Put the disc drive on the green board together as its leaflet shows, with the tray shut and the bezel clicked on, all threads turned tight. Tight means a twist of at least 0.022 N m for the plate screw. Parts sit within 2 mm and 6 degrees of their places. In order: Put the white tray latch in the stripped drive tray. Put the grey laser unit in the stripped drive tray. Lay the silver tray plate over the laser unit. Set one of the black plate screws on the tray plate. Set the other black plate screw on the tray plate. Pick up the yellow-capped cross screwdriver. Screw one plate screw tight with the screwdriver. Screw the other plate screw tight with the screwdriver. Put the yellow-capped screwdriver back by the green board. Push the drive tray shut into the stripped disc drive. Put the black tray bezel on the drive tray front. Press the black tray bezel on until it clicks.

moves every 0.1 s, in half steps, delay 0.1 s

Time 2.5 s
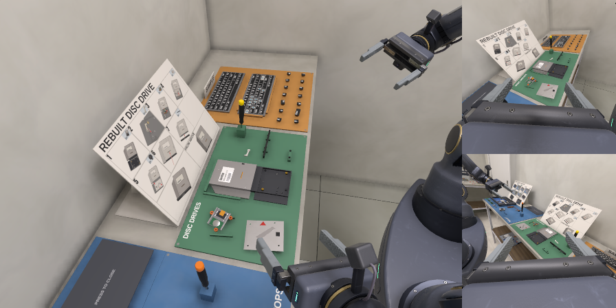C544 R593604430416522450446474580110e647538402 L521614317468537587594524524110e590534255

hold
R502500499 B500496504
B500484513
R501500502 L503498500 B500469525
B501455536
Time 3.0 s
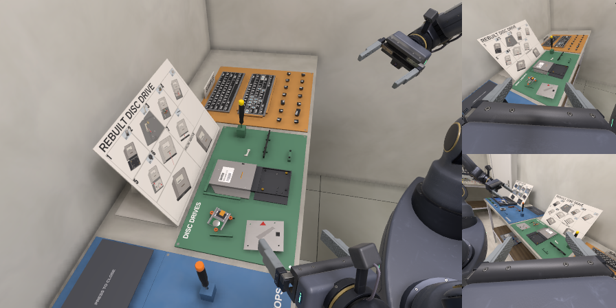C544 R591603434418522447443474578110e647538408 L523615318464537586593524528110e596534260

L505498506 B502447544
B502442548
B502444547
B502450541
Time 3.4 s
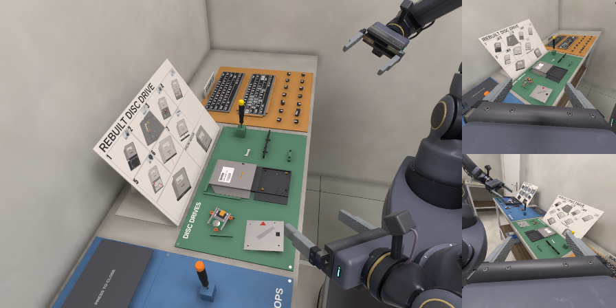C544 R586604452426521436433474569110e644538433 L535614328453537580588525540110e614534279

B502459534
B501473522
B500487511
hold
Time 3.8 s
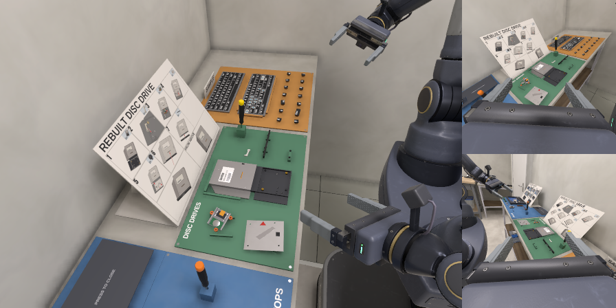C544 R581604461431521431428475564110e641538446 L539614333447537576585525547110e622534290

hold
hold
hold
hold
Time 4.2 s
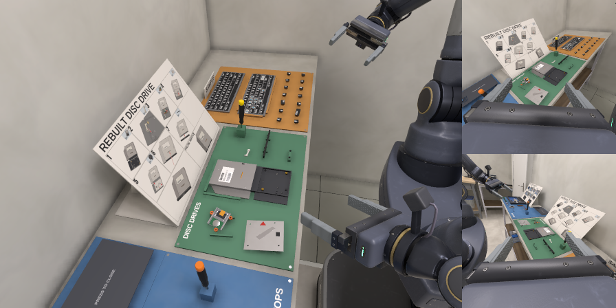C544 R581604460431522431428474564110e641538446 L539614332447537576585524547110e622534290

hold
hold
L493510521496504498460
L484524545492510493460
L476536570486516488460
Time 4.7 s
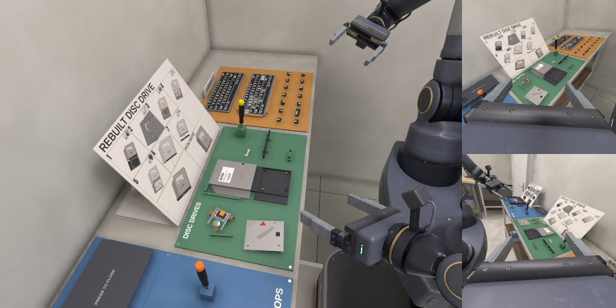C544 R581604460431522431428474564110e641538446 L538616336449539577586524544110e618534288

L470544585482518486500
L465548595480520488460
L467550597480520488460
L466550600477522487460
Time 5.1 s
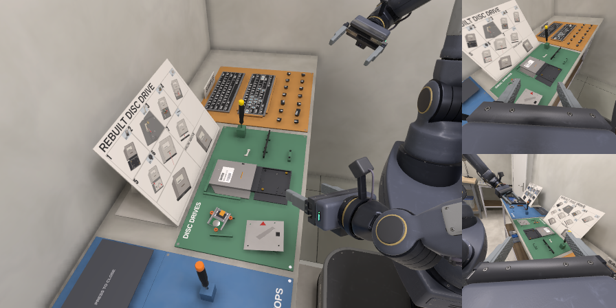C544 R581604460431522431428474564110e641538446 L530628357467556576595519526055e594537284

L467550597477522487462
L464550597477520490500
L464550594478520492500
L465548595477522493500
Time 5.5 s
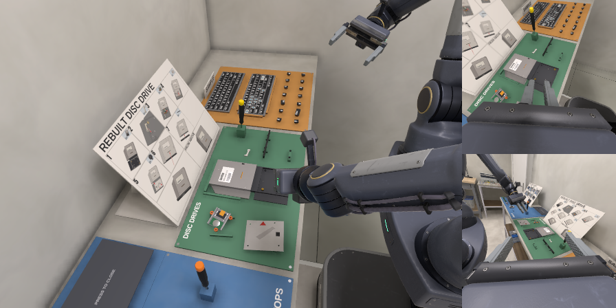C544 R581604460431522431428474564110e641538446 L523637376483569571598515510017e569542297

L465550595475522491500
L467548591477520493500
L466548593475520494500
L463548592475520497500
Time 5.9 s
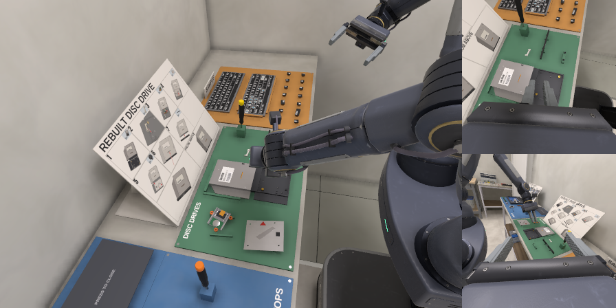C544 R581604460431522431428474564110e641538445 L516648397498581559599509491017e558550326

L465546588476520496500
L465544585478520497500
L466542583479520499500
L474532564484514500500
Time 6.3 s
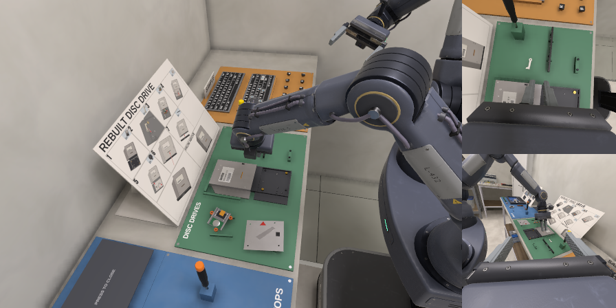C544 R581604460431522431428474564110e641538445 L508659417509590542597502475017e552567351

L482520542490508500500
L489506519496504501500
hold
hold
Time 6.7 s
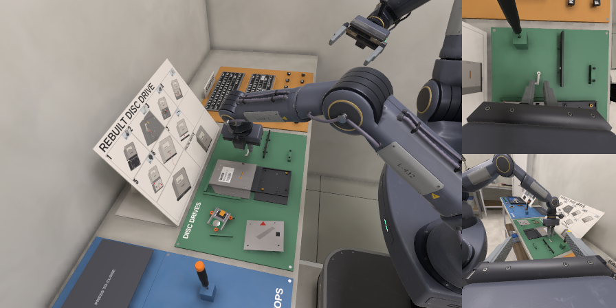C544 R581604460431522431428474564110e641538445 L504663425512593534595499469017e551575358

hold
hold
hold
L502496496
hold
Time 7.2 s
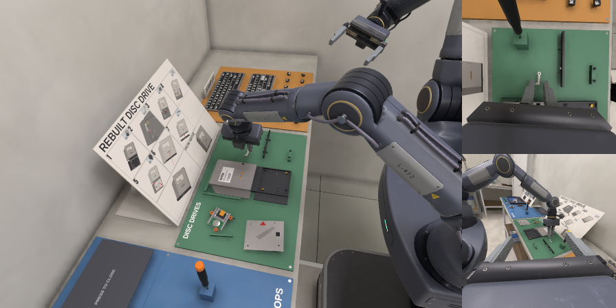C544 R581604460431522431428475564110e641538445 L504663425512593535595500469017e551574358

hold
hold
L505512506503500508500
L507526515508500514500
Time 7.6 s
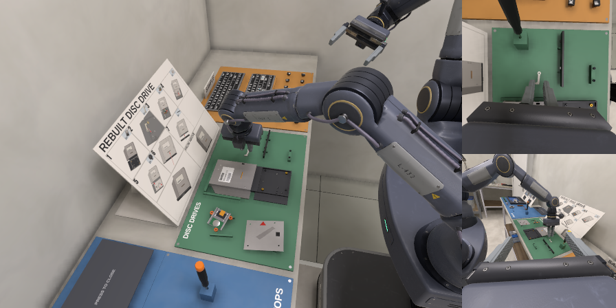C544 R581604460431522431428475564110e641538445 L505664425510593536595502469017e552574358

L509530518510500515500
L507526515508500514500
L505516509
L501504502502500503500
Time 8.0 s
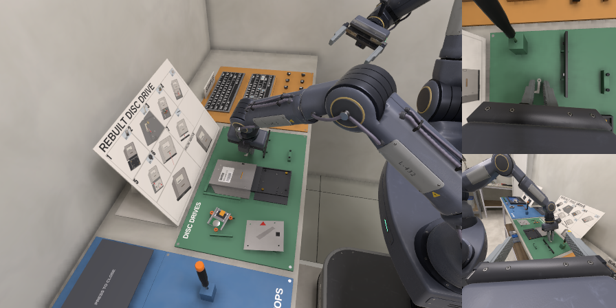C544 R581604460431522431428475564110e641538445 L506670429502591541594512469017e553574359

hold
hold
L503498498500500500483
hold
hold
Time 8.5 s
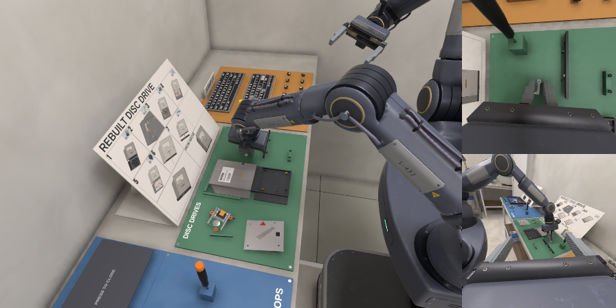C544 R581604460431522431428474564110e641538445 L506670429501591541594513469017e553573359

L500498497
hold
hold
hold
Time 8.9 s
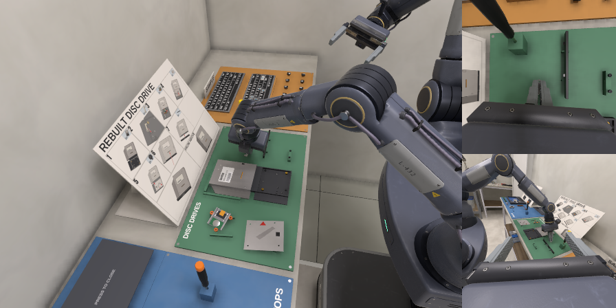C544 R581604460431522431428474564110e641538445 L506670429501591541594513469004e553574359

hold
L502482499
L503468495500502500500
L511464479499518498500
L522470460498538497500
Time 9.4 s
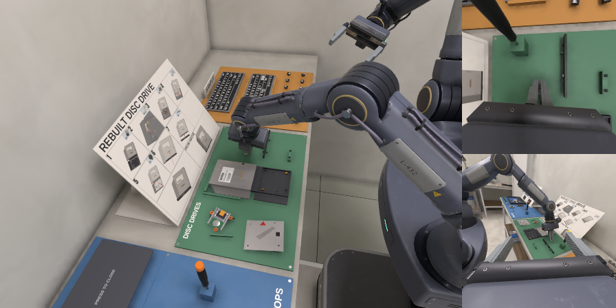C544 R581604460431522431428475564110e641538445 L506665428502591541594513467004e553571356

L530480444498554497500
L535490432496566495500
L537494428495572497500
L536494426495572497500
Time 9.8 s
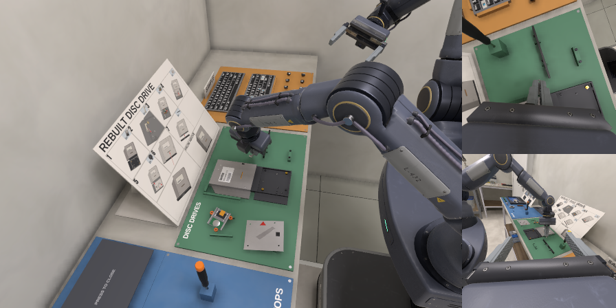C544 R581604460431522431428474564110e641538445 L513662416520592533572509431004e549568348

L538496425493572498500
L535496425493570498500
L534496423493570498500
L532496424493570501500
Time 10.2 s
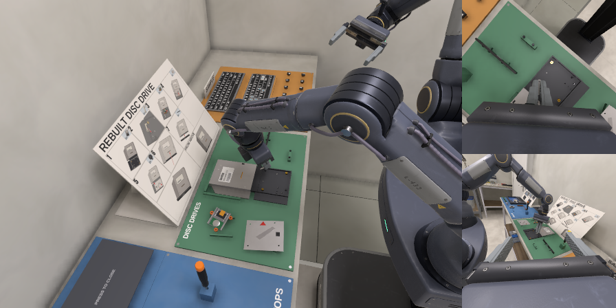C544 R581604460431522431428475564110e641538445 L521661398536593511520504402004e548567343

L530498428493566501500
L523500439494558502500
L515512461496538501500
L508522481498516501500
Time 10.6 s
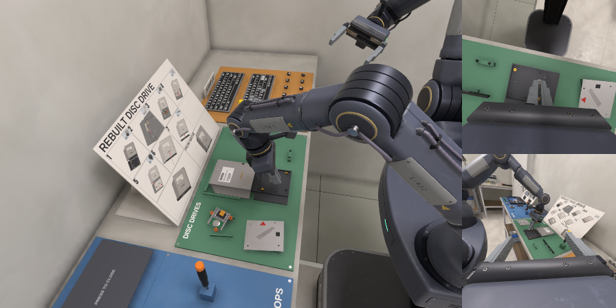C544 R581604460431522431428474564110e641538446 L526661386536593493480500402004e549564341

L504520492500504500500
hold
hold
hold
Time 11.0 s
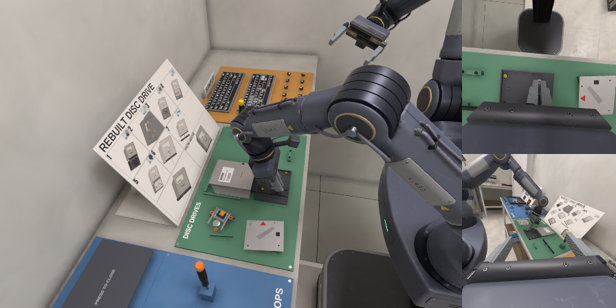C544 R581604460431522431428475564110e641538446 L526665385536593491476500403004e548565342

L502506499
L504514499
L504514499
L502510499
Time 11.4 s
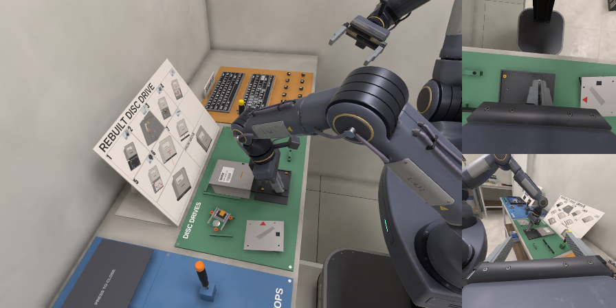C544 R581604460431522431428475564110e641538445 L527667385536593491476500403004e548566342

L500506497
hold
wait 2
L502498499500500500510
L502498499500500500508
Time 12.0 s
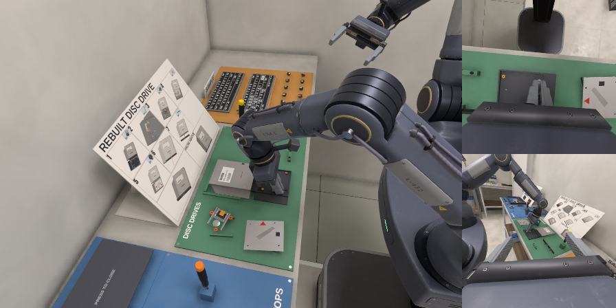C544 R581604460431522431428474564110e641538445 L527668385536593491477500403004e547567342

hold
hold
hold
hold
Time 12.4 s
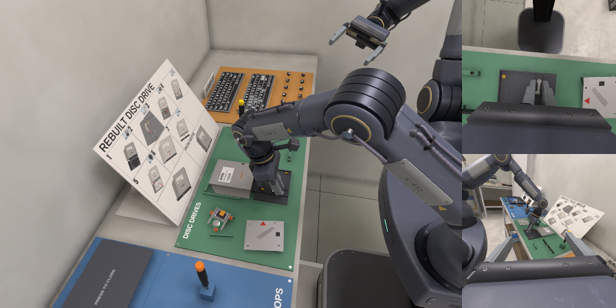C544 R581604460431522431428475564110e641538445 L527668385536593491477500403012e548567343

hold
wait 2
L496484498
L492470499
L482466504
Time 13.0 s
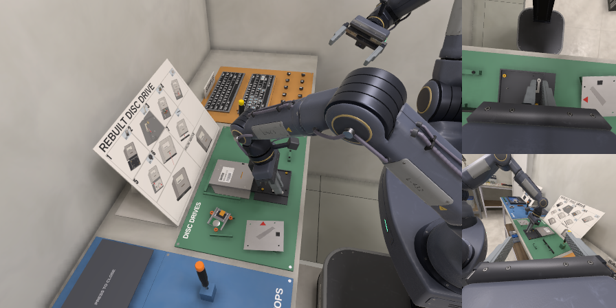C544 R581604460431522431428475564110e641538445 L526665385536593491477500403012e548566342

L478468504
L484482502
L496494498
hold
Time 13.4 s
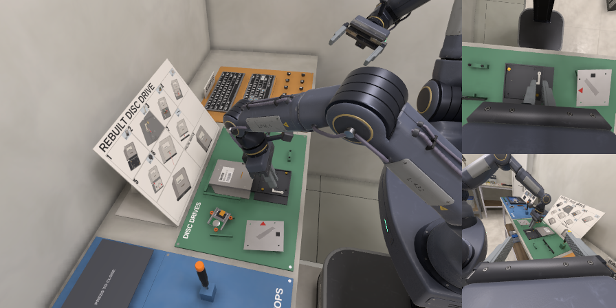C544 R581604460431522431428475564110e641538445 L522661386536593491477500403012e548566342

hold
L491498492499516498540
L479500483498532497540
L469500476498550497540
L463500468496562495540
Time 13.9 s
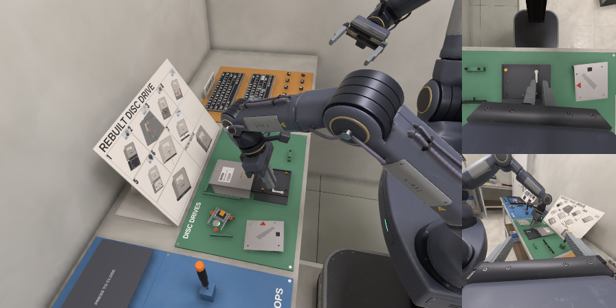C544 R581604460431522431428475564110e641538445 L519661384535592484461499408012e546569344

L454498464493570495538
L452500464492572496500
L450500465493572498500
L450498465493572498500
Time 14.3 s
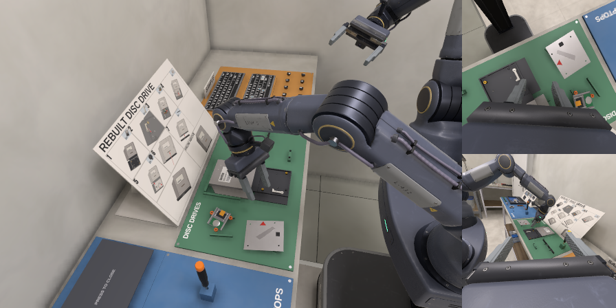C544 R581604460431522431428475564110e641538445 L509661377525590464421498439055e544575347

L447498465492574499500
L447498468491572502500
L448498469491572502500
L449498471491572502500
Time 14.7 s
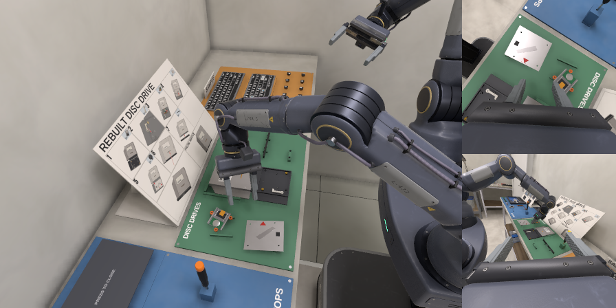C544 R581604460431522431428475564110e641538445 L497661370502587451401496490055e545574348

L449500474492570503500
L453498476495562504500
L462498481497548502500
L476498488497534502500
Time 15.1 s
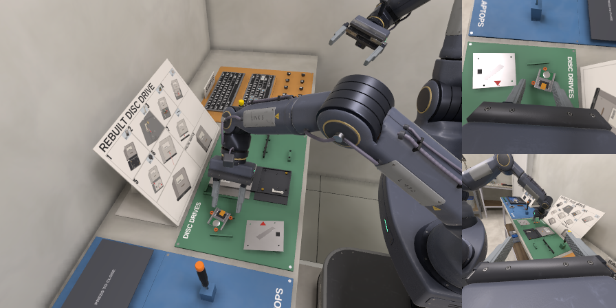C544 R581604460431522431428475564110e641538445 L487661365476585452408496538055e546569344

L489500493500518503500
hold
hold
hold
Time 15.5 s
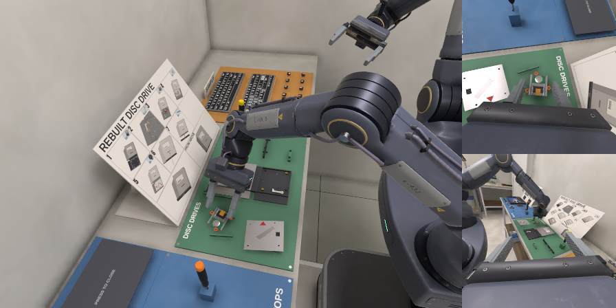C544 R581604460431522431428475564110e641538446 L484661364470584455413495548055e546568342

hold
L497514492
L493528485503500500500
L491532482504500502500
L492528483505500503500
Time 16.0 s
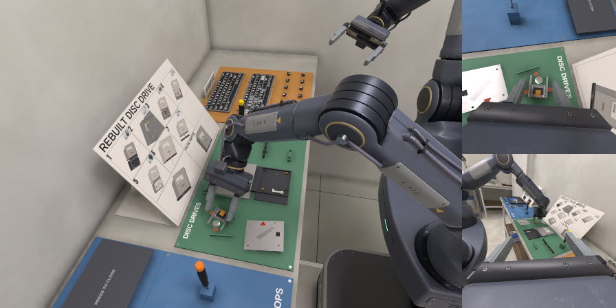C544 R581604460431522431428475564110e641538445 L483665362470584456413494548055e545570342

L497516490
hold
hold
L502498499502500499485
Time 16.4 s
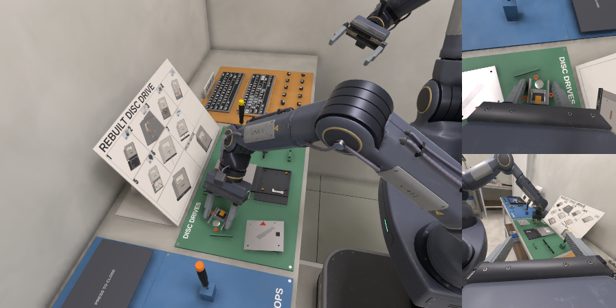C544 R581604460431522431428474564110e641538445 L482668361469585457413492548055e544570341

hold
hold
hold
hold
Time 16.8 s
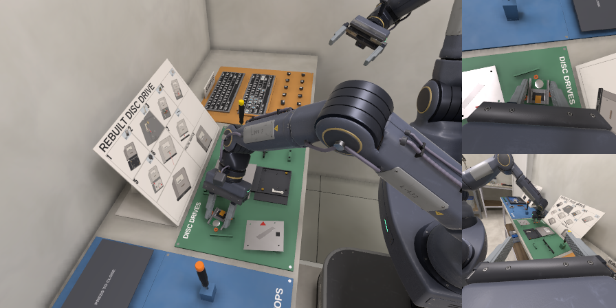C544 R581604460431522431428475564110e641538446 L482668361469585458413492548044e544570341

hold
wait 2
L500482497
L506466501498504501500
L523464520496522501500
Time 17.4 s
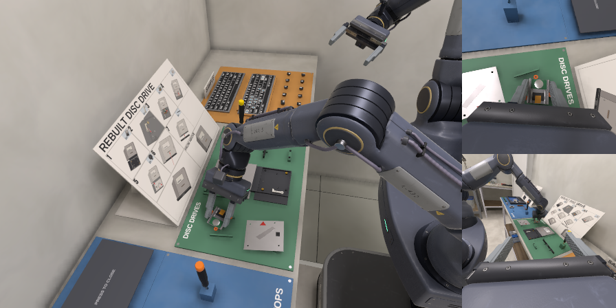C544 R581604460431522431428475564110e641538445 L482665361468585458413492549044e545568340

L545472538493544501500
L560484554492560503500
L569494563492568503500
L573498567491570505500
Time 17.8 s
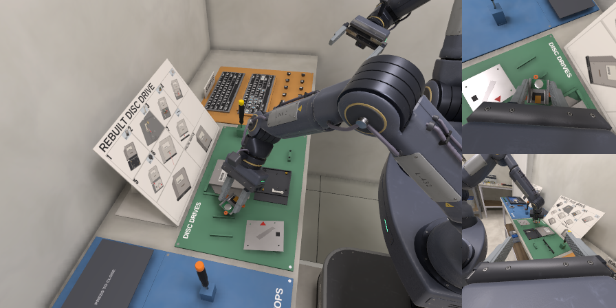C544 R581604460431522431428475564110e641538446 L494661372451582470441495580044e554559342

L573498567492570506500
L575498571495572507500
L577498569495572507500
L572498566496568508500
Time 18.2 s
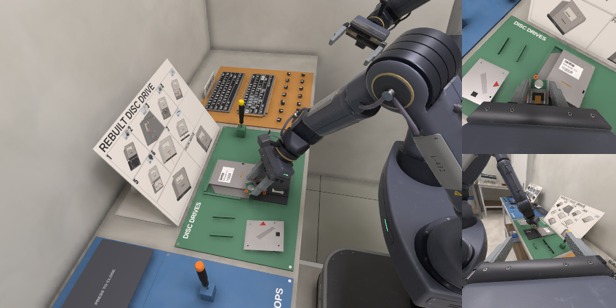C544 R581604460431522431428474564110e641538446 L510661388438578496491498600044e563553346

L568502561496562508500e523490510
L545514538499542506500
L522524518501520502500
L507518505500506500500
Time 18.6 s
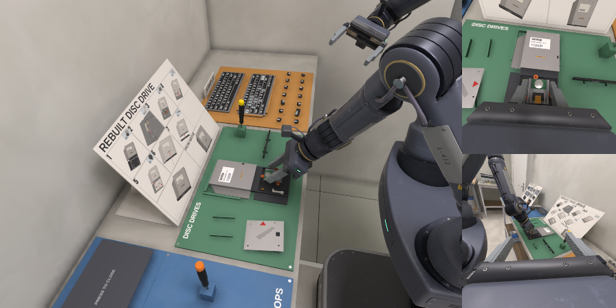C544 R581604460431522431428475564110e641538445 L520665397437576516524500597044e566552348

L502506499
hold
hold
hold
L499506498501500502500
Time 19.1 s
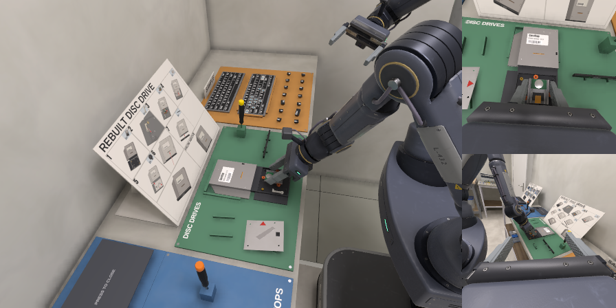C544 R581604460431522431428474564110e641538445 L520665397436576515524500597044e566553349

L499514498
L499516498
L502510499
L502504499
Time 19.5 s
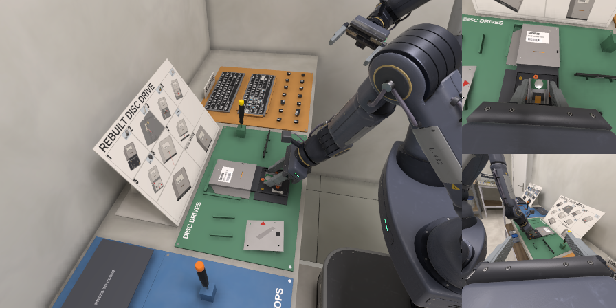C544 R581604460431522431428475564110e641538445 L520668397436575516524500597044e564555351

hold
hold
L500500497500500500510
L500500497500500500506
hold
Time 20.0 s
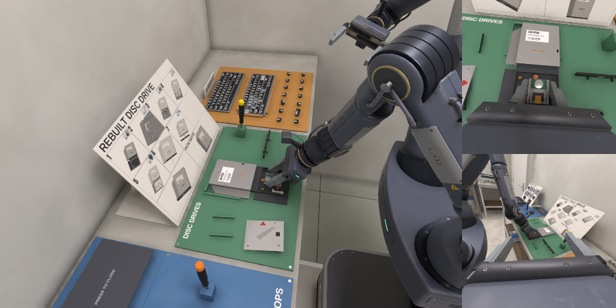C544 R581604460431522431428474564110e641538445 L520668398436575516524500597044e564555351

hold
hold
L503498498
hold
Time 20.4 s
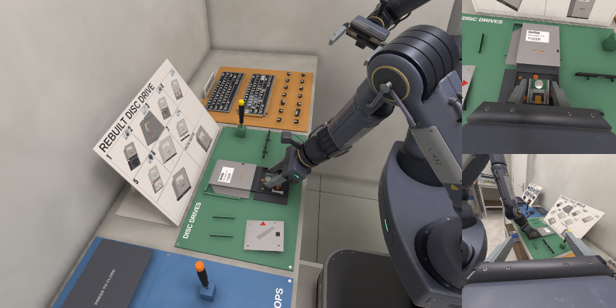C544 R581604460431522431428475564110e641538445 L520668397436575516524500597050e564555351

hold
hold
L505484496
L512470496
L521466494
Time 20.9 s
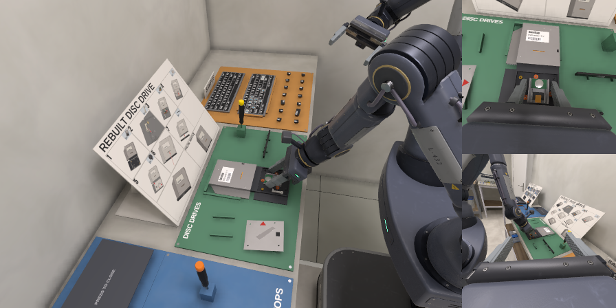C544 R581604460431522431428475564110e641538445 L521666397436575516524500597050e566553349

L524470492
L518482494
hold
hold
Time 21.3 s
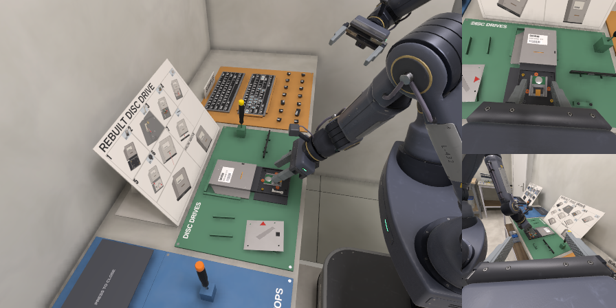C544 R581604460431522431428474564110e641538445 L525661396436575516524500597050e569550347

hold
hold
L495498474499498498540
L489498447499496496540
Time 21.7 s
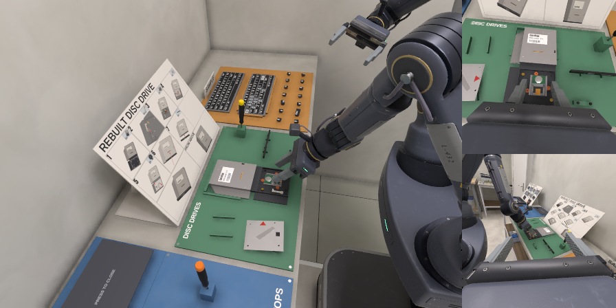C544 R581604460431522431428475564110e641538445 L524661395436576515523500597050e568550346

L484500418497494492540
L481500398495494491540
L479500392497494490540
L477500386497492490540
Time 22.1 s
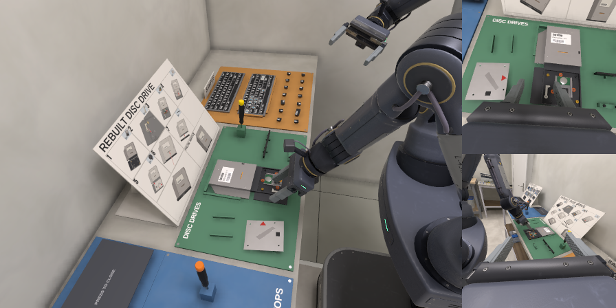C544 R581604460431522431428475564110e641538445 L520661375441580511519501598075e566546333

L479500392495492491527
L480500399495492491500
L485500423497494492500
L491500449498496494500
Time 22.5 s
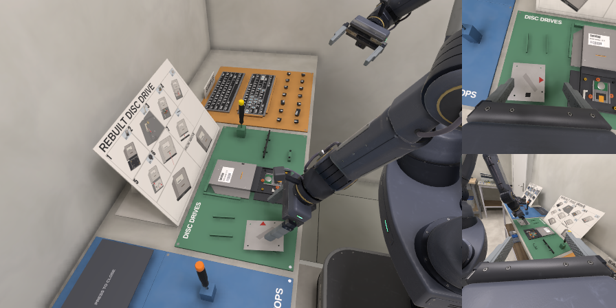C544 R581604460431522431428474564110e641539446 L516662354446584505514503599102e567543320

L496500472
L500498490
hold
hold
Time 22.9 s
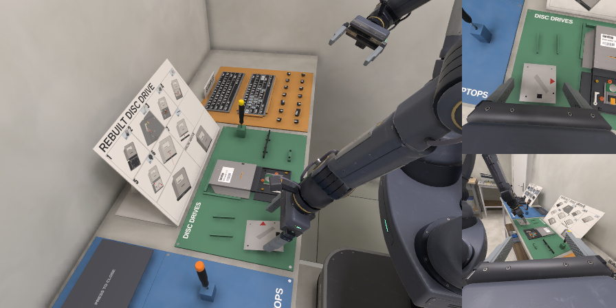C544 R581604460431522431428475564110e641539446 L515662351447585505513503599102e567542318

L493514501
L486528501
L483534501
L484528500
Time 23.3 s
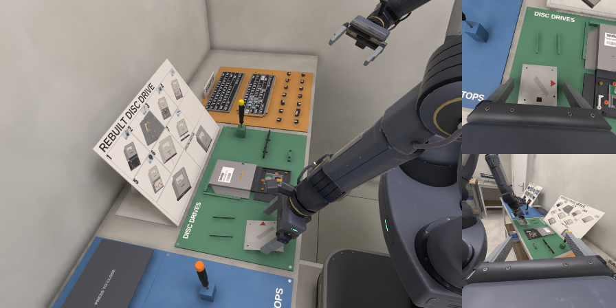C544 R581604460431522431428475564110e641539446 L512668351447585504513503599102e562546320

L492516499
hold
hold
hold
L502500499500500500479
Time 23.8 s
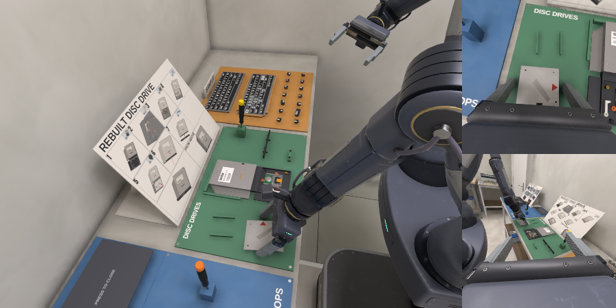C544 R581604460431522431428474564110e641538445 L511669351447585504513503599102e559548321

hold
hold
hold
hold
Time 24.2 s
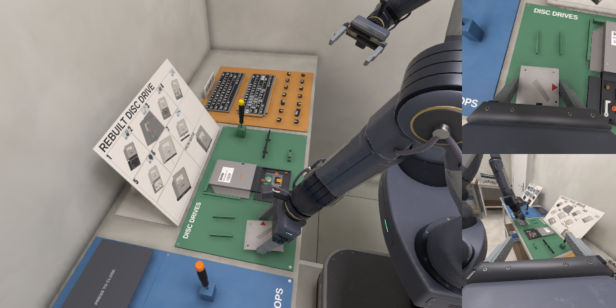C544 R581604460431522431428474564110e641539445 L511669351447585504513503599086e559548321

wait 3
L502480499
L502464499500496500500
L503464500501474502500
L503472508501450502500
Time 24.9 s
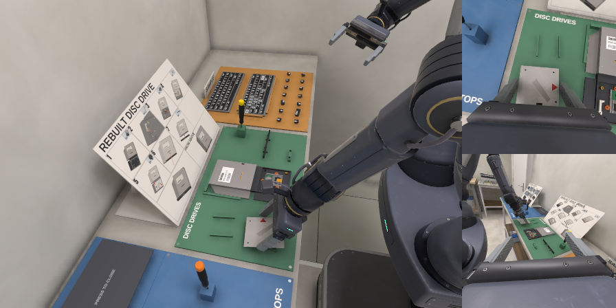C544 R581604460431522431428474564110e641539446 L511663352447585501505503600086e564544322

L506486511500434500500
L510496513498428501500
L513498513500422503500
L513498513500424503500
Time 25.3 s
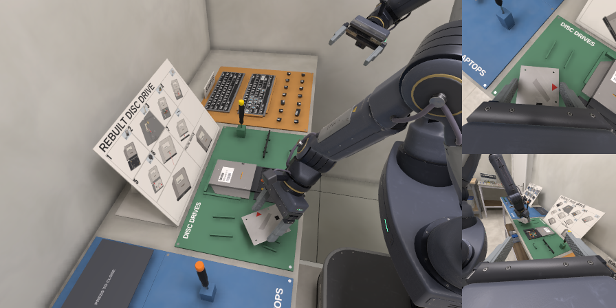C544 R581604460431522431428475564110e641539446 L512661355453584473453503588086e564547334

L514498512500424500500
L515498513500422500500
L514500515498424501500
L516500518498424501500
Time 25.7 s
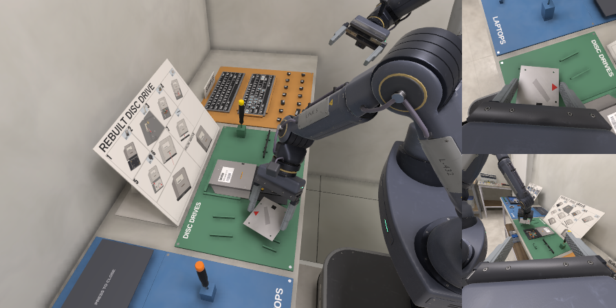C544 R581604460431522431428474564110e641538445 L515661358475583451412502548086e560555344

L516498518498424501500
L518498519498422501500
L516498520498424501500
L517498522498424501500
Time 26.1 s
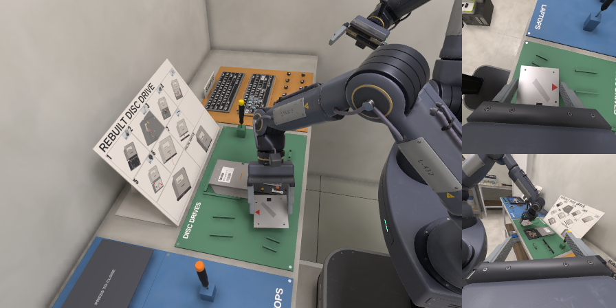C544 R581604460431522431428474564110e641538445 L518661363506582444400502492086e555563350

L517498525500424500500
L517500525500426500500
L515498526499422498500
L514498527499424498500
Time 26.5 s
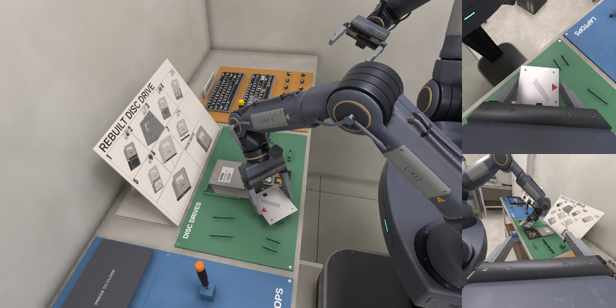C544 R581604460431522431428474564110e641538445 L522661369536582455421501439086e549570351

L513498530499424498500
L513498530500424500500
L512498531500424500500
L510498533499422498500
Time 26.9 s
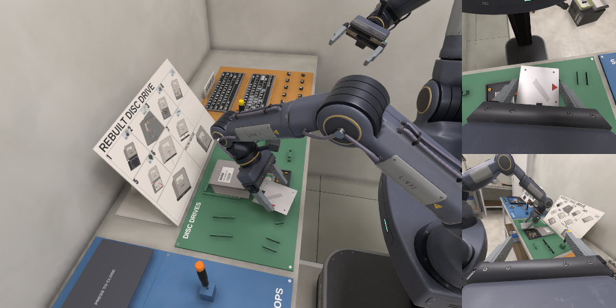C544 R581604460431522431428474564110e641538445 L524661376555581482467501406086e546572347

L509498534499422498500
L506498533500424497500
L503498533502426499500
L503498533500424500500
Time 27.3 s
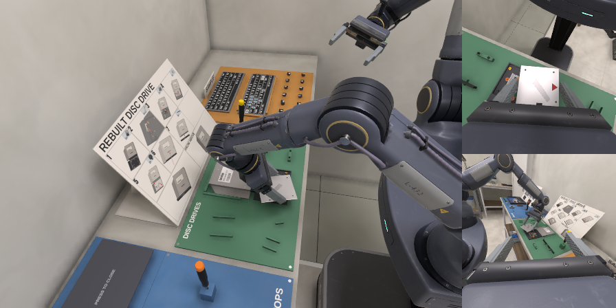C544 R581604460431522431428475564110e641538445 L525661384558580515524501403086e545568340

L503496533500422500500
L500496533502422499500
L498498530502422499500e525462480
L497498528502424499500e529462488
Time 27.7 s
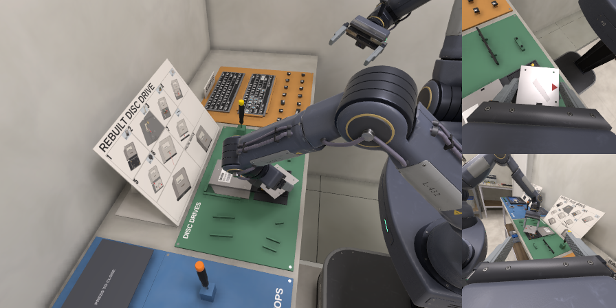C544 R581604460431522431428475564110e641538445 L525661392540580545574500433086e550560335

L497498528502428499500
L496500524502434499500
L498512514500456500500
L499524506501478502500
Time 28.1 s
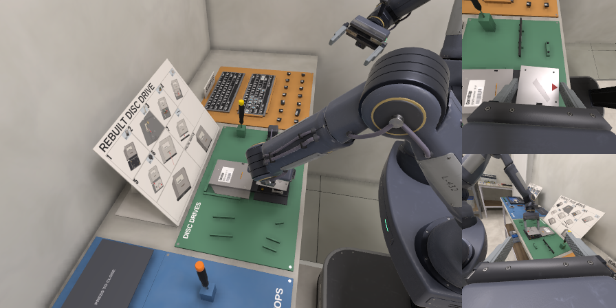C544 R581604460431522431428474564110e641538446 L524662397515579559597500475086e554554333

L500518500
L502506499
L502498499500500500500
hold
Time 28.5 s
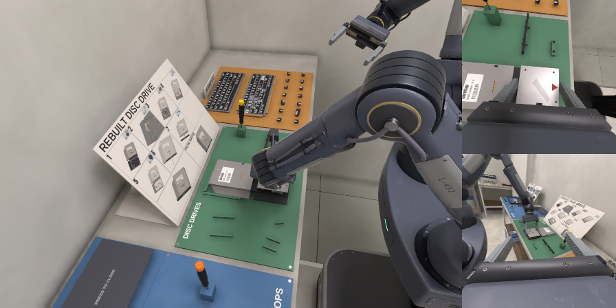C544 R581604460431522431428474564110e641538446 L524664397514579560597500477086e553556333

L500498497
L500500497
L500506497
L500512497
L502514499
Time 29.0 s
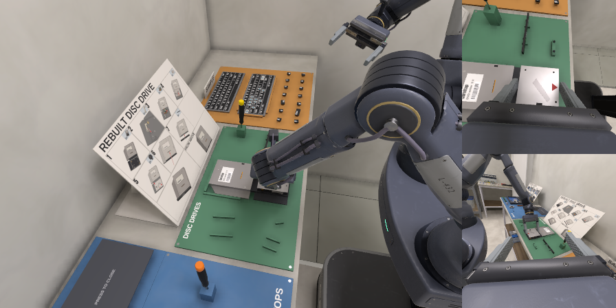C544 R581604460431522431428474564110e641538446 L524665397514579560597500477086e552556333

L502512499
hold
hold
hold
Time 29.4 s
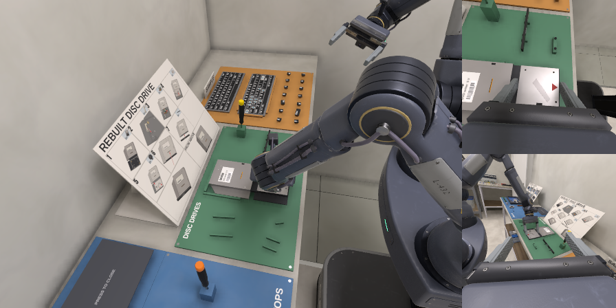C544 R581604460431522431428474564110e641538446 L524667397514579560597500477086e551558333

L502498499500500500510
L502500499500500500506
hold
L500498497
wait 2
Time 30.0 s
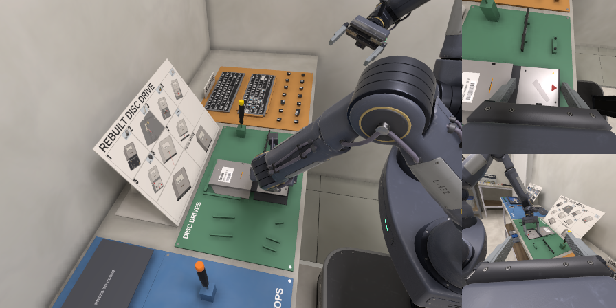C544 R581604460431522431428474564110e641538446 L524668397514579560597500477092e551558333

hold
hold
L501484494
L500470487
L498466478
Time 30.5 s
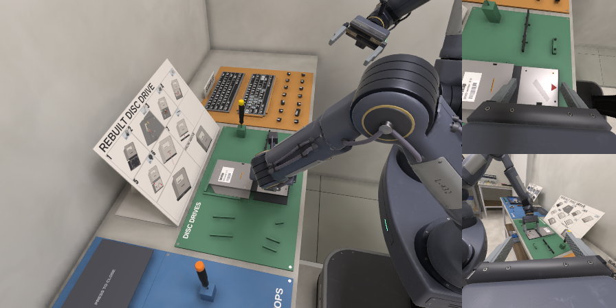C544 R581604460431522431428475564110e641538446 L524664396514579560597500477092e553556332

L495470474
L496482482
L498494491
hold
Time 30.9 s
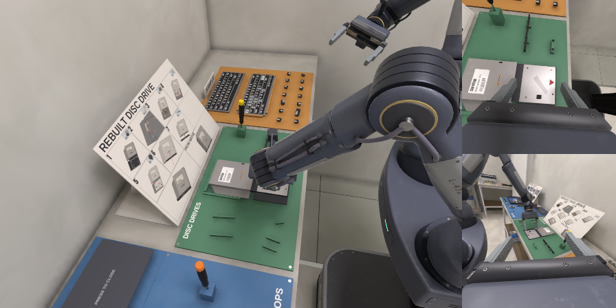C544 R581604460431522431428475564110e641538446 L523661393514579560597500477092e555553330

hold
R489516483509492493460 L500492474501492502500
R477538467518482484460 L498482448503484500500
R462556448528470478460 L494474421503474500500
R453570440537464473460 L492470405502468499500
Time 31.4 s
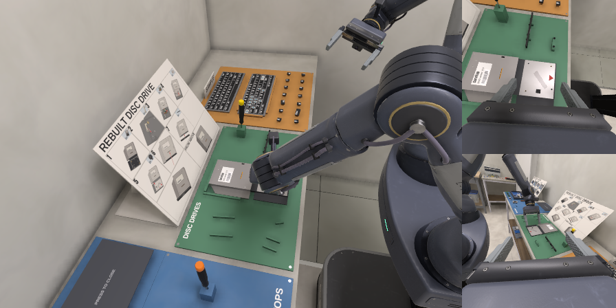C544 R577610456440533427420475555099e640539446 L522658386509578562599500485092e558549321

R451578437543462471460 L492466395502466499500
R448582437547460473460 L491464391503464500500
R446580441550458479460 L492464389503462500500
R444580442550458483460 L491464388503462500500
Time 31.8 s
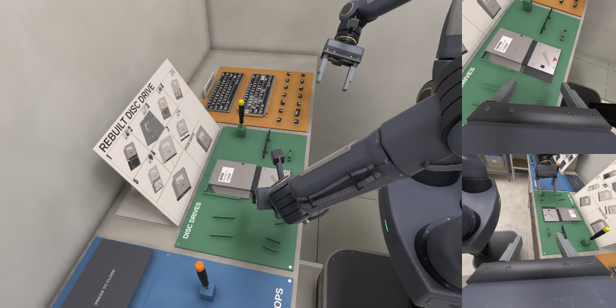C544 R566627442472566430404481520061e635542453 L520651363492577563599500512092e568541305

R444578445553460487465 L489466389503462500500
R444576447554460491500 L489466389503464500500
R441576447554460498500 L491466388503464500500
R442574449554460501500 L493466391501464502500
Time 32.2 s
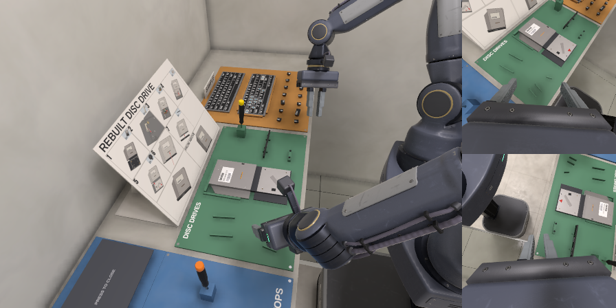C544 R553644430497590456402489483018e617548460 L518643339474575560592500539092e582537293

R442570452552462502500 L492466392501464502500
R444562457548464506500e388526461 L492470402501468502500
R457548468536472507500 L495478425500476500500
R472532481525482506500 L498484448500482500500
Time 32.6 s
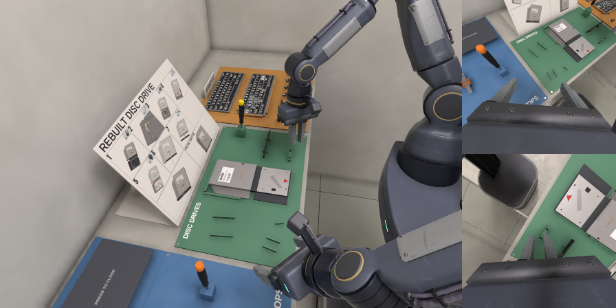C544 R540659420502600491412498453018e593554452 L516637316459574553579500561092e594536287

R487516493514490505500 L500490474
R499504498 L501496494
L501498502500500500500
hold
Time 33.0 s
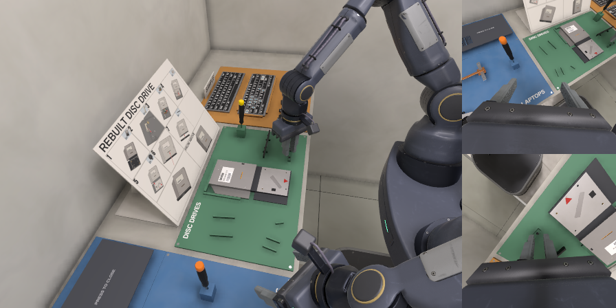C544 R537663418500600500415500448018e589554449 L515635311456574550575500566092e596536286

hold
hold
R504498502 L502500503
hold
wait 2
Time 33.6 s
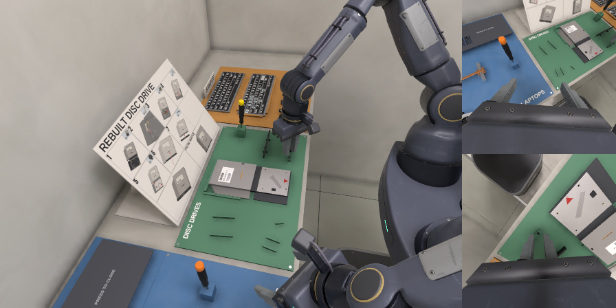C544 R538662418500600500415500448018e590554450 L515635312456574550575500566092e596536287

R503510500
R506522501
R506528501
R504524499
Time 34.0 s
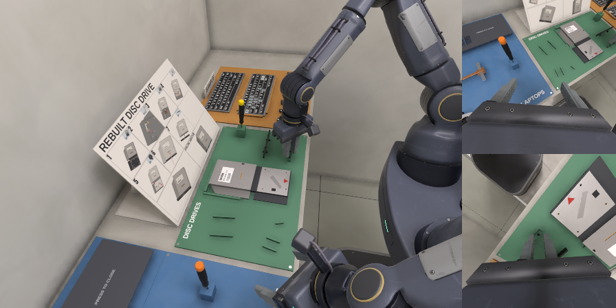C544 R538666418500600500415500448018e588555450 L515635312456574550575500566092e596536287

R504514499
L503498500
hold
hold
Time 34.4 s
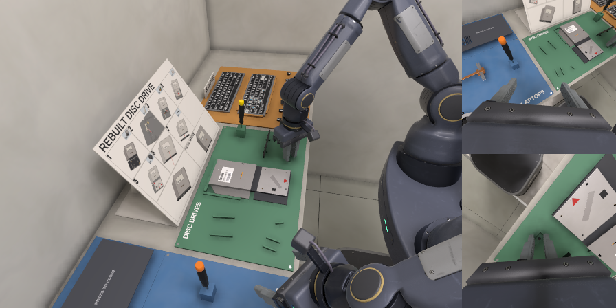C544 R538668418500600500415500448018e587556449 L516635312456574550575500566092e596536287

R502500499
R500500500
R500500500
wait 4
R502498499500500500497
R502498499500500500496
hold
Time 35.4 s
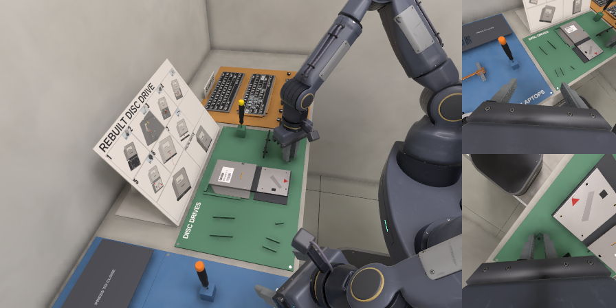C544 R538669418500600500415500448018e586556449 L516635312456574550575500566092e596536287

hold
R501500502500500500497
hold
R503498500500500500497
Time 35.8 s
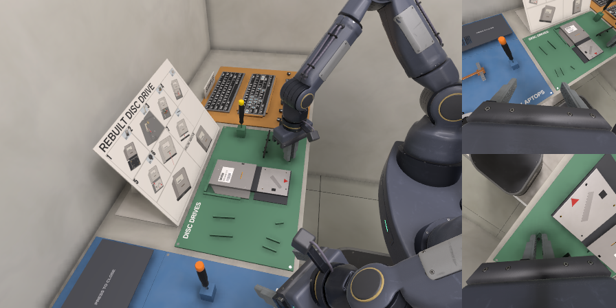C544 R538669418500600500415500448011e586556449 L516635312456574550575500566092e596536287

hold
R503498500500500500497
hold
hold
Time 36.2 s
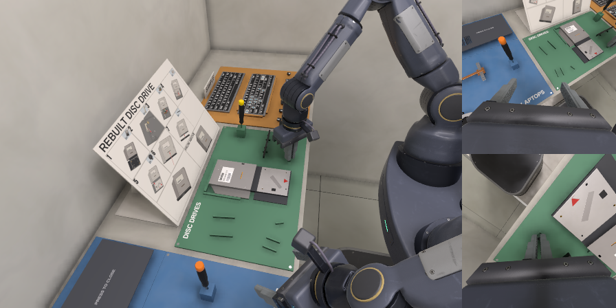C544 R538668418500600500415500448006e586556449 L516635312456574550575500566092e596536287

R500500500500500500508
hold
hold
hold
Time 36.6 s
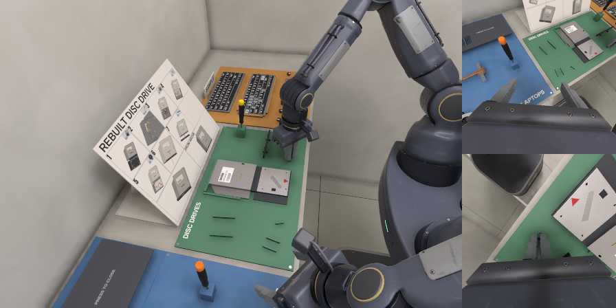C544 R538668418501600500415500448006e586556449 L516635312456574550575500566092e596536287

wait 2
R503492500
R502484499
R499474496
R492468486
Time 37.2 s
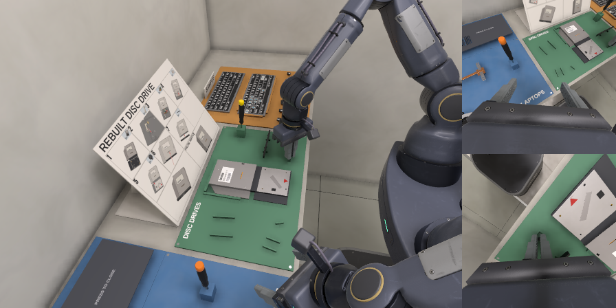C544 R538665417500600500415500448006e588555449 L516635312456574550575500566092e596536287

R470476462
R450490435e452522471
R436496418e438532460
R434498415e436532451
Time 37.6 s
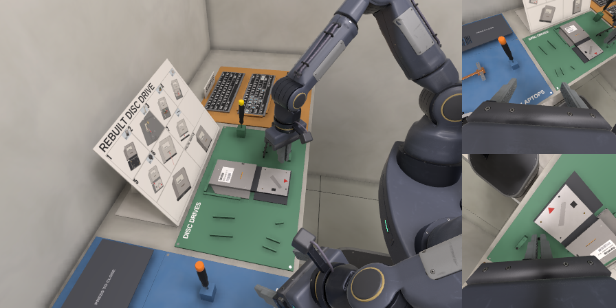C544 R528662405501600500415501448006e580558443 L515635312456574550575500566092e596536286

R434498415e440532446
R442500426e449532448
R461508450
R479514470
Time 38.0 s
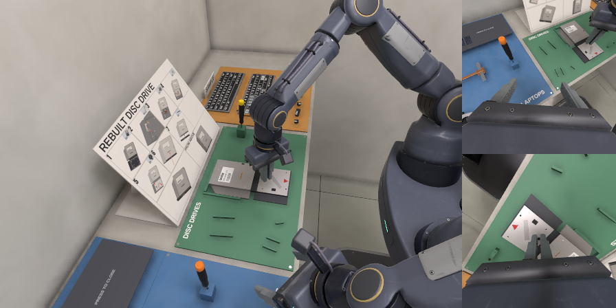C544 R516663389501600500415501448006e568565432 L515635312456574550575500566092e596536287

R493510491
hold
hold
hold
R504508499
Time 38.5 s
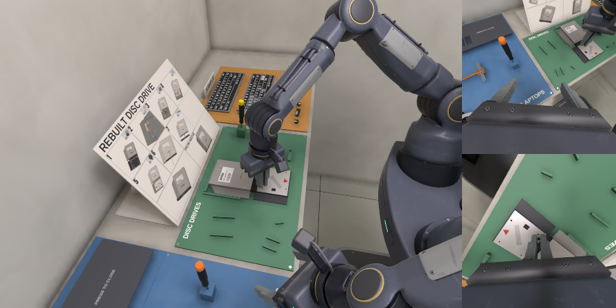C544 R514665388500600500415500448006e567566431 L516635312456574550575500566092e596536286

R506514498
R504512499
R504508502
R502508503
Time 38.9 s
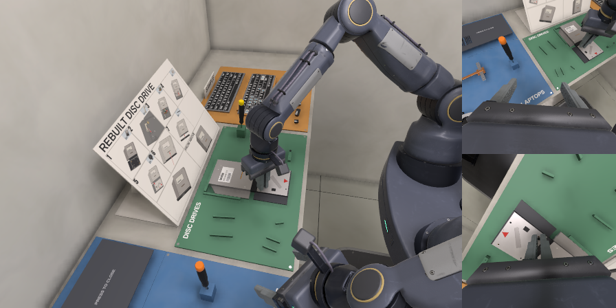C544 R515667388500600500415500448006e566567430 L515635312456574550575500566092e596536286

R501508502
hold
R501498502500500503508
hold
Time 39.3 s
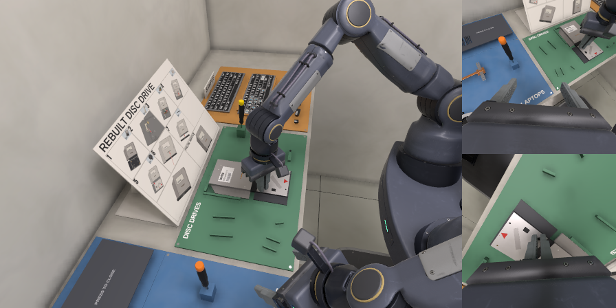C544 R515668388500600500415500448006e566568430 L515635312456574550575500566092e596536286

R501498502500500500500
hold
hold
hold
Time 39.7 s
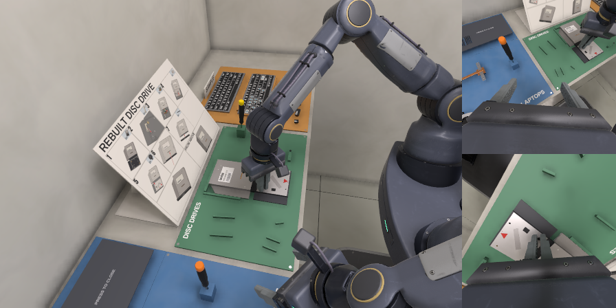C544 R515668388500600500415500448006e566568430 L516635312456574550575500566092e596536286

hold
R503500500500500500510
R503500500500500500506
hold
hold
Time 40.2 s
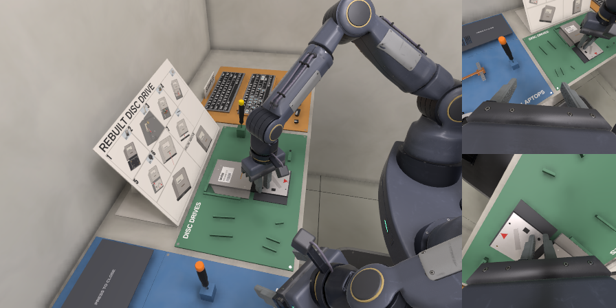C544 R515669388500600500415500448012e566568430 L515635312456574550575500566092e596536286

hold
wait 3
R501486502
R501474502
R503468500
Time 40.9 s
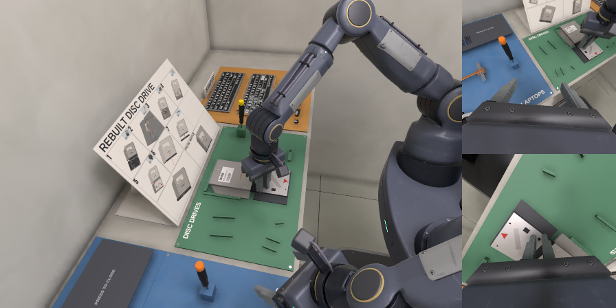C544 R515667388500600500415500448012e567567430 L515635312456574550575500566092e596536286

R503470500
R503480500
hold
hold
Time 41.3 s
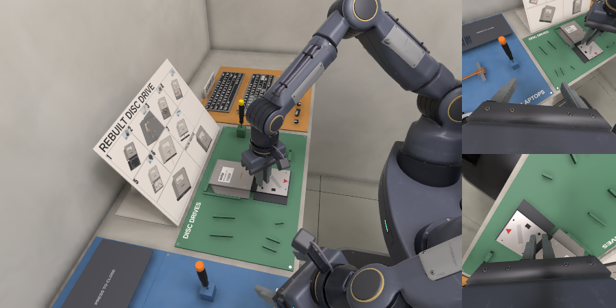C544 R515662388500600500415500448012e568565431 L516635312456574550575500566092e596536286

hold
R515500519500512500506
R529500541500524500500
R543498565498538501500e539472540
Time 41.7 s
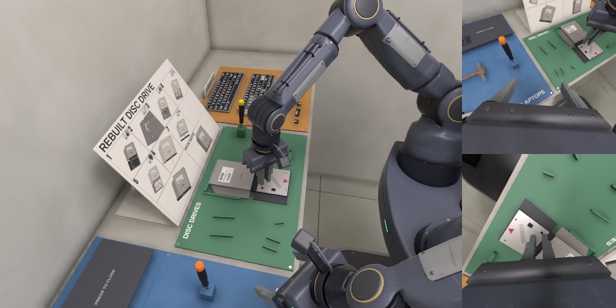C544 R519662393500600500409500459012e571562433 L515635312456574550575500566092e596536286

R554498582500548500500e550468547
R561500592500554500500
R564500592500554500500
R563500590500554500500
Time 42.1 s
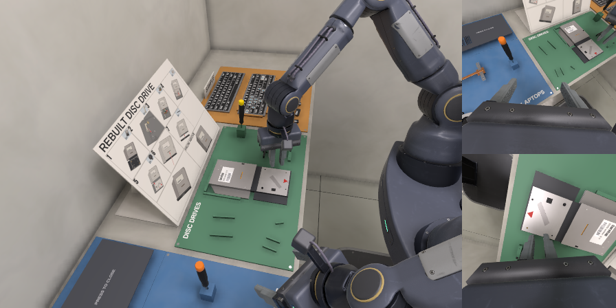C544 R530662411500600500400500493018e583555442 L516635312456574550575500566092e596536287

R556500581500550500500
R544500562500538500500
R530498542500526500500
R516498520
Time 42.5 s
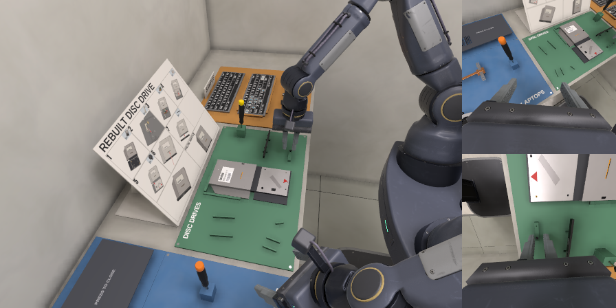C544 R539662424499600500403499523018e593550446 L516635312456574550575500566092e596536287

R505500506502502499500
hold
hold
R503498500
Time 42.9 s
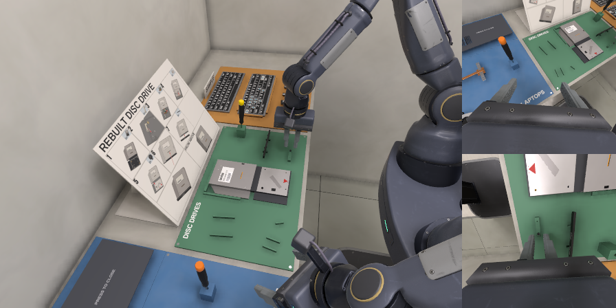C544 R540662425500600500403500524018e593550446 L516635312456574550575500566092e596536287

hold
R503504500
R503518500
R503526498e483516508
R503526498e483516508
R503518500e487510503
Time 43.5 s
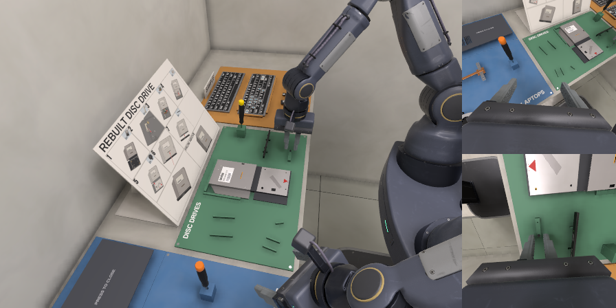C544 R540667425500600500403500523018e590552447 L516635312456574550575500566092e596536287

Re493504501
hold
hold
R503500500500500500497
R503500500500500500496
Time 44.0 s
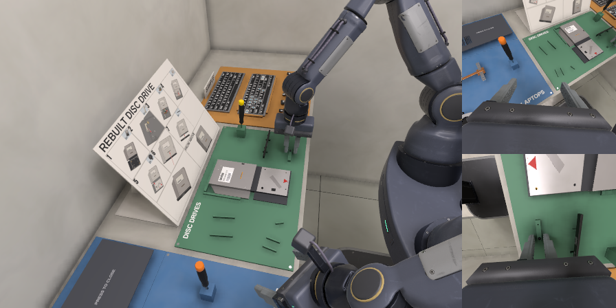C544 R540668425500600500403500523018e589552447 L516635312456574550575500566092e596535287

hold
R502498499500500500497
hold
R500498500500500500497
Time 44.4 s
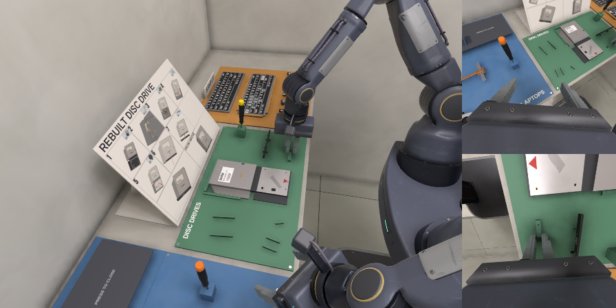C544 R540668425500600500403500523012e589552447 L516635312456574550575500566092e596535287

hold
R503500500498500501497
hold
hold
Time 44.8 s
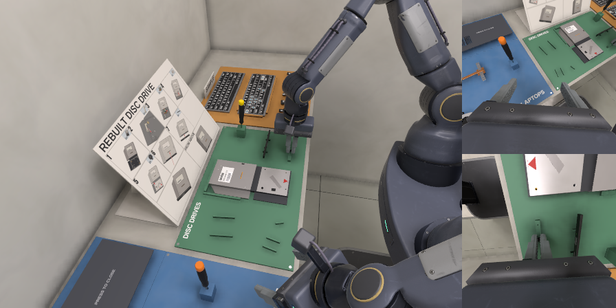C544 R540668425499600500403499523005e590552447 L516635312456574550575500566092e596535287

hold
hold
R503492500502500499508
R503484500
R502474496
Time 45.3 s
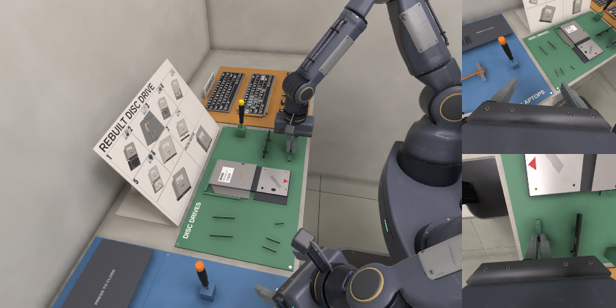C544 R540667425500600500403500523006e590552447 L515635312456574550575500566092e596535287

R497470487
R488476459
R480488429
R478494413
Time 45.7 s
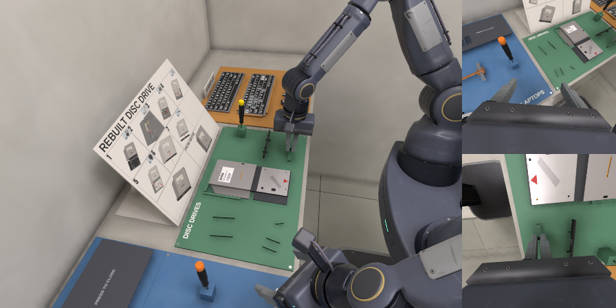C544 R538662417500600501403500523006e589550443 L516635312456574550575500566092e596535287

R478498413498500501500
R486508437
R493516468
R499512488
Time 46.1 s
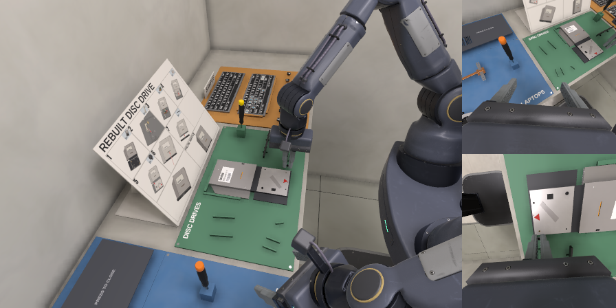C544 R534664403500600500403500523006e582552435 L515635312456574550575500566092e596535287

hold
hold
hold
R502506503
R502514503
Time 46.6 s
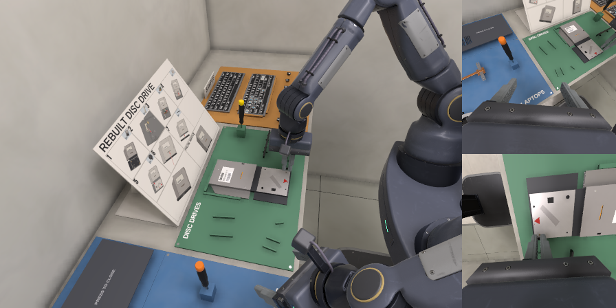C544 R534665403500600500403500523006e582553435 L516635312456574550575500566092e596535287

R502514503
R503508500
R503506500
R501506502
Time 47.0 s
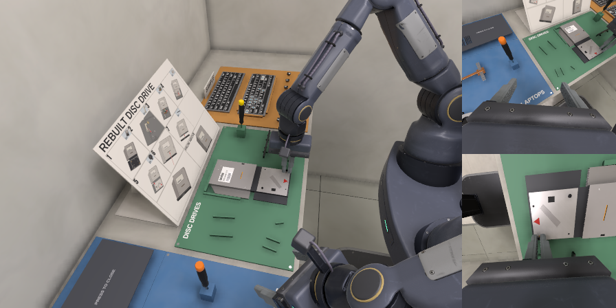C544 R534667403500600500403500523006e580554435 L515635312456574550575500566092e596535287

R501504502
Re495508507
hold
hold
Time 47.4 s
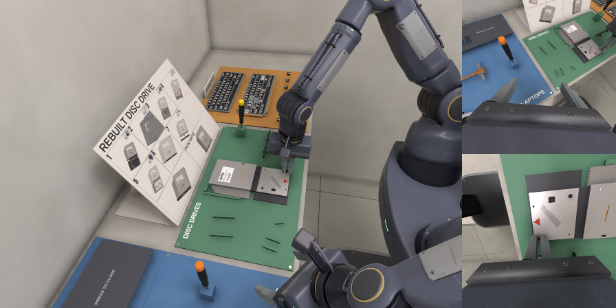C544 R534668403500600500403500523006e580554436 L516635312456574550575500566092e596535287

R503492500
R503484500
R502486499
hold
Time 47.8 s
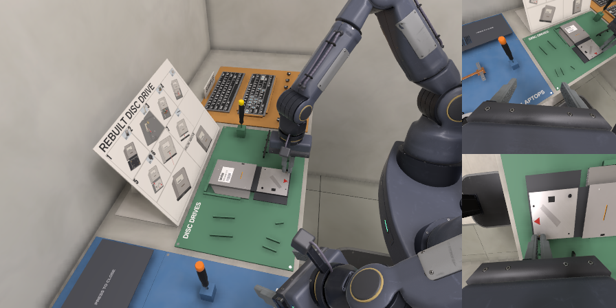C544 R534666403500600500403500523006e581553436 L515635312456574550575500566092e596535287

hold
hold
R501506502
R501510502
R501510502
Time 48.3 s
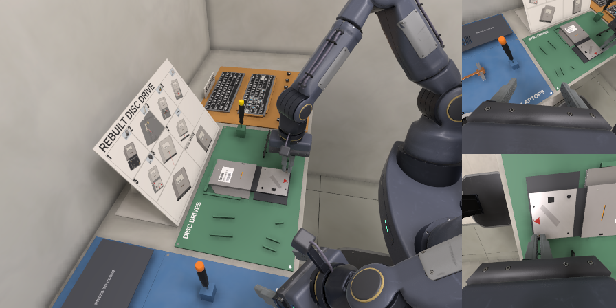C544 R534667403500600500403500523006e580554436 L516635312456574550575500566092e596535287

R503508500
hold
hold
R503492500
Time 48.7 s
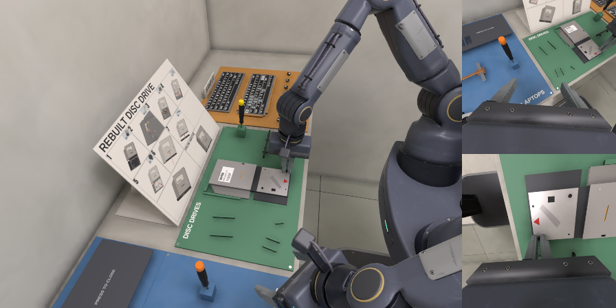C544 R534668403499600500403499523006e580554436 L516635312456574550575500566092e596535287

R503484500
R502486499
hold
hold
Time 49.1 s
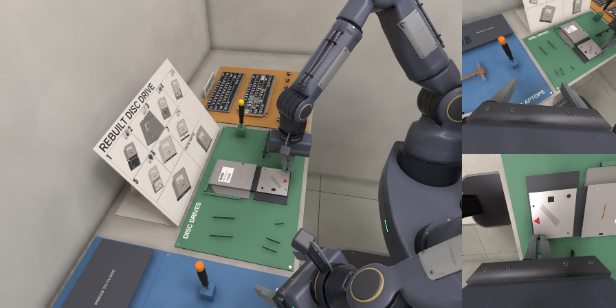C544 R534666403500600500403500523006e581553436 L516635312456574550575500566092e596535287

hold
R501506502
R501510502
R501510502
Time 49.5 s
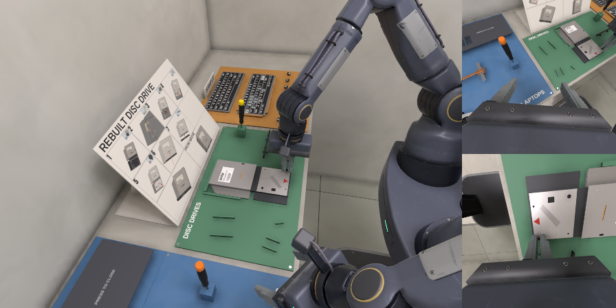C544 R534667403500600500403500523006e580554436 L516635312456574550575500566092e596535287

R501508502
hold
hold
R502492499
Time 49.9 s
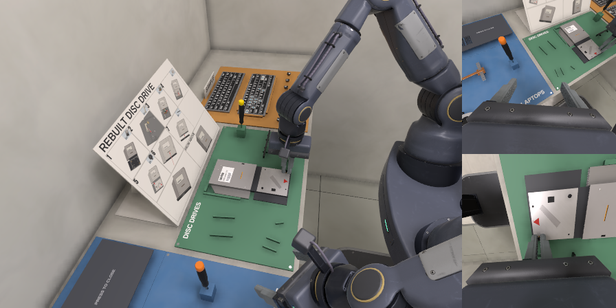C544 R534668403500600500403500523006e580554435 L516635312456574550575500566092e596535287

R502484499
R503486500
hold
hold
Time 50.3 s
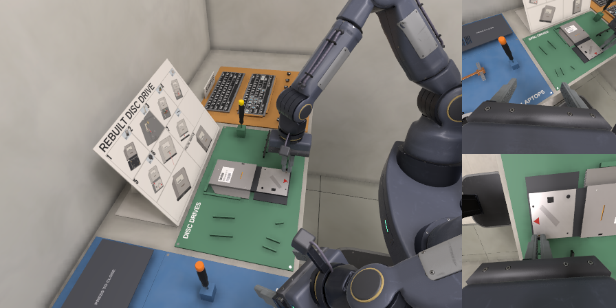C544 R534666403500600500403500523006e581553436 L516635312456574550575500566092e596535287

hold
R503504500
R504510499
R504512499
R503508500
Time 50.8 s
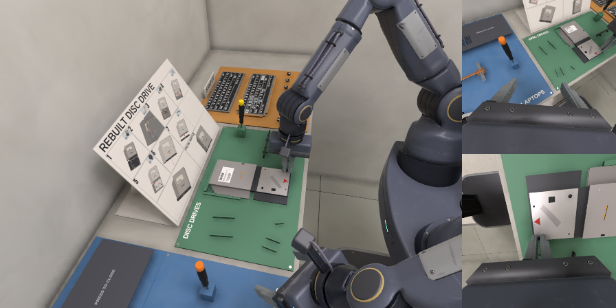C544 R534668403500600500403500523006e580554435 L516635312456574550575500566092e596535287

R501504502
hold
hold
R501492502
R503484500
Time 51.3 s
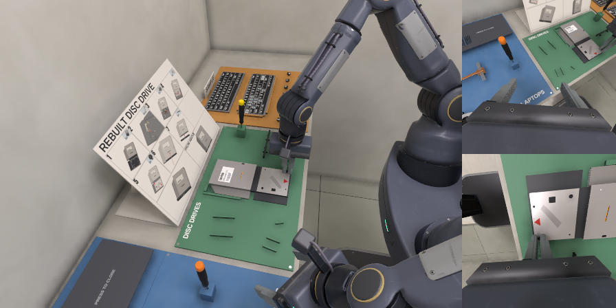C544 R534667403500600500403500523006e580554435 L515635312456574550575500566092e596535287

R503486500
hold
hold
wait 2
R501506502
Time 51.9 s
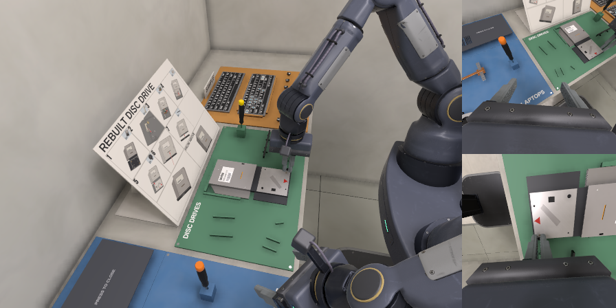C544 R534666403500600500403500523006e581553435 L515635312456574550575500566092e596535287

R501510502
R501510502
R501508502
hold
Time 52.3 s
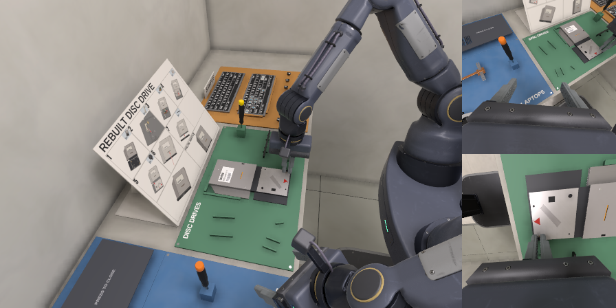C544 R534668403500600500403500523006e580554435 L515635312456574550575500566092e596535287

hold
R501492502
R501484502
R503486500
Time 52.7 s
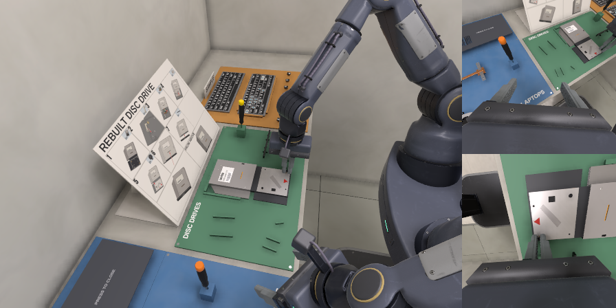C544 R534667403500600500403500523006e581553435 L515635312456574550575500566092e596535287

hold
hold
hold
R502506499
R500510497
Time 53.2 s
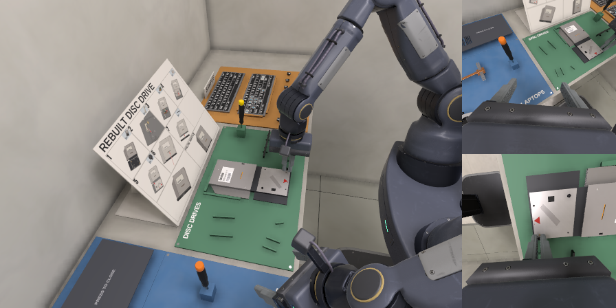C544 R534666403500600500403500523006e581553435 L516635312456574550575500566092e596535287

R500510497
R500508500
hold
R503500500502500499508
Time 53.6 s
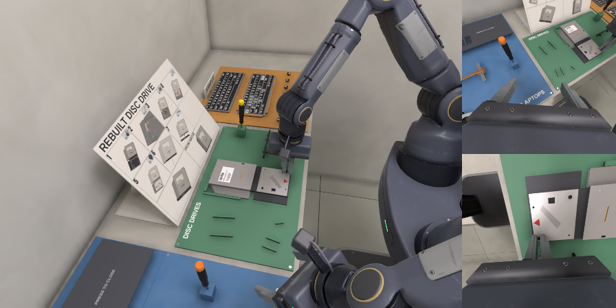C544 R534668403500600500403500523006e580554435 L516635312456574550575500566092e596535287

hold
R503500500
Re499506508
hold
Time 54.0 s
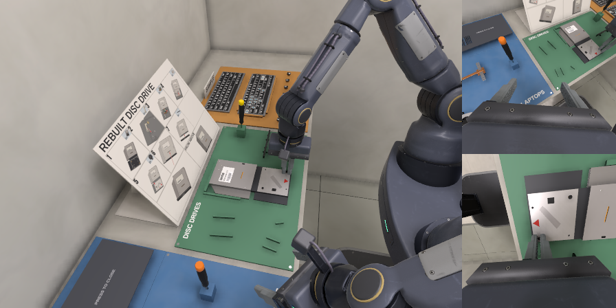C544 R534668403500600501403500523006e579555435 L516635312456574550575500566092e596536287

hold
hold
R501498502498502501510
R501498502498502501506
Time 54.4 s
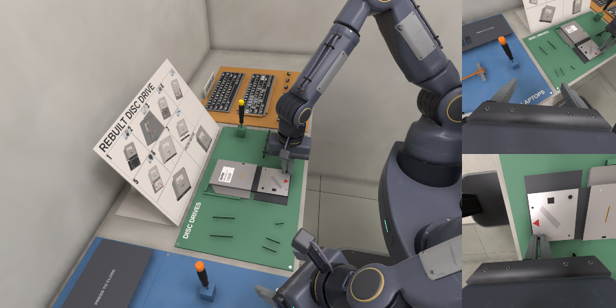C544 R534668403500600501403500524013e580555435 L515635312456574550575500566092e596536286

R503498500500500500500
hold
hold
hold
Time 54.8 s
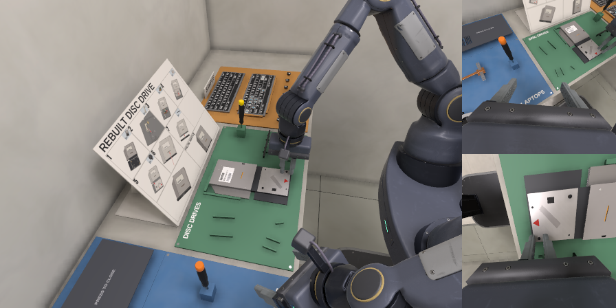C544 R534668403500600500403500524012e580555435 L516635312456574550575500566092e596536286

hold
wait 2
R501488502
R501476502
R503468500
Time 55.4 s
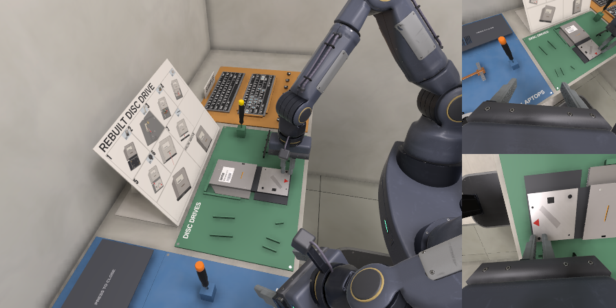C544 R534666403500600500403500524012e581554436 L515635312456574550575500566092e596536286

R502470499
R502482499
R501492502
hold
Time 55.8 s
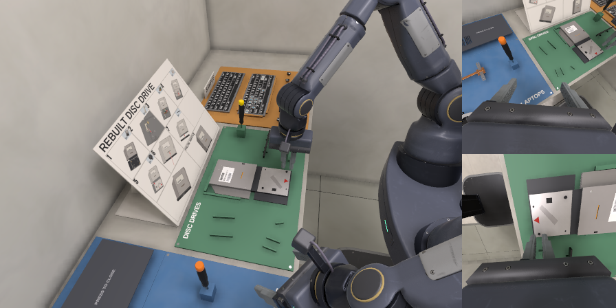C544 R534662402500600500403500524012e583552436 L516635312456574550575500566092e596536286

hold
R492486516500492500524
R480470533500482500500
R468454550500474500500
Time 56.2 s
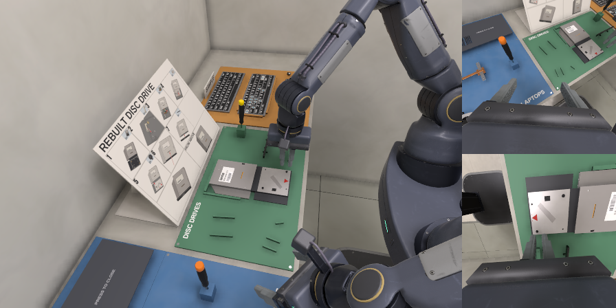C544 R532659406500600500402500518014e585552438 L515635312456574550575500566092e596536286

R459444565500466500500
R456438570500462500500
R454436574500462500500
R452434575500460500500
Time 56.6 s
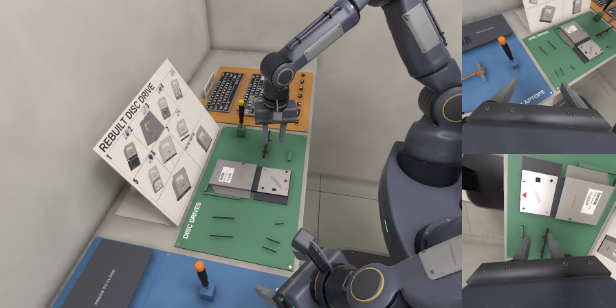C544 R522646421500600500400500491036e588552445 L516635312456574550575500566092e596536286

R451434577500460500500
R451436574500460500500
R453442573500462500500e482528522
R452460575501466502500
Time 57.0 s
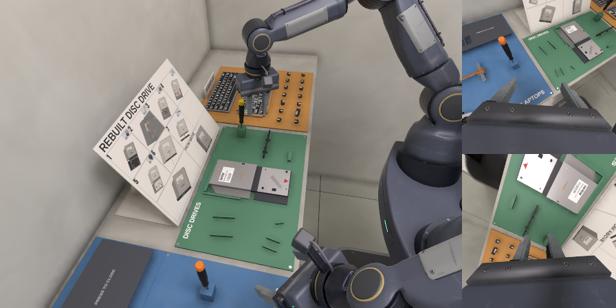C544 R511632437500600499407500462036e586557449 L516635312456574550575500566092e596536286

R452480575501472502500
R463498557500482500500
R475504540500490500500
R488504520501494502500
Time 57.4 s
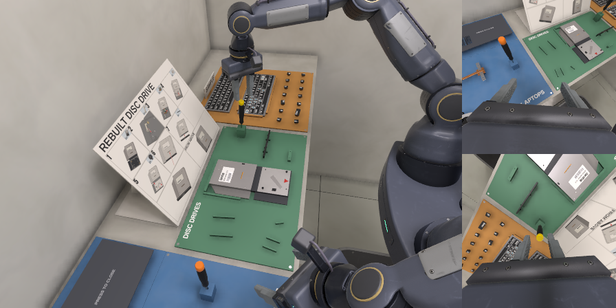C544 R502630450501600499414500449036e580564452 L515635312456574550575500566092e596536286

hold
hold
hold
hold
hold
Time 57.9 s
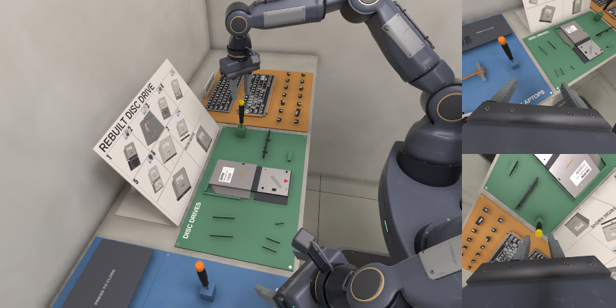C544 R501631450500600500415500448036e580564452 L516635312456574550575500566092e596536286

hold
R502498499
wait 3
R503518498502500503500
R505538496504500505500
R504552499
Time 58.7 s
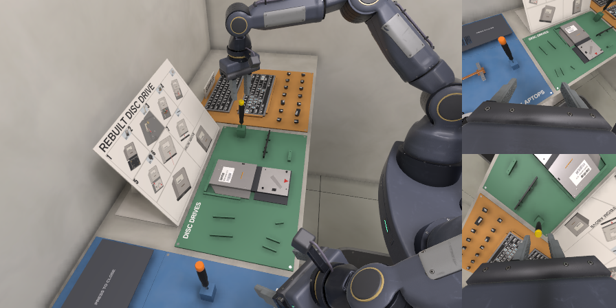C544 R501634450499600501415499448036e580564452 L516635312456574550575500566092e596536286

R501556502502502503500
R501556502
R500556500
R500548500
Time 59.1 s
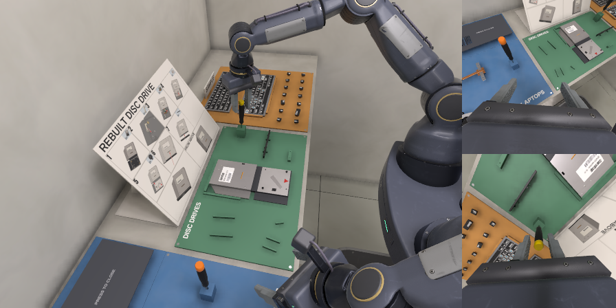C544 R501646450497600502414499448036e579567453 L516635312456574550575500566092e596536286

R501536502
R503520500
R503506500
hold
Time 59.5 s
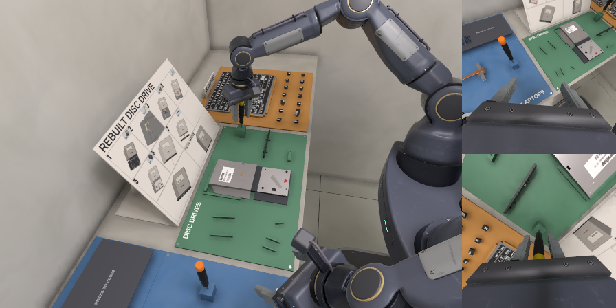C544 R501653450497600502414499448036e578569454 L516635312456574550575500566092e596536286

hold
R502498499500498500464
hold
hold
hold
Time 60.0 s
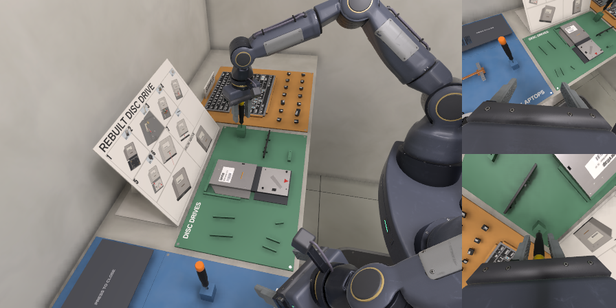C544 R501653450497600502415499448036e577569454 L516635312456574550575500566092e596536286

hold
hold
hold
hold
R503480500e504500505
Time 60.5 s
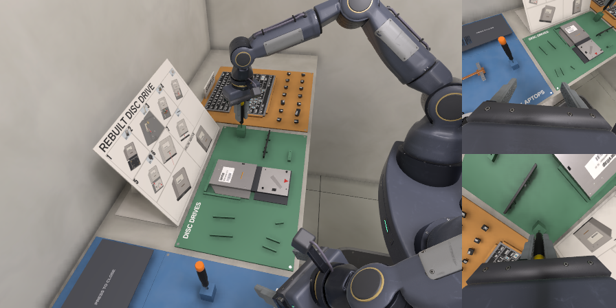C544 R501653450497600502415499448017e577569454 L516635312456574550575500566092e596536286

R503462500
R503454500
R505454496500496500500
R509462488500476500500
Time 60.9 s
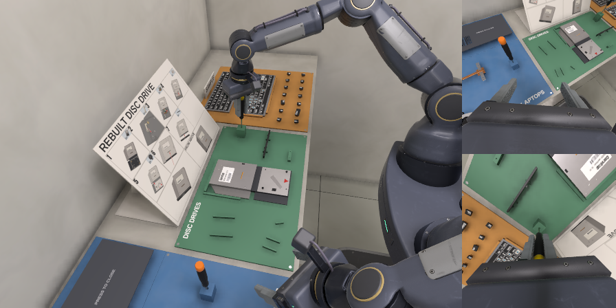C544 R501645450497600502415499447017e580566454 L516635312456574550575500566092e596536286

R517474479500454500500
R521488471499438498500
R523496467499428498500
R524500466500424500500
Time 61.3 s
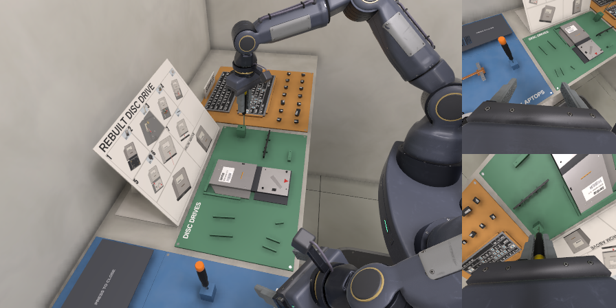C544 R505641445497600501439499420017e583564455 L516635312456574550575500566092e596536286

R526500465500422500500e514500515
R527500466500422500500e510504515
R527500466500420500500e510502513
R524498466500424500500e507502509
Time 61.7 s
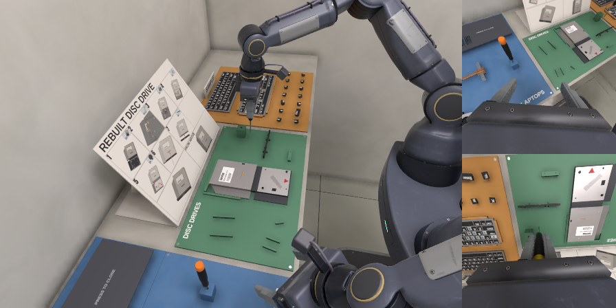C544 R510641438497600499494499400017e586563457 L516635312456574550575500566092e596536286

R524500466500424500500
R526500465502422499500
R526500465502422499500
R524500466500422500500
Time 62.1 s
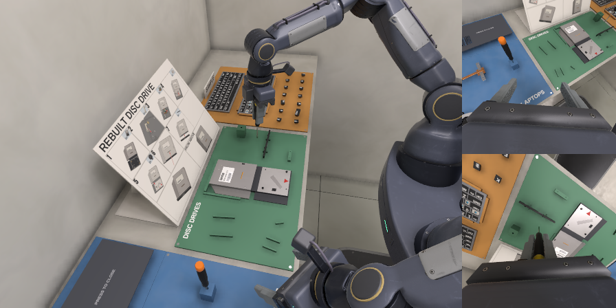C544 R515641430498600498550499413017e587563459 L516635312456574550575500566092e596536286

R525500467500422500500e501510512
R527500466500422500500
R527500466500422500500
R526500465500420500500
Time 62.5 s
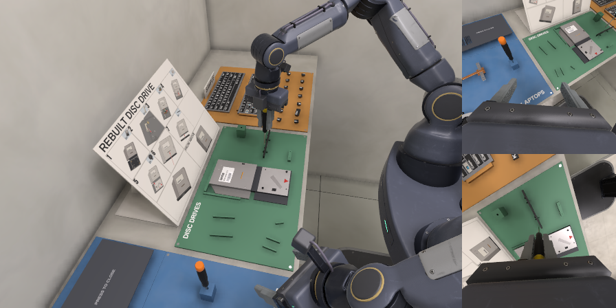C544 R520642423500600498590499456017e588565461 L516635312456574550575500566092e596536286

R524500466500422500500
R523500467500424500500e493514508
R525500467500422500500e493514508
R527500466500422500500e492512506
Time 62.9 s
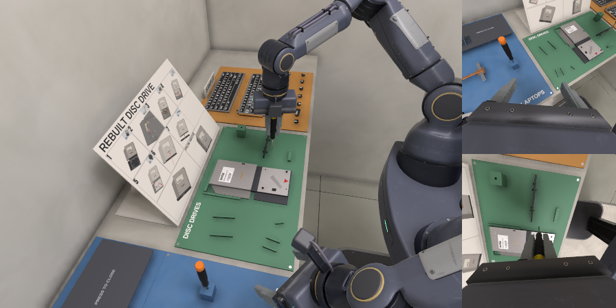C544 R525642415501600498599499514017e587567462 L516635312456574550575500566092e596536286

R524500466500424500500e491512505
R524500466500424500500e490514503
R525500467500422500500e490514503
R524500469498426501500e488514501
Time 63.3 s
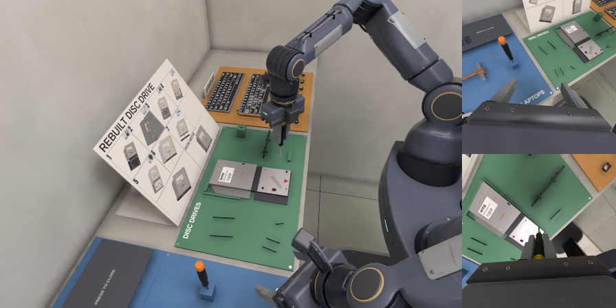C544 R530642408502600499575499566017e584570462 L516635312456574550575500566092e596535287

R521502471498434501500e488514501
R515514480500456500500e488516501
R508522491500478500500
R505516496
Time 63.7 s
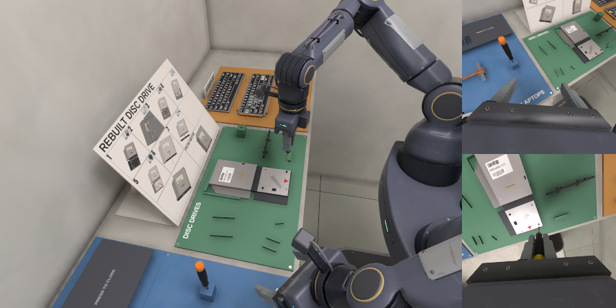C544 R534644403502600499542500591017e582573463 L516635312456574550575500566092e596536287

hold
hold
hold
R503508500
R502516499
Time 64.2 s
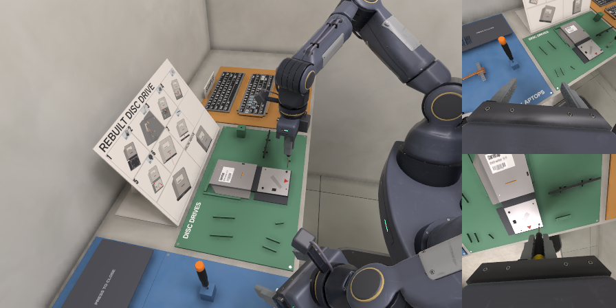C544 R534646403502600499540500591017e582573463 L516635312456574550575500566092e596535287

R502518499
R502512499
R503506500
hold
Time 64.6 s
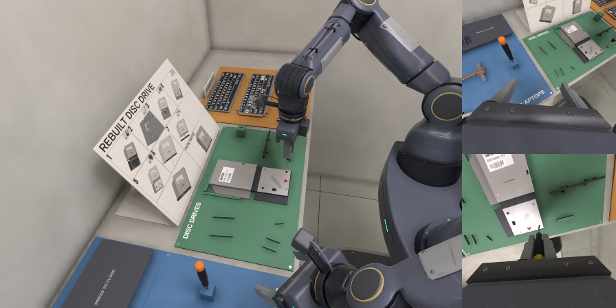C544 R534650402502600499541500591017e581574463 L516635312456574550575500566092e596535287

R501500502
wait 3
R503500500
R503502500
R503504500501520502500
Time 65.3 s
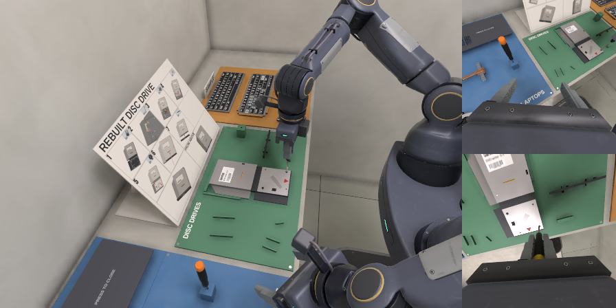C544 R534650403502600499541500591017e581575463 L516635312456574550575500566092e596536287

R503504500501556502500
R503504500500582500500
R501506502500594500500
R502504499500596500500
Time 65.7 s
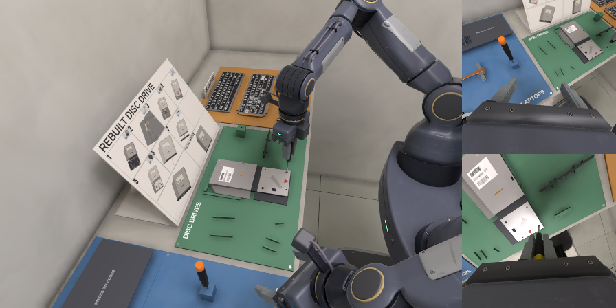C544 R534651403501600499575500566017e582570460 L516635312456574550575500566092e596535287

R502502499498594501500
R502502499498592501500
R501502502498592501500
R500502500500594500500
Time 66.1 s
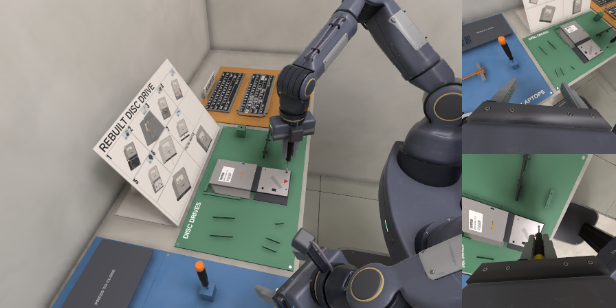C544 R534651403500600498600500501017e585563456 L516635312456574550575500566092e596536287

R503500500500594500500
R503502500500592500500
R503502500500594500500
R502502499500592500500
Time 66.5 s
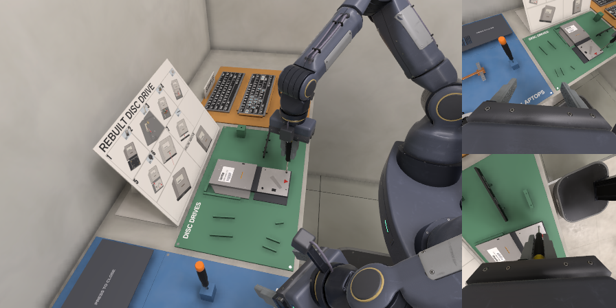C544 R534651403499600498577500436017e586558451 L516635312456574550575500566092e596535287

R503502500500592500500
R503502500500592500500
R503502500500592500500
R503504500500594500500
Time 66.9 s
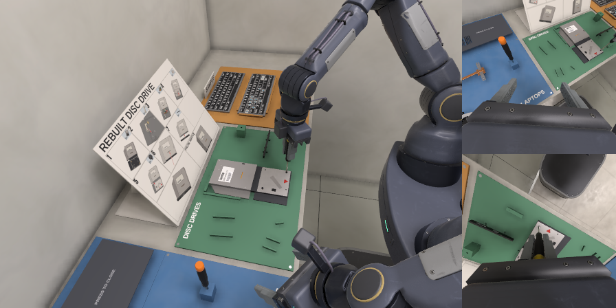C544 R534651403499600500519500402017e588553446 L516635312456574550575500566092e596536287

R503502500501594502500
R501502502500592500500
R501504502500592500500
R501504502500592500500
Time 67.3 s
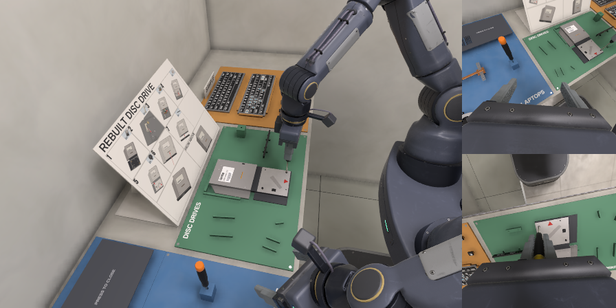C544 R534651403499600501451500413017e588549440 L516635312456574550575500566092e596536287

R503504500501594502500
R503502500501592502500
R501502502501590502500
R501504502500592500500
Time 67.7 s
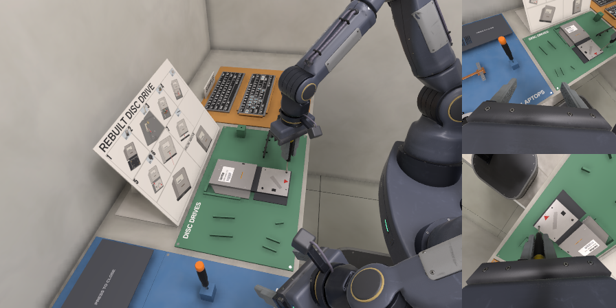C544 R534651403500600502406500465017e589547434 L516635312456574550575500566092e596536287

R501504502500592500500
R503504500501592502500
R503504500501588502500
R501502502500558500500
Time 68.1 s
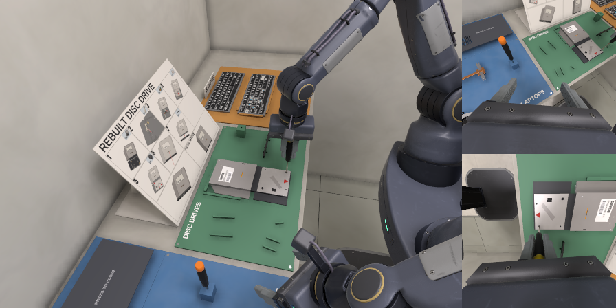C544 R534651403501600502405500532017e590544428 L516635312456574550575500566092e596536287

R501502502500524500500
hold
hold
R501496502498492501500
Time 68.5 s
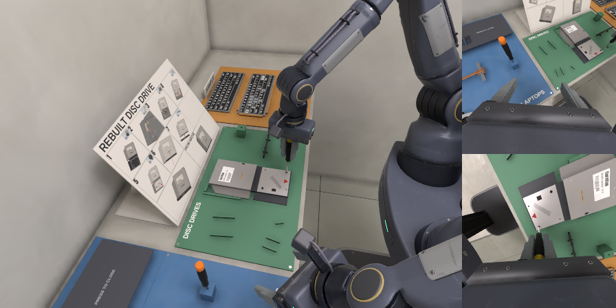C544 R534651403501600502413500549017e590544427 L516635312456574550575500566092e596536287

R501492502498480501500
R503492500501444502500
R503496500501406502500
R503498500500388500500e494514535
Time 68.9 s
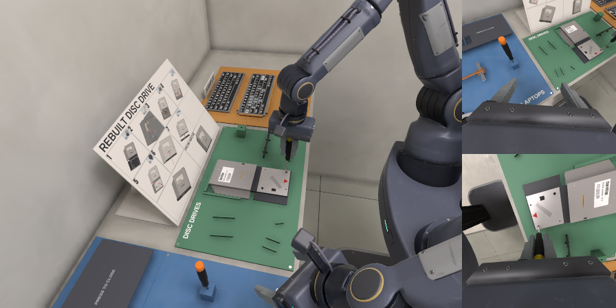C544 R534650403500600502400500510017e591545430 L516635312456574550575500566092e596536287

R503498500500388500500
R503500500500388500500
R503500500500386500500
R503500500502386499500
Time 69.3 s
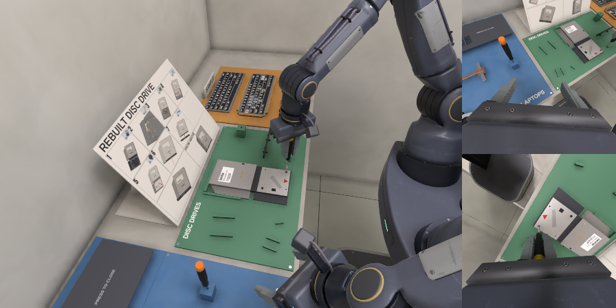C544 R534650403499600501420500440017e590547437 L516635312456574550575500566092e596536287

R501498502502388499500
R501498502500388500500e494520535
R503498500500388500500
R503500500500386500500
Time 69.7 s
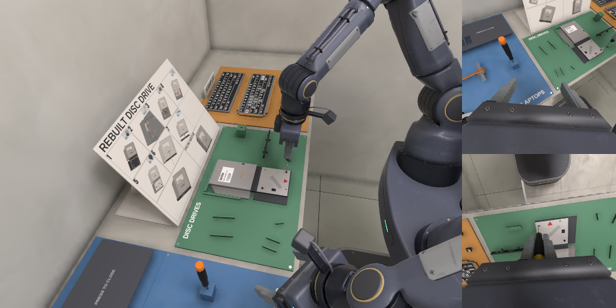C544 R534650403498600500493500400017e589551443 L516635312456574550575500566092e596536287

R503500500500386500500
R501500502500386500500
R503498500500386500500e492526532
R503498500500388500500
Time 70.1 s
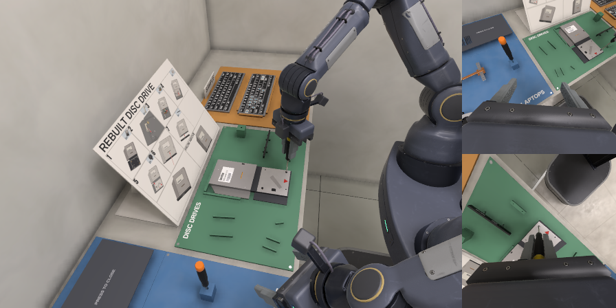C544 R534650403499600499571500429017e587556450 L516635312456574550575500566092e596536287

R501500502500386500500
R500500500500388500500
R502498499500388500500e488530524
R503498500500386500500
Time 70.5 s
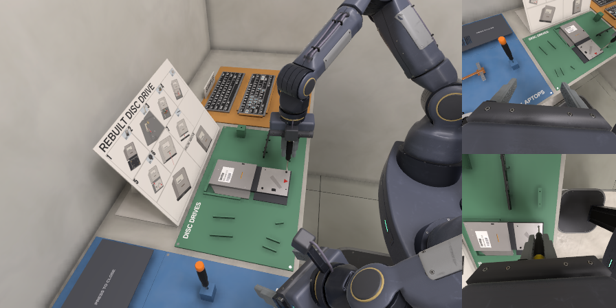C544 R534650403501600498600499507017e585562455 L516635312456574550575500566092e596536287

R501500502500388503500
R502500499498388501500e489532521
R503502500500394500500
R503500500500432500500
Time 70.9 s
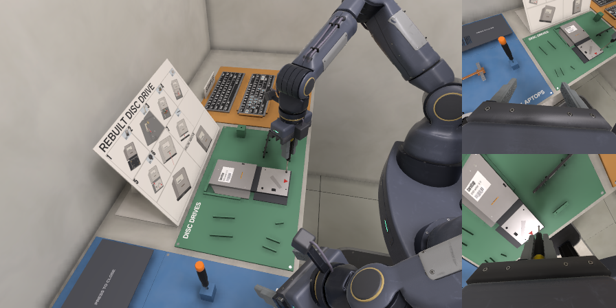C544 R534650403502600499561500579017e583568459 L516635312456574550575500566092e596536286

R503498500500476500500
hold
hold
R502504499
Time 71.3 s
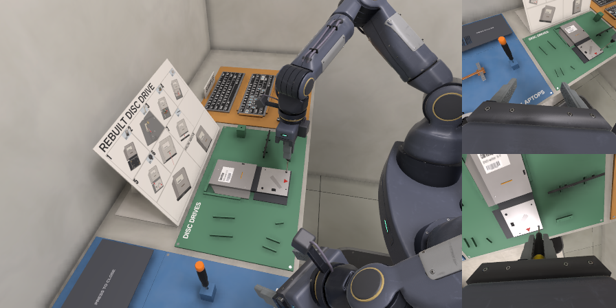C544 R534650403502600499544500590017e583569460 L516635312456574550575500566092e596536286

R500508497500508500500
R500506497500548500500
R502504499500590500500e506480488
R502504499500610503500
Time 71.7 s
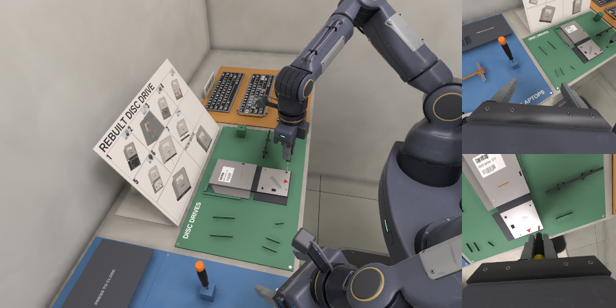C544 R534651403502600499564500577017e583567458 L516635312456574550575500566092e596536287

R501504502498616501500
R500502500500616500500e508476481
R500502500500618500500
R500504500500616500500
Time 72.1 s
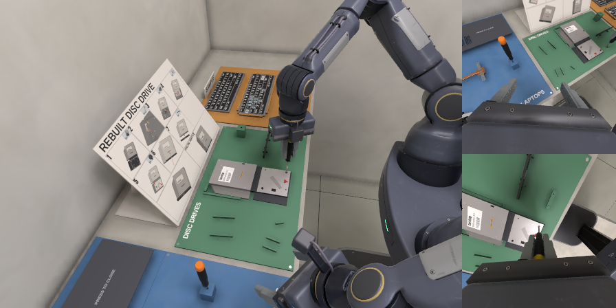C544 R534651403501600498600499502017e585561453 L516635312456574550575500566092e596536287

R501504502500618503500
R502502499501616502500
R500502500500616500500e506480475
R500502500498618501500
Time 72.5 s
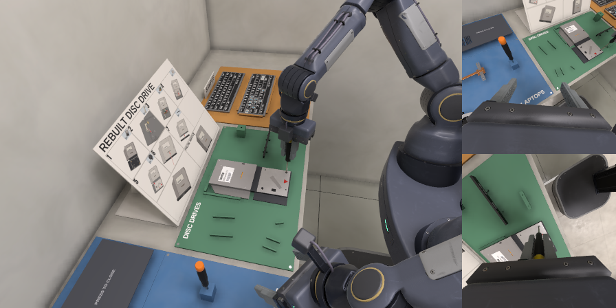C544 R534651402499600499566500425017e587555447 L516635312456574550575500566092e596536287

R501502502500616503500
R502502499501616502500
R502502499500616500500e502484473
R501502502498614501500
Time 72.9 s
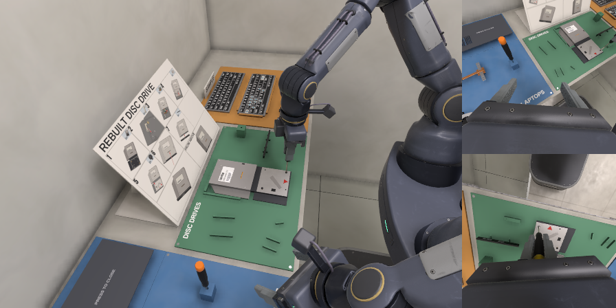C544 R534651402499600501486501401017e588550441 L516635312456574550575500566092e596536286

R501502502498618501500
R503502500501616502500
R502502499501618502500
R503502500498618501500
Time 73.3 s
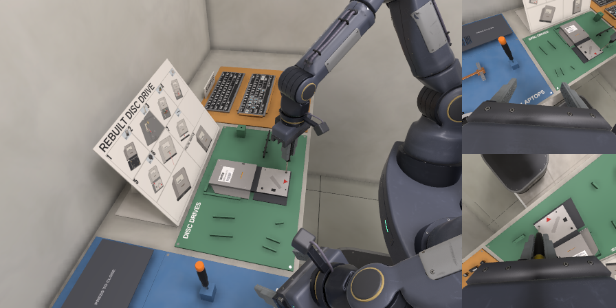C544 R534651402499600502416501446017e589547434 L516635312456574550575500566092e596536287

R501502502498616501500e499492476
R501502502500616500500
R502502499500608500500
R503496500501562502500
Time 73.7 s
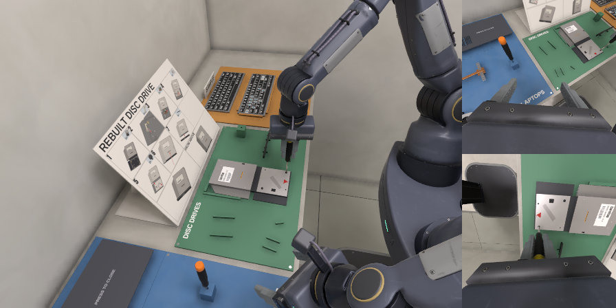C544 R534651402501600502404501528017e589545428 L516635312456574550575500566092e596536287

R503492500498510501500
R501492502498452501500
R501496502500408500500
R503498500500390500500
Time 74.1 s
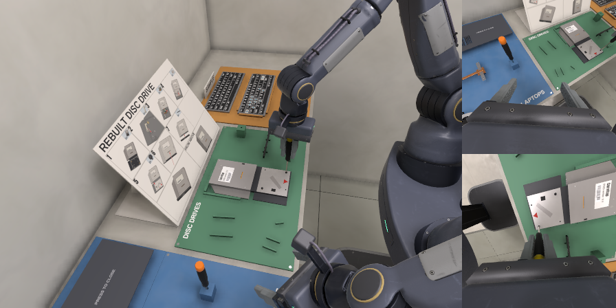C544 R534650402500600502402500520017e590545430 L516635312456574550575500566092e596536287

R503498500500388500500e496514534
R501498502500386500500
R501500502500386500500
R503500500500388500500
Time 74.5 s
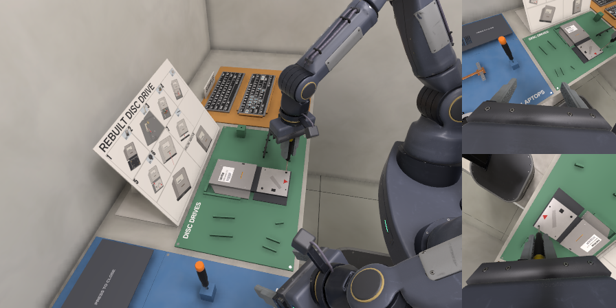C544 R534650403499600501427500432017e589548437 L516635312456574550575500566092e596536286

R503498500500386500500
R503498500500388500500e494518535
R503500500500386500500
R501500502500388500500
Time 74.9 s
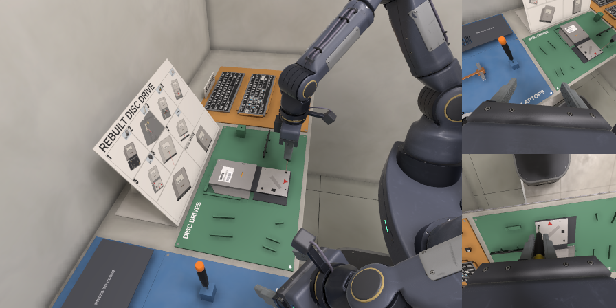C544 R534650402499600500493500400017e588551443 L516635312456574550575500566092e596535287

R501498502501384502500
R503498500501388502500
R503500500500388500500e491528530
R503500500500384500500
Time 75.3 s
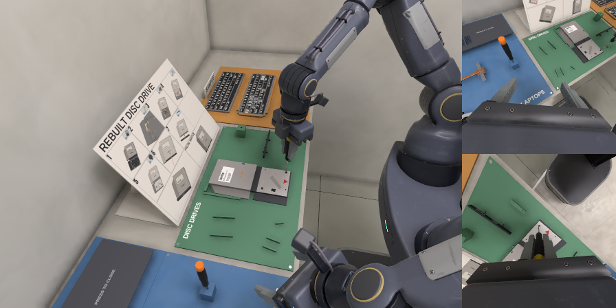C544 R534650402499600499571500429017e587556449 L516635312456574550575500566092e596536287

R501500502500388500500
R502498499500386500500
R502498499500386500500e487532525
R501498502500384500500
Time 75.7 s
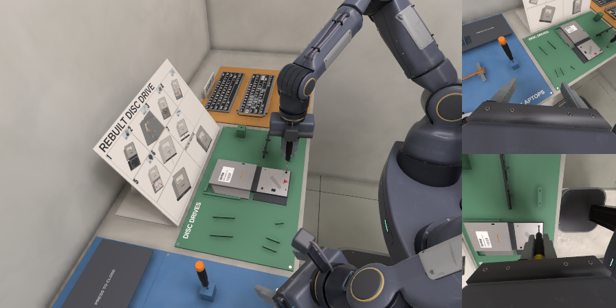C544 R534650402500600498600500507017e585562455 L516635312456574550575500566092e596536286

R501500502501386502500
R502500499501384502500
R504502499500396500500e486532518
R503500500500434500500
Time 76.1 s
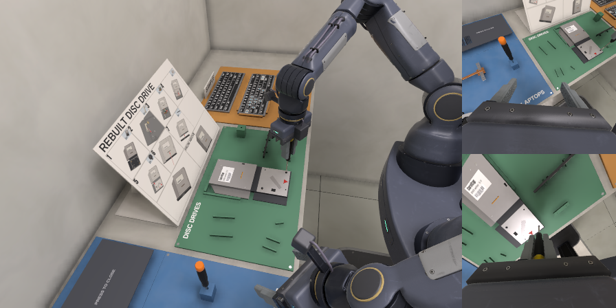C544 R534650402501600499561500580017e582568459 L516635312456574550575500566092e596536287

R501500502500476500500
hold
hold
R502504499500500500500
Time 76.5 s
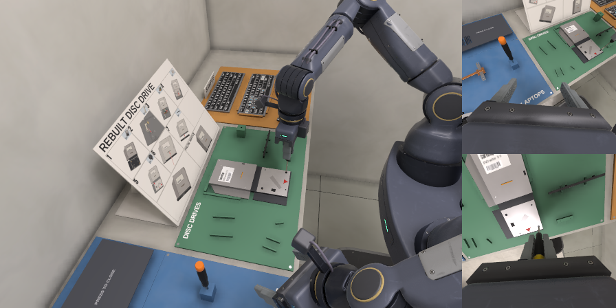C544 R534650403502600499544500590017e582569460 L516635312456574550575500566092e596535287

R502508499500508500500
R502506499500548500500
R502504499498590501500
R502502499498612501500e510476484
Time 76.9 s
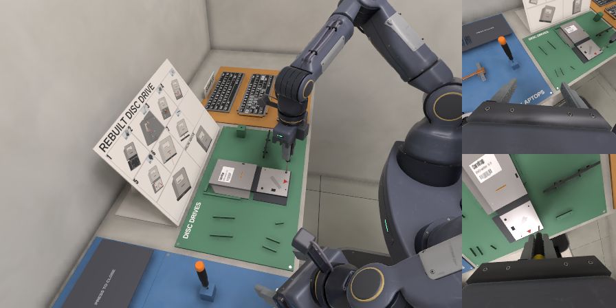C544 R534651402501600499572500570017e583566458 L516635312456574550575500566092e596535287

R502502499498616501500
R502502499500618500500
R502502499500618500500
R502502499498618501500e508476478
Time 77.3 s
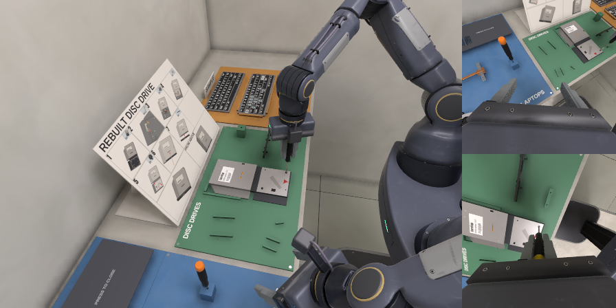C544 R534651402500600499600500491017e585560453 L516635312456574550575500566092e596536286

R502502499498616501500
R502502499498618501500
R502502499498616501500
R502502499498618501500
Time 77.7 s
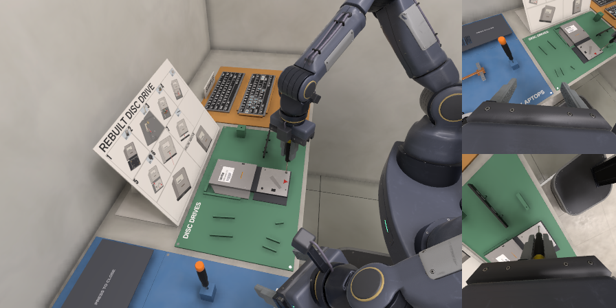C544 R534651402499600499557500418017e587555447 L516635312456574550575500566092e596536286

R502502499498614501500e503482475
R502502499498616501500
R502502499498616501500
R502502499498616501500
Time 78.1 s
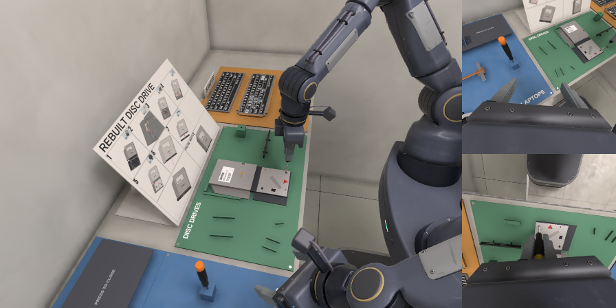C544 R534651402499600501476501403017e588550441 L516635312456574550575500566092e596536287

R502502499498616501500
R502502499498616501500e500490474
R502502499498620501500
R502502499498616501500
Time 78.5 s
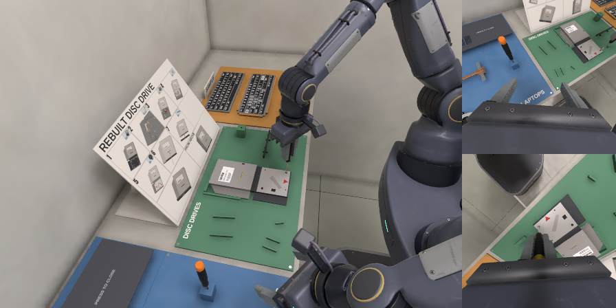C544 R534651402500600502411501455017e589547434 L516635312456574550575500566092e596536287

R502502499498618501500
R502502499498618501500
R502502499498610501500
R502496499498564501500
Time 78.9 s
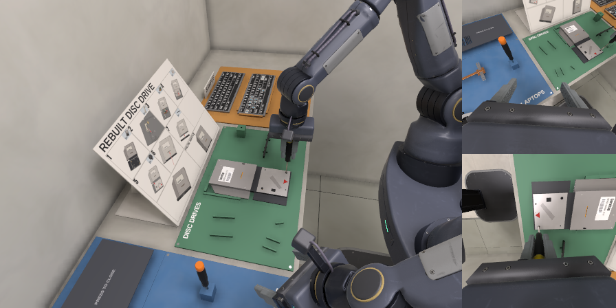C544 R534651402501600502407500537017e590545427 L516635312456574550575500566092e596536287

R502492499498508501500
R503492500498450501500e502504522
R503494500500408500500e497510532
R501496502500388500500
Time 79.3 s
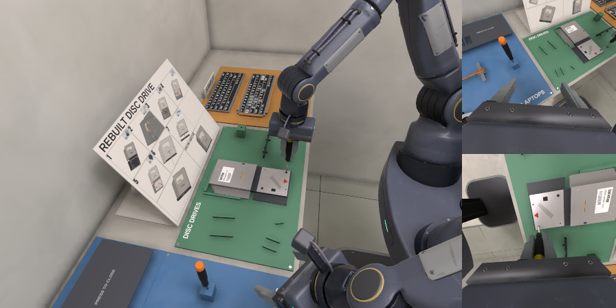C544 R534650402500600502400500509017e590545430 L516635312456574550575500566092e596536287

R501498502500388500500
R501500502500386500500
R503500500500386500500
R503500500500386500500
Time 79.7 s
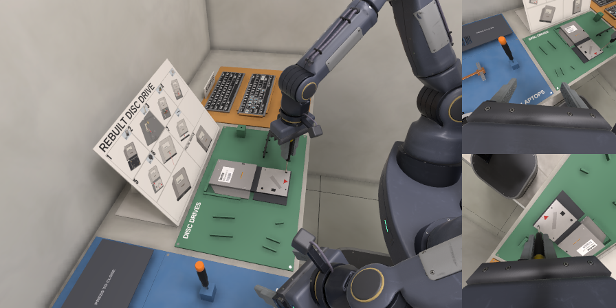C544 R534650402498600501427500432017e590547436 L516635312456574550575500566092e596536286

R503498500500386500500e494518535
R503498500502386499500
R501500502500388500500
R501500502500386500500
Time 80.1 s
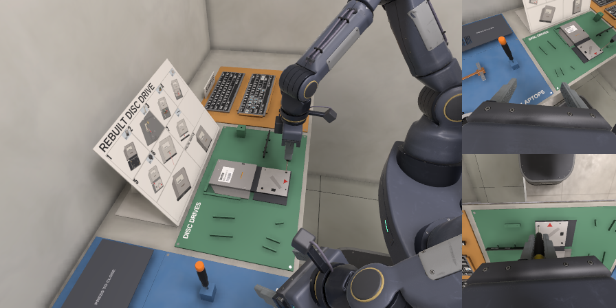C544 R534650402498600499515500401017e588551443 L516635312456574550575500566092e596535287

R503500500500386500500e492524532
R503498500500388500500
R501498502500388500500
R503498500501386502500
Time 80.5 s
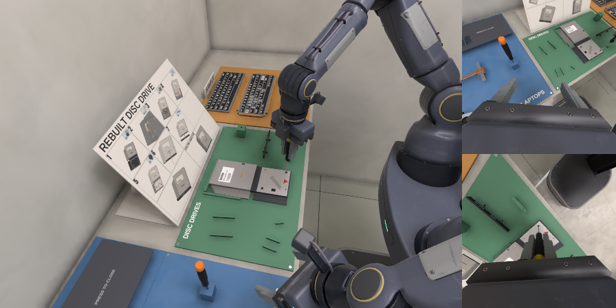C544 R534650402499600498578499437017e587556449 L516635312456574550575500566092e596536287

R502500499501384502500e488530527
R503500500500384500500
R501500502500388500500
R501498502500388500500
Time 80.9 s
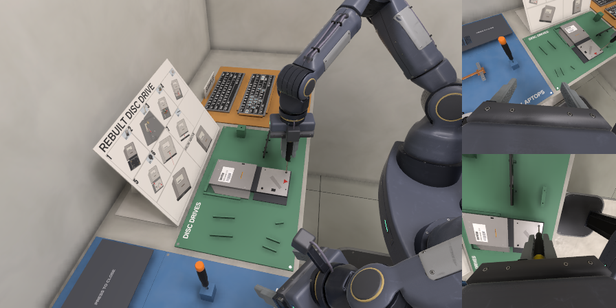C544 R534650402500600498598500517017e585562455 L516635312456574550575500566092e596536287

R502498499500384500500e486532521
R502500499500386500500
R503502500500392500500
R503500500501432502500
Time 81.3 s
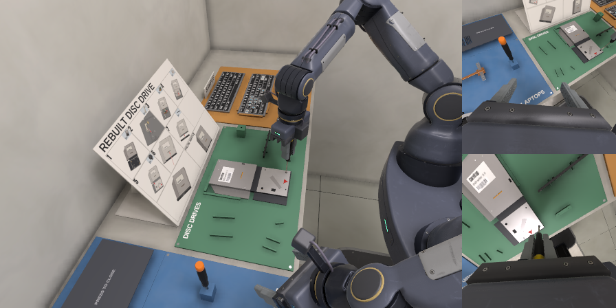C544 R534650402502600499553500585017e582568459 L515635312456574550575500566092e596536287

hold
hold
R503500500500500500500
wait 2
R503502500
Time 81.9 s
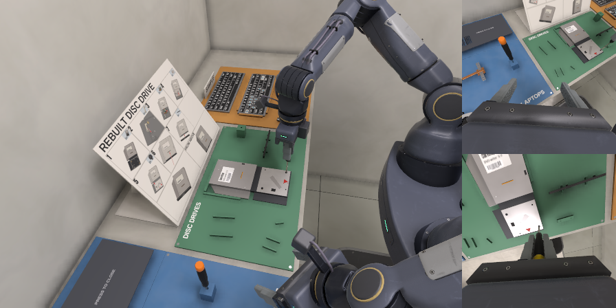C544 R534651402501600500543500590017e582569459 L516635312456574550575500566092e596536287

R503506500500508500500
R501506502500548500500e499498498
R500502500498590501500
R500502500498612501500
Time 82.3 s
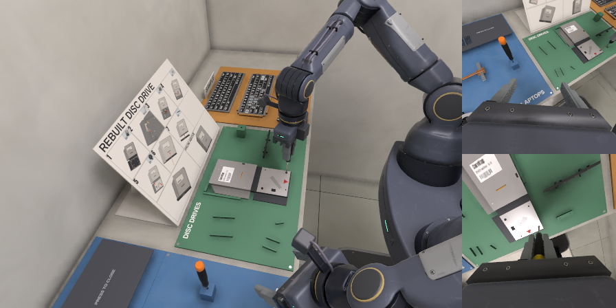C544 R534651402501600499571500570017e583567458 L516635312456574550575500566092e596535287

R502502499500616500500
R502502499500618500500
R502502499500618500500e510476480
R502502499498616501500
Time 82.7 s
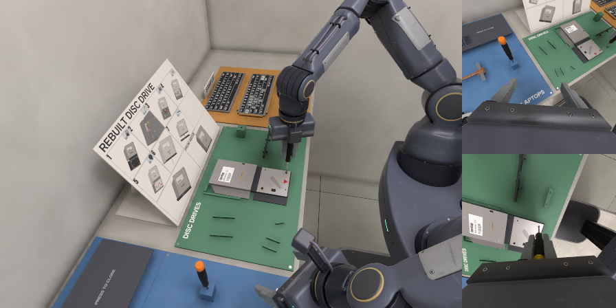C544 R534651402500600499600500492017e585561453 L516635312456574550575500566092e596536287

R502502499498616501500
R502502499498616501500
R502502499500616500500
R500502500500618500500e503480475
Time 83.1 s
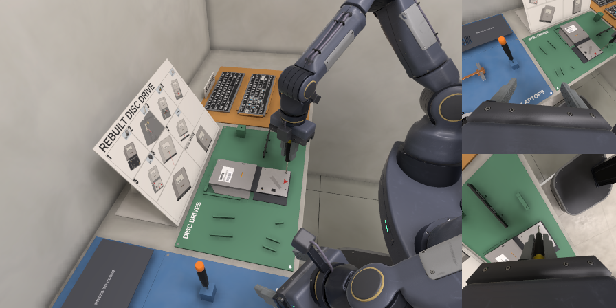C544 R534651402499600500549500413017e587555447 L516635312456574550575500566092e596536287

R502502499498616501500
R502502499498614501500
R502502499498618501500
R502502499500618500500
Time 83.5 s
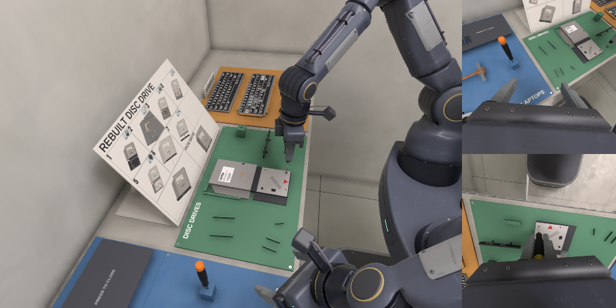C544 R534651402499600501476500403017e588550441 L516635312456574550575500566092e596535287

R502502499500618500500e501488472
R502502499498616501500
R503502500498614501500
R502502499498616501500
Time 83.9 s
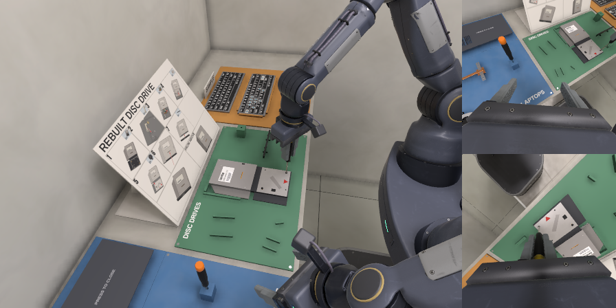C544 R534651402500600502411500455017e589547434 L516635312456574550575500566092e596536287

R502502499500618500500
R502502499500618500500e499492470
R502502499500608500500
R502496499498562501500
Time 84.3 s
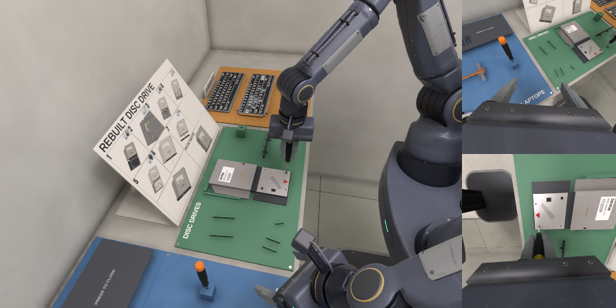C544 R534651402501600502407501538017e589545428 L516635312456574550575500566092e596536287

R502492499500506503500
R502490499498450501500
R503494500500408500500
R502498503500392500500
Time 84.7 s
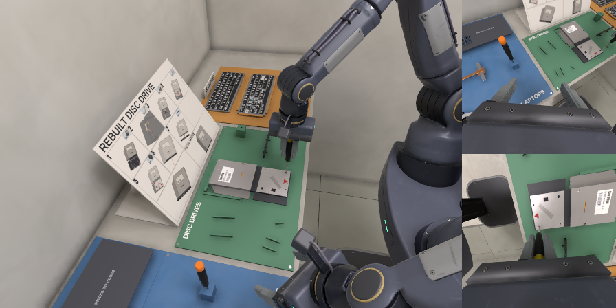C544 R534650402500600502400500509017e590545430 L516635312456574550575500566092e596536286

R501500502500388500500e494514535
R501500502500388500500
R503500500500386500500
R503498500500388500500
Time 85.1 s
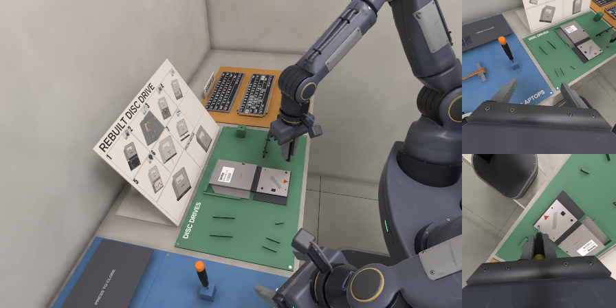C544 R534650402499600501427500431017e589548437 L515635312456574550575500566092e596536287

R503498500500386500500
R503498500500386500500e493520533
R503500500500388500500
R501500502500386500500
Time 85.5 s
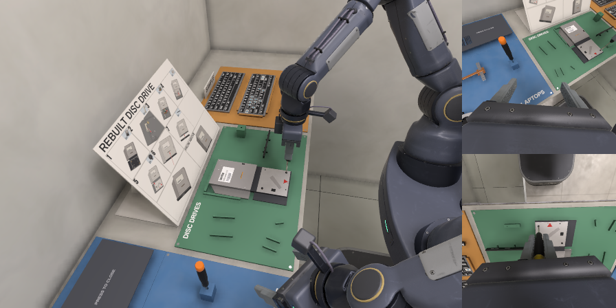C544 R534650402499600500504500400017e588551443 L516635312456574550575500566092e596536287

R500500500500386500500
R501498502501384502500
R503498500500384500500e492526532
R503498500500386500500
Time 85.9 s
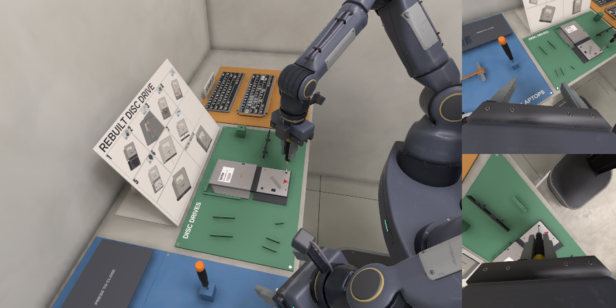C544 R534650402499600499578500437017e587556449 L516635312456574550575500566092e596536287

R501500502500386500500
R502500499500384500500
R502500499500386500500e487532525
R503498500501386502500
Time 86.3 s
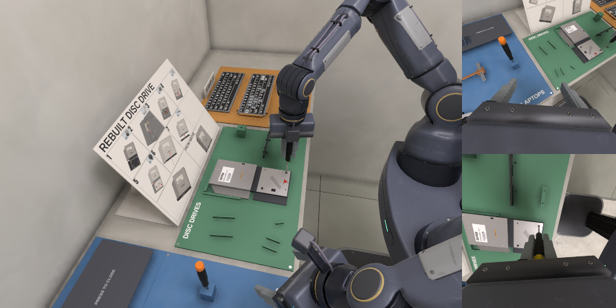C544 R534650402501600498598499518017e584562455 L516635312456574550575500566092e596536287

R501498502500386500500
R502500499500388500500e486534521
R503502500500394500500
R503502500500434500500
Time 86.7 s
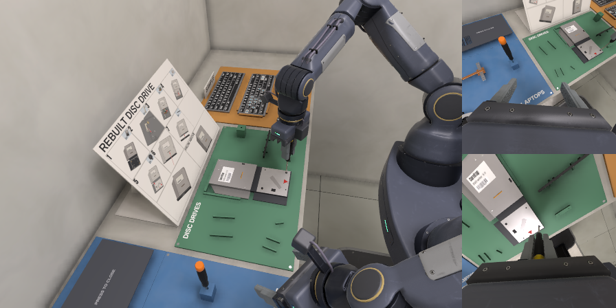C544 R534651402502600499552500586017e582569459 L515635312456574550575500566092e596535287

R503500500500478500500
hold
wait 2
R502500499
R502504499498506501500
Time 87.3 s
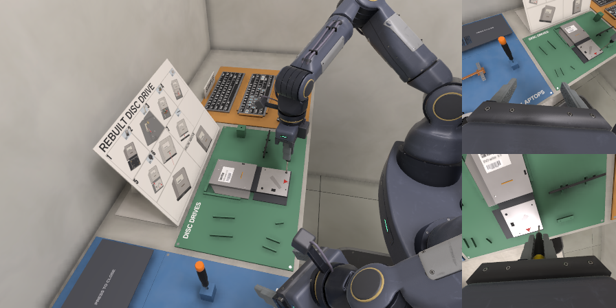C544 R534651402502600500543500590017e582569459 L516635312456574550575500566092e596535287

R502506499498538501500
R502506499500572500500
R502504499500588500500
R500504500498592501500
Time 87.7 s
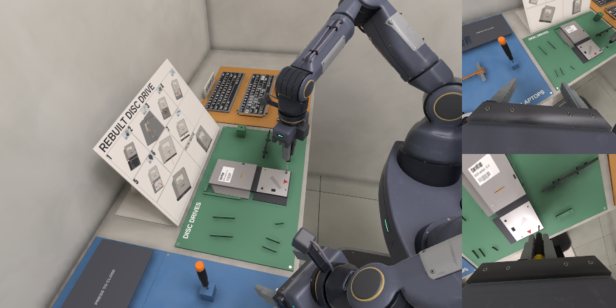C544 R534651402502600499572499569017e583566457 L516635312456574550575500566092e596535287

R503504500498592501500
R502504499498594501500
R502502499498594501500
R502502499498592501500
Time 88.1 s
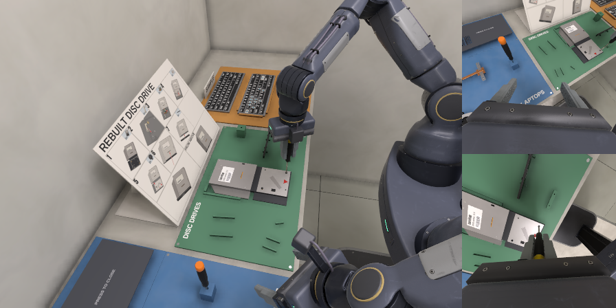C544 R534651402500600499600500499017e585560453 L516635312456574550575500566092e596535287

R502502499498592501500
R502502499500594500500
R502502499498592501500
R502502499498594501500
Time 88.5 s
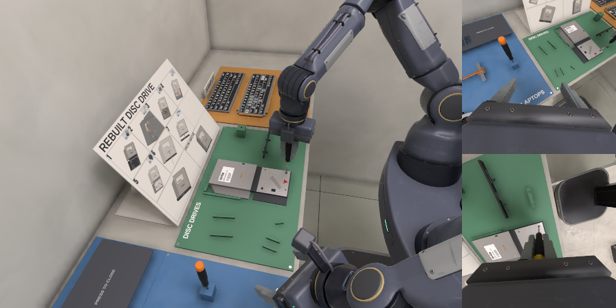C544 R534651402499600499582500443017e587555448 L516635312456574550575500566092e596535287

R502502499498596501500
R502502499498594501500
R502504499498592501500
R502502499498594501500
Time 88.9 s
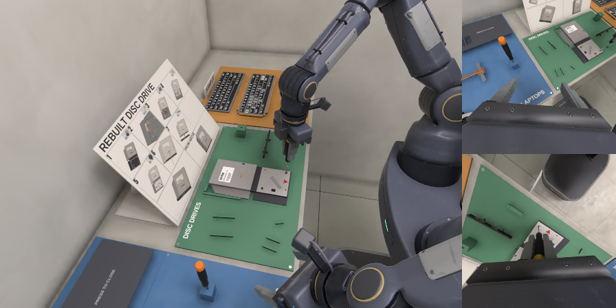C544 R534651402498600500527501404017e588551442 L516635312456574550575500566092e596535287

R500502500498592501500
R500504500498594501500
R502504499498594501500
R502502499498594501500
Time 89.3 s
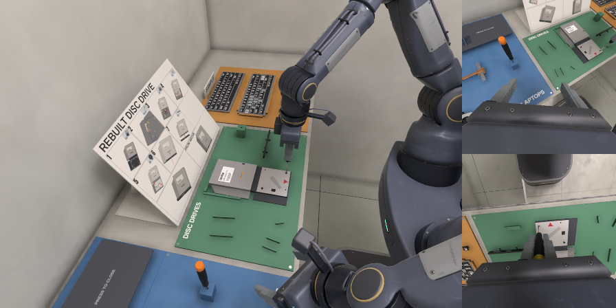C544 R534651402499600501459501409017e589548436 L516635312456574550575500566092e596535287

R502502499498594501500
R502502499498594501500
R502504499498594501500
R502504499498594501500
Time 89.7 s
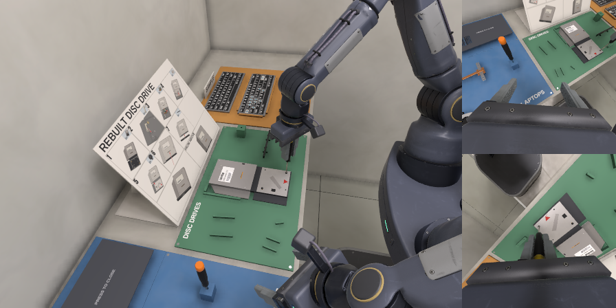C544 R534651402500600502410501456017e590545430 L516635312456574550575500566092e596535287

R502504499498592501500
R502502499498594501500
R502504499498592501500
R502504499498576501500
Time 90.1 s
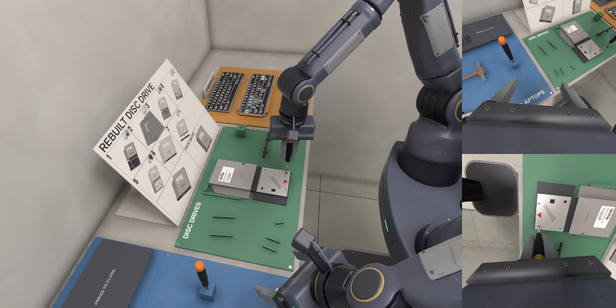C544 R534651402501600502403500523017e590543424 L516635312456574550575500566092e596535287

R502504499498540501500
hold
hold
R502498499498494501500
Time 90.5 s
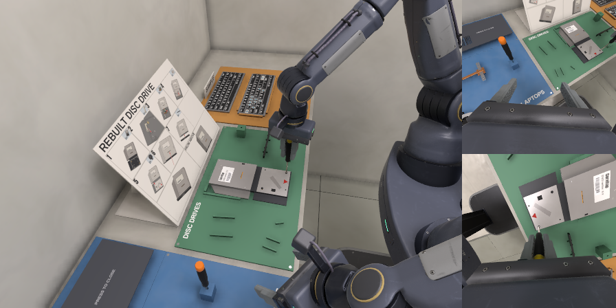C544 R534651402501600502412500547017e590543422 L516635312456574550575500566092e596535287

R502492499498482501500
R502492499498446501500
R503494500500408500500
R502498503500390500500
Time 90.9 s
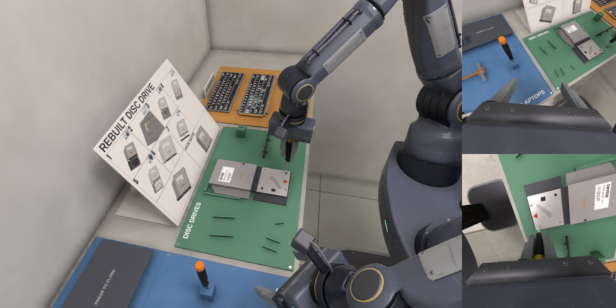C544 R534650402500600502402500520017e591543425 L515635312456574550575500566092e596536287

R501500502500388500500e494512538
R501500502500386500500
R501498502500388500500
R503498500500384500500
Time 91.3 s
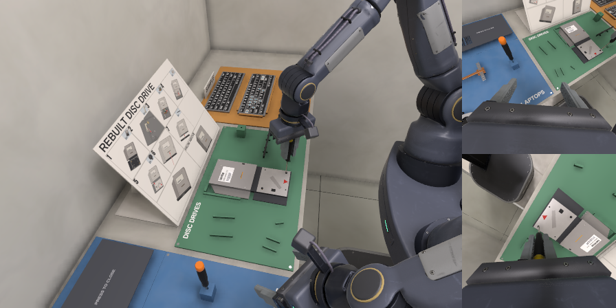C544 R533650402499600501420500440017e590546433 L515635312456574550575500566092e596535287

R503500500500384500500
R503500500500386500500
R501498502501388502500
R501498502501384502500e494520535
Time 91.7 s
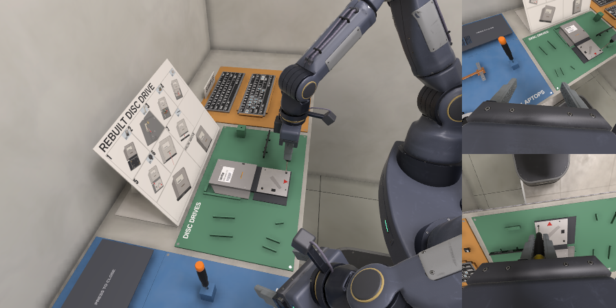C544 R534650402498600500494500400017e589549439 L516635312456574550575500566092e596535287

R503500500500386500500
R503500500500388500500
R503498500500386500500
R503498500500388500500
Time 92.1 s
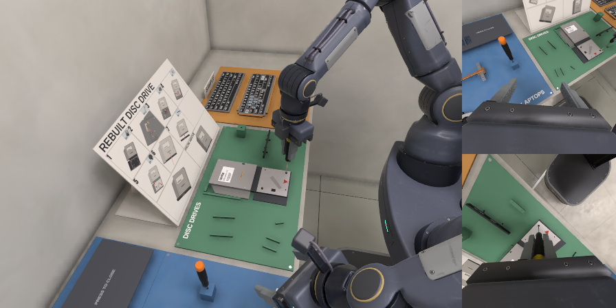C544 R534650402499600498571500430017e588553446 L516635312456574550575500566092e596535287

R501500502501386502500
R501500502501388502500e489530529
R502498499500384500500
R503500500500384500500
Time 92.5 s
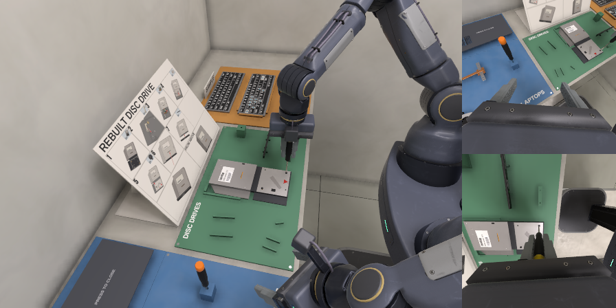C544 R534650402501600498598500518017e586559452 L516635312456574550575500566092e596536286

R503500500500384500500
R503500500500388500500
R500500500500394500500
R502500499500434500500e491520515
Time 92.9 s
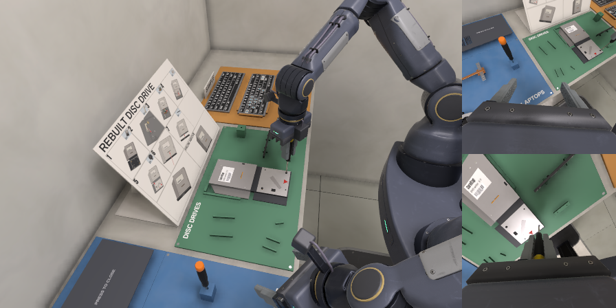C544 R534650402502600499560500580017e583564456 L516635312456574550575500566092e596536286

R503500500500474500500
hold
hold
hold
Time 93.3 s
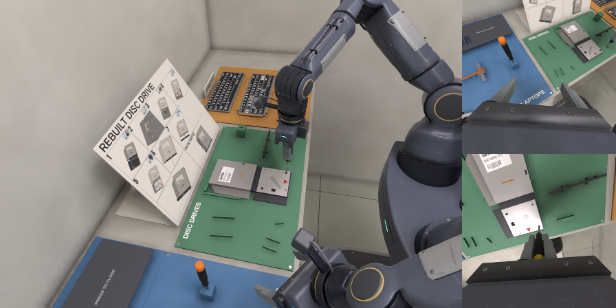C544 R534651402502600499543500590017e583566457 L516635312456574550575500566092e596536287

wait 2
R500502500
R500506500501520502500
R503506500501558502500
R503506500498584501500
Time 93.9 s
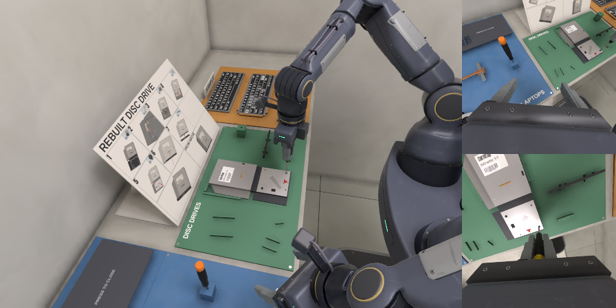C544 R533651402502600499560500580017e583564456 L516635312456574550575500566092e596536287

R503504500498590501500
R503504500500592500500
R502502499500594500500
R502502499500594500500
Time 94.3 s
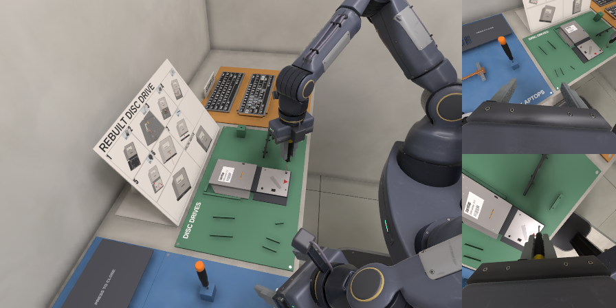C544 R534651402501600499599500516017e585559451 L516635312456574550575500566092e596536287

R502502499498592501500
R502502499498592501500
R502502499498592501500
R502504499498594501500
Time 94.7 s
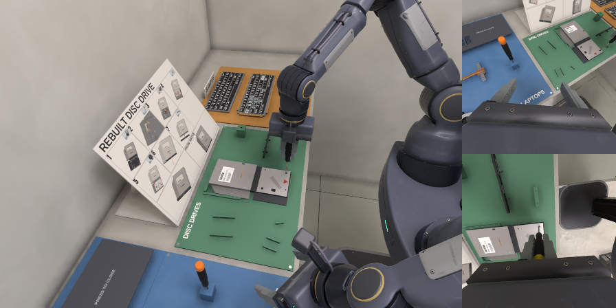C544 R534651402500600499591500458017e587554446 L516635312456574550575500566092e596536287

R502502499498594501500
R502502499498594501500
R500502500498592501500
R500502500498592501500
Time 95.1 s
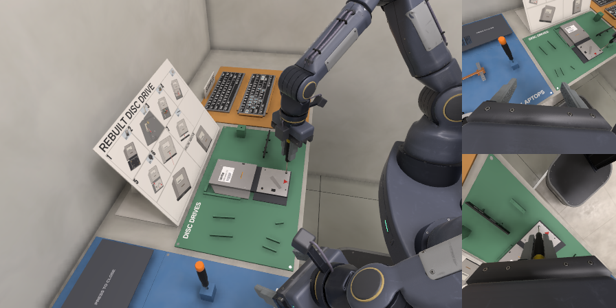C544 R534651402499600499543500410017e588550441 L516635312456574550575500566092e596536287

R502502499500592500500
R502502499500594500500
R502502499498594501500
R502502499498594501500
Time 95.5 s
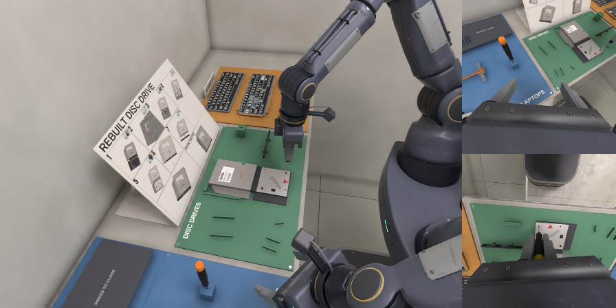C544 R534651402499600500475500403017e589547435 L516635312456574550575500566092e596536287

R502502499498592501500
R502502499498592501500
R502504499500594500500
R502504499500592500500
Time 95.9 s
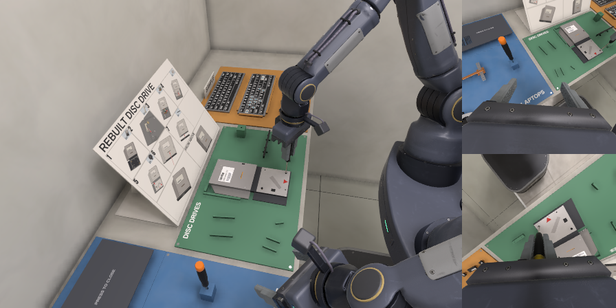C544 R534651402500600502414501448017e590545429 L516635312456574550575500566092e596536287

R502502499498580501500
R502500499498554501500
R502502499498536501500
R502504499500532500500
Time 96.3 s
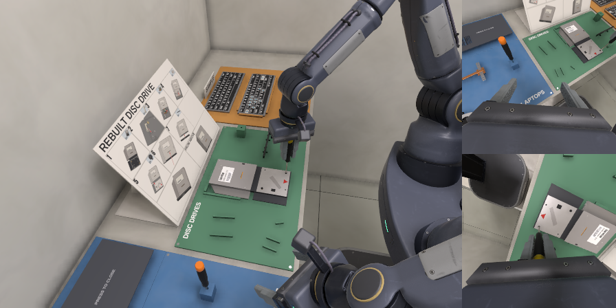C544 R534652402500600502402500482017e590544425 L516635312456574550575500566092e596536287

R502504499500532500500
R503498500500494500500
R503498500498480501500
hold
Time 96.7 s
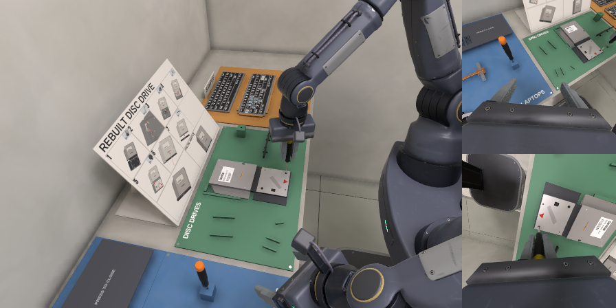C544 R534652402500600502401500485017e590544424 L515635312456574550575500566092e596536287

hold
hold
R501500502500522500500
R501500502500540500500
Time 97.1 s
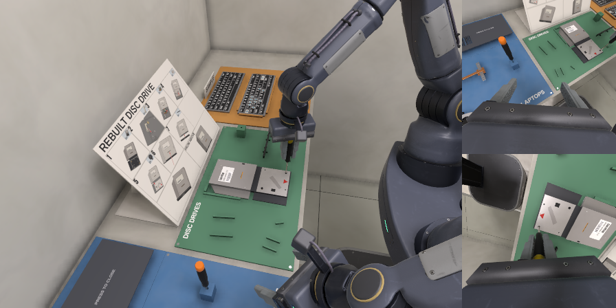C544 R534652402500600502400500491017e590543424 L516635312456574550575500566092e596536286

R503500500500530500500
R503500500500512500500
hold
hold
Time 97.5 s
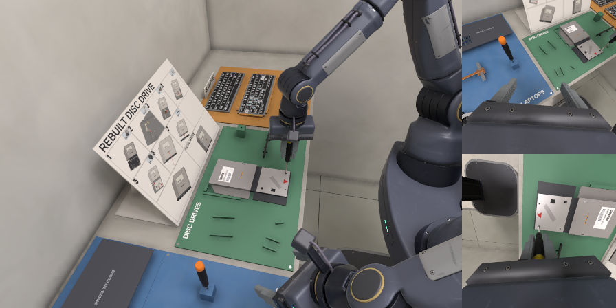C544 R534652402500600502400500505017e590543423 L516635312456574550575500566092e596536287

R503500500500482500500
R503500500500466500500
R501500502500474500500
hold
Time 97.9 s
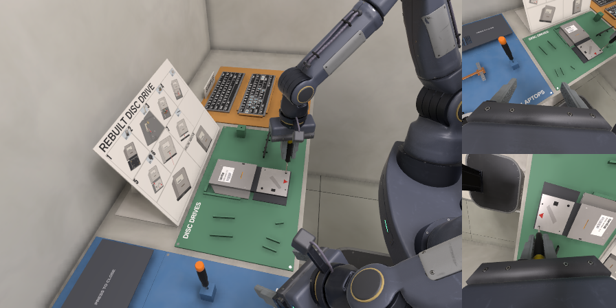C544 R534652402500600502401500488017e590543424 L516635312456574550575500566092e596536287

hold
R503490500
R502478499500498500500
R499472498500484500500
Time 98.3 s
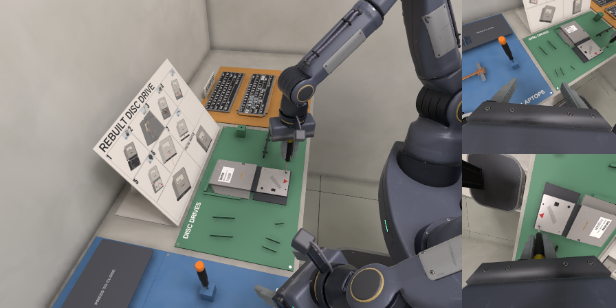C544 R534650402500600502401500487017e591543424 L515635312456574550575500566092e596536287

R498474497500468500500
R493484495500448500500
R491492492500434500500
R489496493500426500500
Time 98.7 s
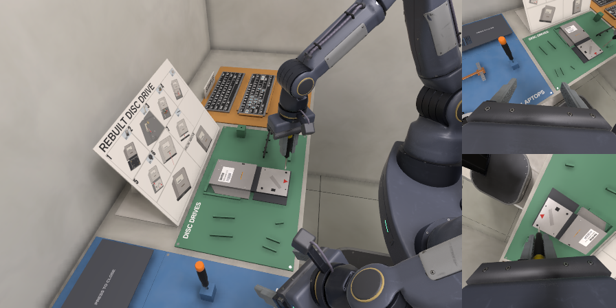C544 R532646401500600502412501453017e592543426 L516635312456574550575500566092e596536287

R491498492500424500500
R491498492500424500500
R488496491500426500500
R488496491500424500500e484516522
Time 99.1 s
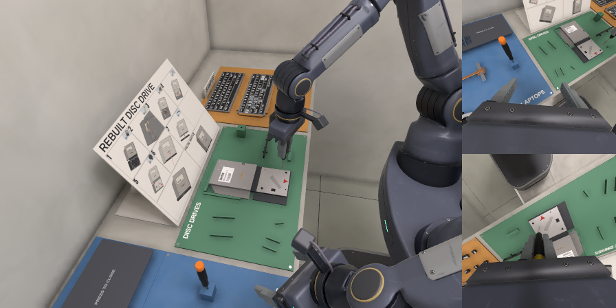C544 R529645399499600501452501412017e589546429 L516635312456574550575500566092e596536287

R491496492500424500500
R491496492500424500500
R490496490500424500500
R490496490500424500500
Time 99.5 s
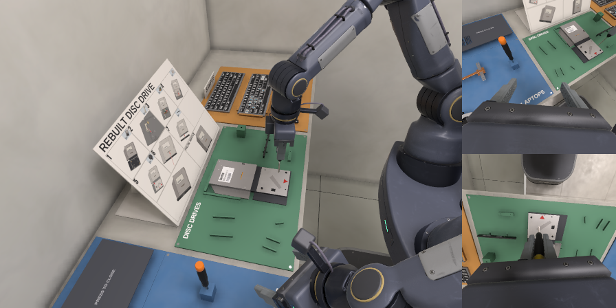C544 R526645397499600500507500400017e586549433 L516635312456574550575500566092e596536287

R491498492500422500500
R491498492500424500500
R491496492500426500500
R490496490500424500500
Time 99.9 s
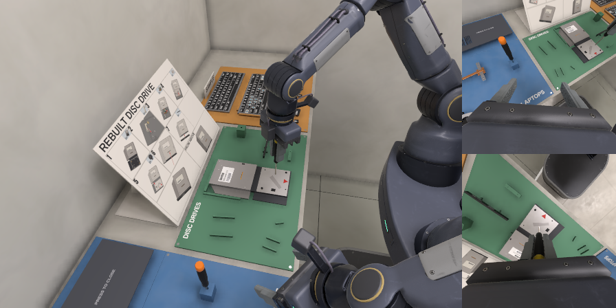C544 R524645395499600499561500421017e583552436 L516635312456574550575500566092e596536287

R490496490500424500500
R490496490500424500500
R491496492498424501500
R491496492498426501500e482526516
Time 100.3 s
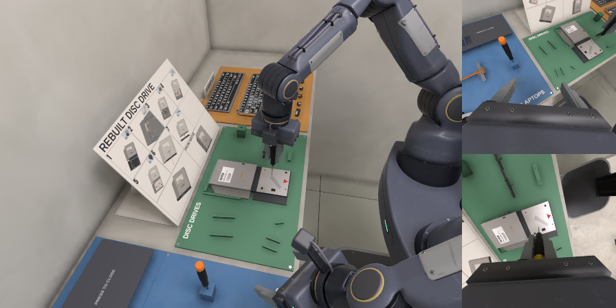C544 R521644393500600499594500467017e579556438 L515635312456574550575500566092e596536287

R491498492500424500500
R489498493500424500500
R491496492500424500500
R490496490500422500500
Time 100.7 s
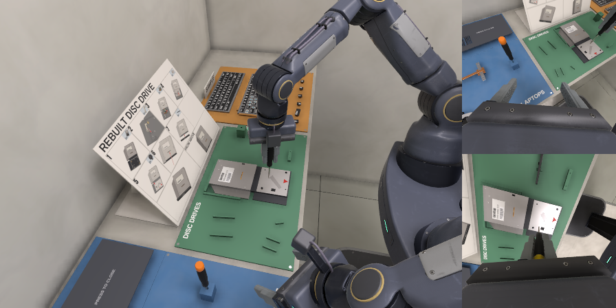C544 R519644391501600498597500524017e575561440 L515635312456574550575500566092e596536286

R491496492500424500500
R491496492501426502500
R491496492500424500500
R491496492500430500500
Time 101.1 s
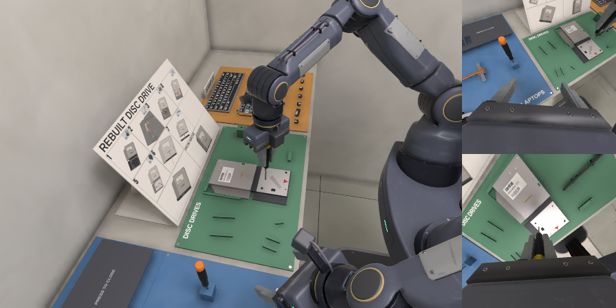C544 R516643389502600499569499573017e572566440 L516635312456574550575500566092e596536286

R492500493498436501500
R495512497498456501500
R499522498500478500500e487522505
R502516499
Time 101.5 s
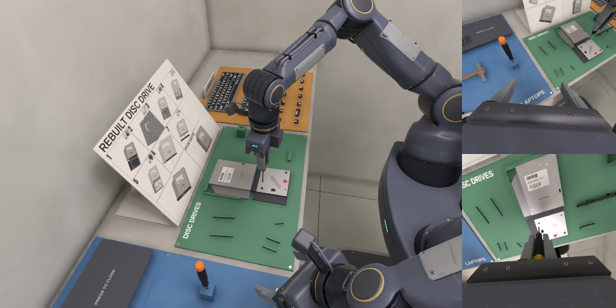C544 R515646388502600499541500591017e569570441 L516635312456574550575500566092e596536286

R503504500500498500500
hold
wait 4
R502498503
hold
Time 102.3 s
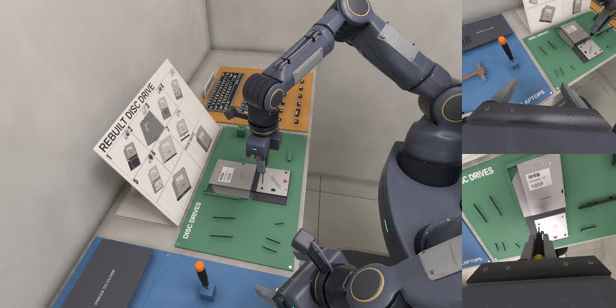C544 R515646388502600499540500592017e569570441 L516635312456574550575500566092e596536286

hold
hold
R500508500
R500516500
R500516500
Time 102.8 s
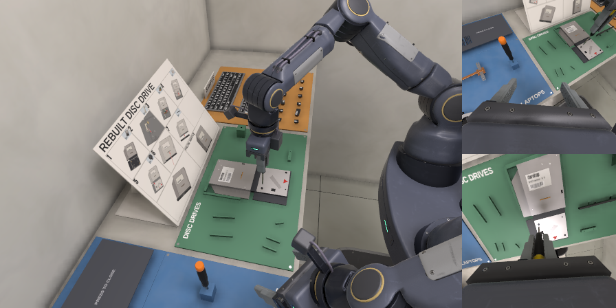C544 R514647388502600499540500592017e568571441 L516635312456574550575500566092e596536286

R501512502
hold
R503502500
hold
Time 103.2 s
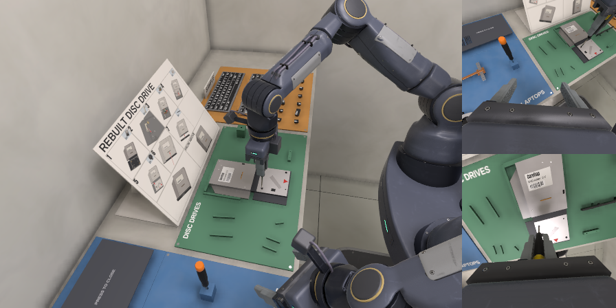C544 R514650388502600500540500592017e568572441 L515635312456574550575500566092e596536286

hold
hold
R501500502
R501504502500506500500
R501506502500540500500
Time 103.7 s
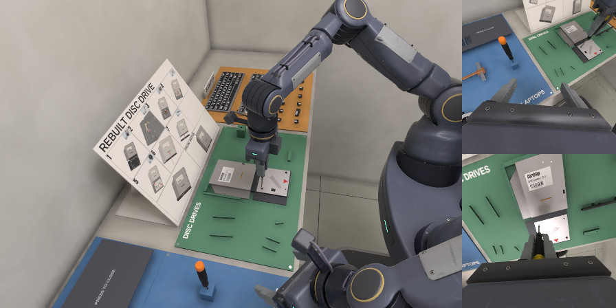C544 R514650388502600499542500591017e567572441 L516635312456574550575500566092e596536286

R503506500500574500500
R503504500500590500500
R503504500500596500500
R503504500500582500500
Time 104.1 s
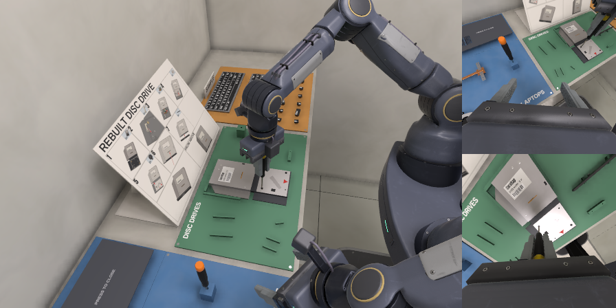C544 R514650388502600498587499549017e569568439 L516635312456574550575500566092e596536287

R503504500501552502500
R503504500501538502500
R501504502498532501500
R501502502498532501500
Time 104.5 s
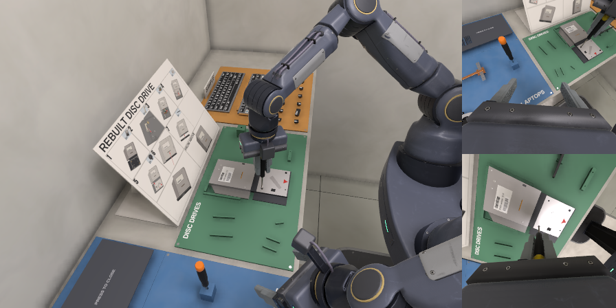C544 R514650388501600498598500519017e570565437 L516635312456574550575500566092e596536287

R503504500500532500500
R502504499500534500500
R503502500500554500500
R503504500500580500500
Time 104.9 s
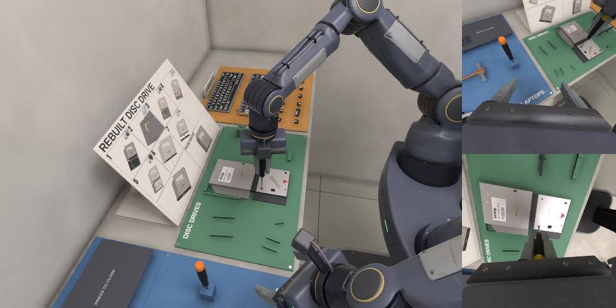C544 R514651388500600498598500480017e571563435 L516635312456574550575500566092e596536287

R503504500500592500500
R503502500498594501500
R503502500498596501500
R502504499500596500500
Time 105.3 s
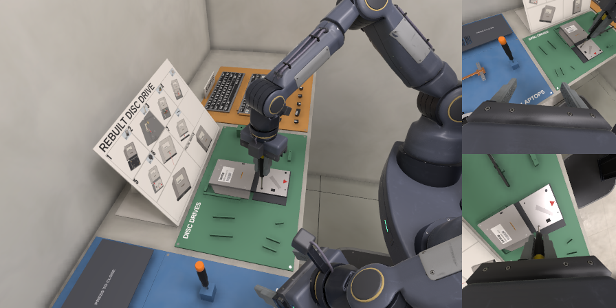C544 R514651388499600498562500421017e573559430 L516635312456574550575500566092e596536287

R502504499500596500500
R502504499500596500500
R503504500498596501500
R503504500498598501500
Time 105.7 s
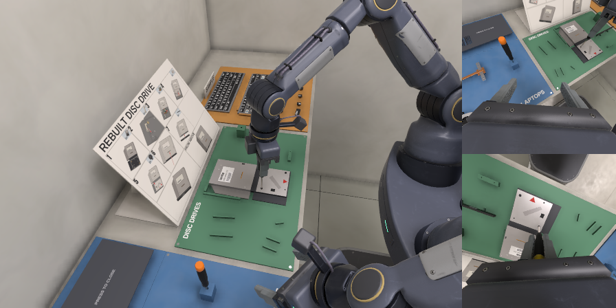C544 R514651388498600500504500400017e575555424 L516635312456574550575500566092e596536287

R503502500498596501500
R502504499500596500500
R502504499500594500500
R503504500498596501500
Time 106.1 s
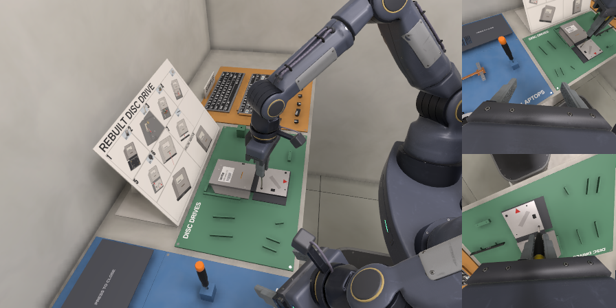C544 R514651388499600501437500422017e576553417 L516635312456574550575500566092e596536287

R503504500498594501500
R503504500500596500500
R502502499500598500500
R503504500498598501500
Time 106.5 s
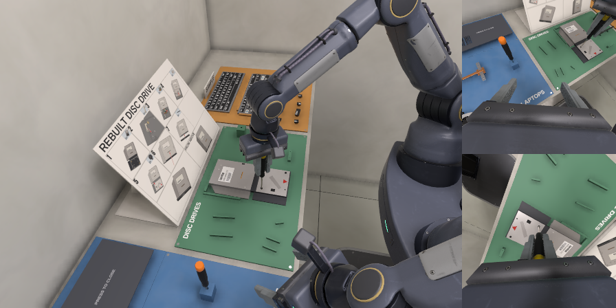C544 R514651388500600502402500482017e578551410 L515635312456574550575500566092e596536287

R503504500498596501500
R503504500500596500500
R502504499500596500500
R503504500500590500500
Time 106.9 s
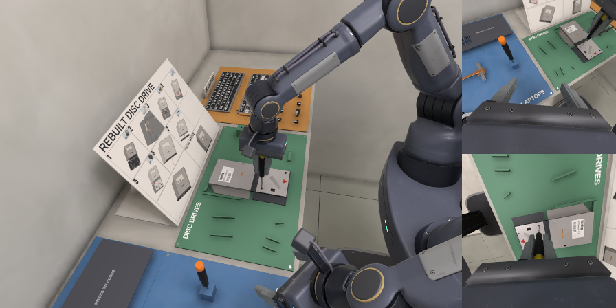C544 R514651388501600502413500550017e579551403 L516635312456574550575500566092e596536287

R503504500500562500500
hold
hold
hold
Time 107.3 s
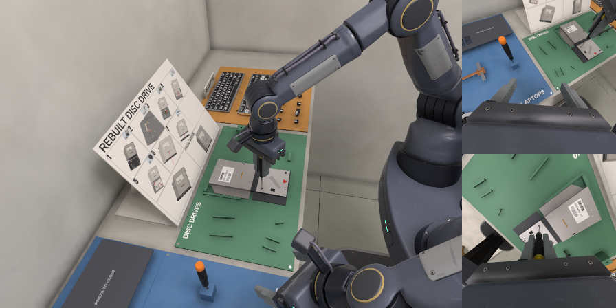C544 R514651388501600502430500571017e579551400 L516635312456574550575500566092e596536287

R503498500498496501500
R503492500498482501500
R503492500500444500500
R504496502500408500500
R503498500500392500500
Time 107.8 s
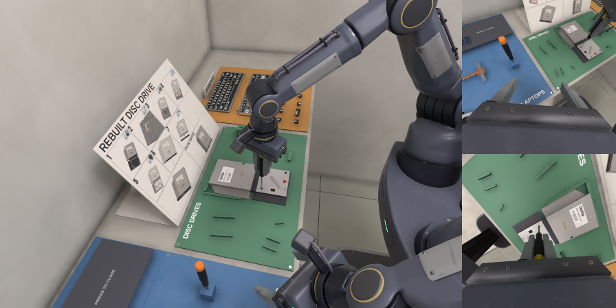C544 R514650388501600502412500548017e579551404 L515635312456574550575500566092e596536286

R502498503501388502500
R504498502500388500500
R503498500500386500500
R501498502500384500500e490510543
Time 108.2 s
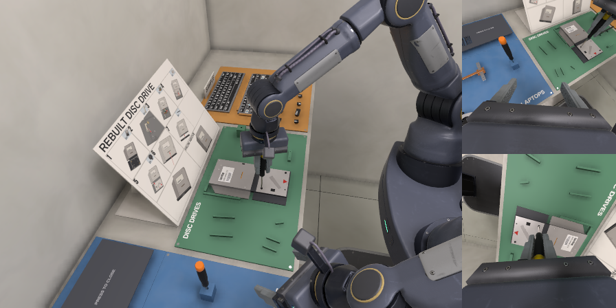C544 R514650388499600502410500456017e578551412 L516635312456574550575500566092e596536286

R501498502500388500500
R502498503500388500500
R503500500500386500500
R503500500500386500500
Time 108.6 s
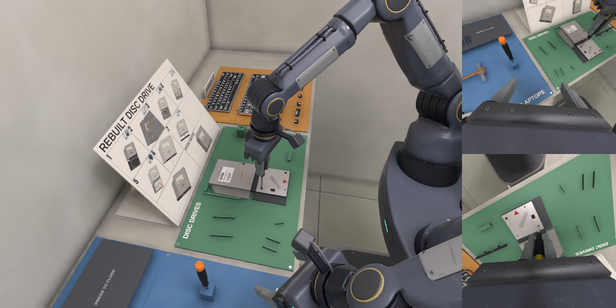C544 R514650388498600500464500407017e576553420 L515635312456574550575500566092e596536286

R503500500501388502500
R503498500501384502500
R502498503500388500500
R501500502500386500500
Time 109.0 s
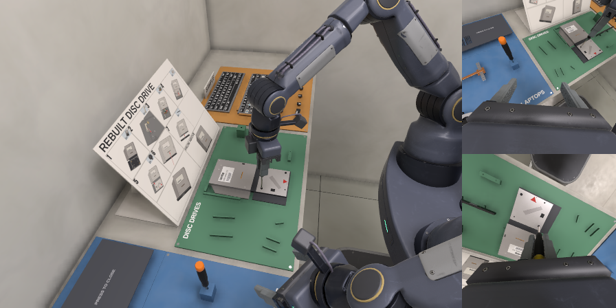C544 R514650388498600499547500412017e575557427 L516635312456574550575500566092e596536286

R501500502500386500500e486526534
R503498500501384502500
R501498502501384502500
R503498500500386500500
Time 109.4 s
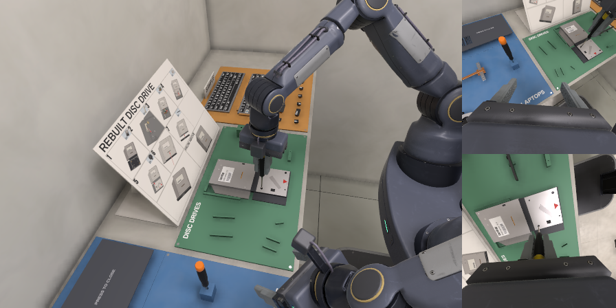C544 R514650388499600498597500477017e572561433 L515635312456574550575500566092e596536286

R501500502500386500500
R503500500501386502500
R503500500501392502500
R503502500500432500500
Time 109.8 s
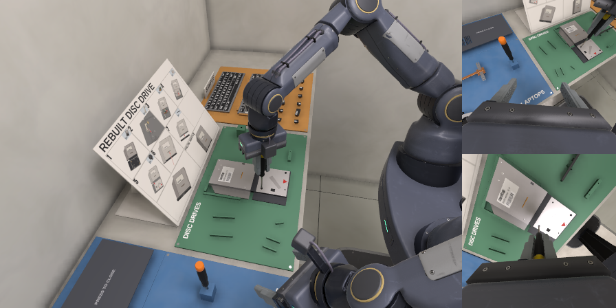C544 R514650388501600499575500566017e570566437 L516635312456574550575500566092e596536286

R503500500500478500500
hold
hold
R501502502
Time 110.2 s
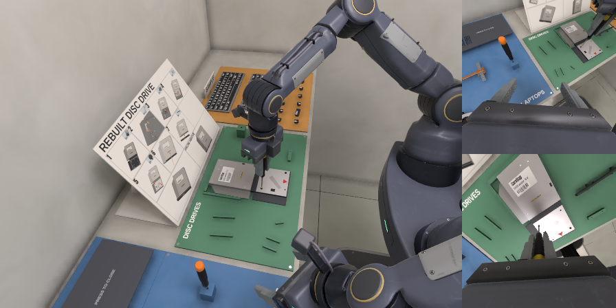C544 R514650388501600499568500573017e570567438 L516635312456574550575500566092e596536286

R498506501500508500500
R500504503500548500500e498500497
R501502502500590500500
R503502500500610500500
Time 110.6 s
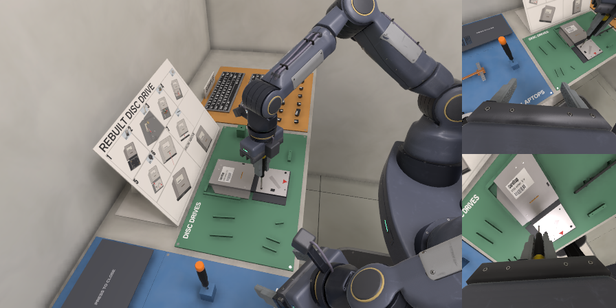C544 R514651388501600499584500555017e570566437 L516635312456574550575500566092e596535287

R503502500500618500500
R503502500500618500500
R503502500500618500500
R503502500500616500500
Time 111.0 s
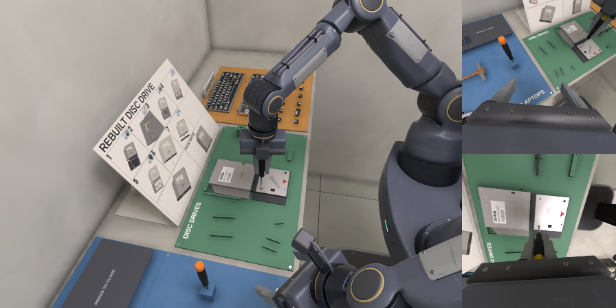C544 R514651388500600498593500462017e572560431 L516635312456574550575500566092e596535287

R503502500498616501500
R503502500498616501500e507486474
R502502499500616500500
R502502499500618500500
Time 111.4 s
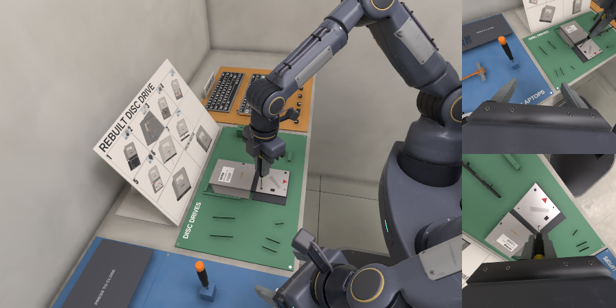C544 R514651388498600499542500409017e575556425 L516635312456574550575500566092e596536286

R502502499498618501500
R503502500498616501500
R502502499498618501500
R502502499500616500500
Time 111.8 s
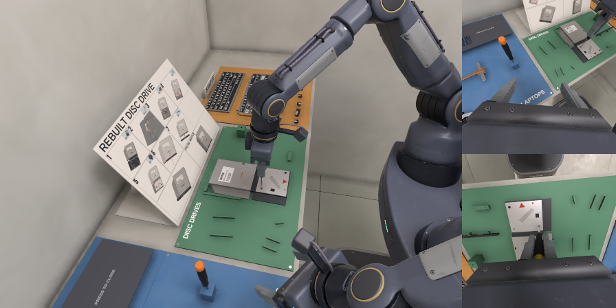C544 R514651388498600501458500409017e576553417 L516635312456574550575500566092e596536286

R502502499500618500500
R503502500498618501500
R503502500498616501500e504496469
R503502500498616501500
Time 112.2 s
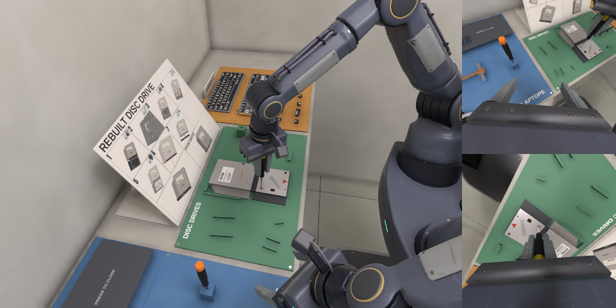C544 R514651388499600502404500473017e578551410 L516635312456574550575500566092e596536286

R502502499500618500500
R502502499500616500500
R502502499500608500500
R503496500498564501500
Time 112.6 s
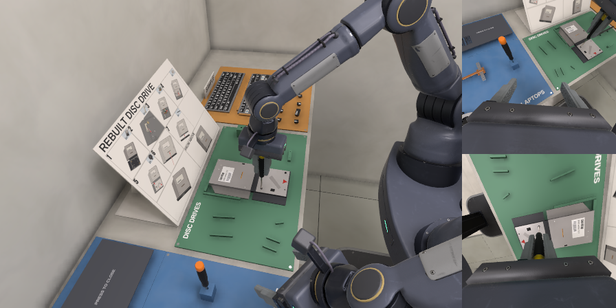C544 R514651388501600502417500556017e579551401 L515635312456574550575500566092e596536286

R503492500500508503500
R503492500501450502500
R503494500500406500500
R501498502500390500500
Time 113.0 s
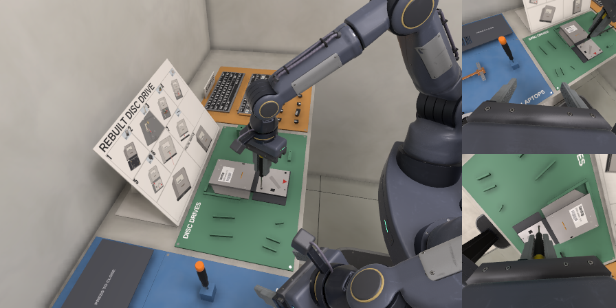C544 R514650388500600502412499548017e579551404 L516635312456574550575500566092e596536286

R502498503500388500500
R503498500500388500500e490506543
R503498500500386500500
R502498503500384500500
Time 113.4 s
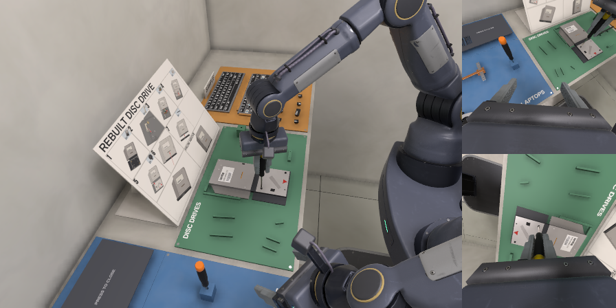C544 R514650388499600502406499466017e578551413 L515635312456574550575500566092e596536286

R502498503500388500500
R501498502500388500500
R501500502500386500500
R503500500500386500500
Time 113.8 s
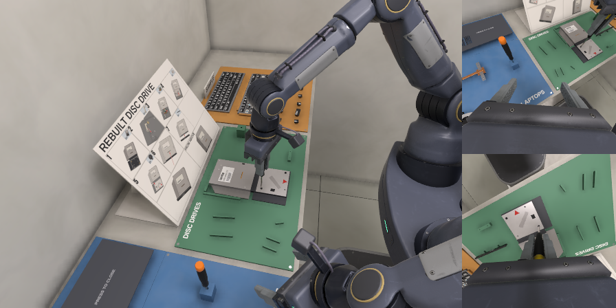C544 R514650388498600500464499407017e576553420 L516635312456574550575500566092e596536286

R503500500501386502500
R503498500501388502500
R503498500500386500500
R501498502500386500500e487524535
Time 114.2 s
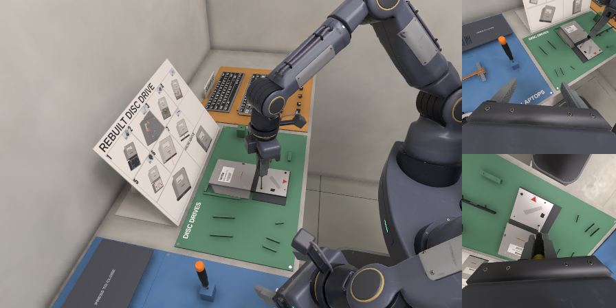C544 R514650388499600498556500417017e574557427 L516635312456574550575500566092e596536286

R501500502500386500500
R501500502500388500500
R503498500501386502500
R503498500501386502500
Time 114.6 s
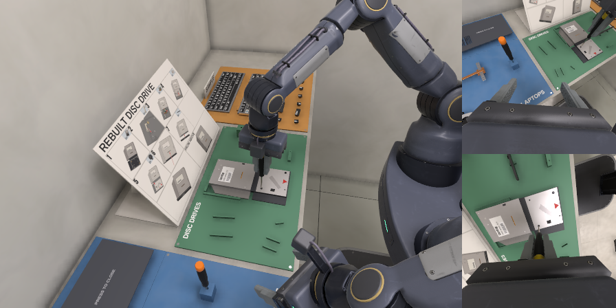C544 R514650388500600498597499478017e572562433 L515635312456574550575500566092e596536286

R503500500500386500500
R501500502500388500500
R501500502500394500500
R503500500500434500500e491520515
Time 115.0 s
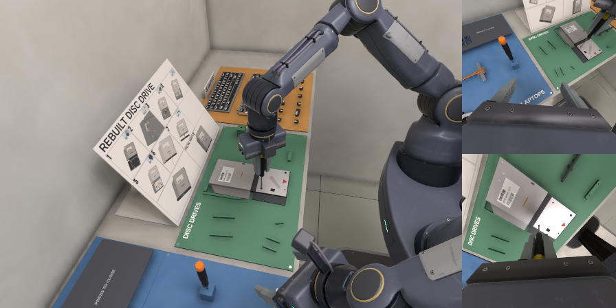C544 R514650388502600498581500558017e570566437 L515635312456574550575500566092e596536286

R503500500500476500500
hold
hold
R501502502
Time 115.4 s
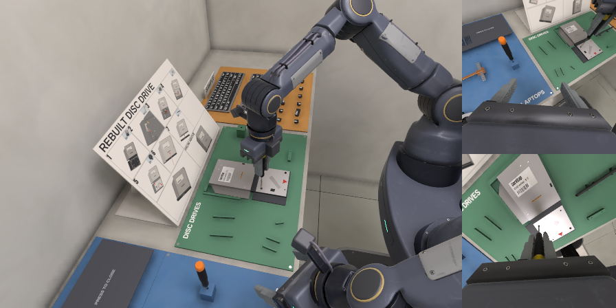C544 R514650388502600499568499573017e569568438 L516635312456574550575500566092e596536286

R501506502500508500500
R501506502500548500500
R503502500498590501500
R503502500500610503500
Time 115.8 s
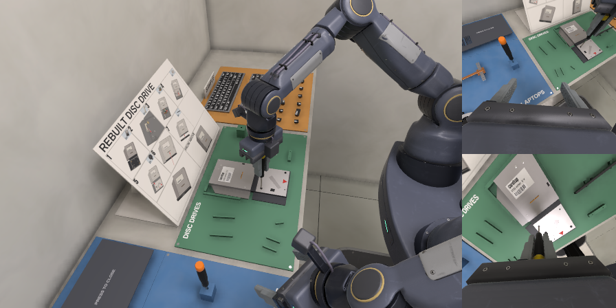C544 R514651388502600498584499555017e570566437 L516635312456574550575500566092e596536286

R502502499500616500500
R500502500500618500500
R502502499500616500500
R503502500498616501500
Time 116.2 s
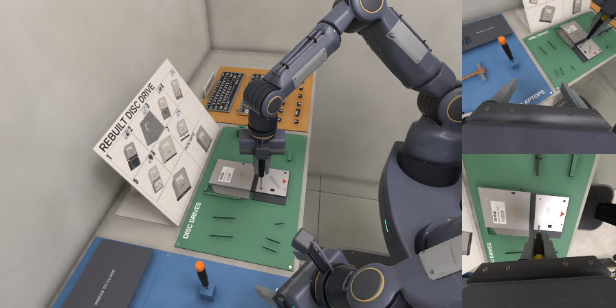C544 R514651388500600498596500472017e572560431 L516635312456574550575500566092e596536287

R503502500498616501500e508482478
R503502500500614500500
R502502499500614500500
R502502499498618501500
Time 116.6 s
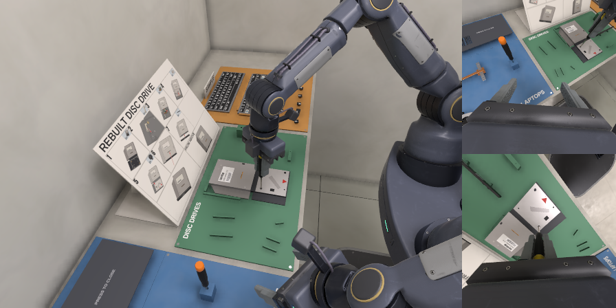C544 R514651388498600499542500409017e574556425 L516635312456574550575500566092e596535287

R503502500498618501500
R503502500498616501500
R502502499498614501500
R502502499498616501500
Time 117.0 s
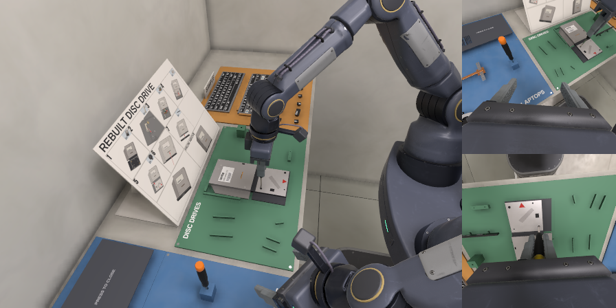C544 R514651388498600501457500410017e576553417 L516635312456574550575500566092e596535287

R502502499498616501500
R502502499498616501500e503496468
R502502499498618501500
R503502500498616501500
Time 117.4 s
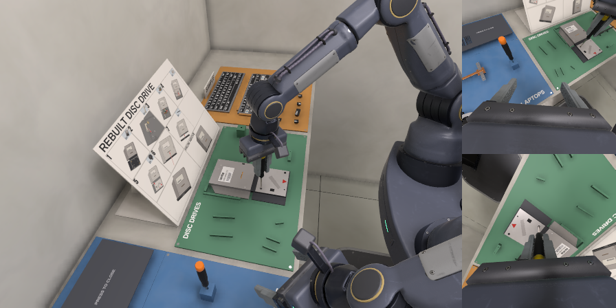C544 R514651388499600502404500474017e577551410 L516635312456574550575500566092e596535287

R503502500498616501500
R502502499500616500500
R502502499500608500500
R503496500498564501500
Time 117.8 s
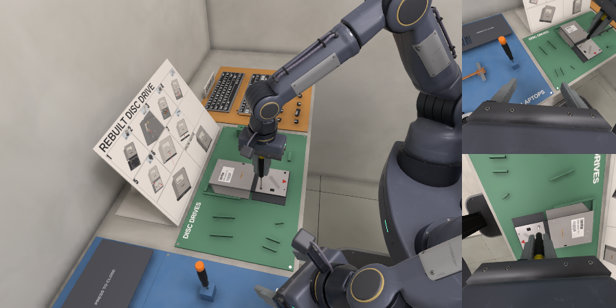C544 R514651388501600502423499564017e578551401 L515635312456574550575500566092e596535287

R503490500498506501500
R503490500500450500500
R503496500500408500500
R503498500500390500500
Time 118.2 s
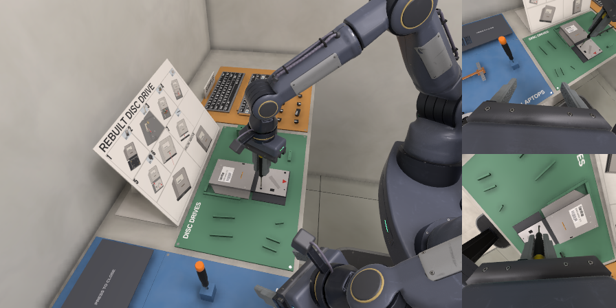C544 R514650388501600502412499548017e579551404 L515635312456574550575500566092e596535287

R502498503500386500500
R502498503500386500500
R502500503500388500500e492508545
R503500500500386500500
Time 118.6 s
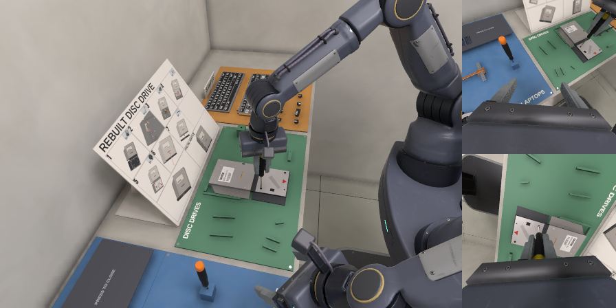C544 R514650388499600502411500455017e578551412 L516635312456574550575500566092e596536286

R503498500500388500500
R501498502500386500500
R501498502500386500500
R501498502500386500500
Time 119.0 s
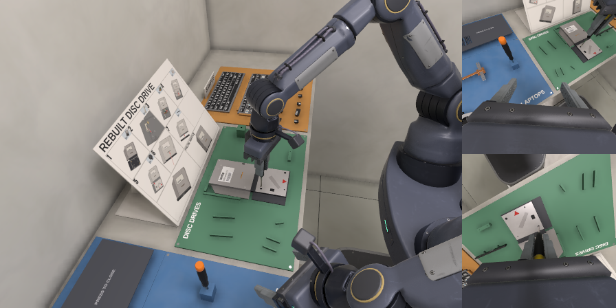C544 R514650388498600500465500406017e576554420 L516635312456574550575500566092e596536286

R504498502501388502500
R503500500501388502500
R503500500500386500500
R501500502500386500500
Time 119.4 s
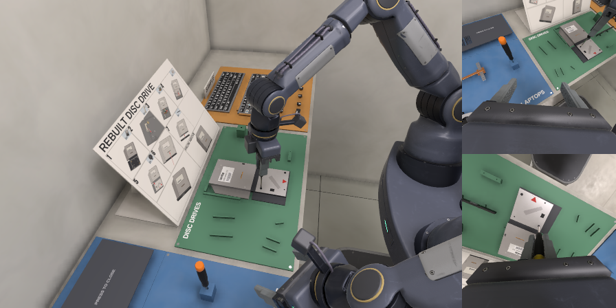C544 R514650388498600499547500412017e574557427 L516635312456574550575500566092e596536286

R501498502500386500500e486526534
R501498502500388500500
R502498503501388502500
R503498500501388502500
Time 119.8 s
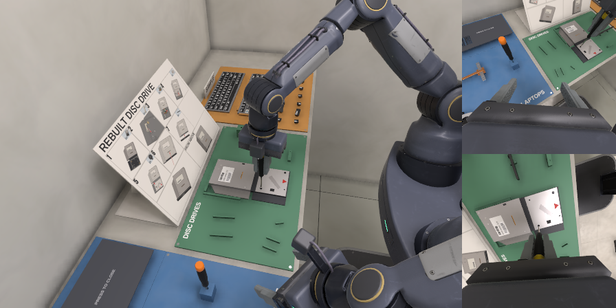C544 R514650388500600498597500478017e572562434 L515635312456574550575500566092e596535287

R503500500500384500500
R503502500500386500500
R503502500500394500500
R503500500501432502500
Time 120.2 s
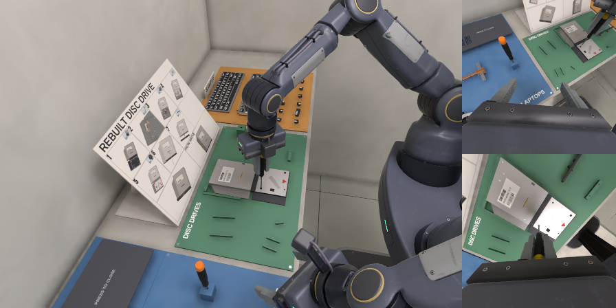C544 R514650388502600498581500559017e569567437 L515635312456574550575500566092e596536286

hold
R501498502500496500500
hold
hold
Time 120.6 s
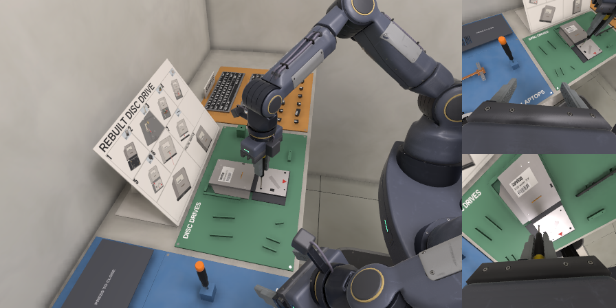C544 R514650388502600499568500574017e569567438 L516635312456574550575500566092e596535286

R503504500
R500508500500508500500
R500506500500548500500e499500496
R503502500500590500500
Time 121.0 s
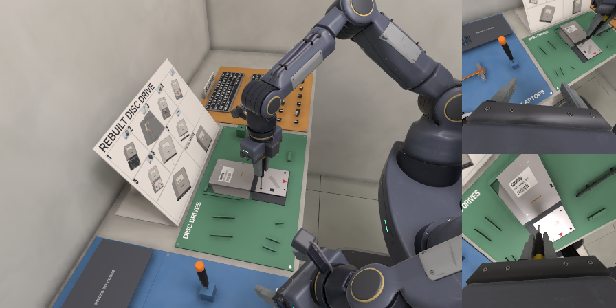C544 R513651388502600499573499568017e569567437 L516635312456574550575500566092e596536287

R503502500498610501500
R503502500498618501500
R502502499500618500500
R502502499500616500500
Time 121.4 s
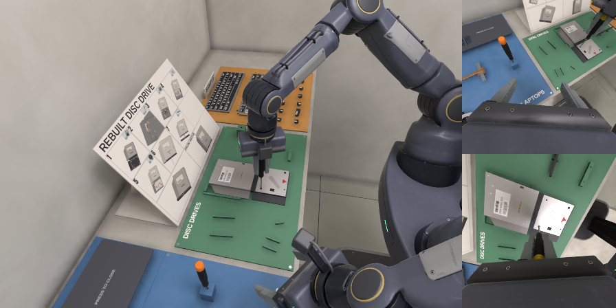C544 R514651388500600498600500494017e571562433 L516635312456574550575500566092e596536287

R502502499500616500500
R503502500498618501500e507482477
R503502500498618501500
R502502499498616501500
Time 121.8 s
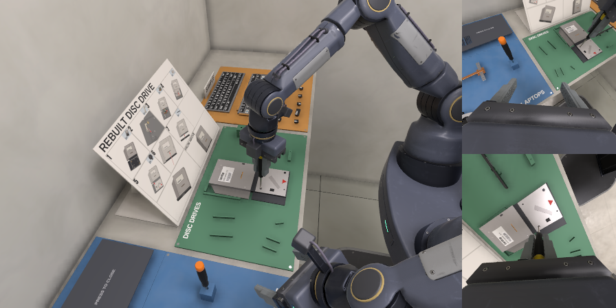C544 R514651388499600499560500420017e574557427 L516635312456574550575500566092e596535287

R502502499500614500500
R502502499498614501500
R502502499498618501500
R502502499498618501500
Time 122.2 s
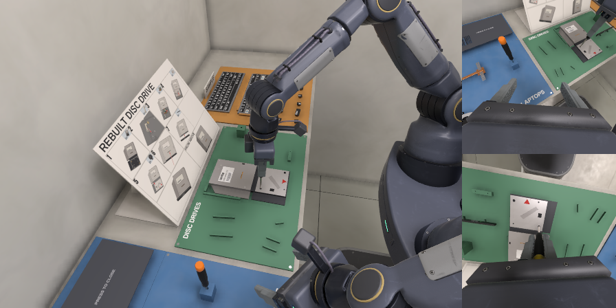C544 R514651388498600500479500402017e576554419 L516635312456574550575500566092e596535287

R502502499498616501500
R502502499498618501500
R502502499498618501500e504496466
R502502499498614501500
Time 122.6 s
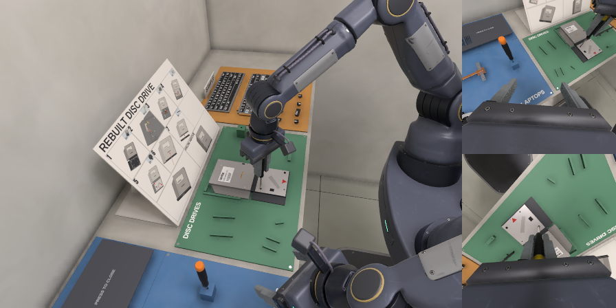C544 R514651388499600502412500453017e577552411 L516635312456574550575500566092e596536287

R502502499498616501500
R502502499498616501500
R502502499500618500500
R502502499500608500500
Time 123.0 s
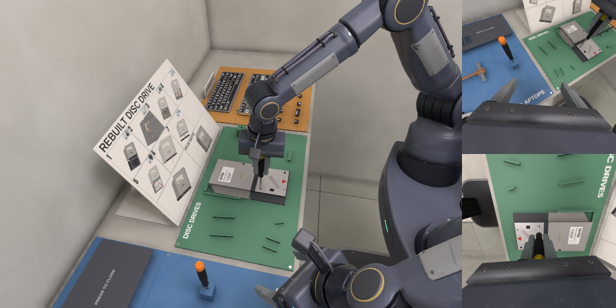C544 R513651388501600502407500537017e578551403 L516635312456574550575500566092e596536287

R503496500498562501500
R503492500500508503500
R503490500500450500500
R503494500500408500500
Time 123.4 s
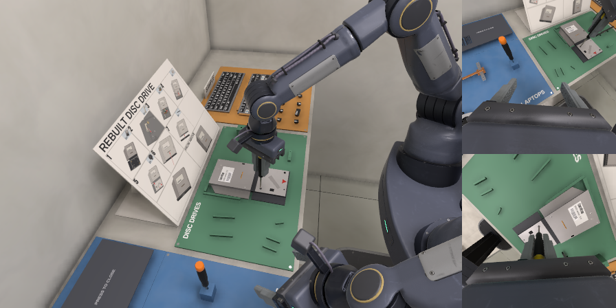C544 R513650388501600502417500555017e579551402 L515635312456574550575500566092e596536286

R501498502500392500500
R503498500500386500500e493504543
R504498502500386500500
R502498503500388500500
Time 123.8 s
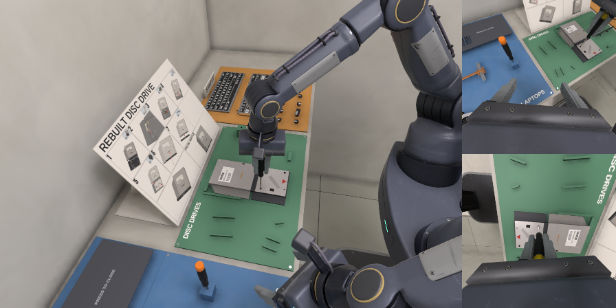C544 R513650388499600502401500487017e578551410 L515635312456574550575500566092e596536286

R501500502500386500500
R503500500500386500500
R504498502500386500500
R502498503500388500500
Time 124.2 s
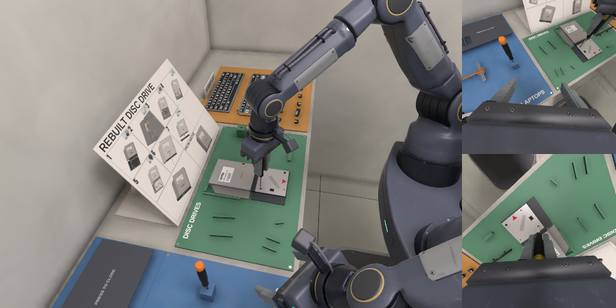C544 R514650388498600501446500416017e576553418 L515635312456574550575500566092e596536286

R501498502500388500500
R501500502500386500500
R503498500500386500500
R503498500500388500500e488520537
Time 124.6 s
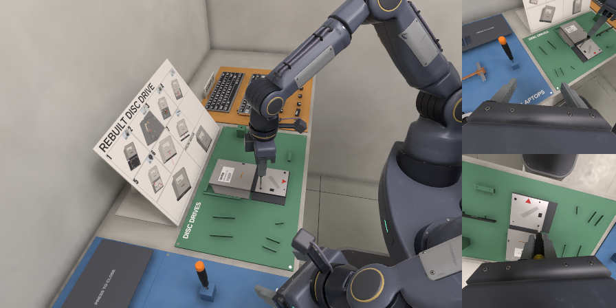C544 R514650388498600499528500404017e575556425 L515635312456574550575500566092e596536286

R501498502501386502500
R501500502501384502500
R503500500500384500500
R503498500500386500500
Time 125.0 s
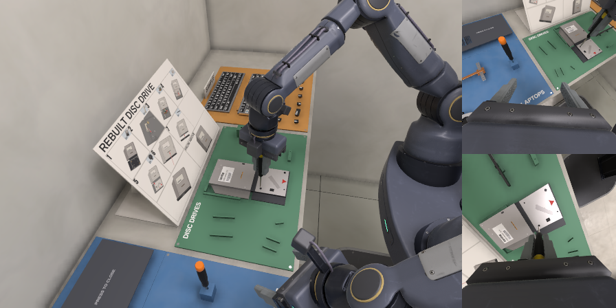C544 R513650388499600498591500458017e572561432 L516635312456574550575500566092e596535287

R501498502500386500500
R503500500500388500500
R503500500500386500500
R503500500501394502500e488528520
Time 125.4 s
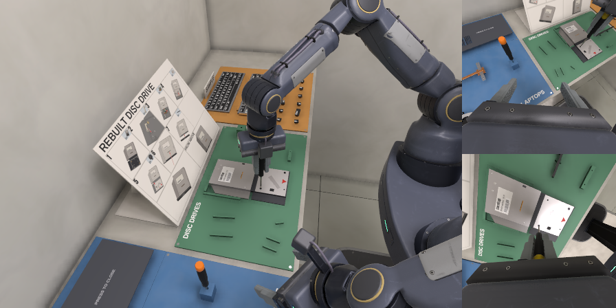C544 R514650388501600498591500541017e570565436 L516635312456574550575500566092e596535287

R501500502501434502500
R501500502500476500500
hold
hold
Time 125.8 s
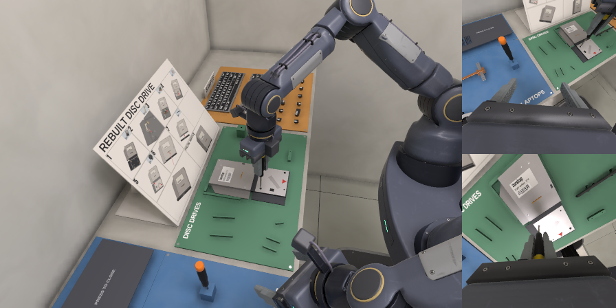C544 R513650388502600499567500574017e569568438 L516635312456574550575500566092e596536286

hold
R503502500
R503504500500506500500
R503506500500538500500
R501504502498572501500
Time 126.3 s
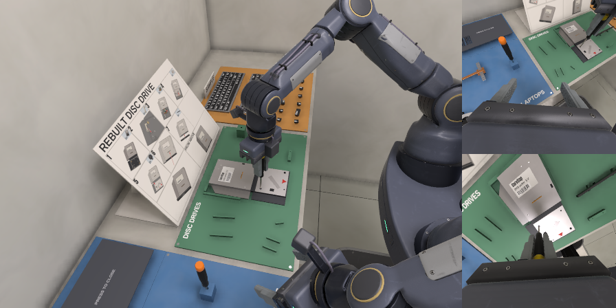C544 R513651388502600499572499570017e569568438 L515635312456574550575500566092e596536286

R503504500498588501500
R502504499500592500500
R502504499500592500500
R502504499500592500500
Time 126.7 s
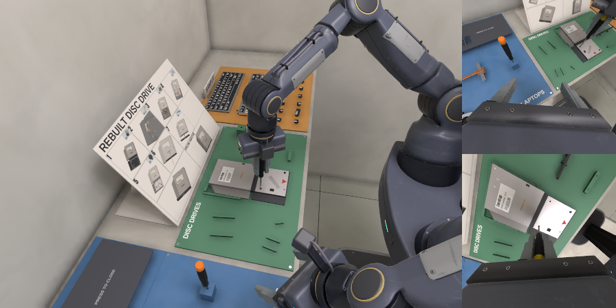C544 R513651388500600498599500512017e571563434 L516635312456574550575500566092e596536287

R503504500498586501500
R503504500498566501500
R503504500498544501500
R502504499500532500500
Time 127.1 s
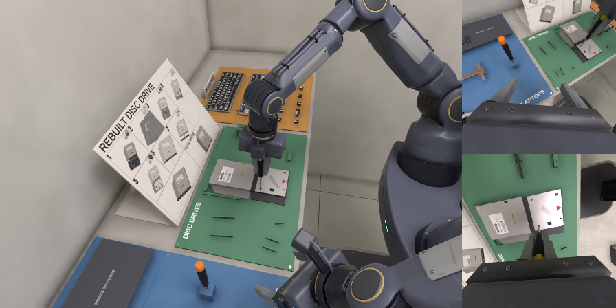C544 R513651388499600498591500458017e572560431 L516635312456574550575500566092e596536287

R502504499500530500500
R502502499498530501500
R503502500498532501500
R503502500498542501500
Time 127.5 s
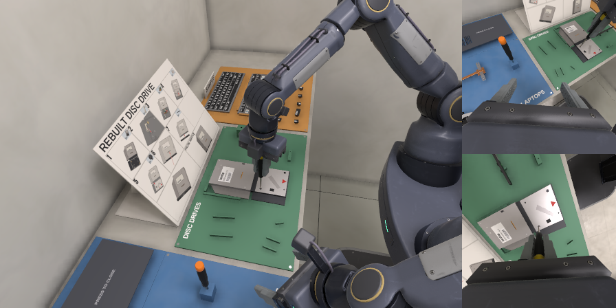C544 R513651388499600499579500438017e573559429 L516635312456574550575500566092e596536287

R502502499498562501500
R502504499500582500500
R502502499497590500500
R502502499497592500500
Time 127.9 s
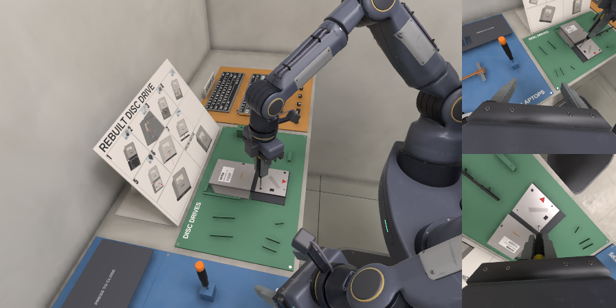C544 R513651388498600500538500408017e574556424 L516635312456574550575500566092e596536287

R502504499498592501500
R502504499498592501500
R502504499498590501500
R502504499498592501500
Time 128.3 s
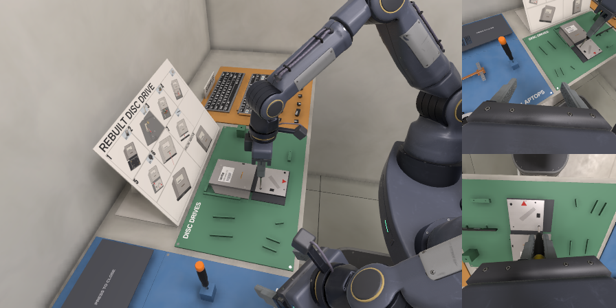C544 R514651388498600501471500404017e576553418 L516635312456574550575500566092e596536287

R502504499498592501500
R502504499498594501500
R502504499498590501500
R502504499498592501500
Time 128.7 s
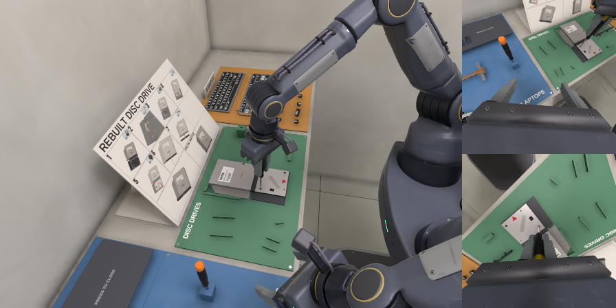C544 R514651388499600502417500444017e577552411 L516635312456574550575500566092e596536287

R502504499498594501500
R502504499498594501500
R502504499498592501500
R502504499498592501500
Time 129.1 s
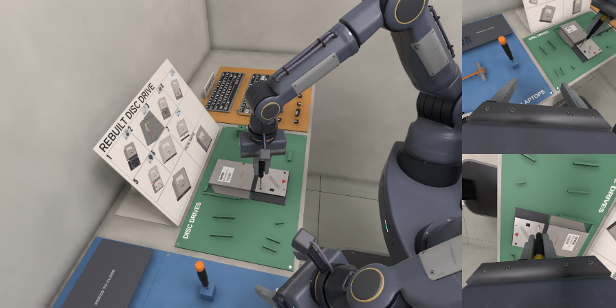C544 R513651388500600502401500511017e578551404 L516635312456574550575500566092e596536287

R502504499498590501500
R502504499500588500500
R502504499500560500500
hold
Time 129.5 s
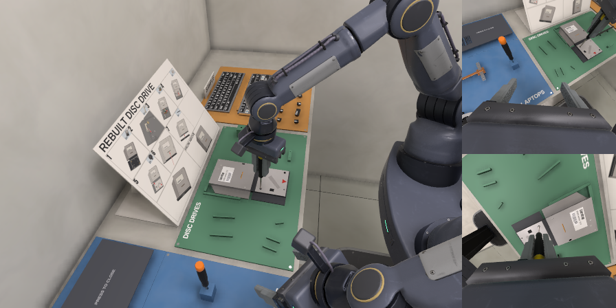C544 R513651388501600502427500568017e579552398 L516635312456574550575500566092e596536287

hold
R503504500498500501500
hold
R503498500498494501500
R502492499498484501500
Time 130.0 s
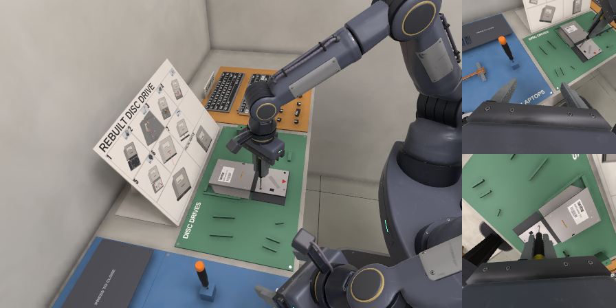C544 R513651388501600502430499571017e579551398 L516635312456574550575500566092e596536287

R503492500500450500500
R502494503500410500500
R501498502500392500500
R501498502500388500500
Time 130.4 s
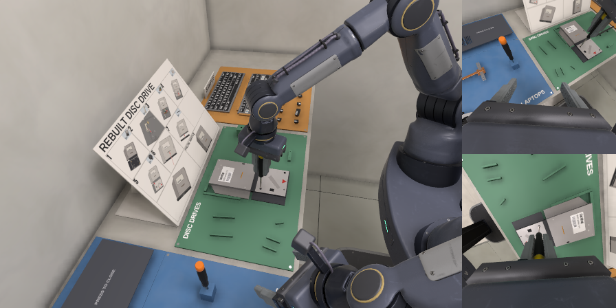C544 R513650388500600502405499530017e579551403 L515635312456574550575500566092e596536286

R503498500500386500500
R504498502500384500500
R504500502500388500500
R501500502500386500500
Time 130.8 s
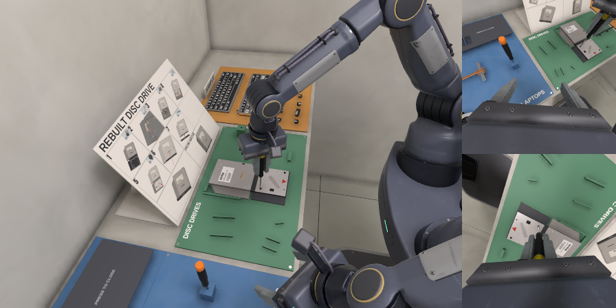C544 R514650388499600501415500448017e578551411 L516635312456574550575500566092e596536286

R501498502500386500500
R501498502500386500500e490512543
R503498500500386500500
R501500502501386502500
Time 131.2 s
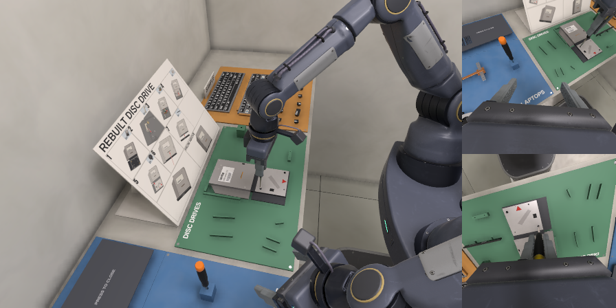C544 R513650388498600500484499401017e576554420 L515635312456574550575500566092e596535287

R501500502501386502500
R504498502500386500500
R503498500500386500500
R501498502500386500500
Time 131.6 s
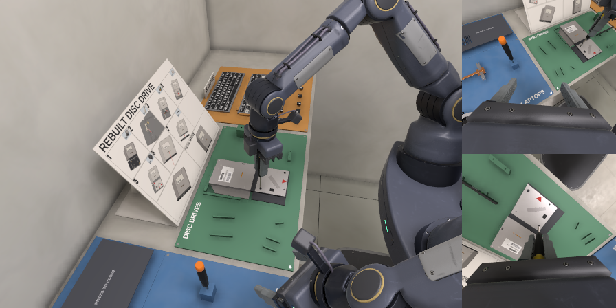C544 R513650388499600498563500423017e574557427 L516635312456574550575500566092e596535287

R503500500500386500500
R503500500500384500500
R503498500501384502500
R501498502501384502500e487528525
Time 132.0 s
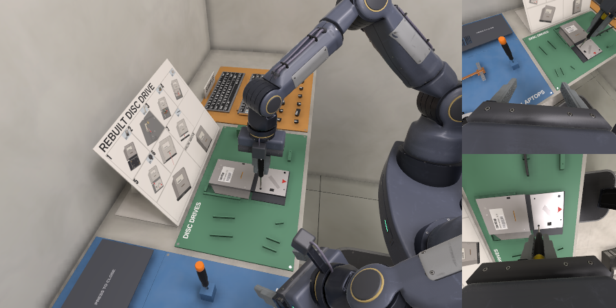C544 R513650388500600498600500508017e572561432 L515635312456574550575500566092e596535287

R503500500500386500500
R501502502500394500500
R503500500500432500500
R503498500500474500500
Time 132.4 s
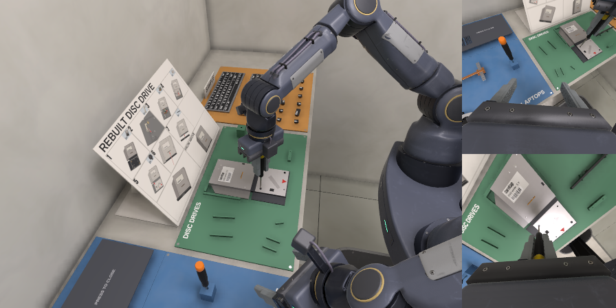C544 R513651388502600499571500570017e569566436 L515635312456574550575500566092e596536286

hold
hold
R503500500
R501502502
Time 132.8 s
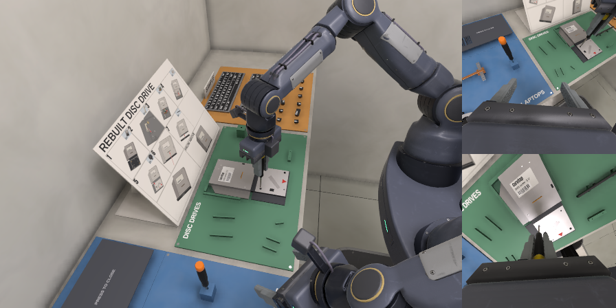C544 R513650388502600499567500574017e569566437 L516635312456574550575500566092e596536286

R501506502500504500500
R501506502500534500500
R503504500498570501500
R503506500498588501500
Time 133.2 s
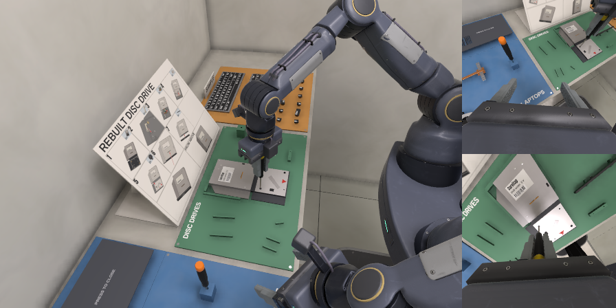C544 R513651388501600498584500554017e570565435 L516635312456574550575500566092e596536286

R502504499500592500500
R502504499500592500500
R503504500500594500500
R503504500498590501500
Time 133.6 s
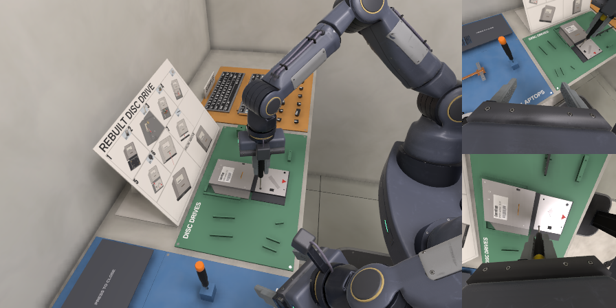C544 R513651388500600498599500489017e572561431 L516635312456574550575500566092e596536287

R503504500500568500500
R502504499500546500500
R500502500500534500500
R501502502498532501500
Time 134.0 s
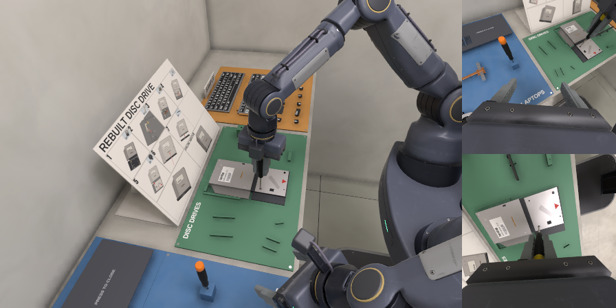C544 R513651388500600499587500451017e573559428 L516635312456574550575500566092e596536287

R503502500498532501500
R503502500498532501500
R502504499500538500500
R502504499500562500500
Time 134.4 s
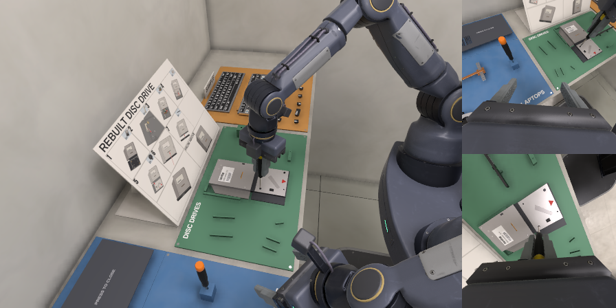C544 R513651388499600499572500431017e574557426 L516635312456574550575500566092e596536286

R503504500498582501500
R503502500498592501500
R502500499500594500500
R502502499500594500500
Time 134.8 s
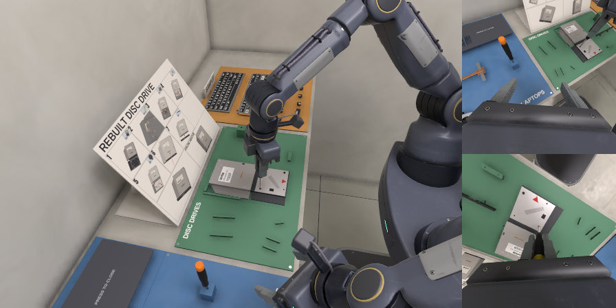C544 R513651388498600500516500401017e575555421 L516635312456574550575500566092e596536286

R502504499498594501500
R503498500500476500500
hold
hold
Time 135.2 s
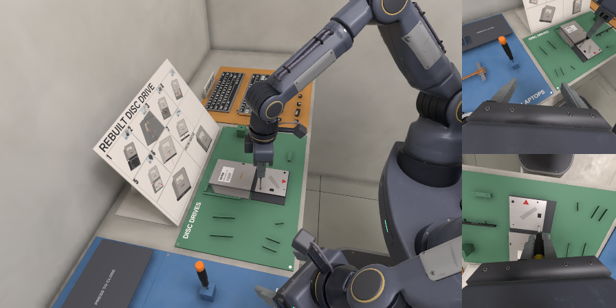C544 R513651388499600501509501400017e575554419 L515635312456574550575500566092e596536286

hold
hold
R501500502498522501500
R501500502498540501500
R500500500500532500500
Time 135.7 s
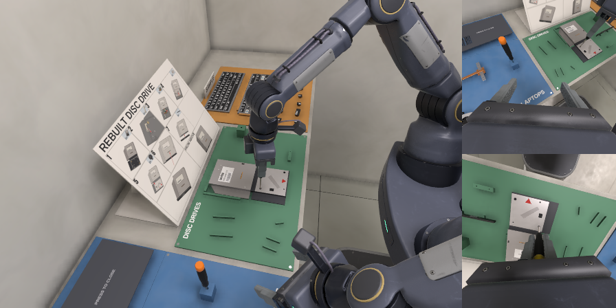C544 R513651388498600500498500400017e576554418 L516635312456574550575500566092e596536286

hold
hold
R503500500
R503500500498498501500
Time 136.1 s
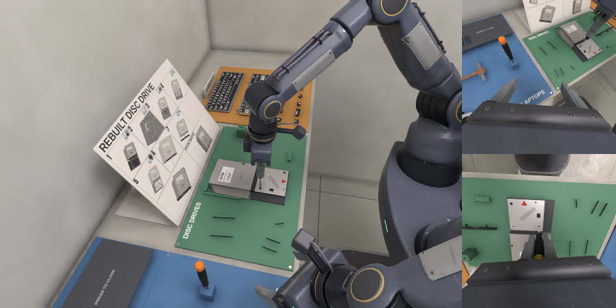C544 R513651388499600501489501401017e575554418 L516635312456574550575500566092e596536286

R503500500498482501500
R503500500500468500500
R503500500500476500500
R503500500500490500500
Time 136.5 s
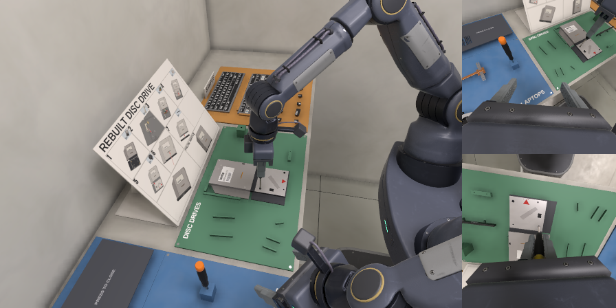C544 R513651388498600501504501400017e575554419 L515635312456574550575500566092e596536286

hold
hold
R501490502
R502478503
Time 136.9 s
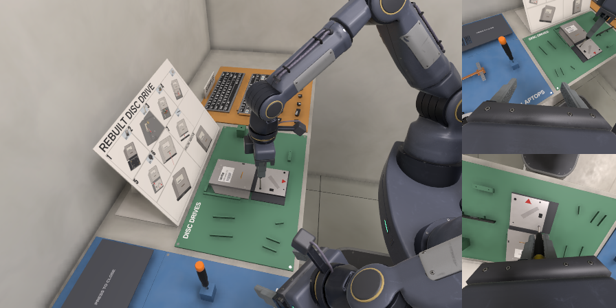C544 R513651388498600501506501400017e576554419 L515635312456574550575500566092e596536286

R500464513498506501500
R498460527500514500500
R491468560500530500500
R483478592500544500500
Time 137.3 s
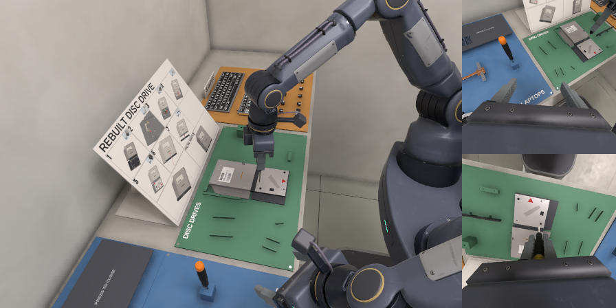C544 R512644395498600501494501400017e579551422 L516635312456574550575500566092e596536286

R481486606497552500500
R482486613500556500500
R481486612500554500500
R481488609500554500500
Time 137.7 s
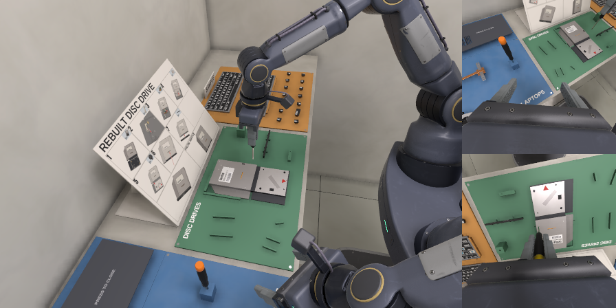C544 R508641415499600500460500408017e580552429 L515635312456574550575500566092e596536286

R481488609501554502500
R481488606501554502500
R483488602500550500500
R485492591500544500500
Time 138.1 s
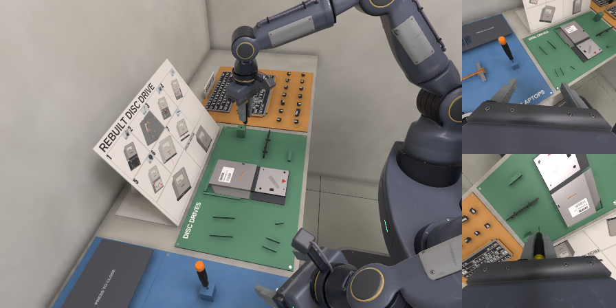C544 R503639439499600501426500432017e578556434 L516635312456574550575500566092e596536286

R490504561501530502500
R496516531501516502500
R500512510500506500500
hold
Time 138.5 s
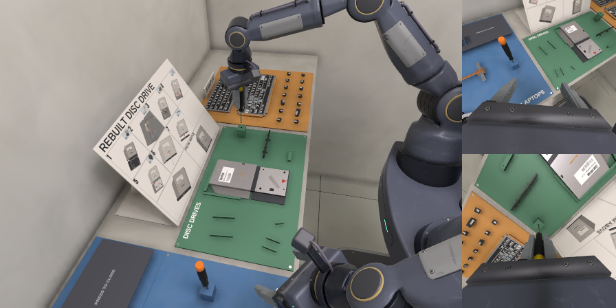C544 R501640450499600501415500448017e576559436 L516635312456574550575500566092e596536286

hold
hold
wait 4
R503508500
R503518500
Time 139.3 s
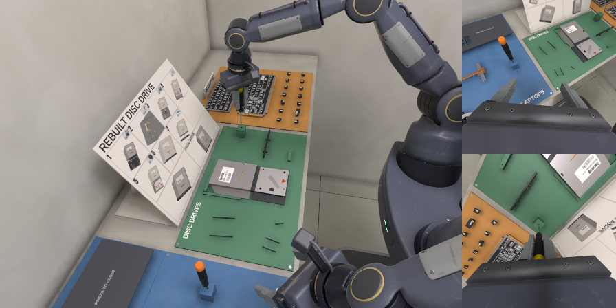C544 R501641450499600501415500448017e576559437 L516635312456574550575500566092e596536286

R503524500
R503520500
R503508500501500502500
hold
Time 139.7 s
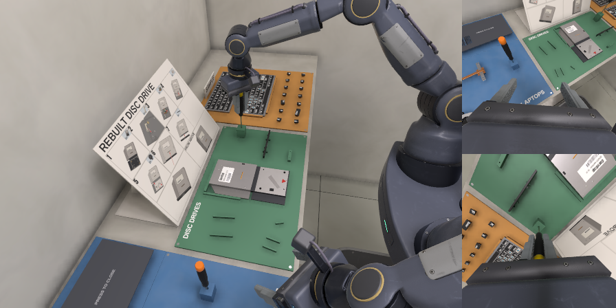C544 R501645450499600501415500448017e575560437 L515635312456574550575500566092e596536286

R502498499
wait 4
R503498500
R503502500
R501506502
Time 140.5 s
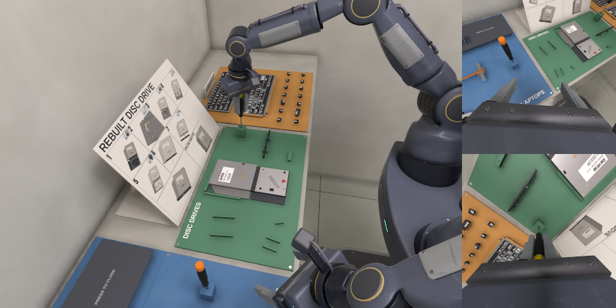C544 R501646450499600502415500448017e575560437 L516635312456574550575500566092e596536286

R501510502
R503510500
R503510500
R503510500
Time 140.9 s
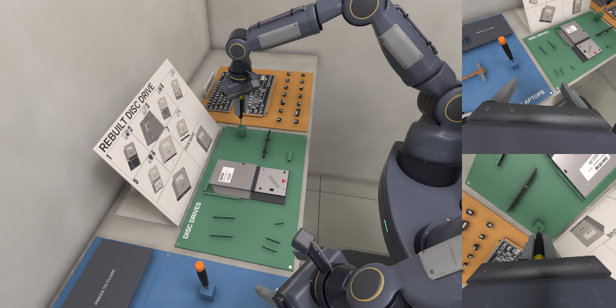C544 R501648450499600502415500448017e574561437 L516635312456574550575500566092e596536286

R503510500
R503510500
R503510500
R503510500
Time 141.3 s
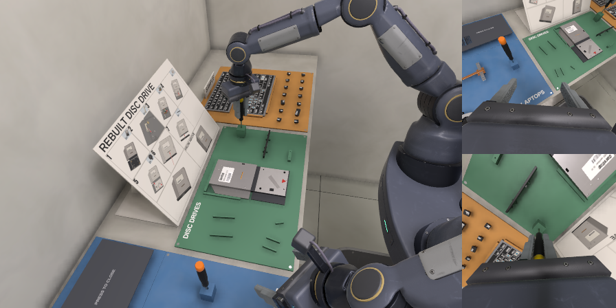C544 R501650450499600502415500448017e574562437 L516635312456574550575500566092e596536286

R503510500
R503508500
hold
hold
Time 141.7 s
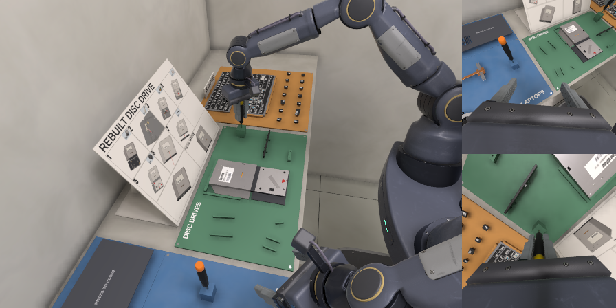C544 R501653450499600502415500448017e573562437 L516635312456574550575500566092e596536286

hold
R500498500500500500519
hold
hold
R503498500
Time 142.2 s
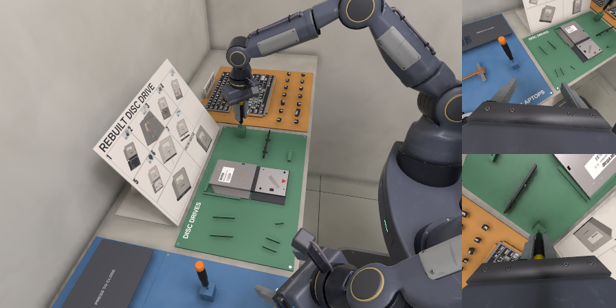C544 R501653450499600502415500448026e573562437 L516635312456574550575500566092e596536286

hold
hold
hold
hold
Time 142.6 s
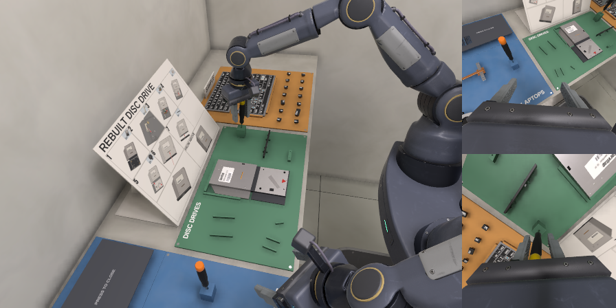C544 R501653450499600502415500448036e573562437 L516635312456574550575500566092e596536286

hold
R503472500
R503444500
R502422499
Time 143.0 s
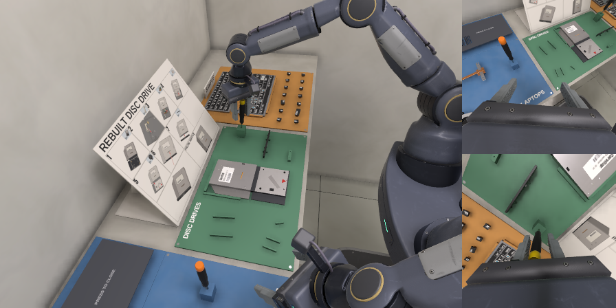C544 R501647450499600502415500448036e575560437 L515635312456574550575500566092e596536286

R502416499
R503426500
R503446500
R503472500
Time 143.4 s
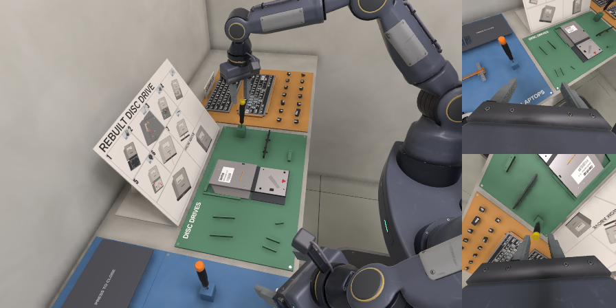C544 R501632450499600502415500448036e578557436 L516635312456574550575500566092e596536286

R502490499
hold
hold
R518482504495516497500 L508506524500508500460
R536462507489534496500 L518516552500516500460
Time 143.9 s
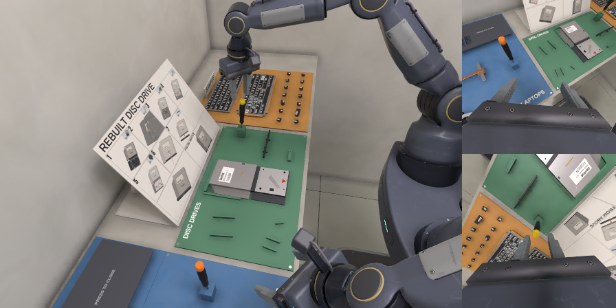C544 R501630450499600501414500449036e578556436 L516636312456574551575500566092e596536287

R551440513484552495500 L527526580500526500460
R564426514478566494500 L532532599500534500500
R565418515475572494500 L532534607500536500460
R565416515473574498500 L536536611501536502460
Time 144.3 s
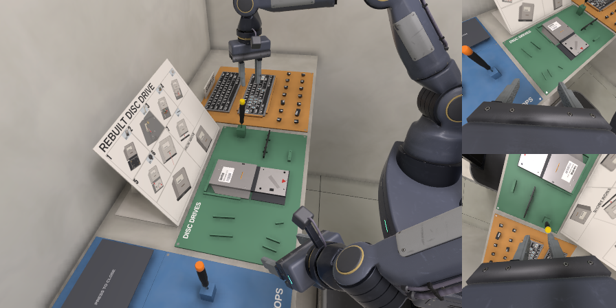C544 R513617453500599488401499489036e589549439 L521642331468575558588500548065e586537291

R565418515474574503500 L537536613501538502460
R565426515475572507500 L537536609500538500460
R562460518475574510500 L535536610500538500460
R560500519477574513500 L535536610501536502470
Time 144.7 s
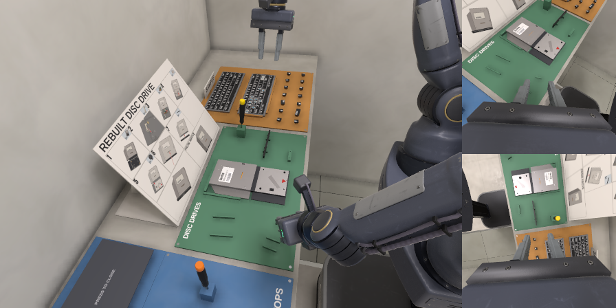C544 R526601456486595472410499543036e609540441 L528650355486575565598500522023e572540300

R558546523480572516500 L537536609501536502500
R558576523482574519500 L537536606500538500500
R560592524486574521500 L536534604500536500500
R561594526489574521500 L531532595502532499500e459534578
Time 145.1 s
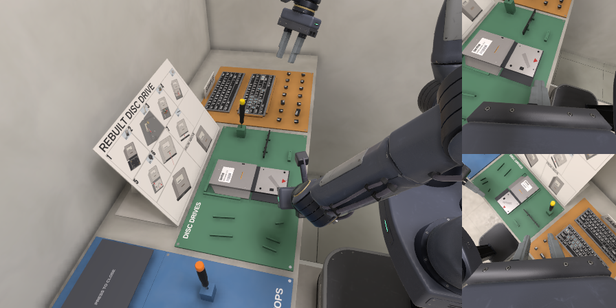C544 R538612461458587474447500585036e631536440 L536659379504575566600500494000e559547315

R558588526493570523500 L524524570503524500500
R555584525496566524500 L517516548501518502500
R546566520498552517500 L510506523
R534546517500536510500 L502500506500502500500
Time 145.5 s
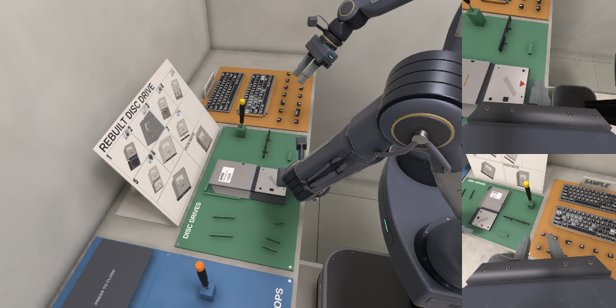C544 R550631467436577496495500600036e640536438 L541663393515574565597500477000e555552325

R517522509502518506500
R507506502501506502500
hold
hold
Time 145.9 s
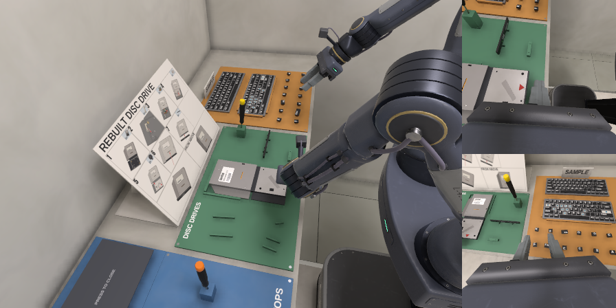C544 R553636469433574505507500600036e640536438 L540663393515574565597500477000e555552325

R500498497
hold
hold
L501500494
hold
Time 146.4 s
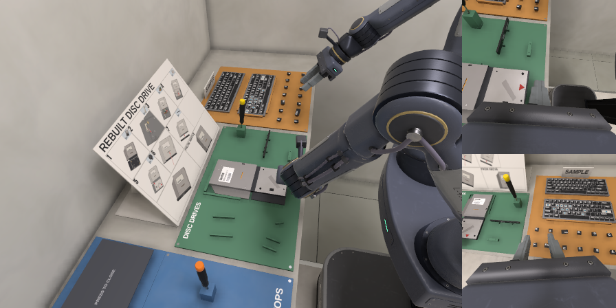C544 R553636469433574505507500600036e640536439 L540664393515574565597500477000e555552324

L500498497
hold
hold
L494514499
L484528500
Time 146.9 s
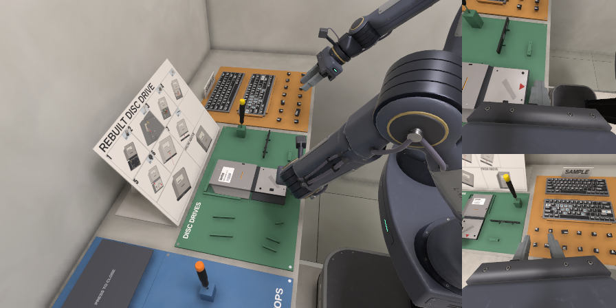C544 R553635469433574505507500600036e640536439 L540664393515574565597500477000e554553325

L478526502
L480516503
L477508506
L469502506
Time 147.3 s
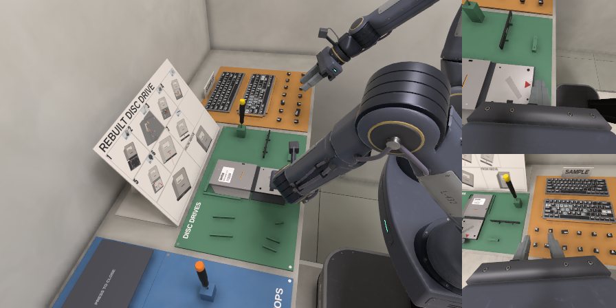C544 R553636469433574505507500600036e640536439 L535669394516574565597500477000e550557327

L458500508
L450498511
L446498512
L447498513
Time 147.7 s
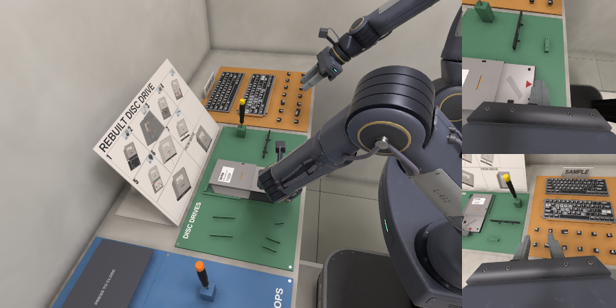C544 R553636469433574505507500600036e640536439 L526669396516574565597500477000e548560331

L450500511
L456500512
L468500507
L480498503
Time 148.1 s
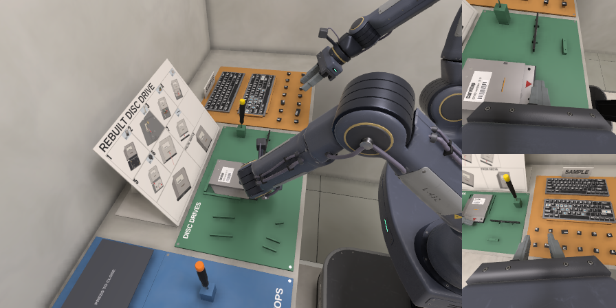C544 R553636469433574505507500600036e640536439 L515669399516574565597500477000e546564334

L487498503
L487498503
L487498503
L487498503
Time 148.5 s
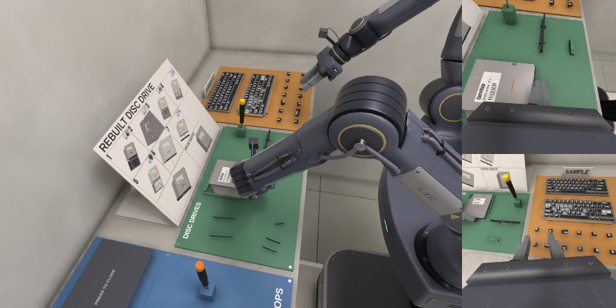C544 R553636469433574505507500600036e640536438 L512669400515574565597500477000e545565335

hold
hold
hold
L505498496
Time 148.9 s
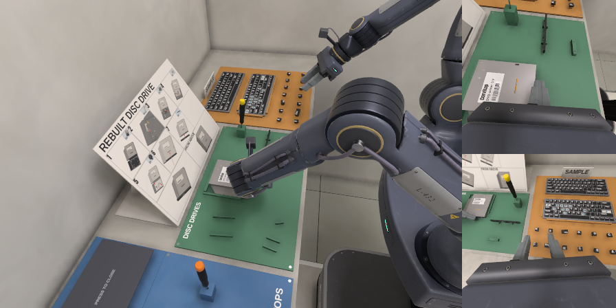C544 R553635469433574505507500600036e640536439 L511669400516574565597499477000e545566335

L515494496
L522480493
L525466493
L519464495
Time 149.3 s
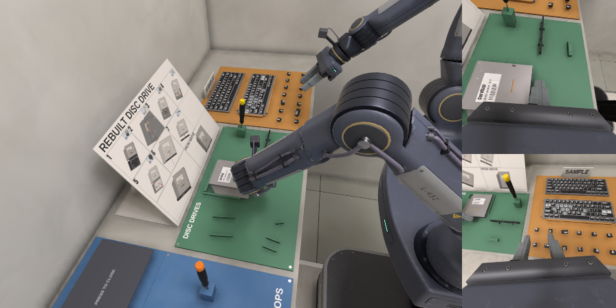C544 R553636469433574505507500600036e640536438 L515665399515574565597500477000e548561333

L513472495
L508484497
hold
hold
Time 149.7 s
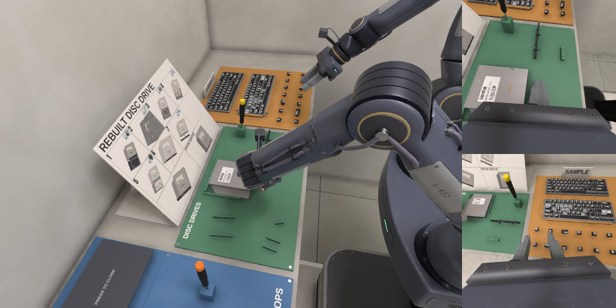C544 R553636469433574505507500600036e640536439 L516661399515574565597500477000e550559332

hold
L503496520500500500522
L503492546500502500500
L505490568
L505490578503502500500e508516552
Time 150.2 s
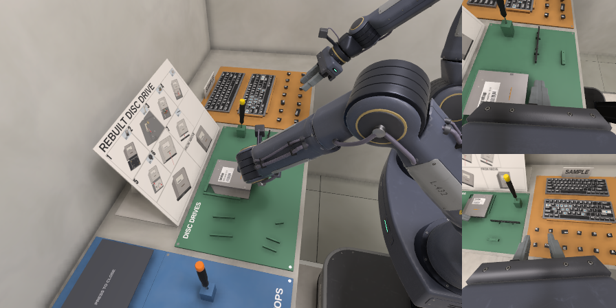C544 R553636469433574505507500600036e640536438 L516660408516574565597500476016e551560337

L505490568503502500500e506516546
L502492544
L500496520
hold
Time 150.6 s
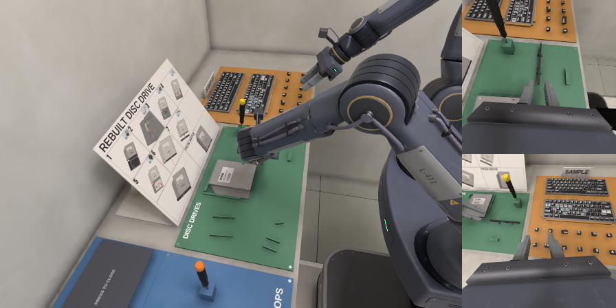C544 R553636469433574505507500600036e640535439 L517659419517574565597500475022e552562345

hold
hold
L503512508
L508526517
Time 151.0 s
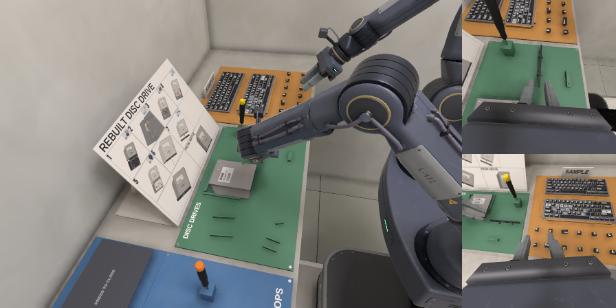C544 R553636469433574505507500600036e640535439 L517660420517574566597500475022e552563345

L508530519500498500500
L508526517
L505516509500498500500
L501504502
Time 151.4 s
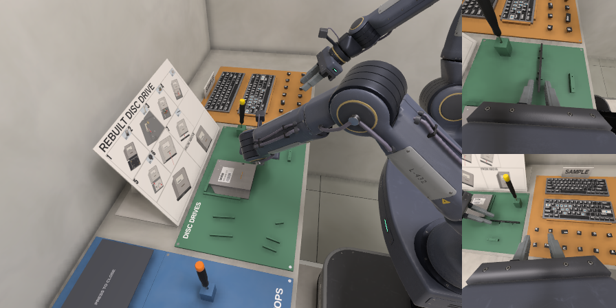C544 R553636469433574505507500600036e640535439 L518666424516574566597500477022e550567348

hold
hold
L503498498500500500478
hold
hold
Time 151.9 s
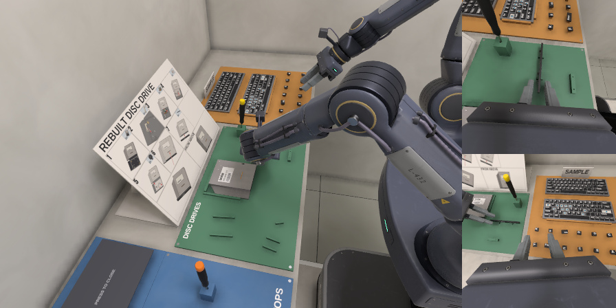C544 R553636469433574505507500600036e640535439 L518666423516574566597500477020e550567348

hold
hold
hold
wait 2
L499486493
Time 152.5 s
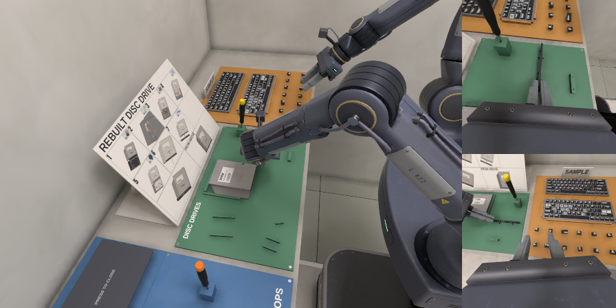C544 R553636469433574505507500600036e640535439 L518666423516574566597500477004e550567348

L496474482
L494478457
L489492427
L484496408
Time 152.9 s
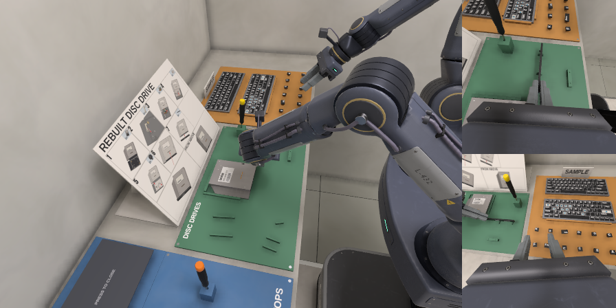C544 R553636469433574505507500600036e640535439 L516662412516574566597500477004e550563342

L481498398
L481498391
L480498394
L481502411
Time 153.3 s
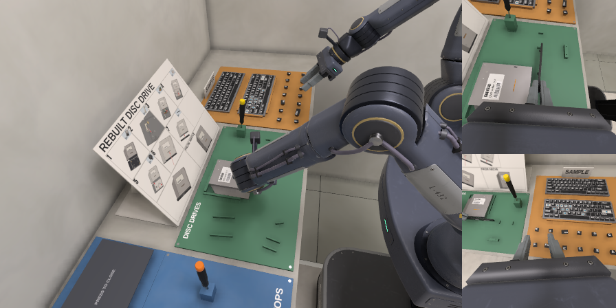C544 R553636469433574505507500600036e640535439 L512662392515574566597500477004e548560328

L484510434e490506475
L483518465e487516493
L483522491e481524505
L490516500e488516507
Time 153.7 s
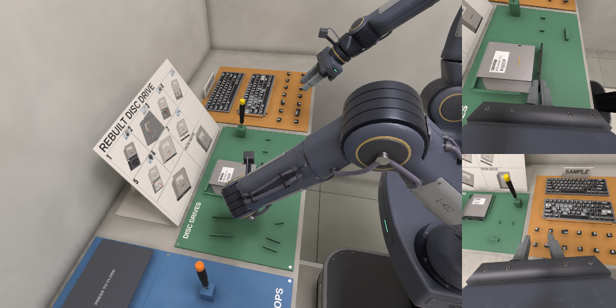C544 R553635469433574505507500600036e640536438 L508666383516574566597500477004e545562325

hold
hold
hold
L497502502
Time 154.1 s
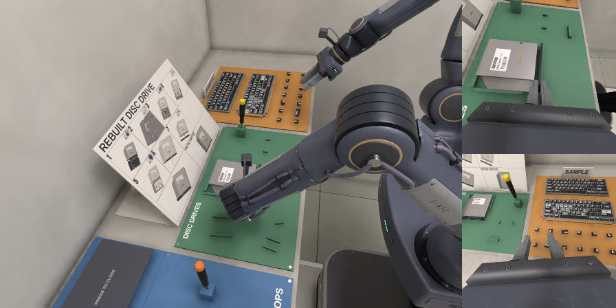C544 R553636469433574505507500600036e640536438 L508667383516574566597500477004e545563326

L492506503
L491504502
L493500501501502502500
hold
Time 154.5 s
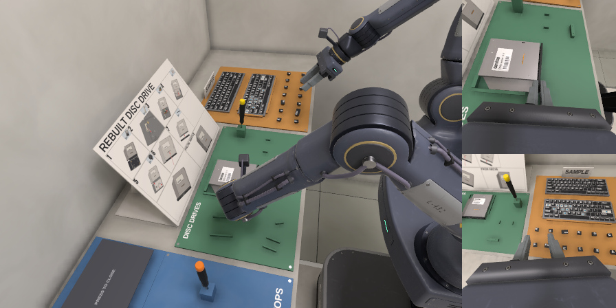C544 R553636469433574505507500600036e640536438 L506668384516574566597500476004e544565326

L499498498
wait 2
L499498498500498500510
L499498498500498500507
hold
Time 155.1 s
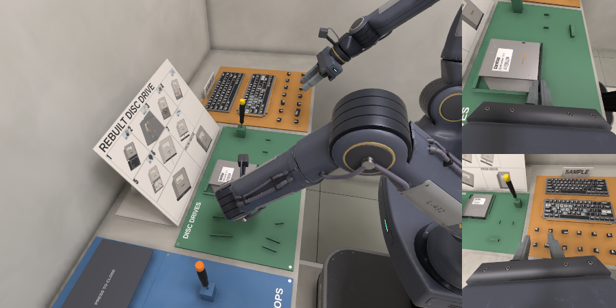C544 R553636469433574505507500600036e640536439 L506668384517574566597500476004e544565326

hold
hold
hold
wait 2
L502486499
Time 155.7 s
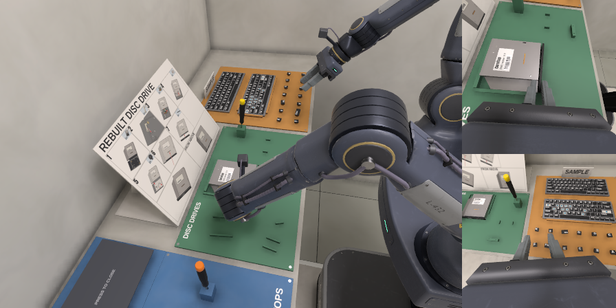C544 R553636469433574505507500600036e640536438 L505668384516574566597500476011e544565326

L502476499
L502480499
hold
hold
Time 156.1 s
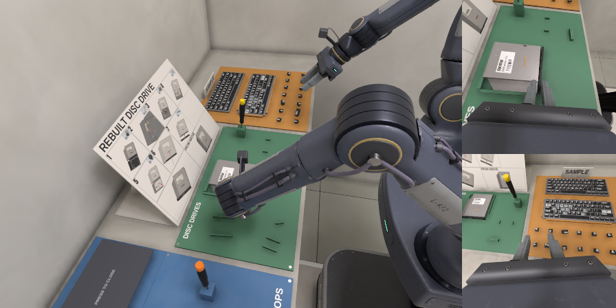C544 R553636469433574505507500600036e640536438 L505664384516574566597500477011e545563326

hold
L521500511500500500489
L539502528
L543506548
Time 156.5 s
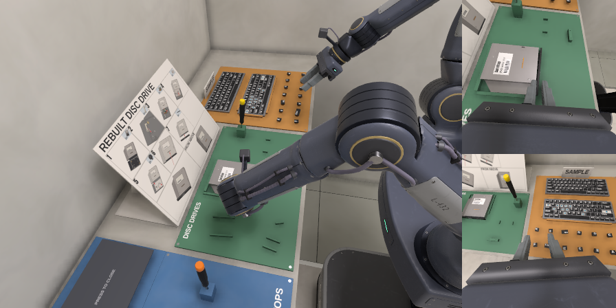C544 R553636469433574505507500600036e640536438 L509665387516574566597500476011e546562327

L533514558
L522518554
L508516539
L497510522
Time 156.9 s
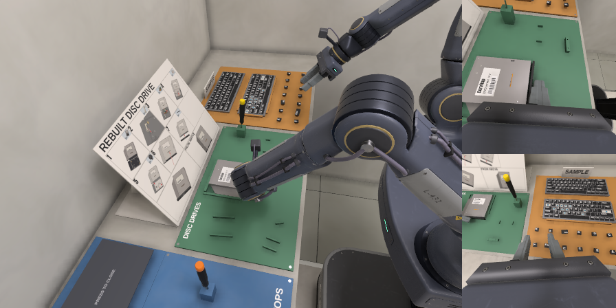C544 R553636469433574505507500600036e640536439 L514668398516574565597500476000e546564333

L490504510
L493500501
hold
L498498497501500502500
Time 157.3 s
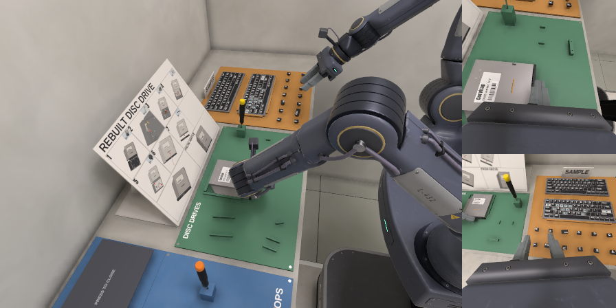C544 R553636469433574505507500600036e640536438 L513669400516574566597500476000e545565334

hold
hold
hold
L493498501
L487498500
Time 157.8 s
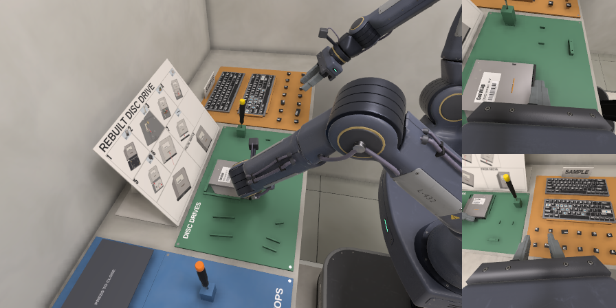C544 R553635469433574505507500600036e640536439 L513669400517574566597499476000e545565334

L484498502
L481498502
L481498502
L478498502
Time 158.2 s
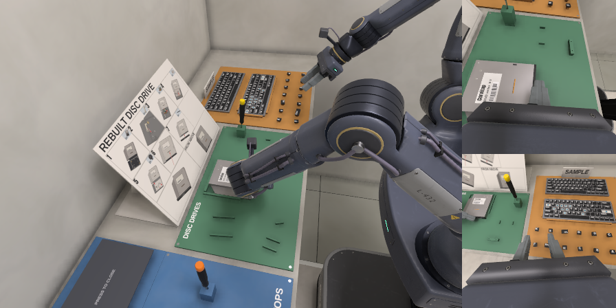C544 R553635469433574505507500600036e640536439 L512669400518574565597498475000e545566335

hold
L477498503
hold
R499500498 L475498504
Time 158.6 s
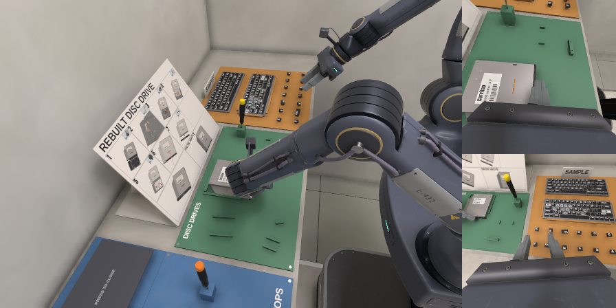C544 R554635469433574505507500600036e640536439 L512669400519573565597497474000e544567335

hold
hold
hold
L487498500
L500498497
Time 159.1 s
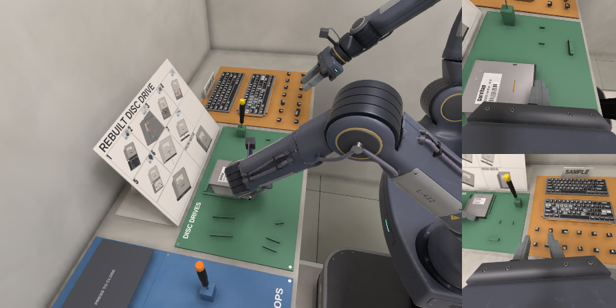C544 R554635469433574505507500600036e640536439 L512669400519574565597497474000e545567335

L511492494
L522482493
L535466490
L540452489
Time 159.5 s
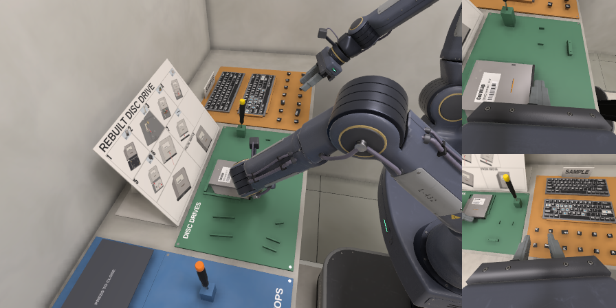C544 R553636469433574505507500600036e640536439 L515667399516574566597500476000e548561332

L533454490
L525466490
L515484496
L506494498
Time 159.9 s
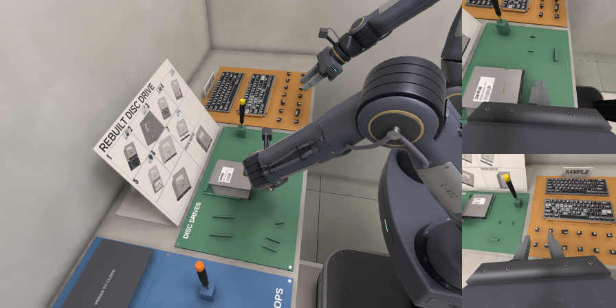C544 R553636469433574505507500600036e640536439 L521658397516574566597500476000e553555329

hold
hold
L502480480500500500540
L505458461500500500540
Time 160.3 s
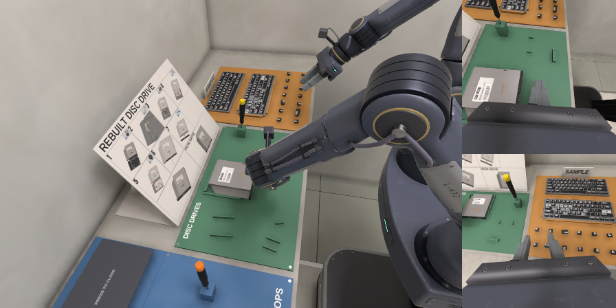C544 R553636469433574505507500600036e640536439 L521657396516574566597500476000e554554328

L507438444500500500540
L506430437500500500540
L505438445500500500540
L505458461500500500540
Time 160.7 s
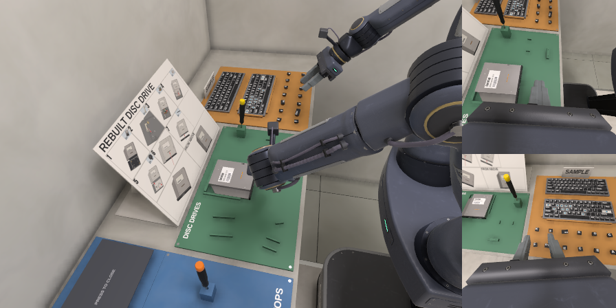C544 R553635469433574505507500600036e640536439 L522643384515574566597501477000e563545318

L504478479500502500540
L502494493500502500540
L500498500502500499540
L502500499502500499528
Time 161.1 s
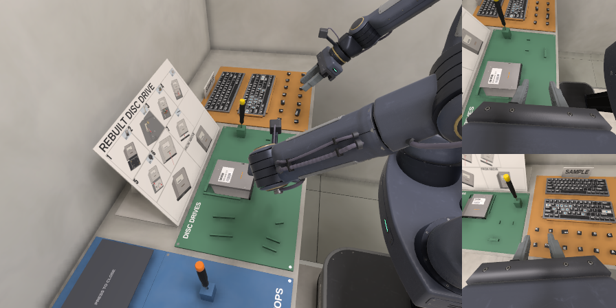C544 R553636469433574505507500600036e640536439 L523641381516573566597500476056e564544317

L502500499500500500500
hold
hold
hold
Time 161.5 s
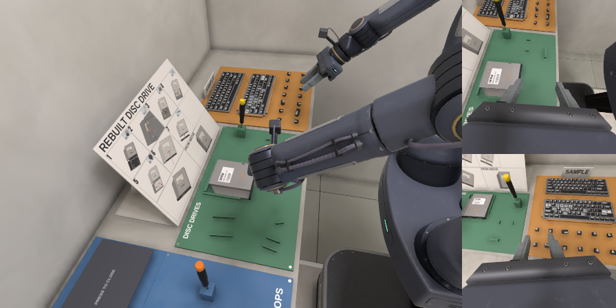C544 R553636469433574505507500600036e640536439 L523641381516573566597500476070e564544317

hold
hold
hold
hold
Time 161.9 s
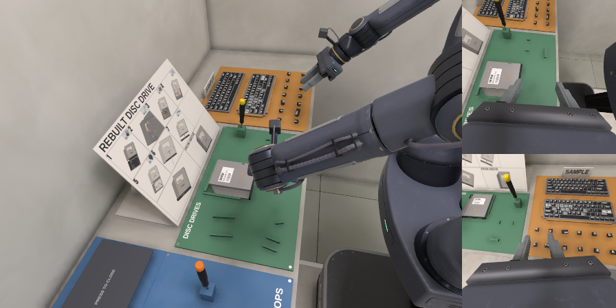C544 R553636469433574505507500600036e640536439 L523641381516573566597500476070e564544317

hold
hold
hold
hold
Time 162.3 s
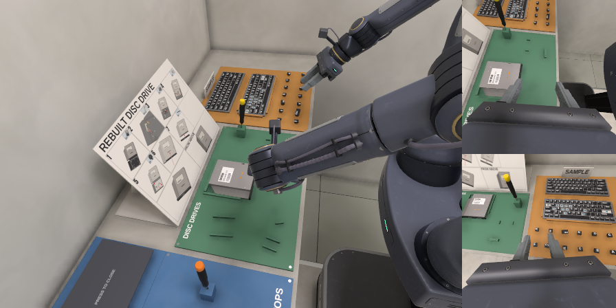C544 R553636469433574505507500600036e640536439 L523641381516573566597500476070e564544317

done
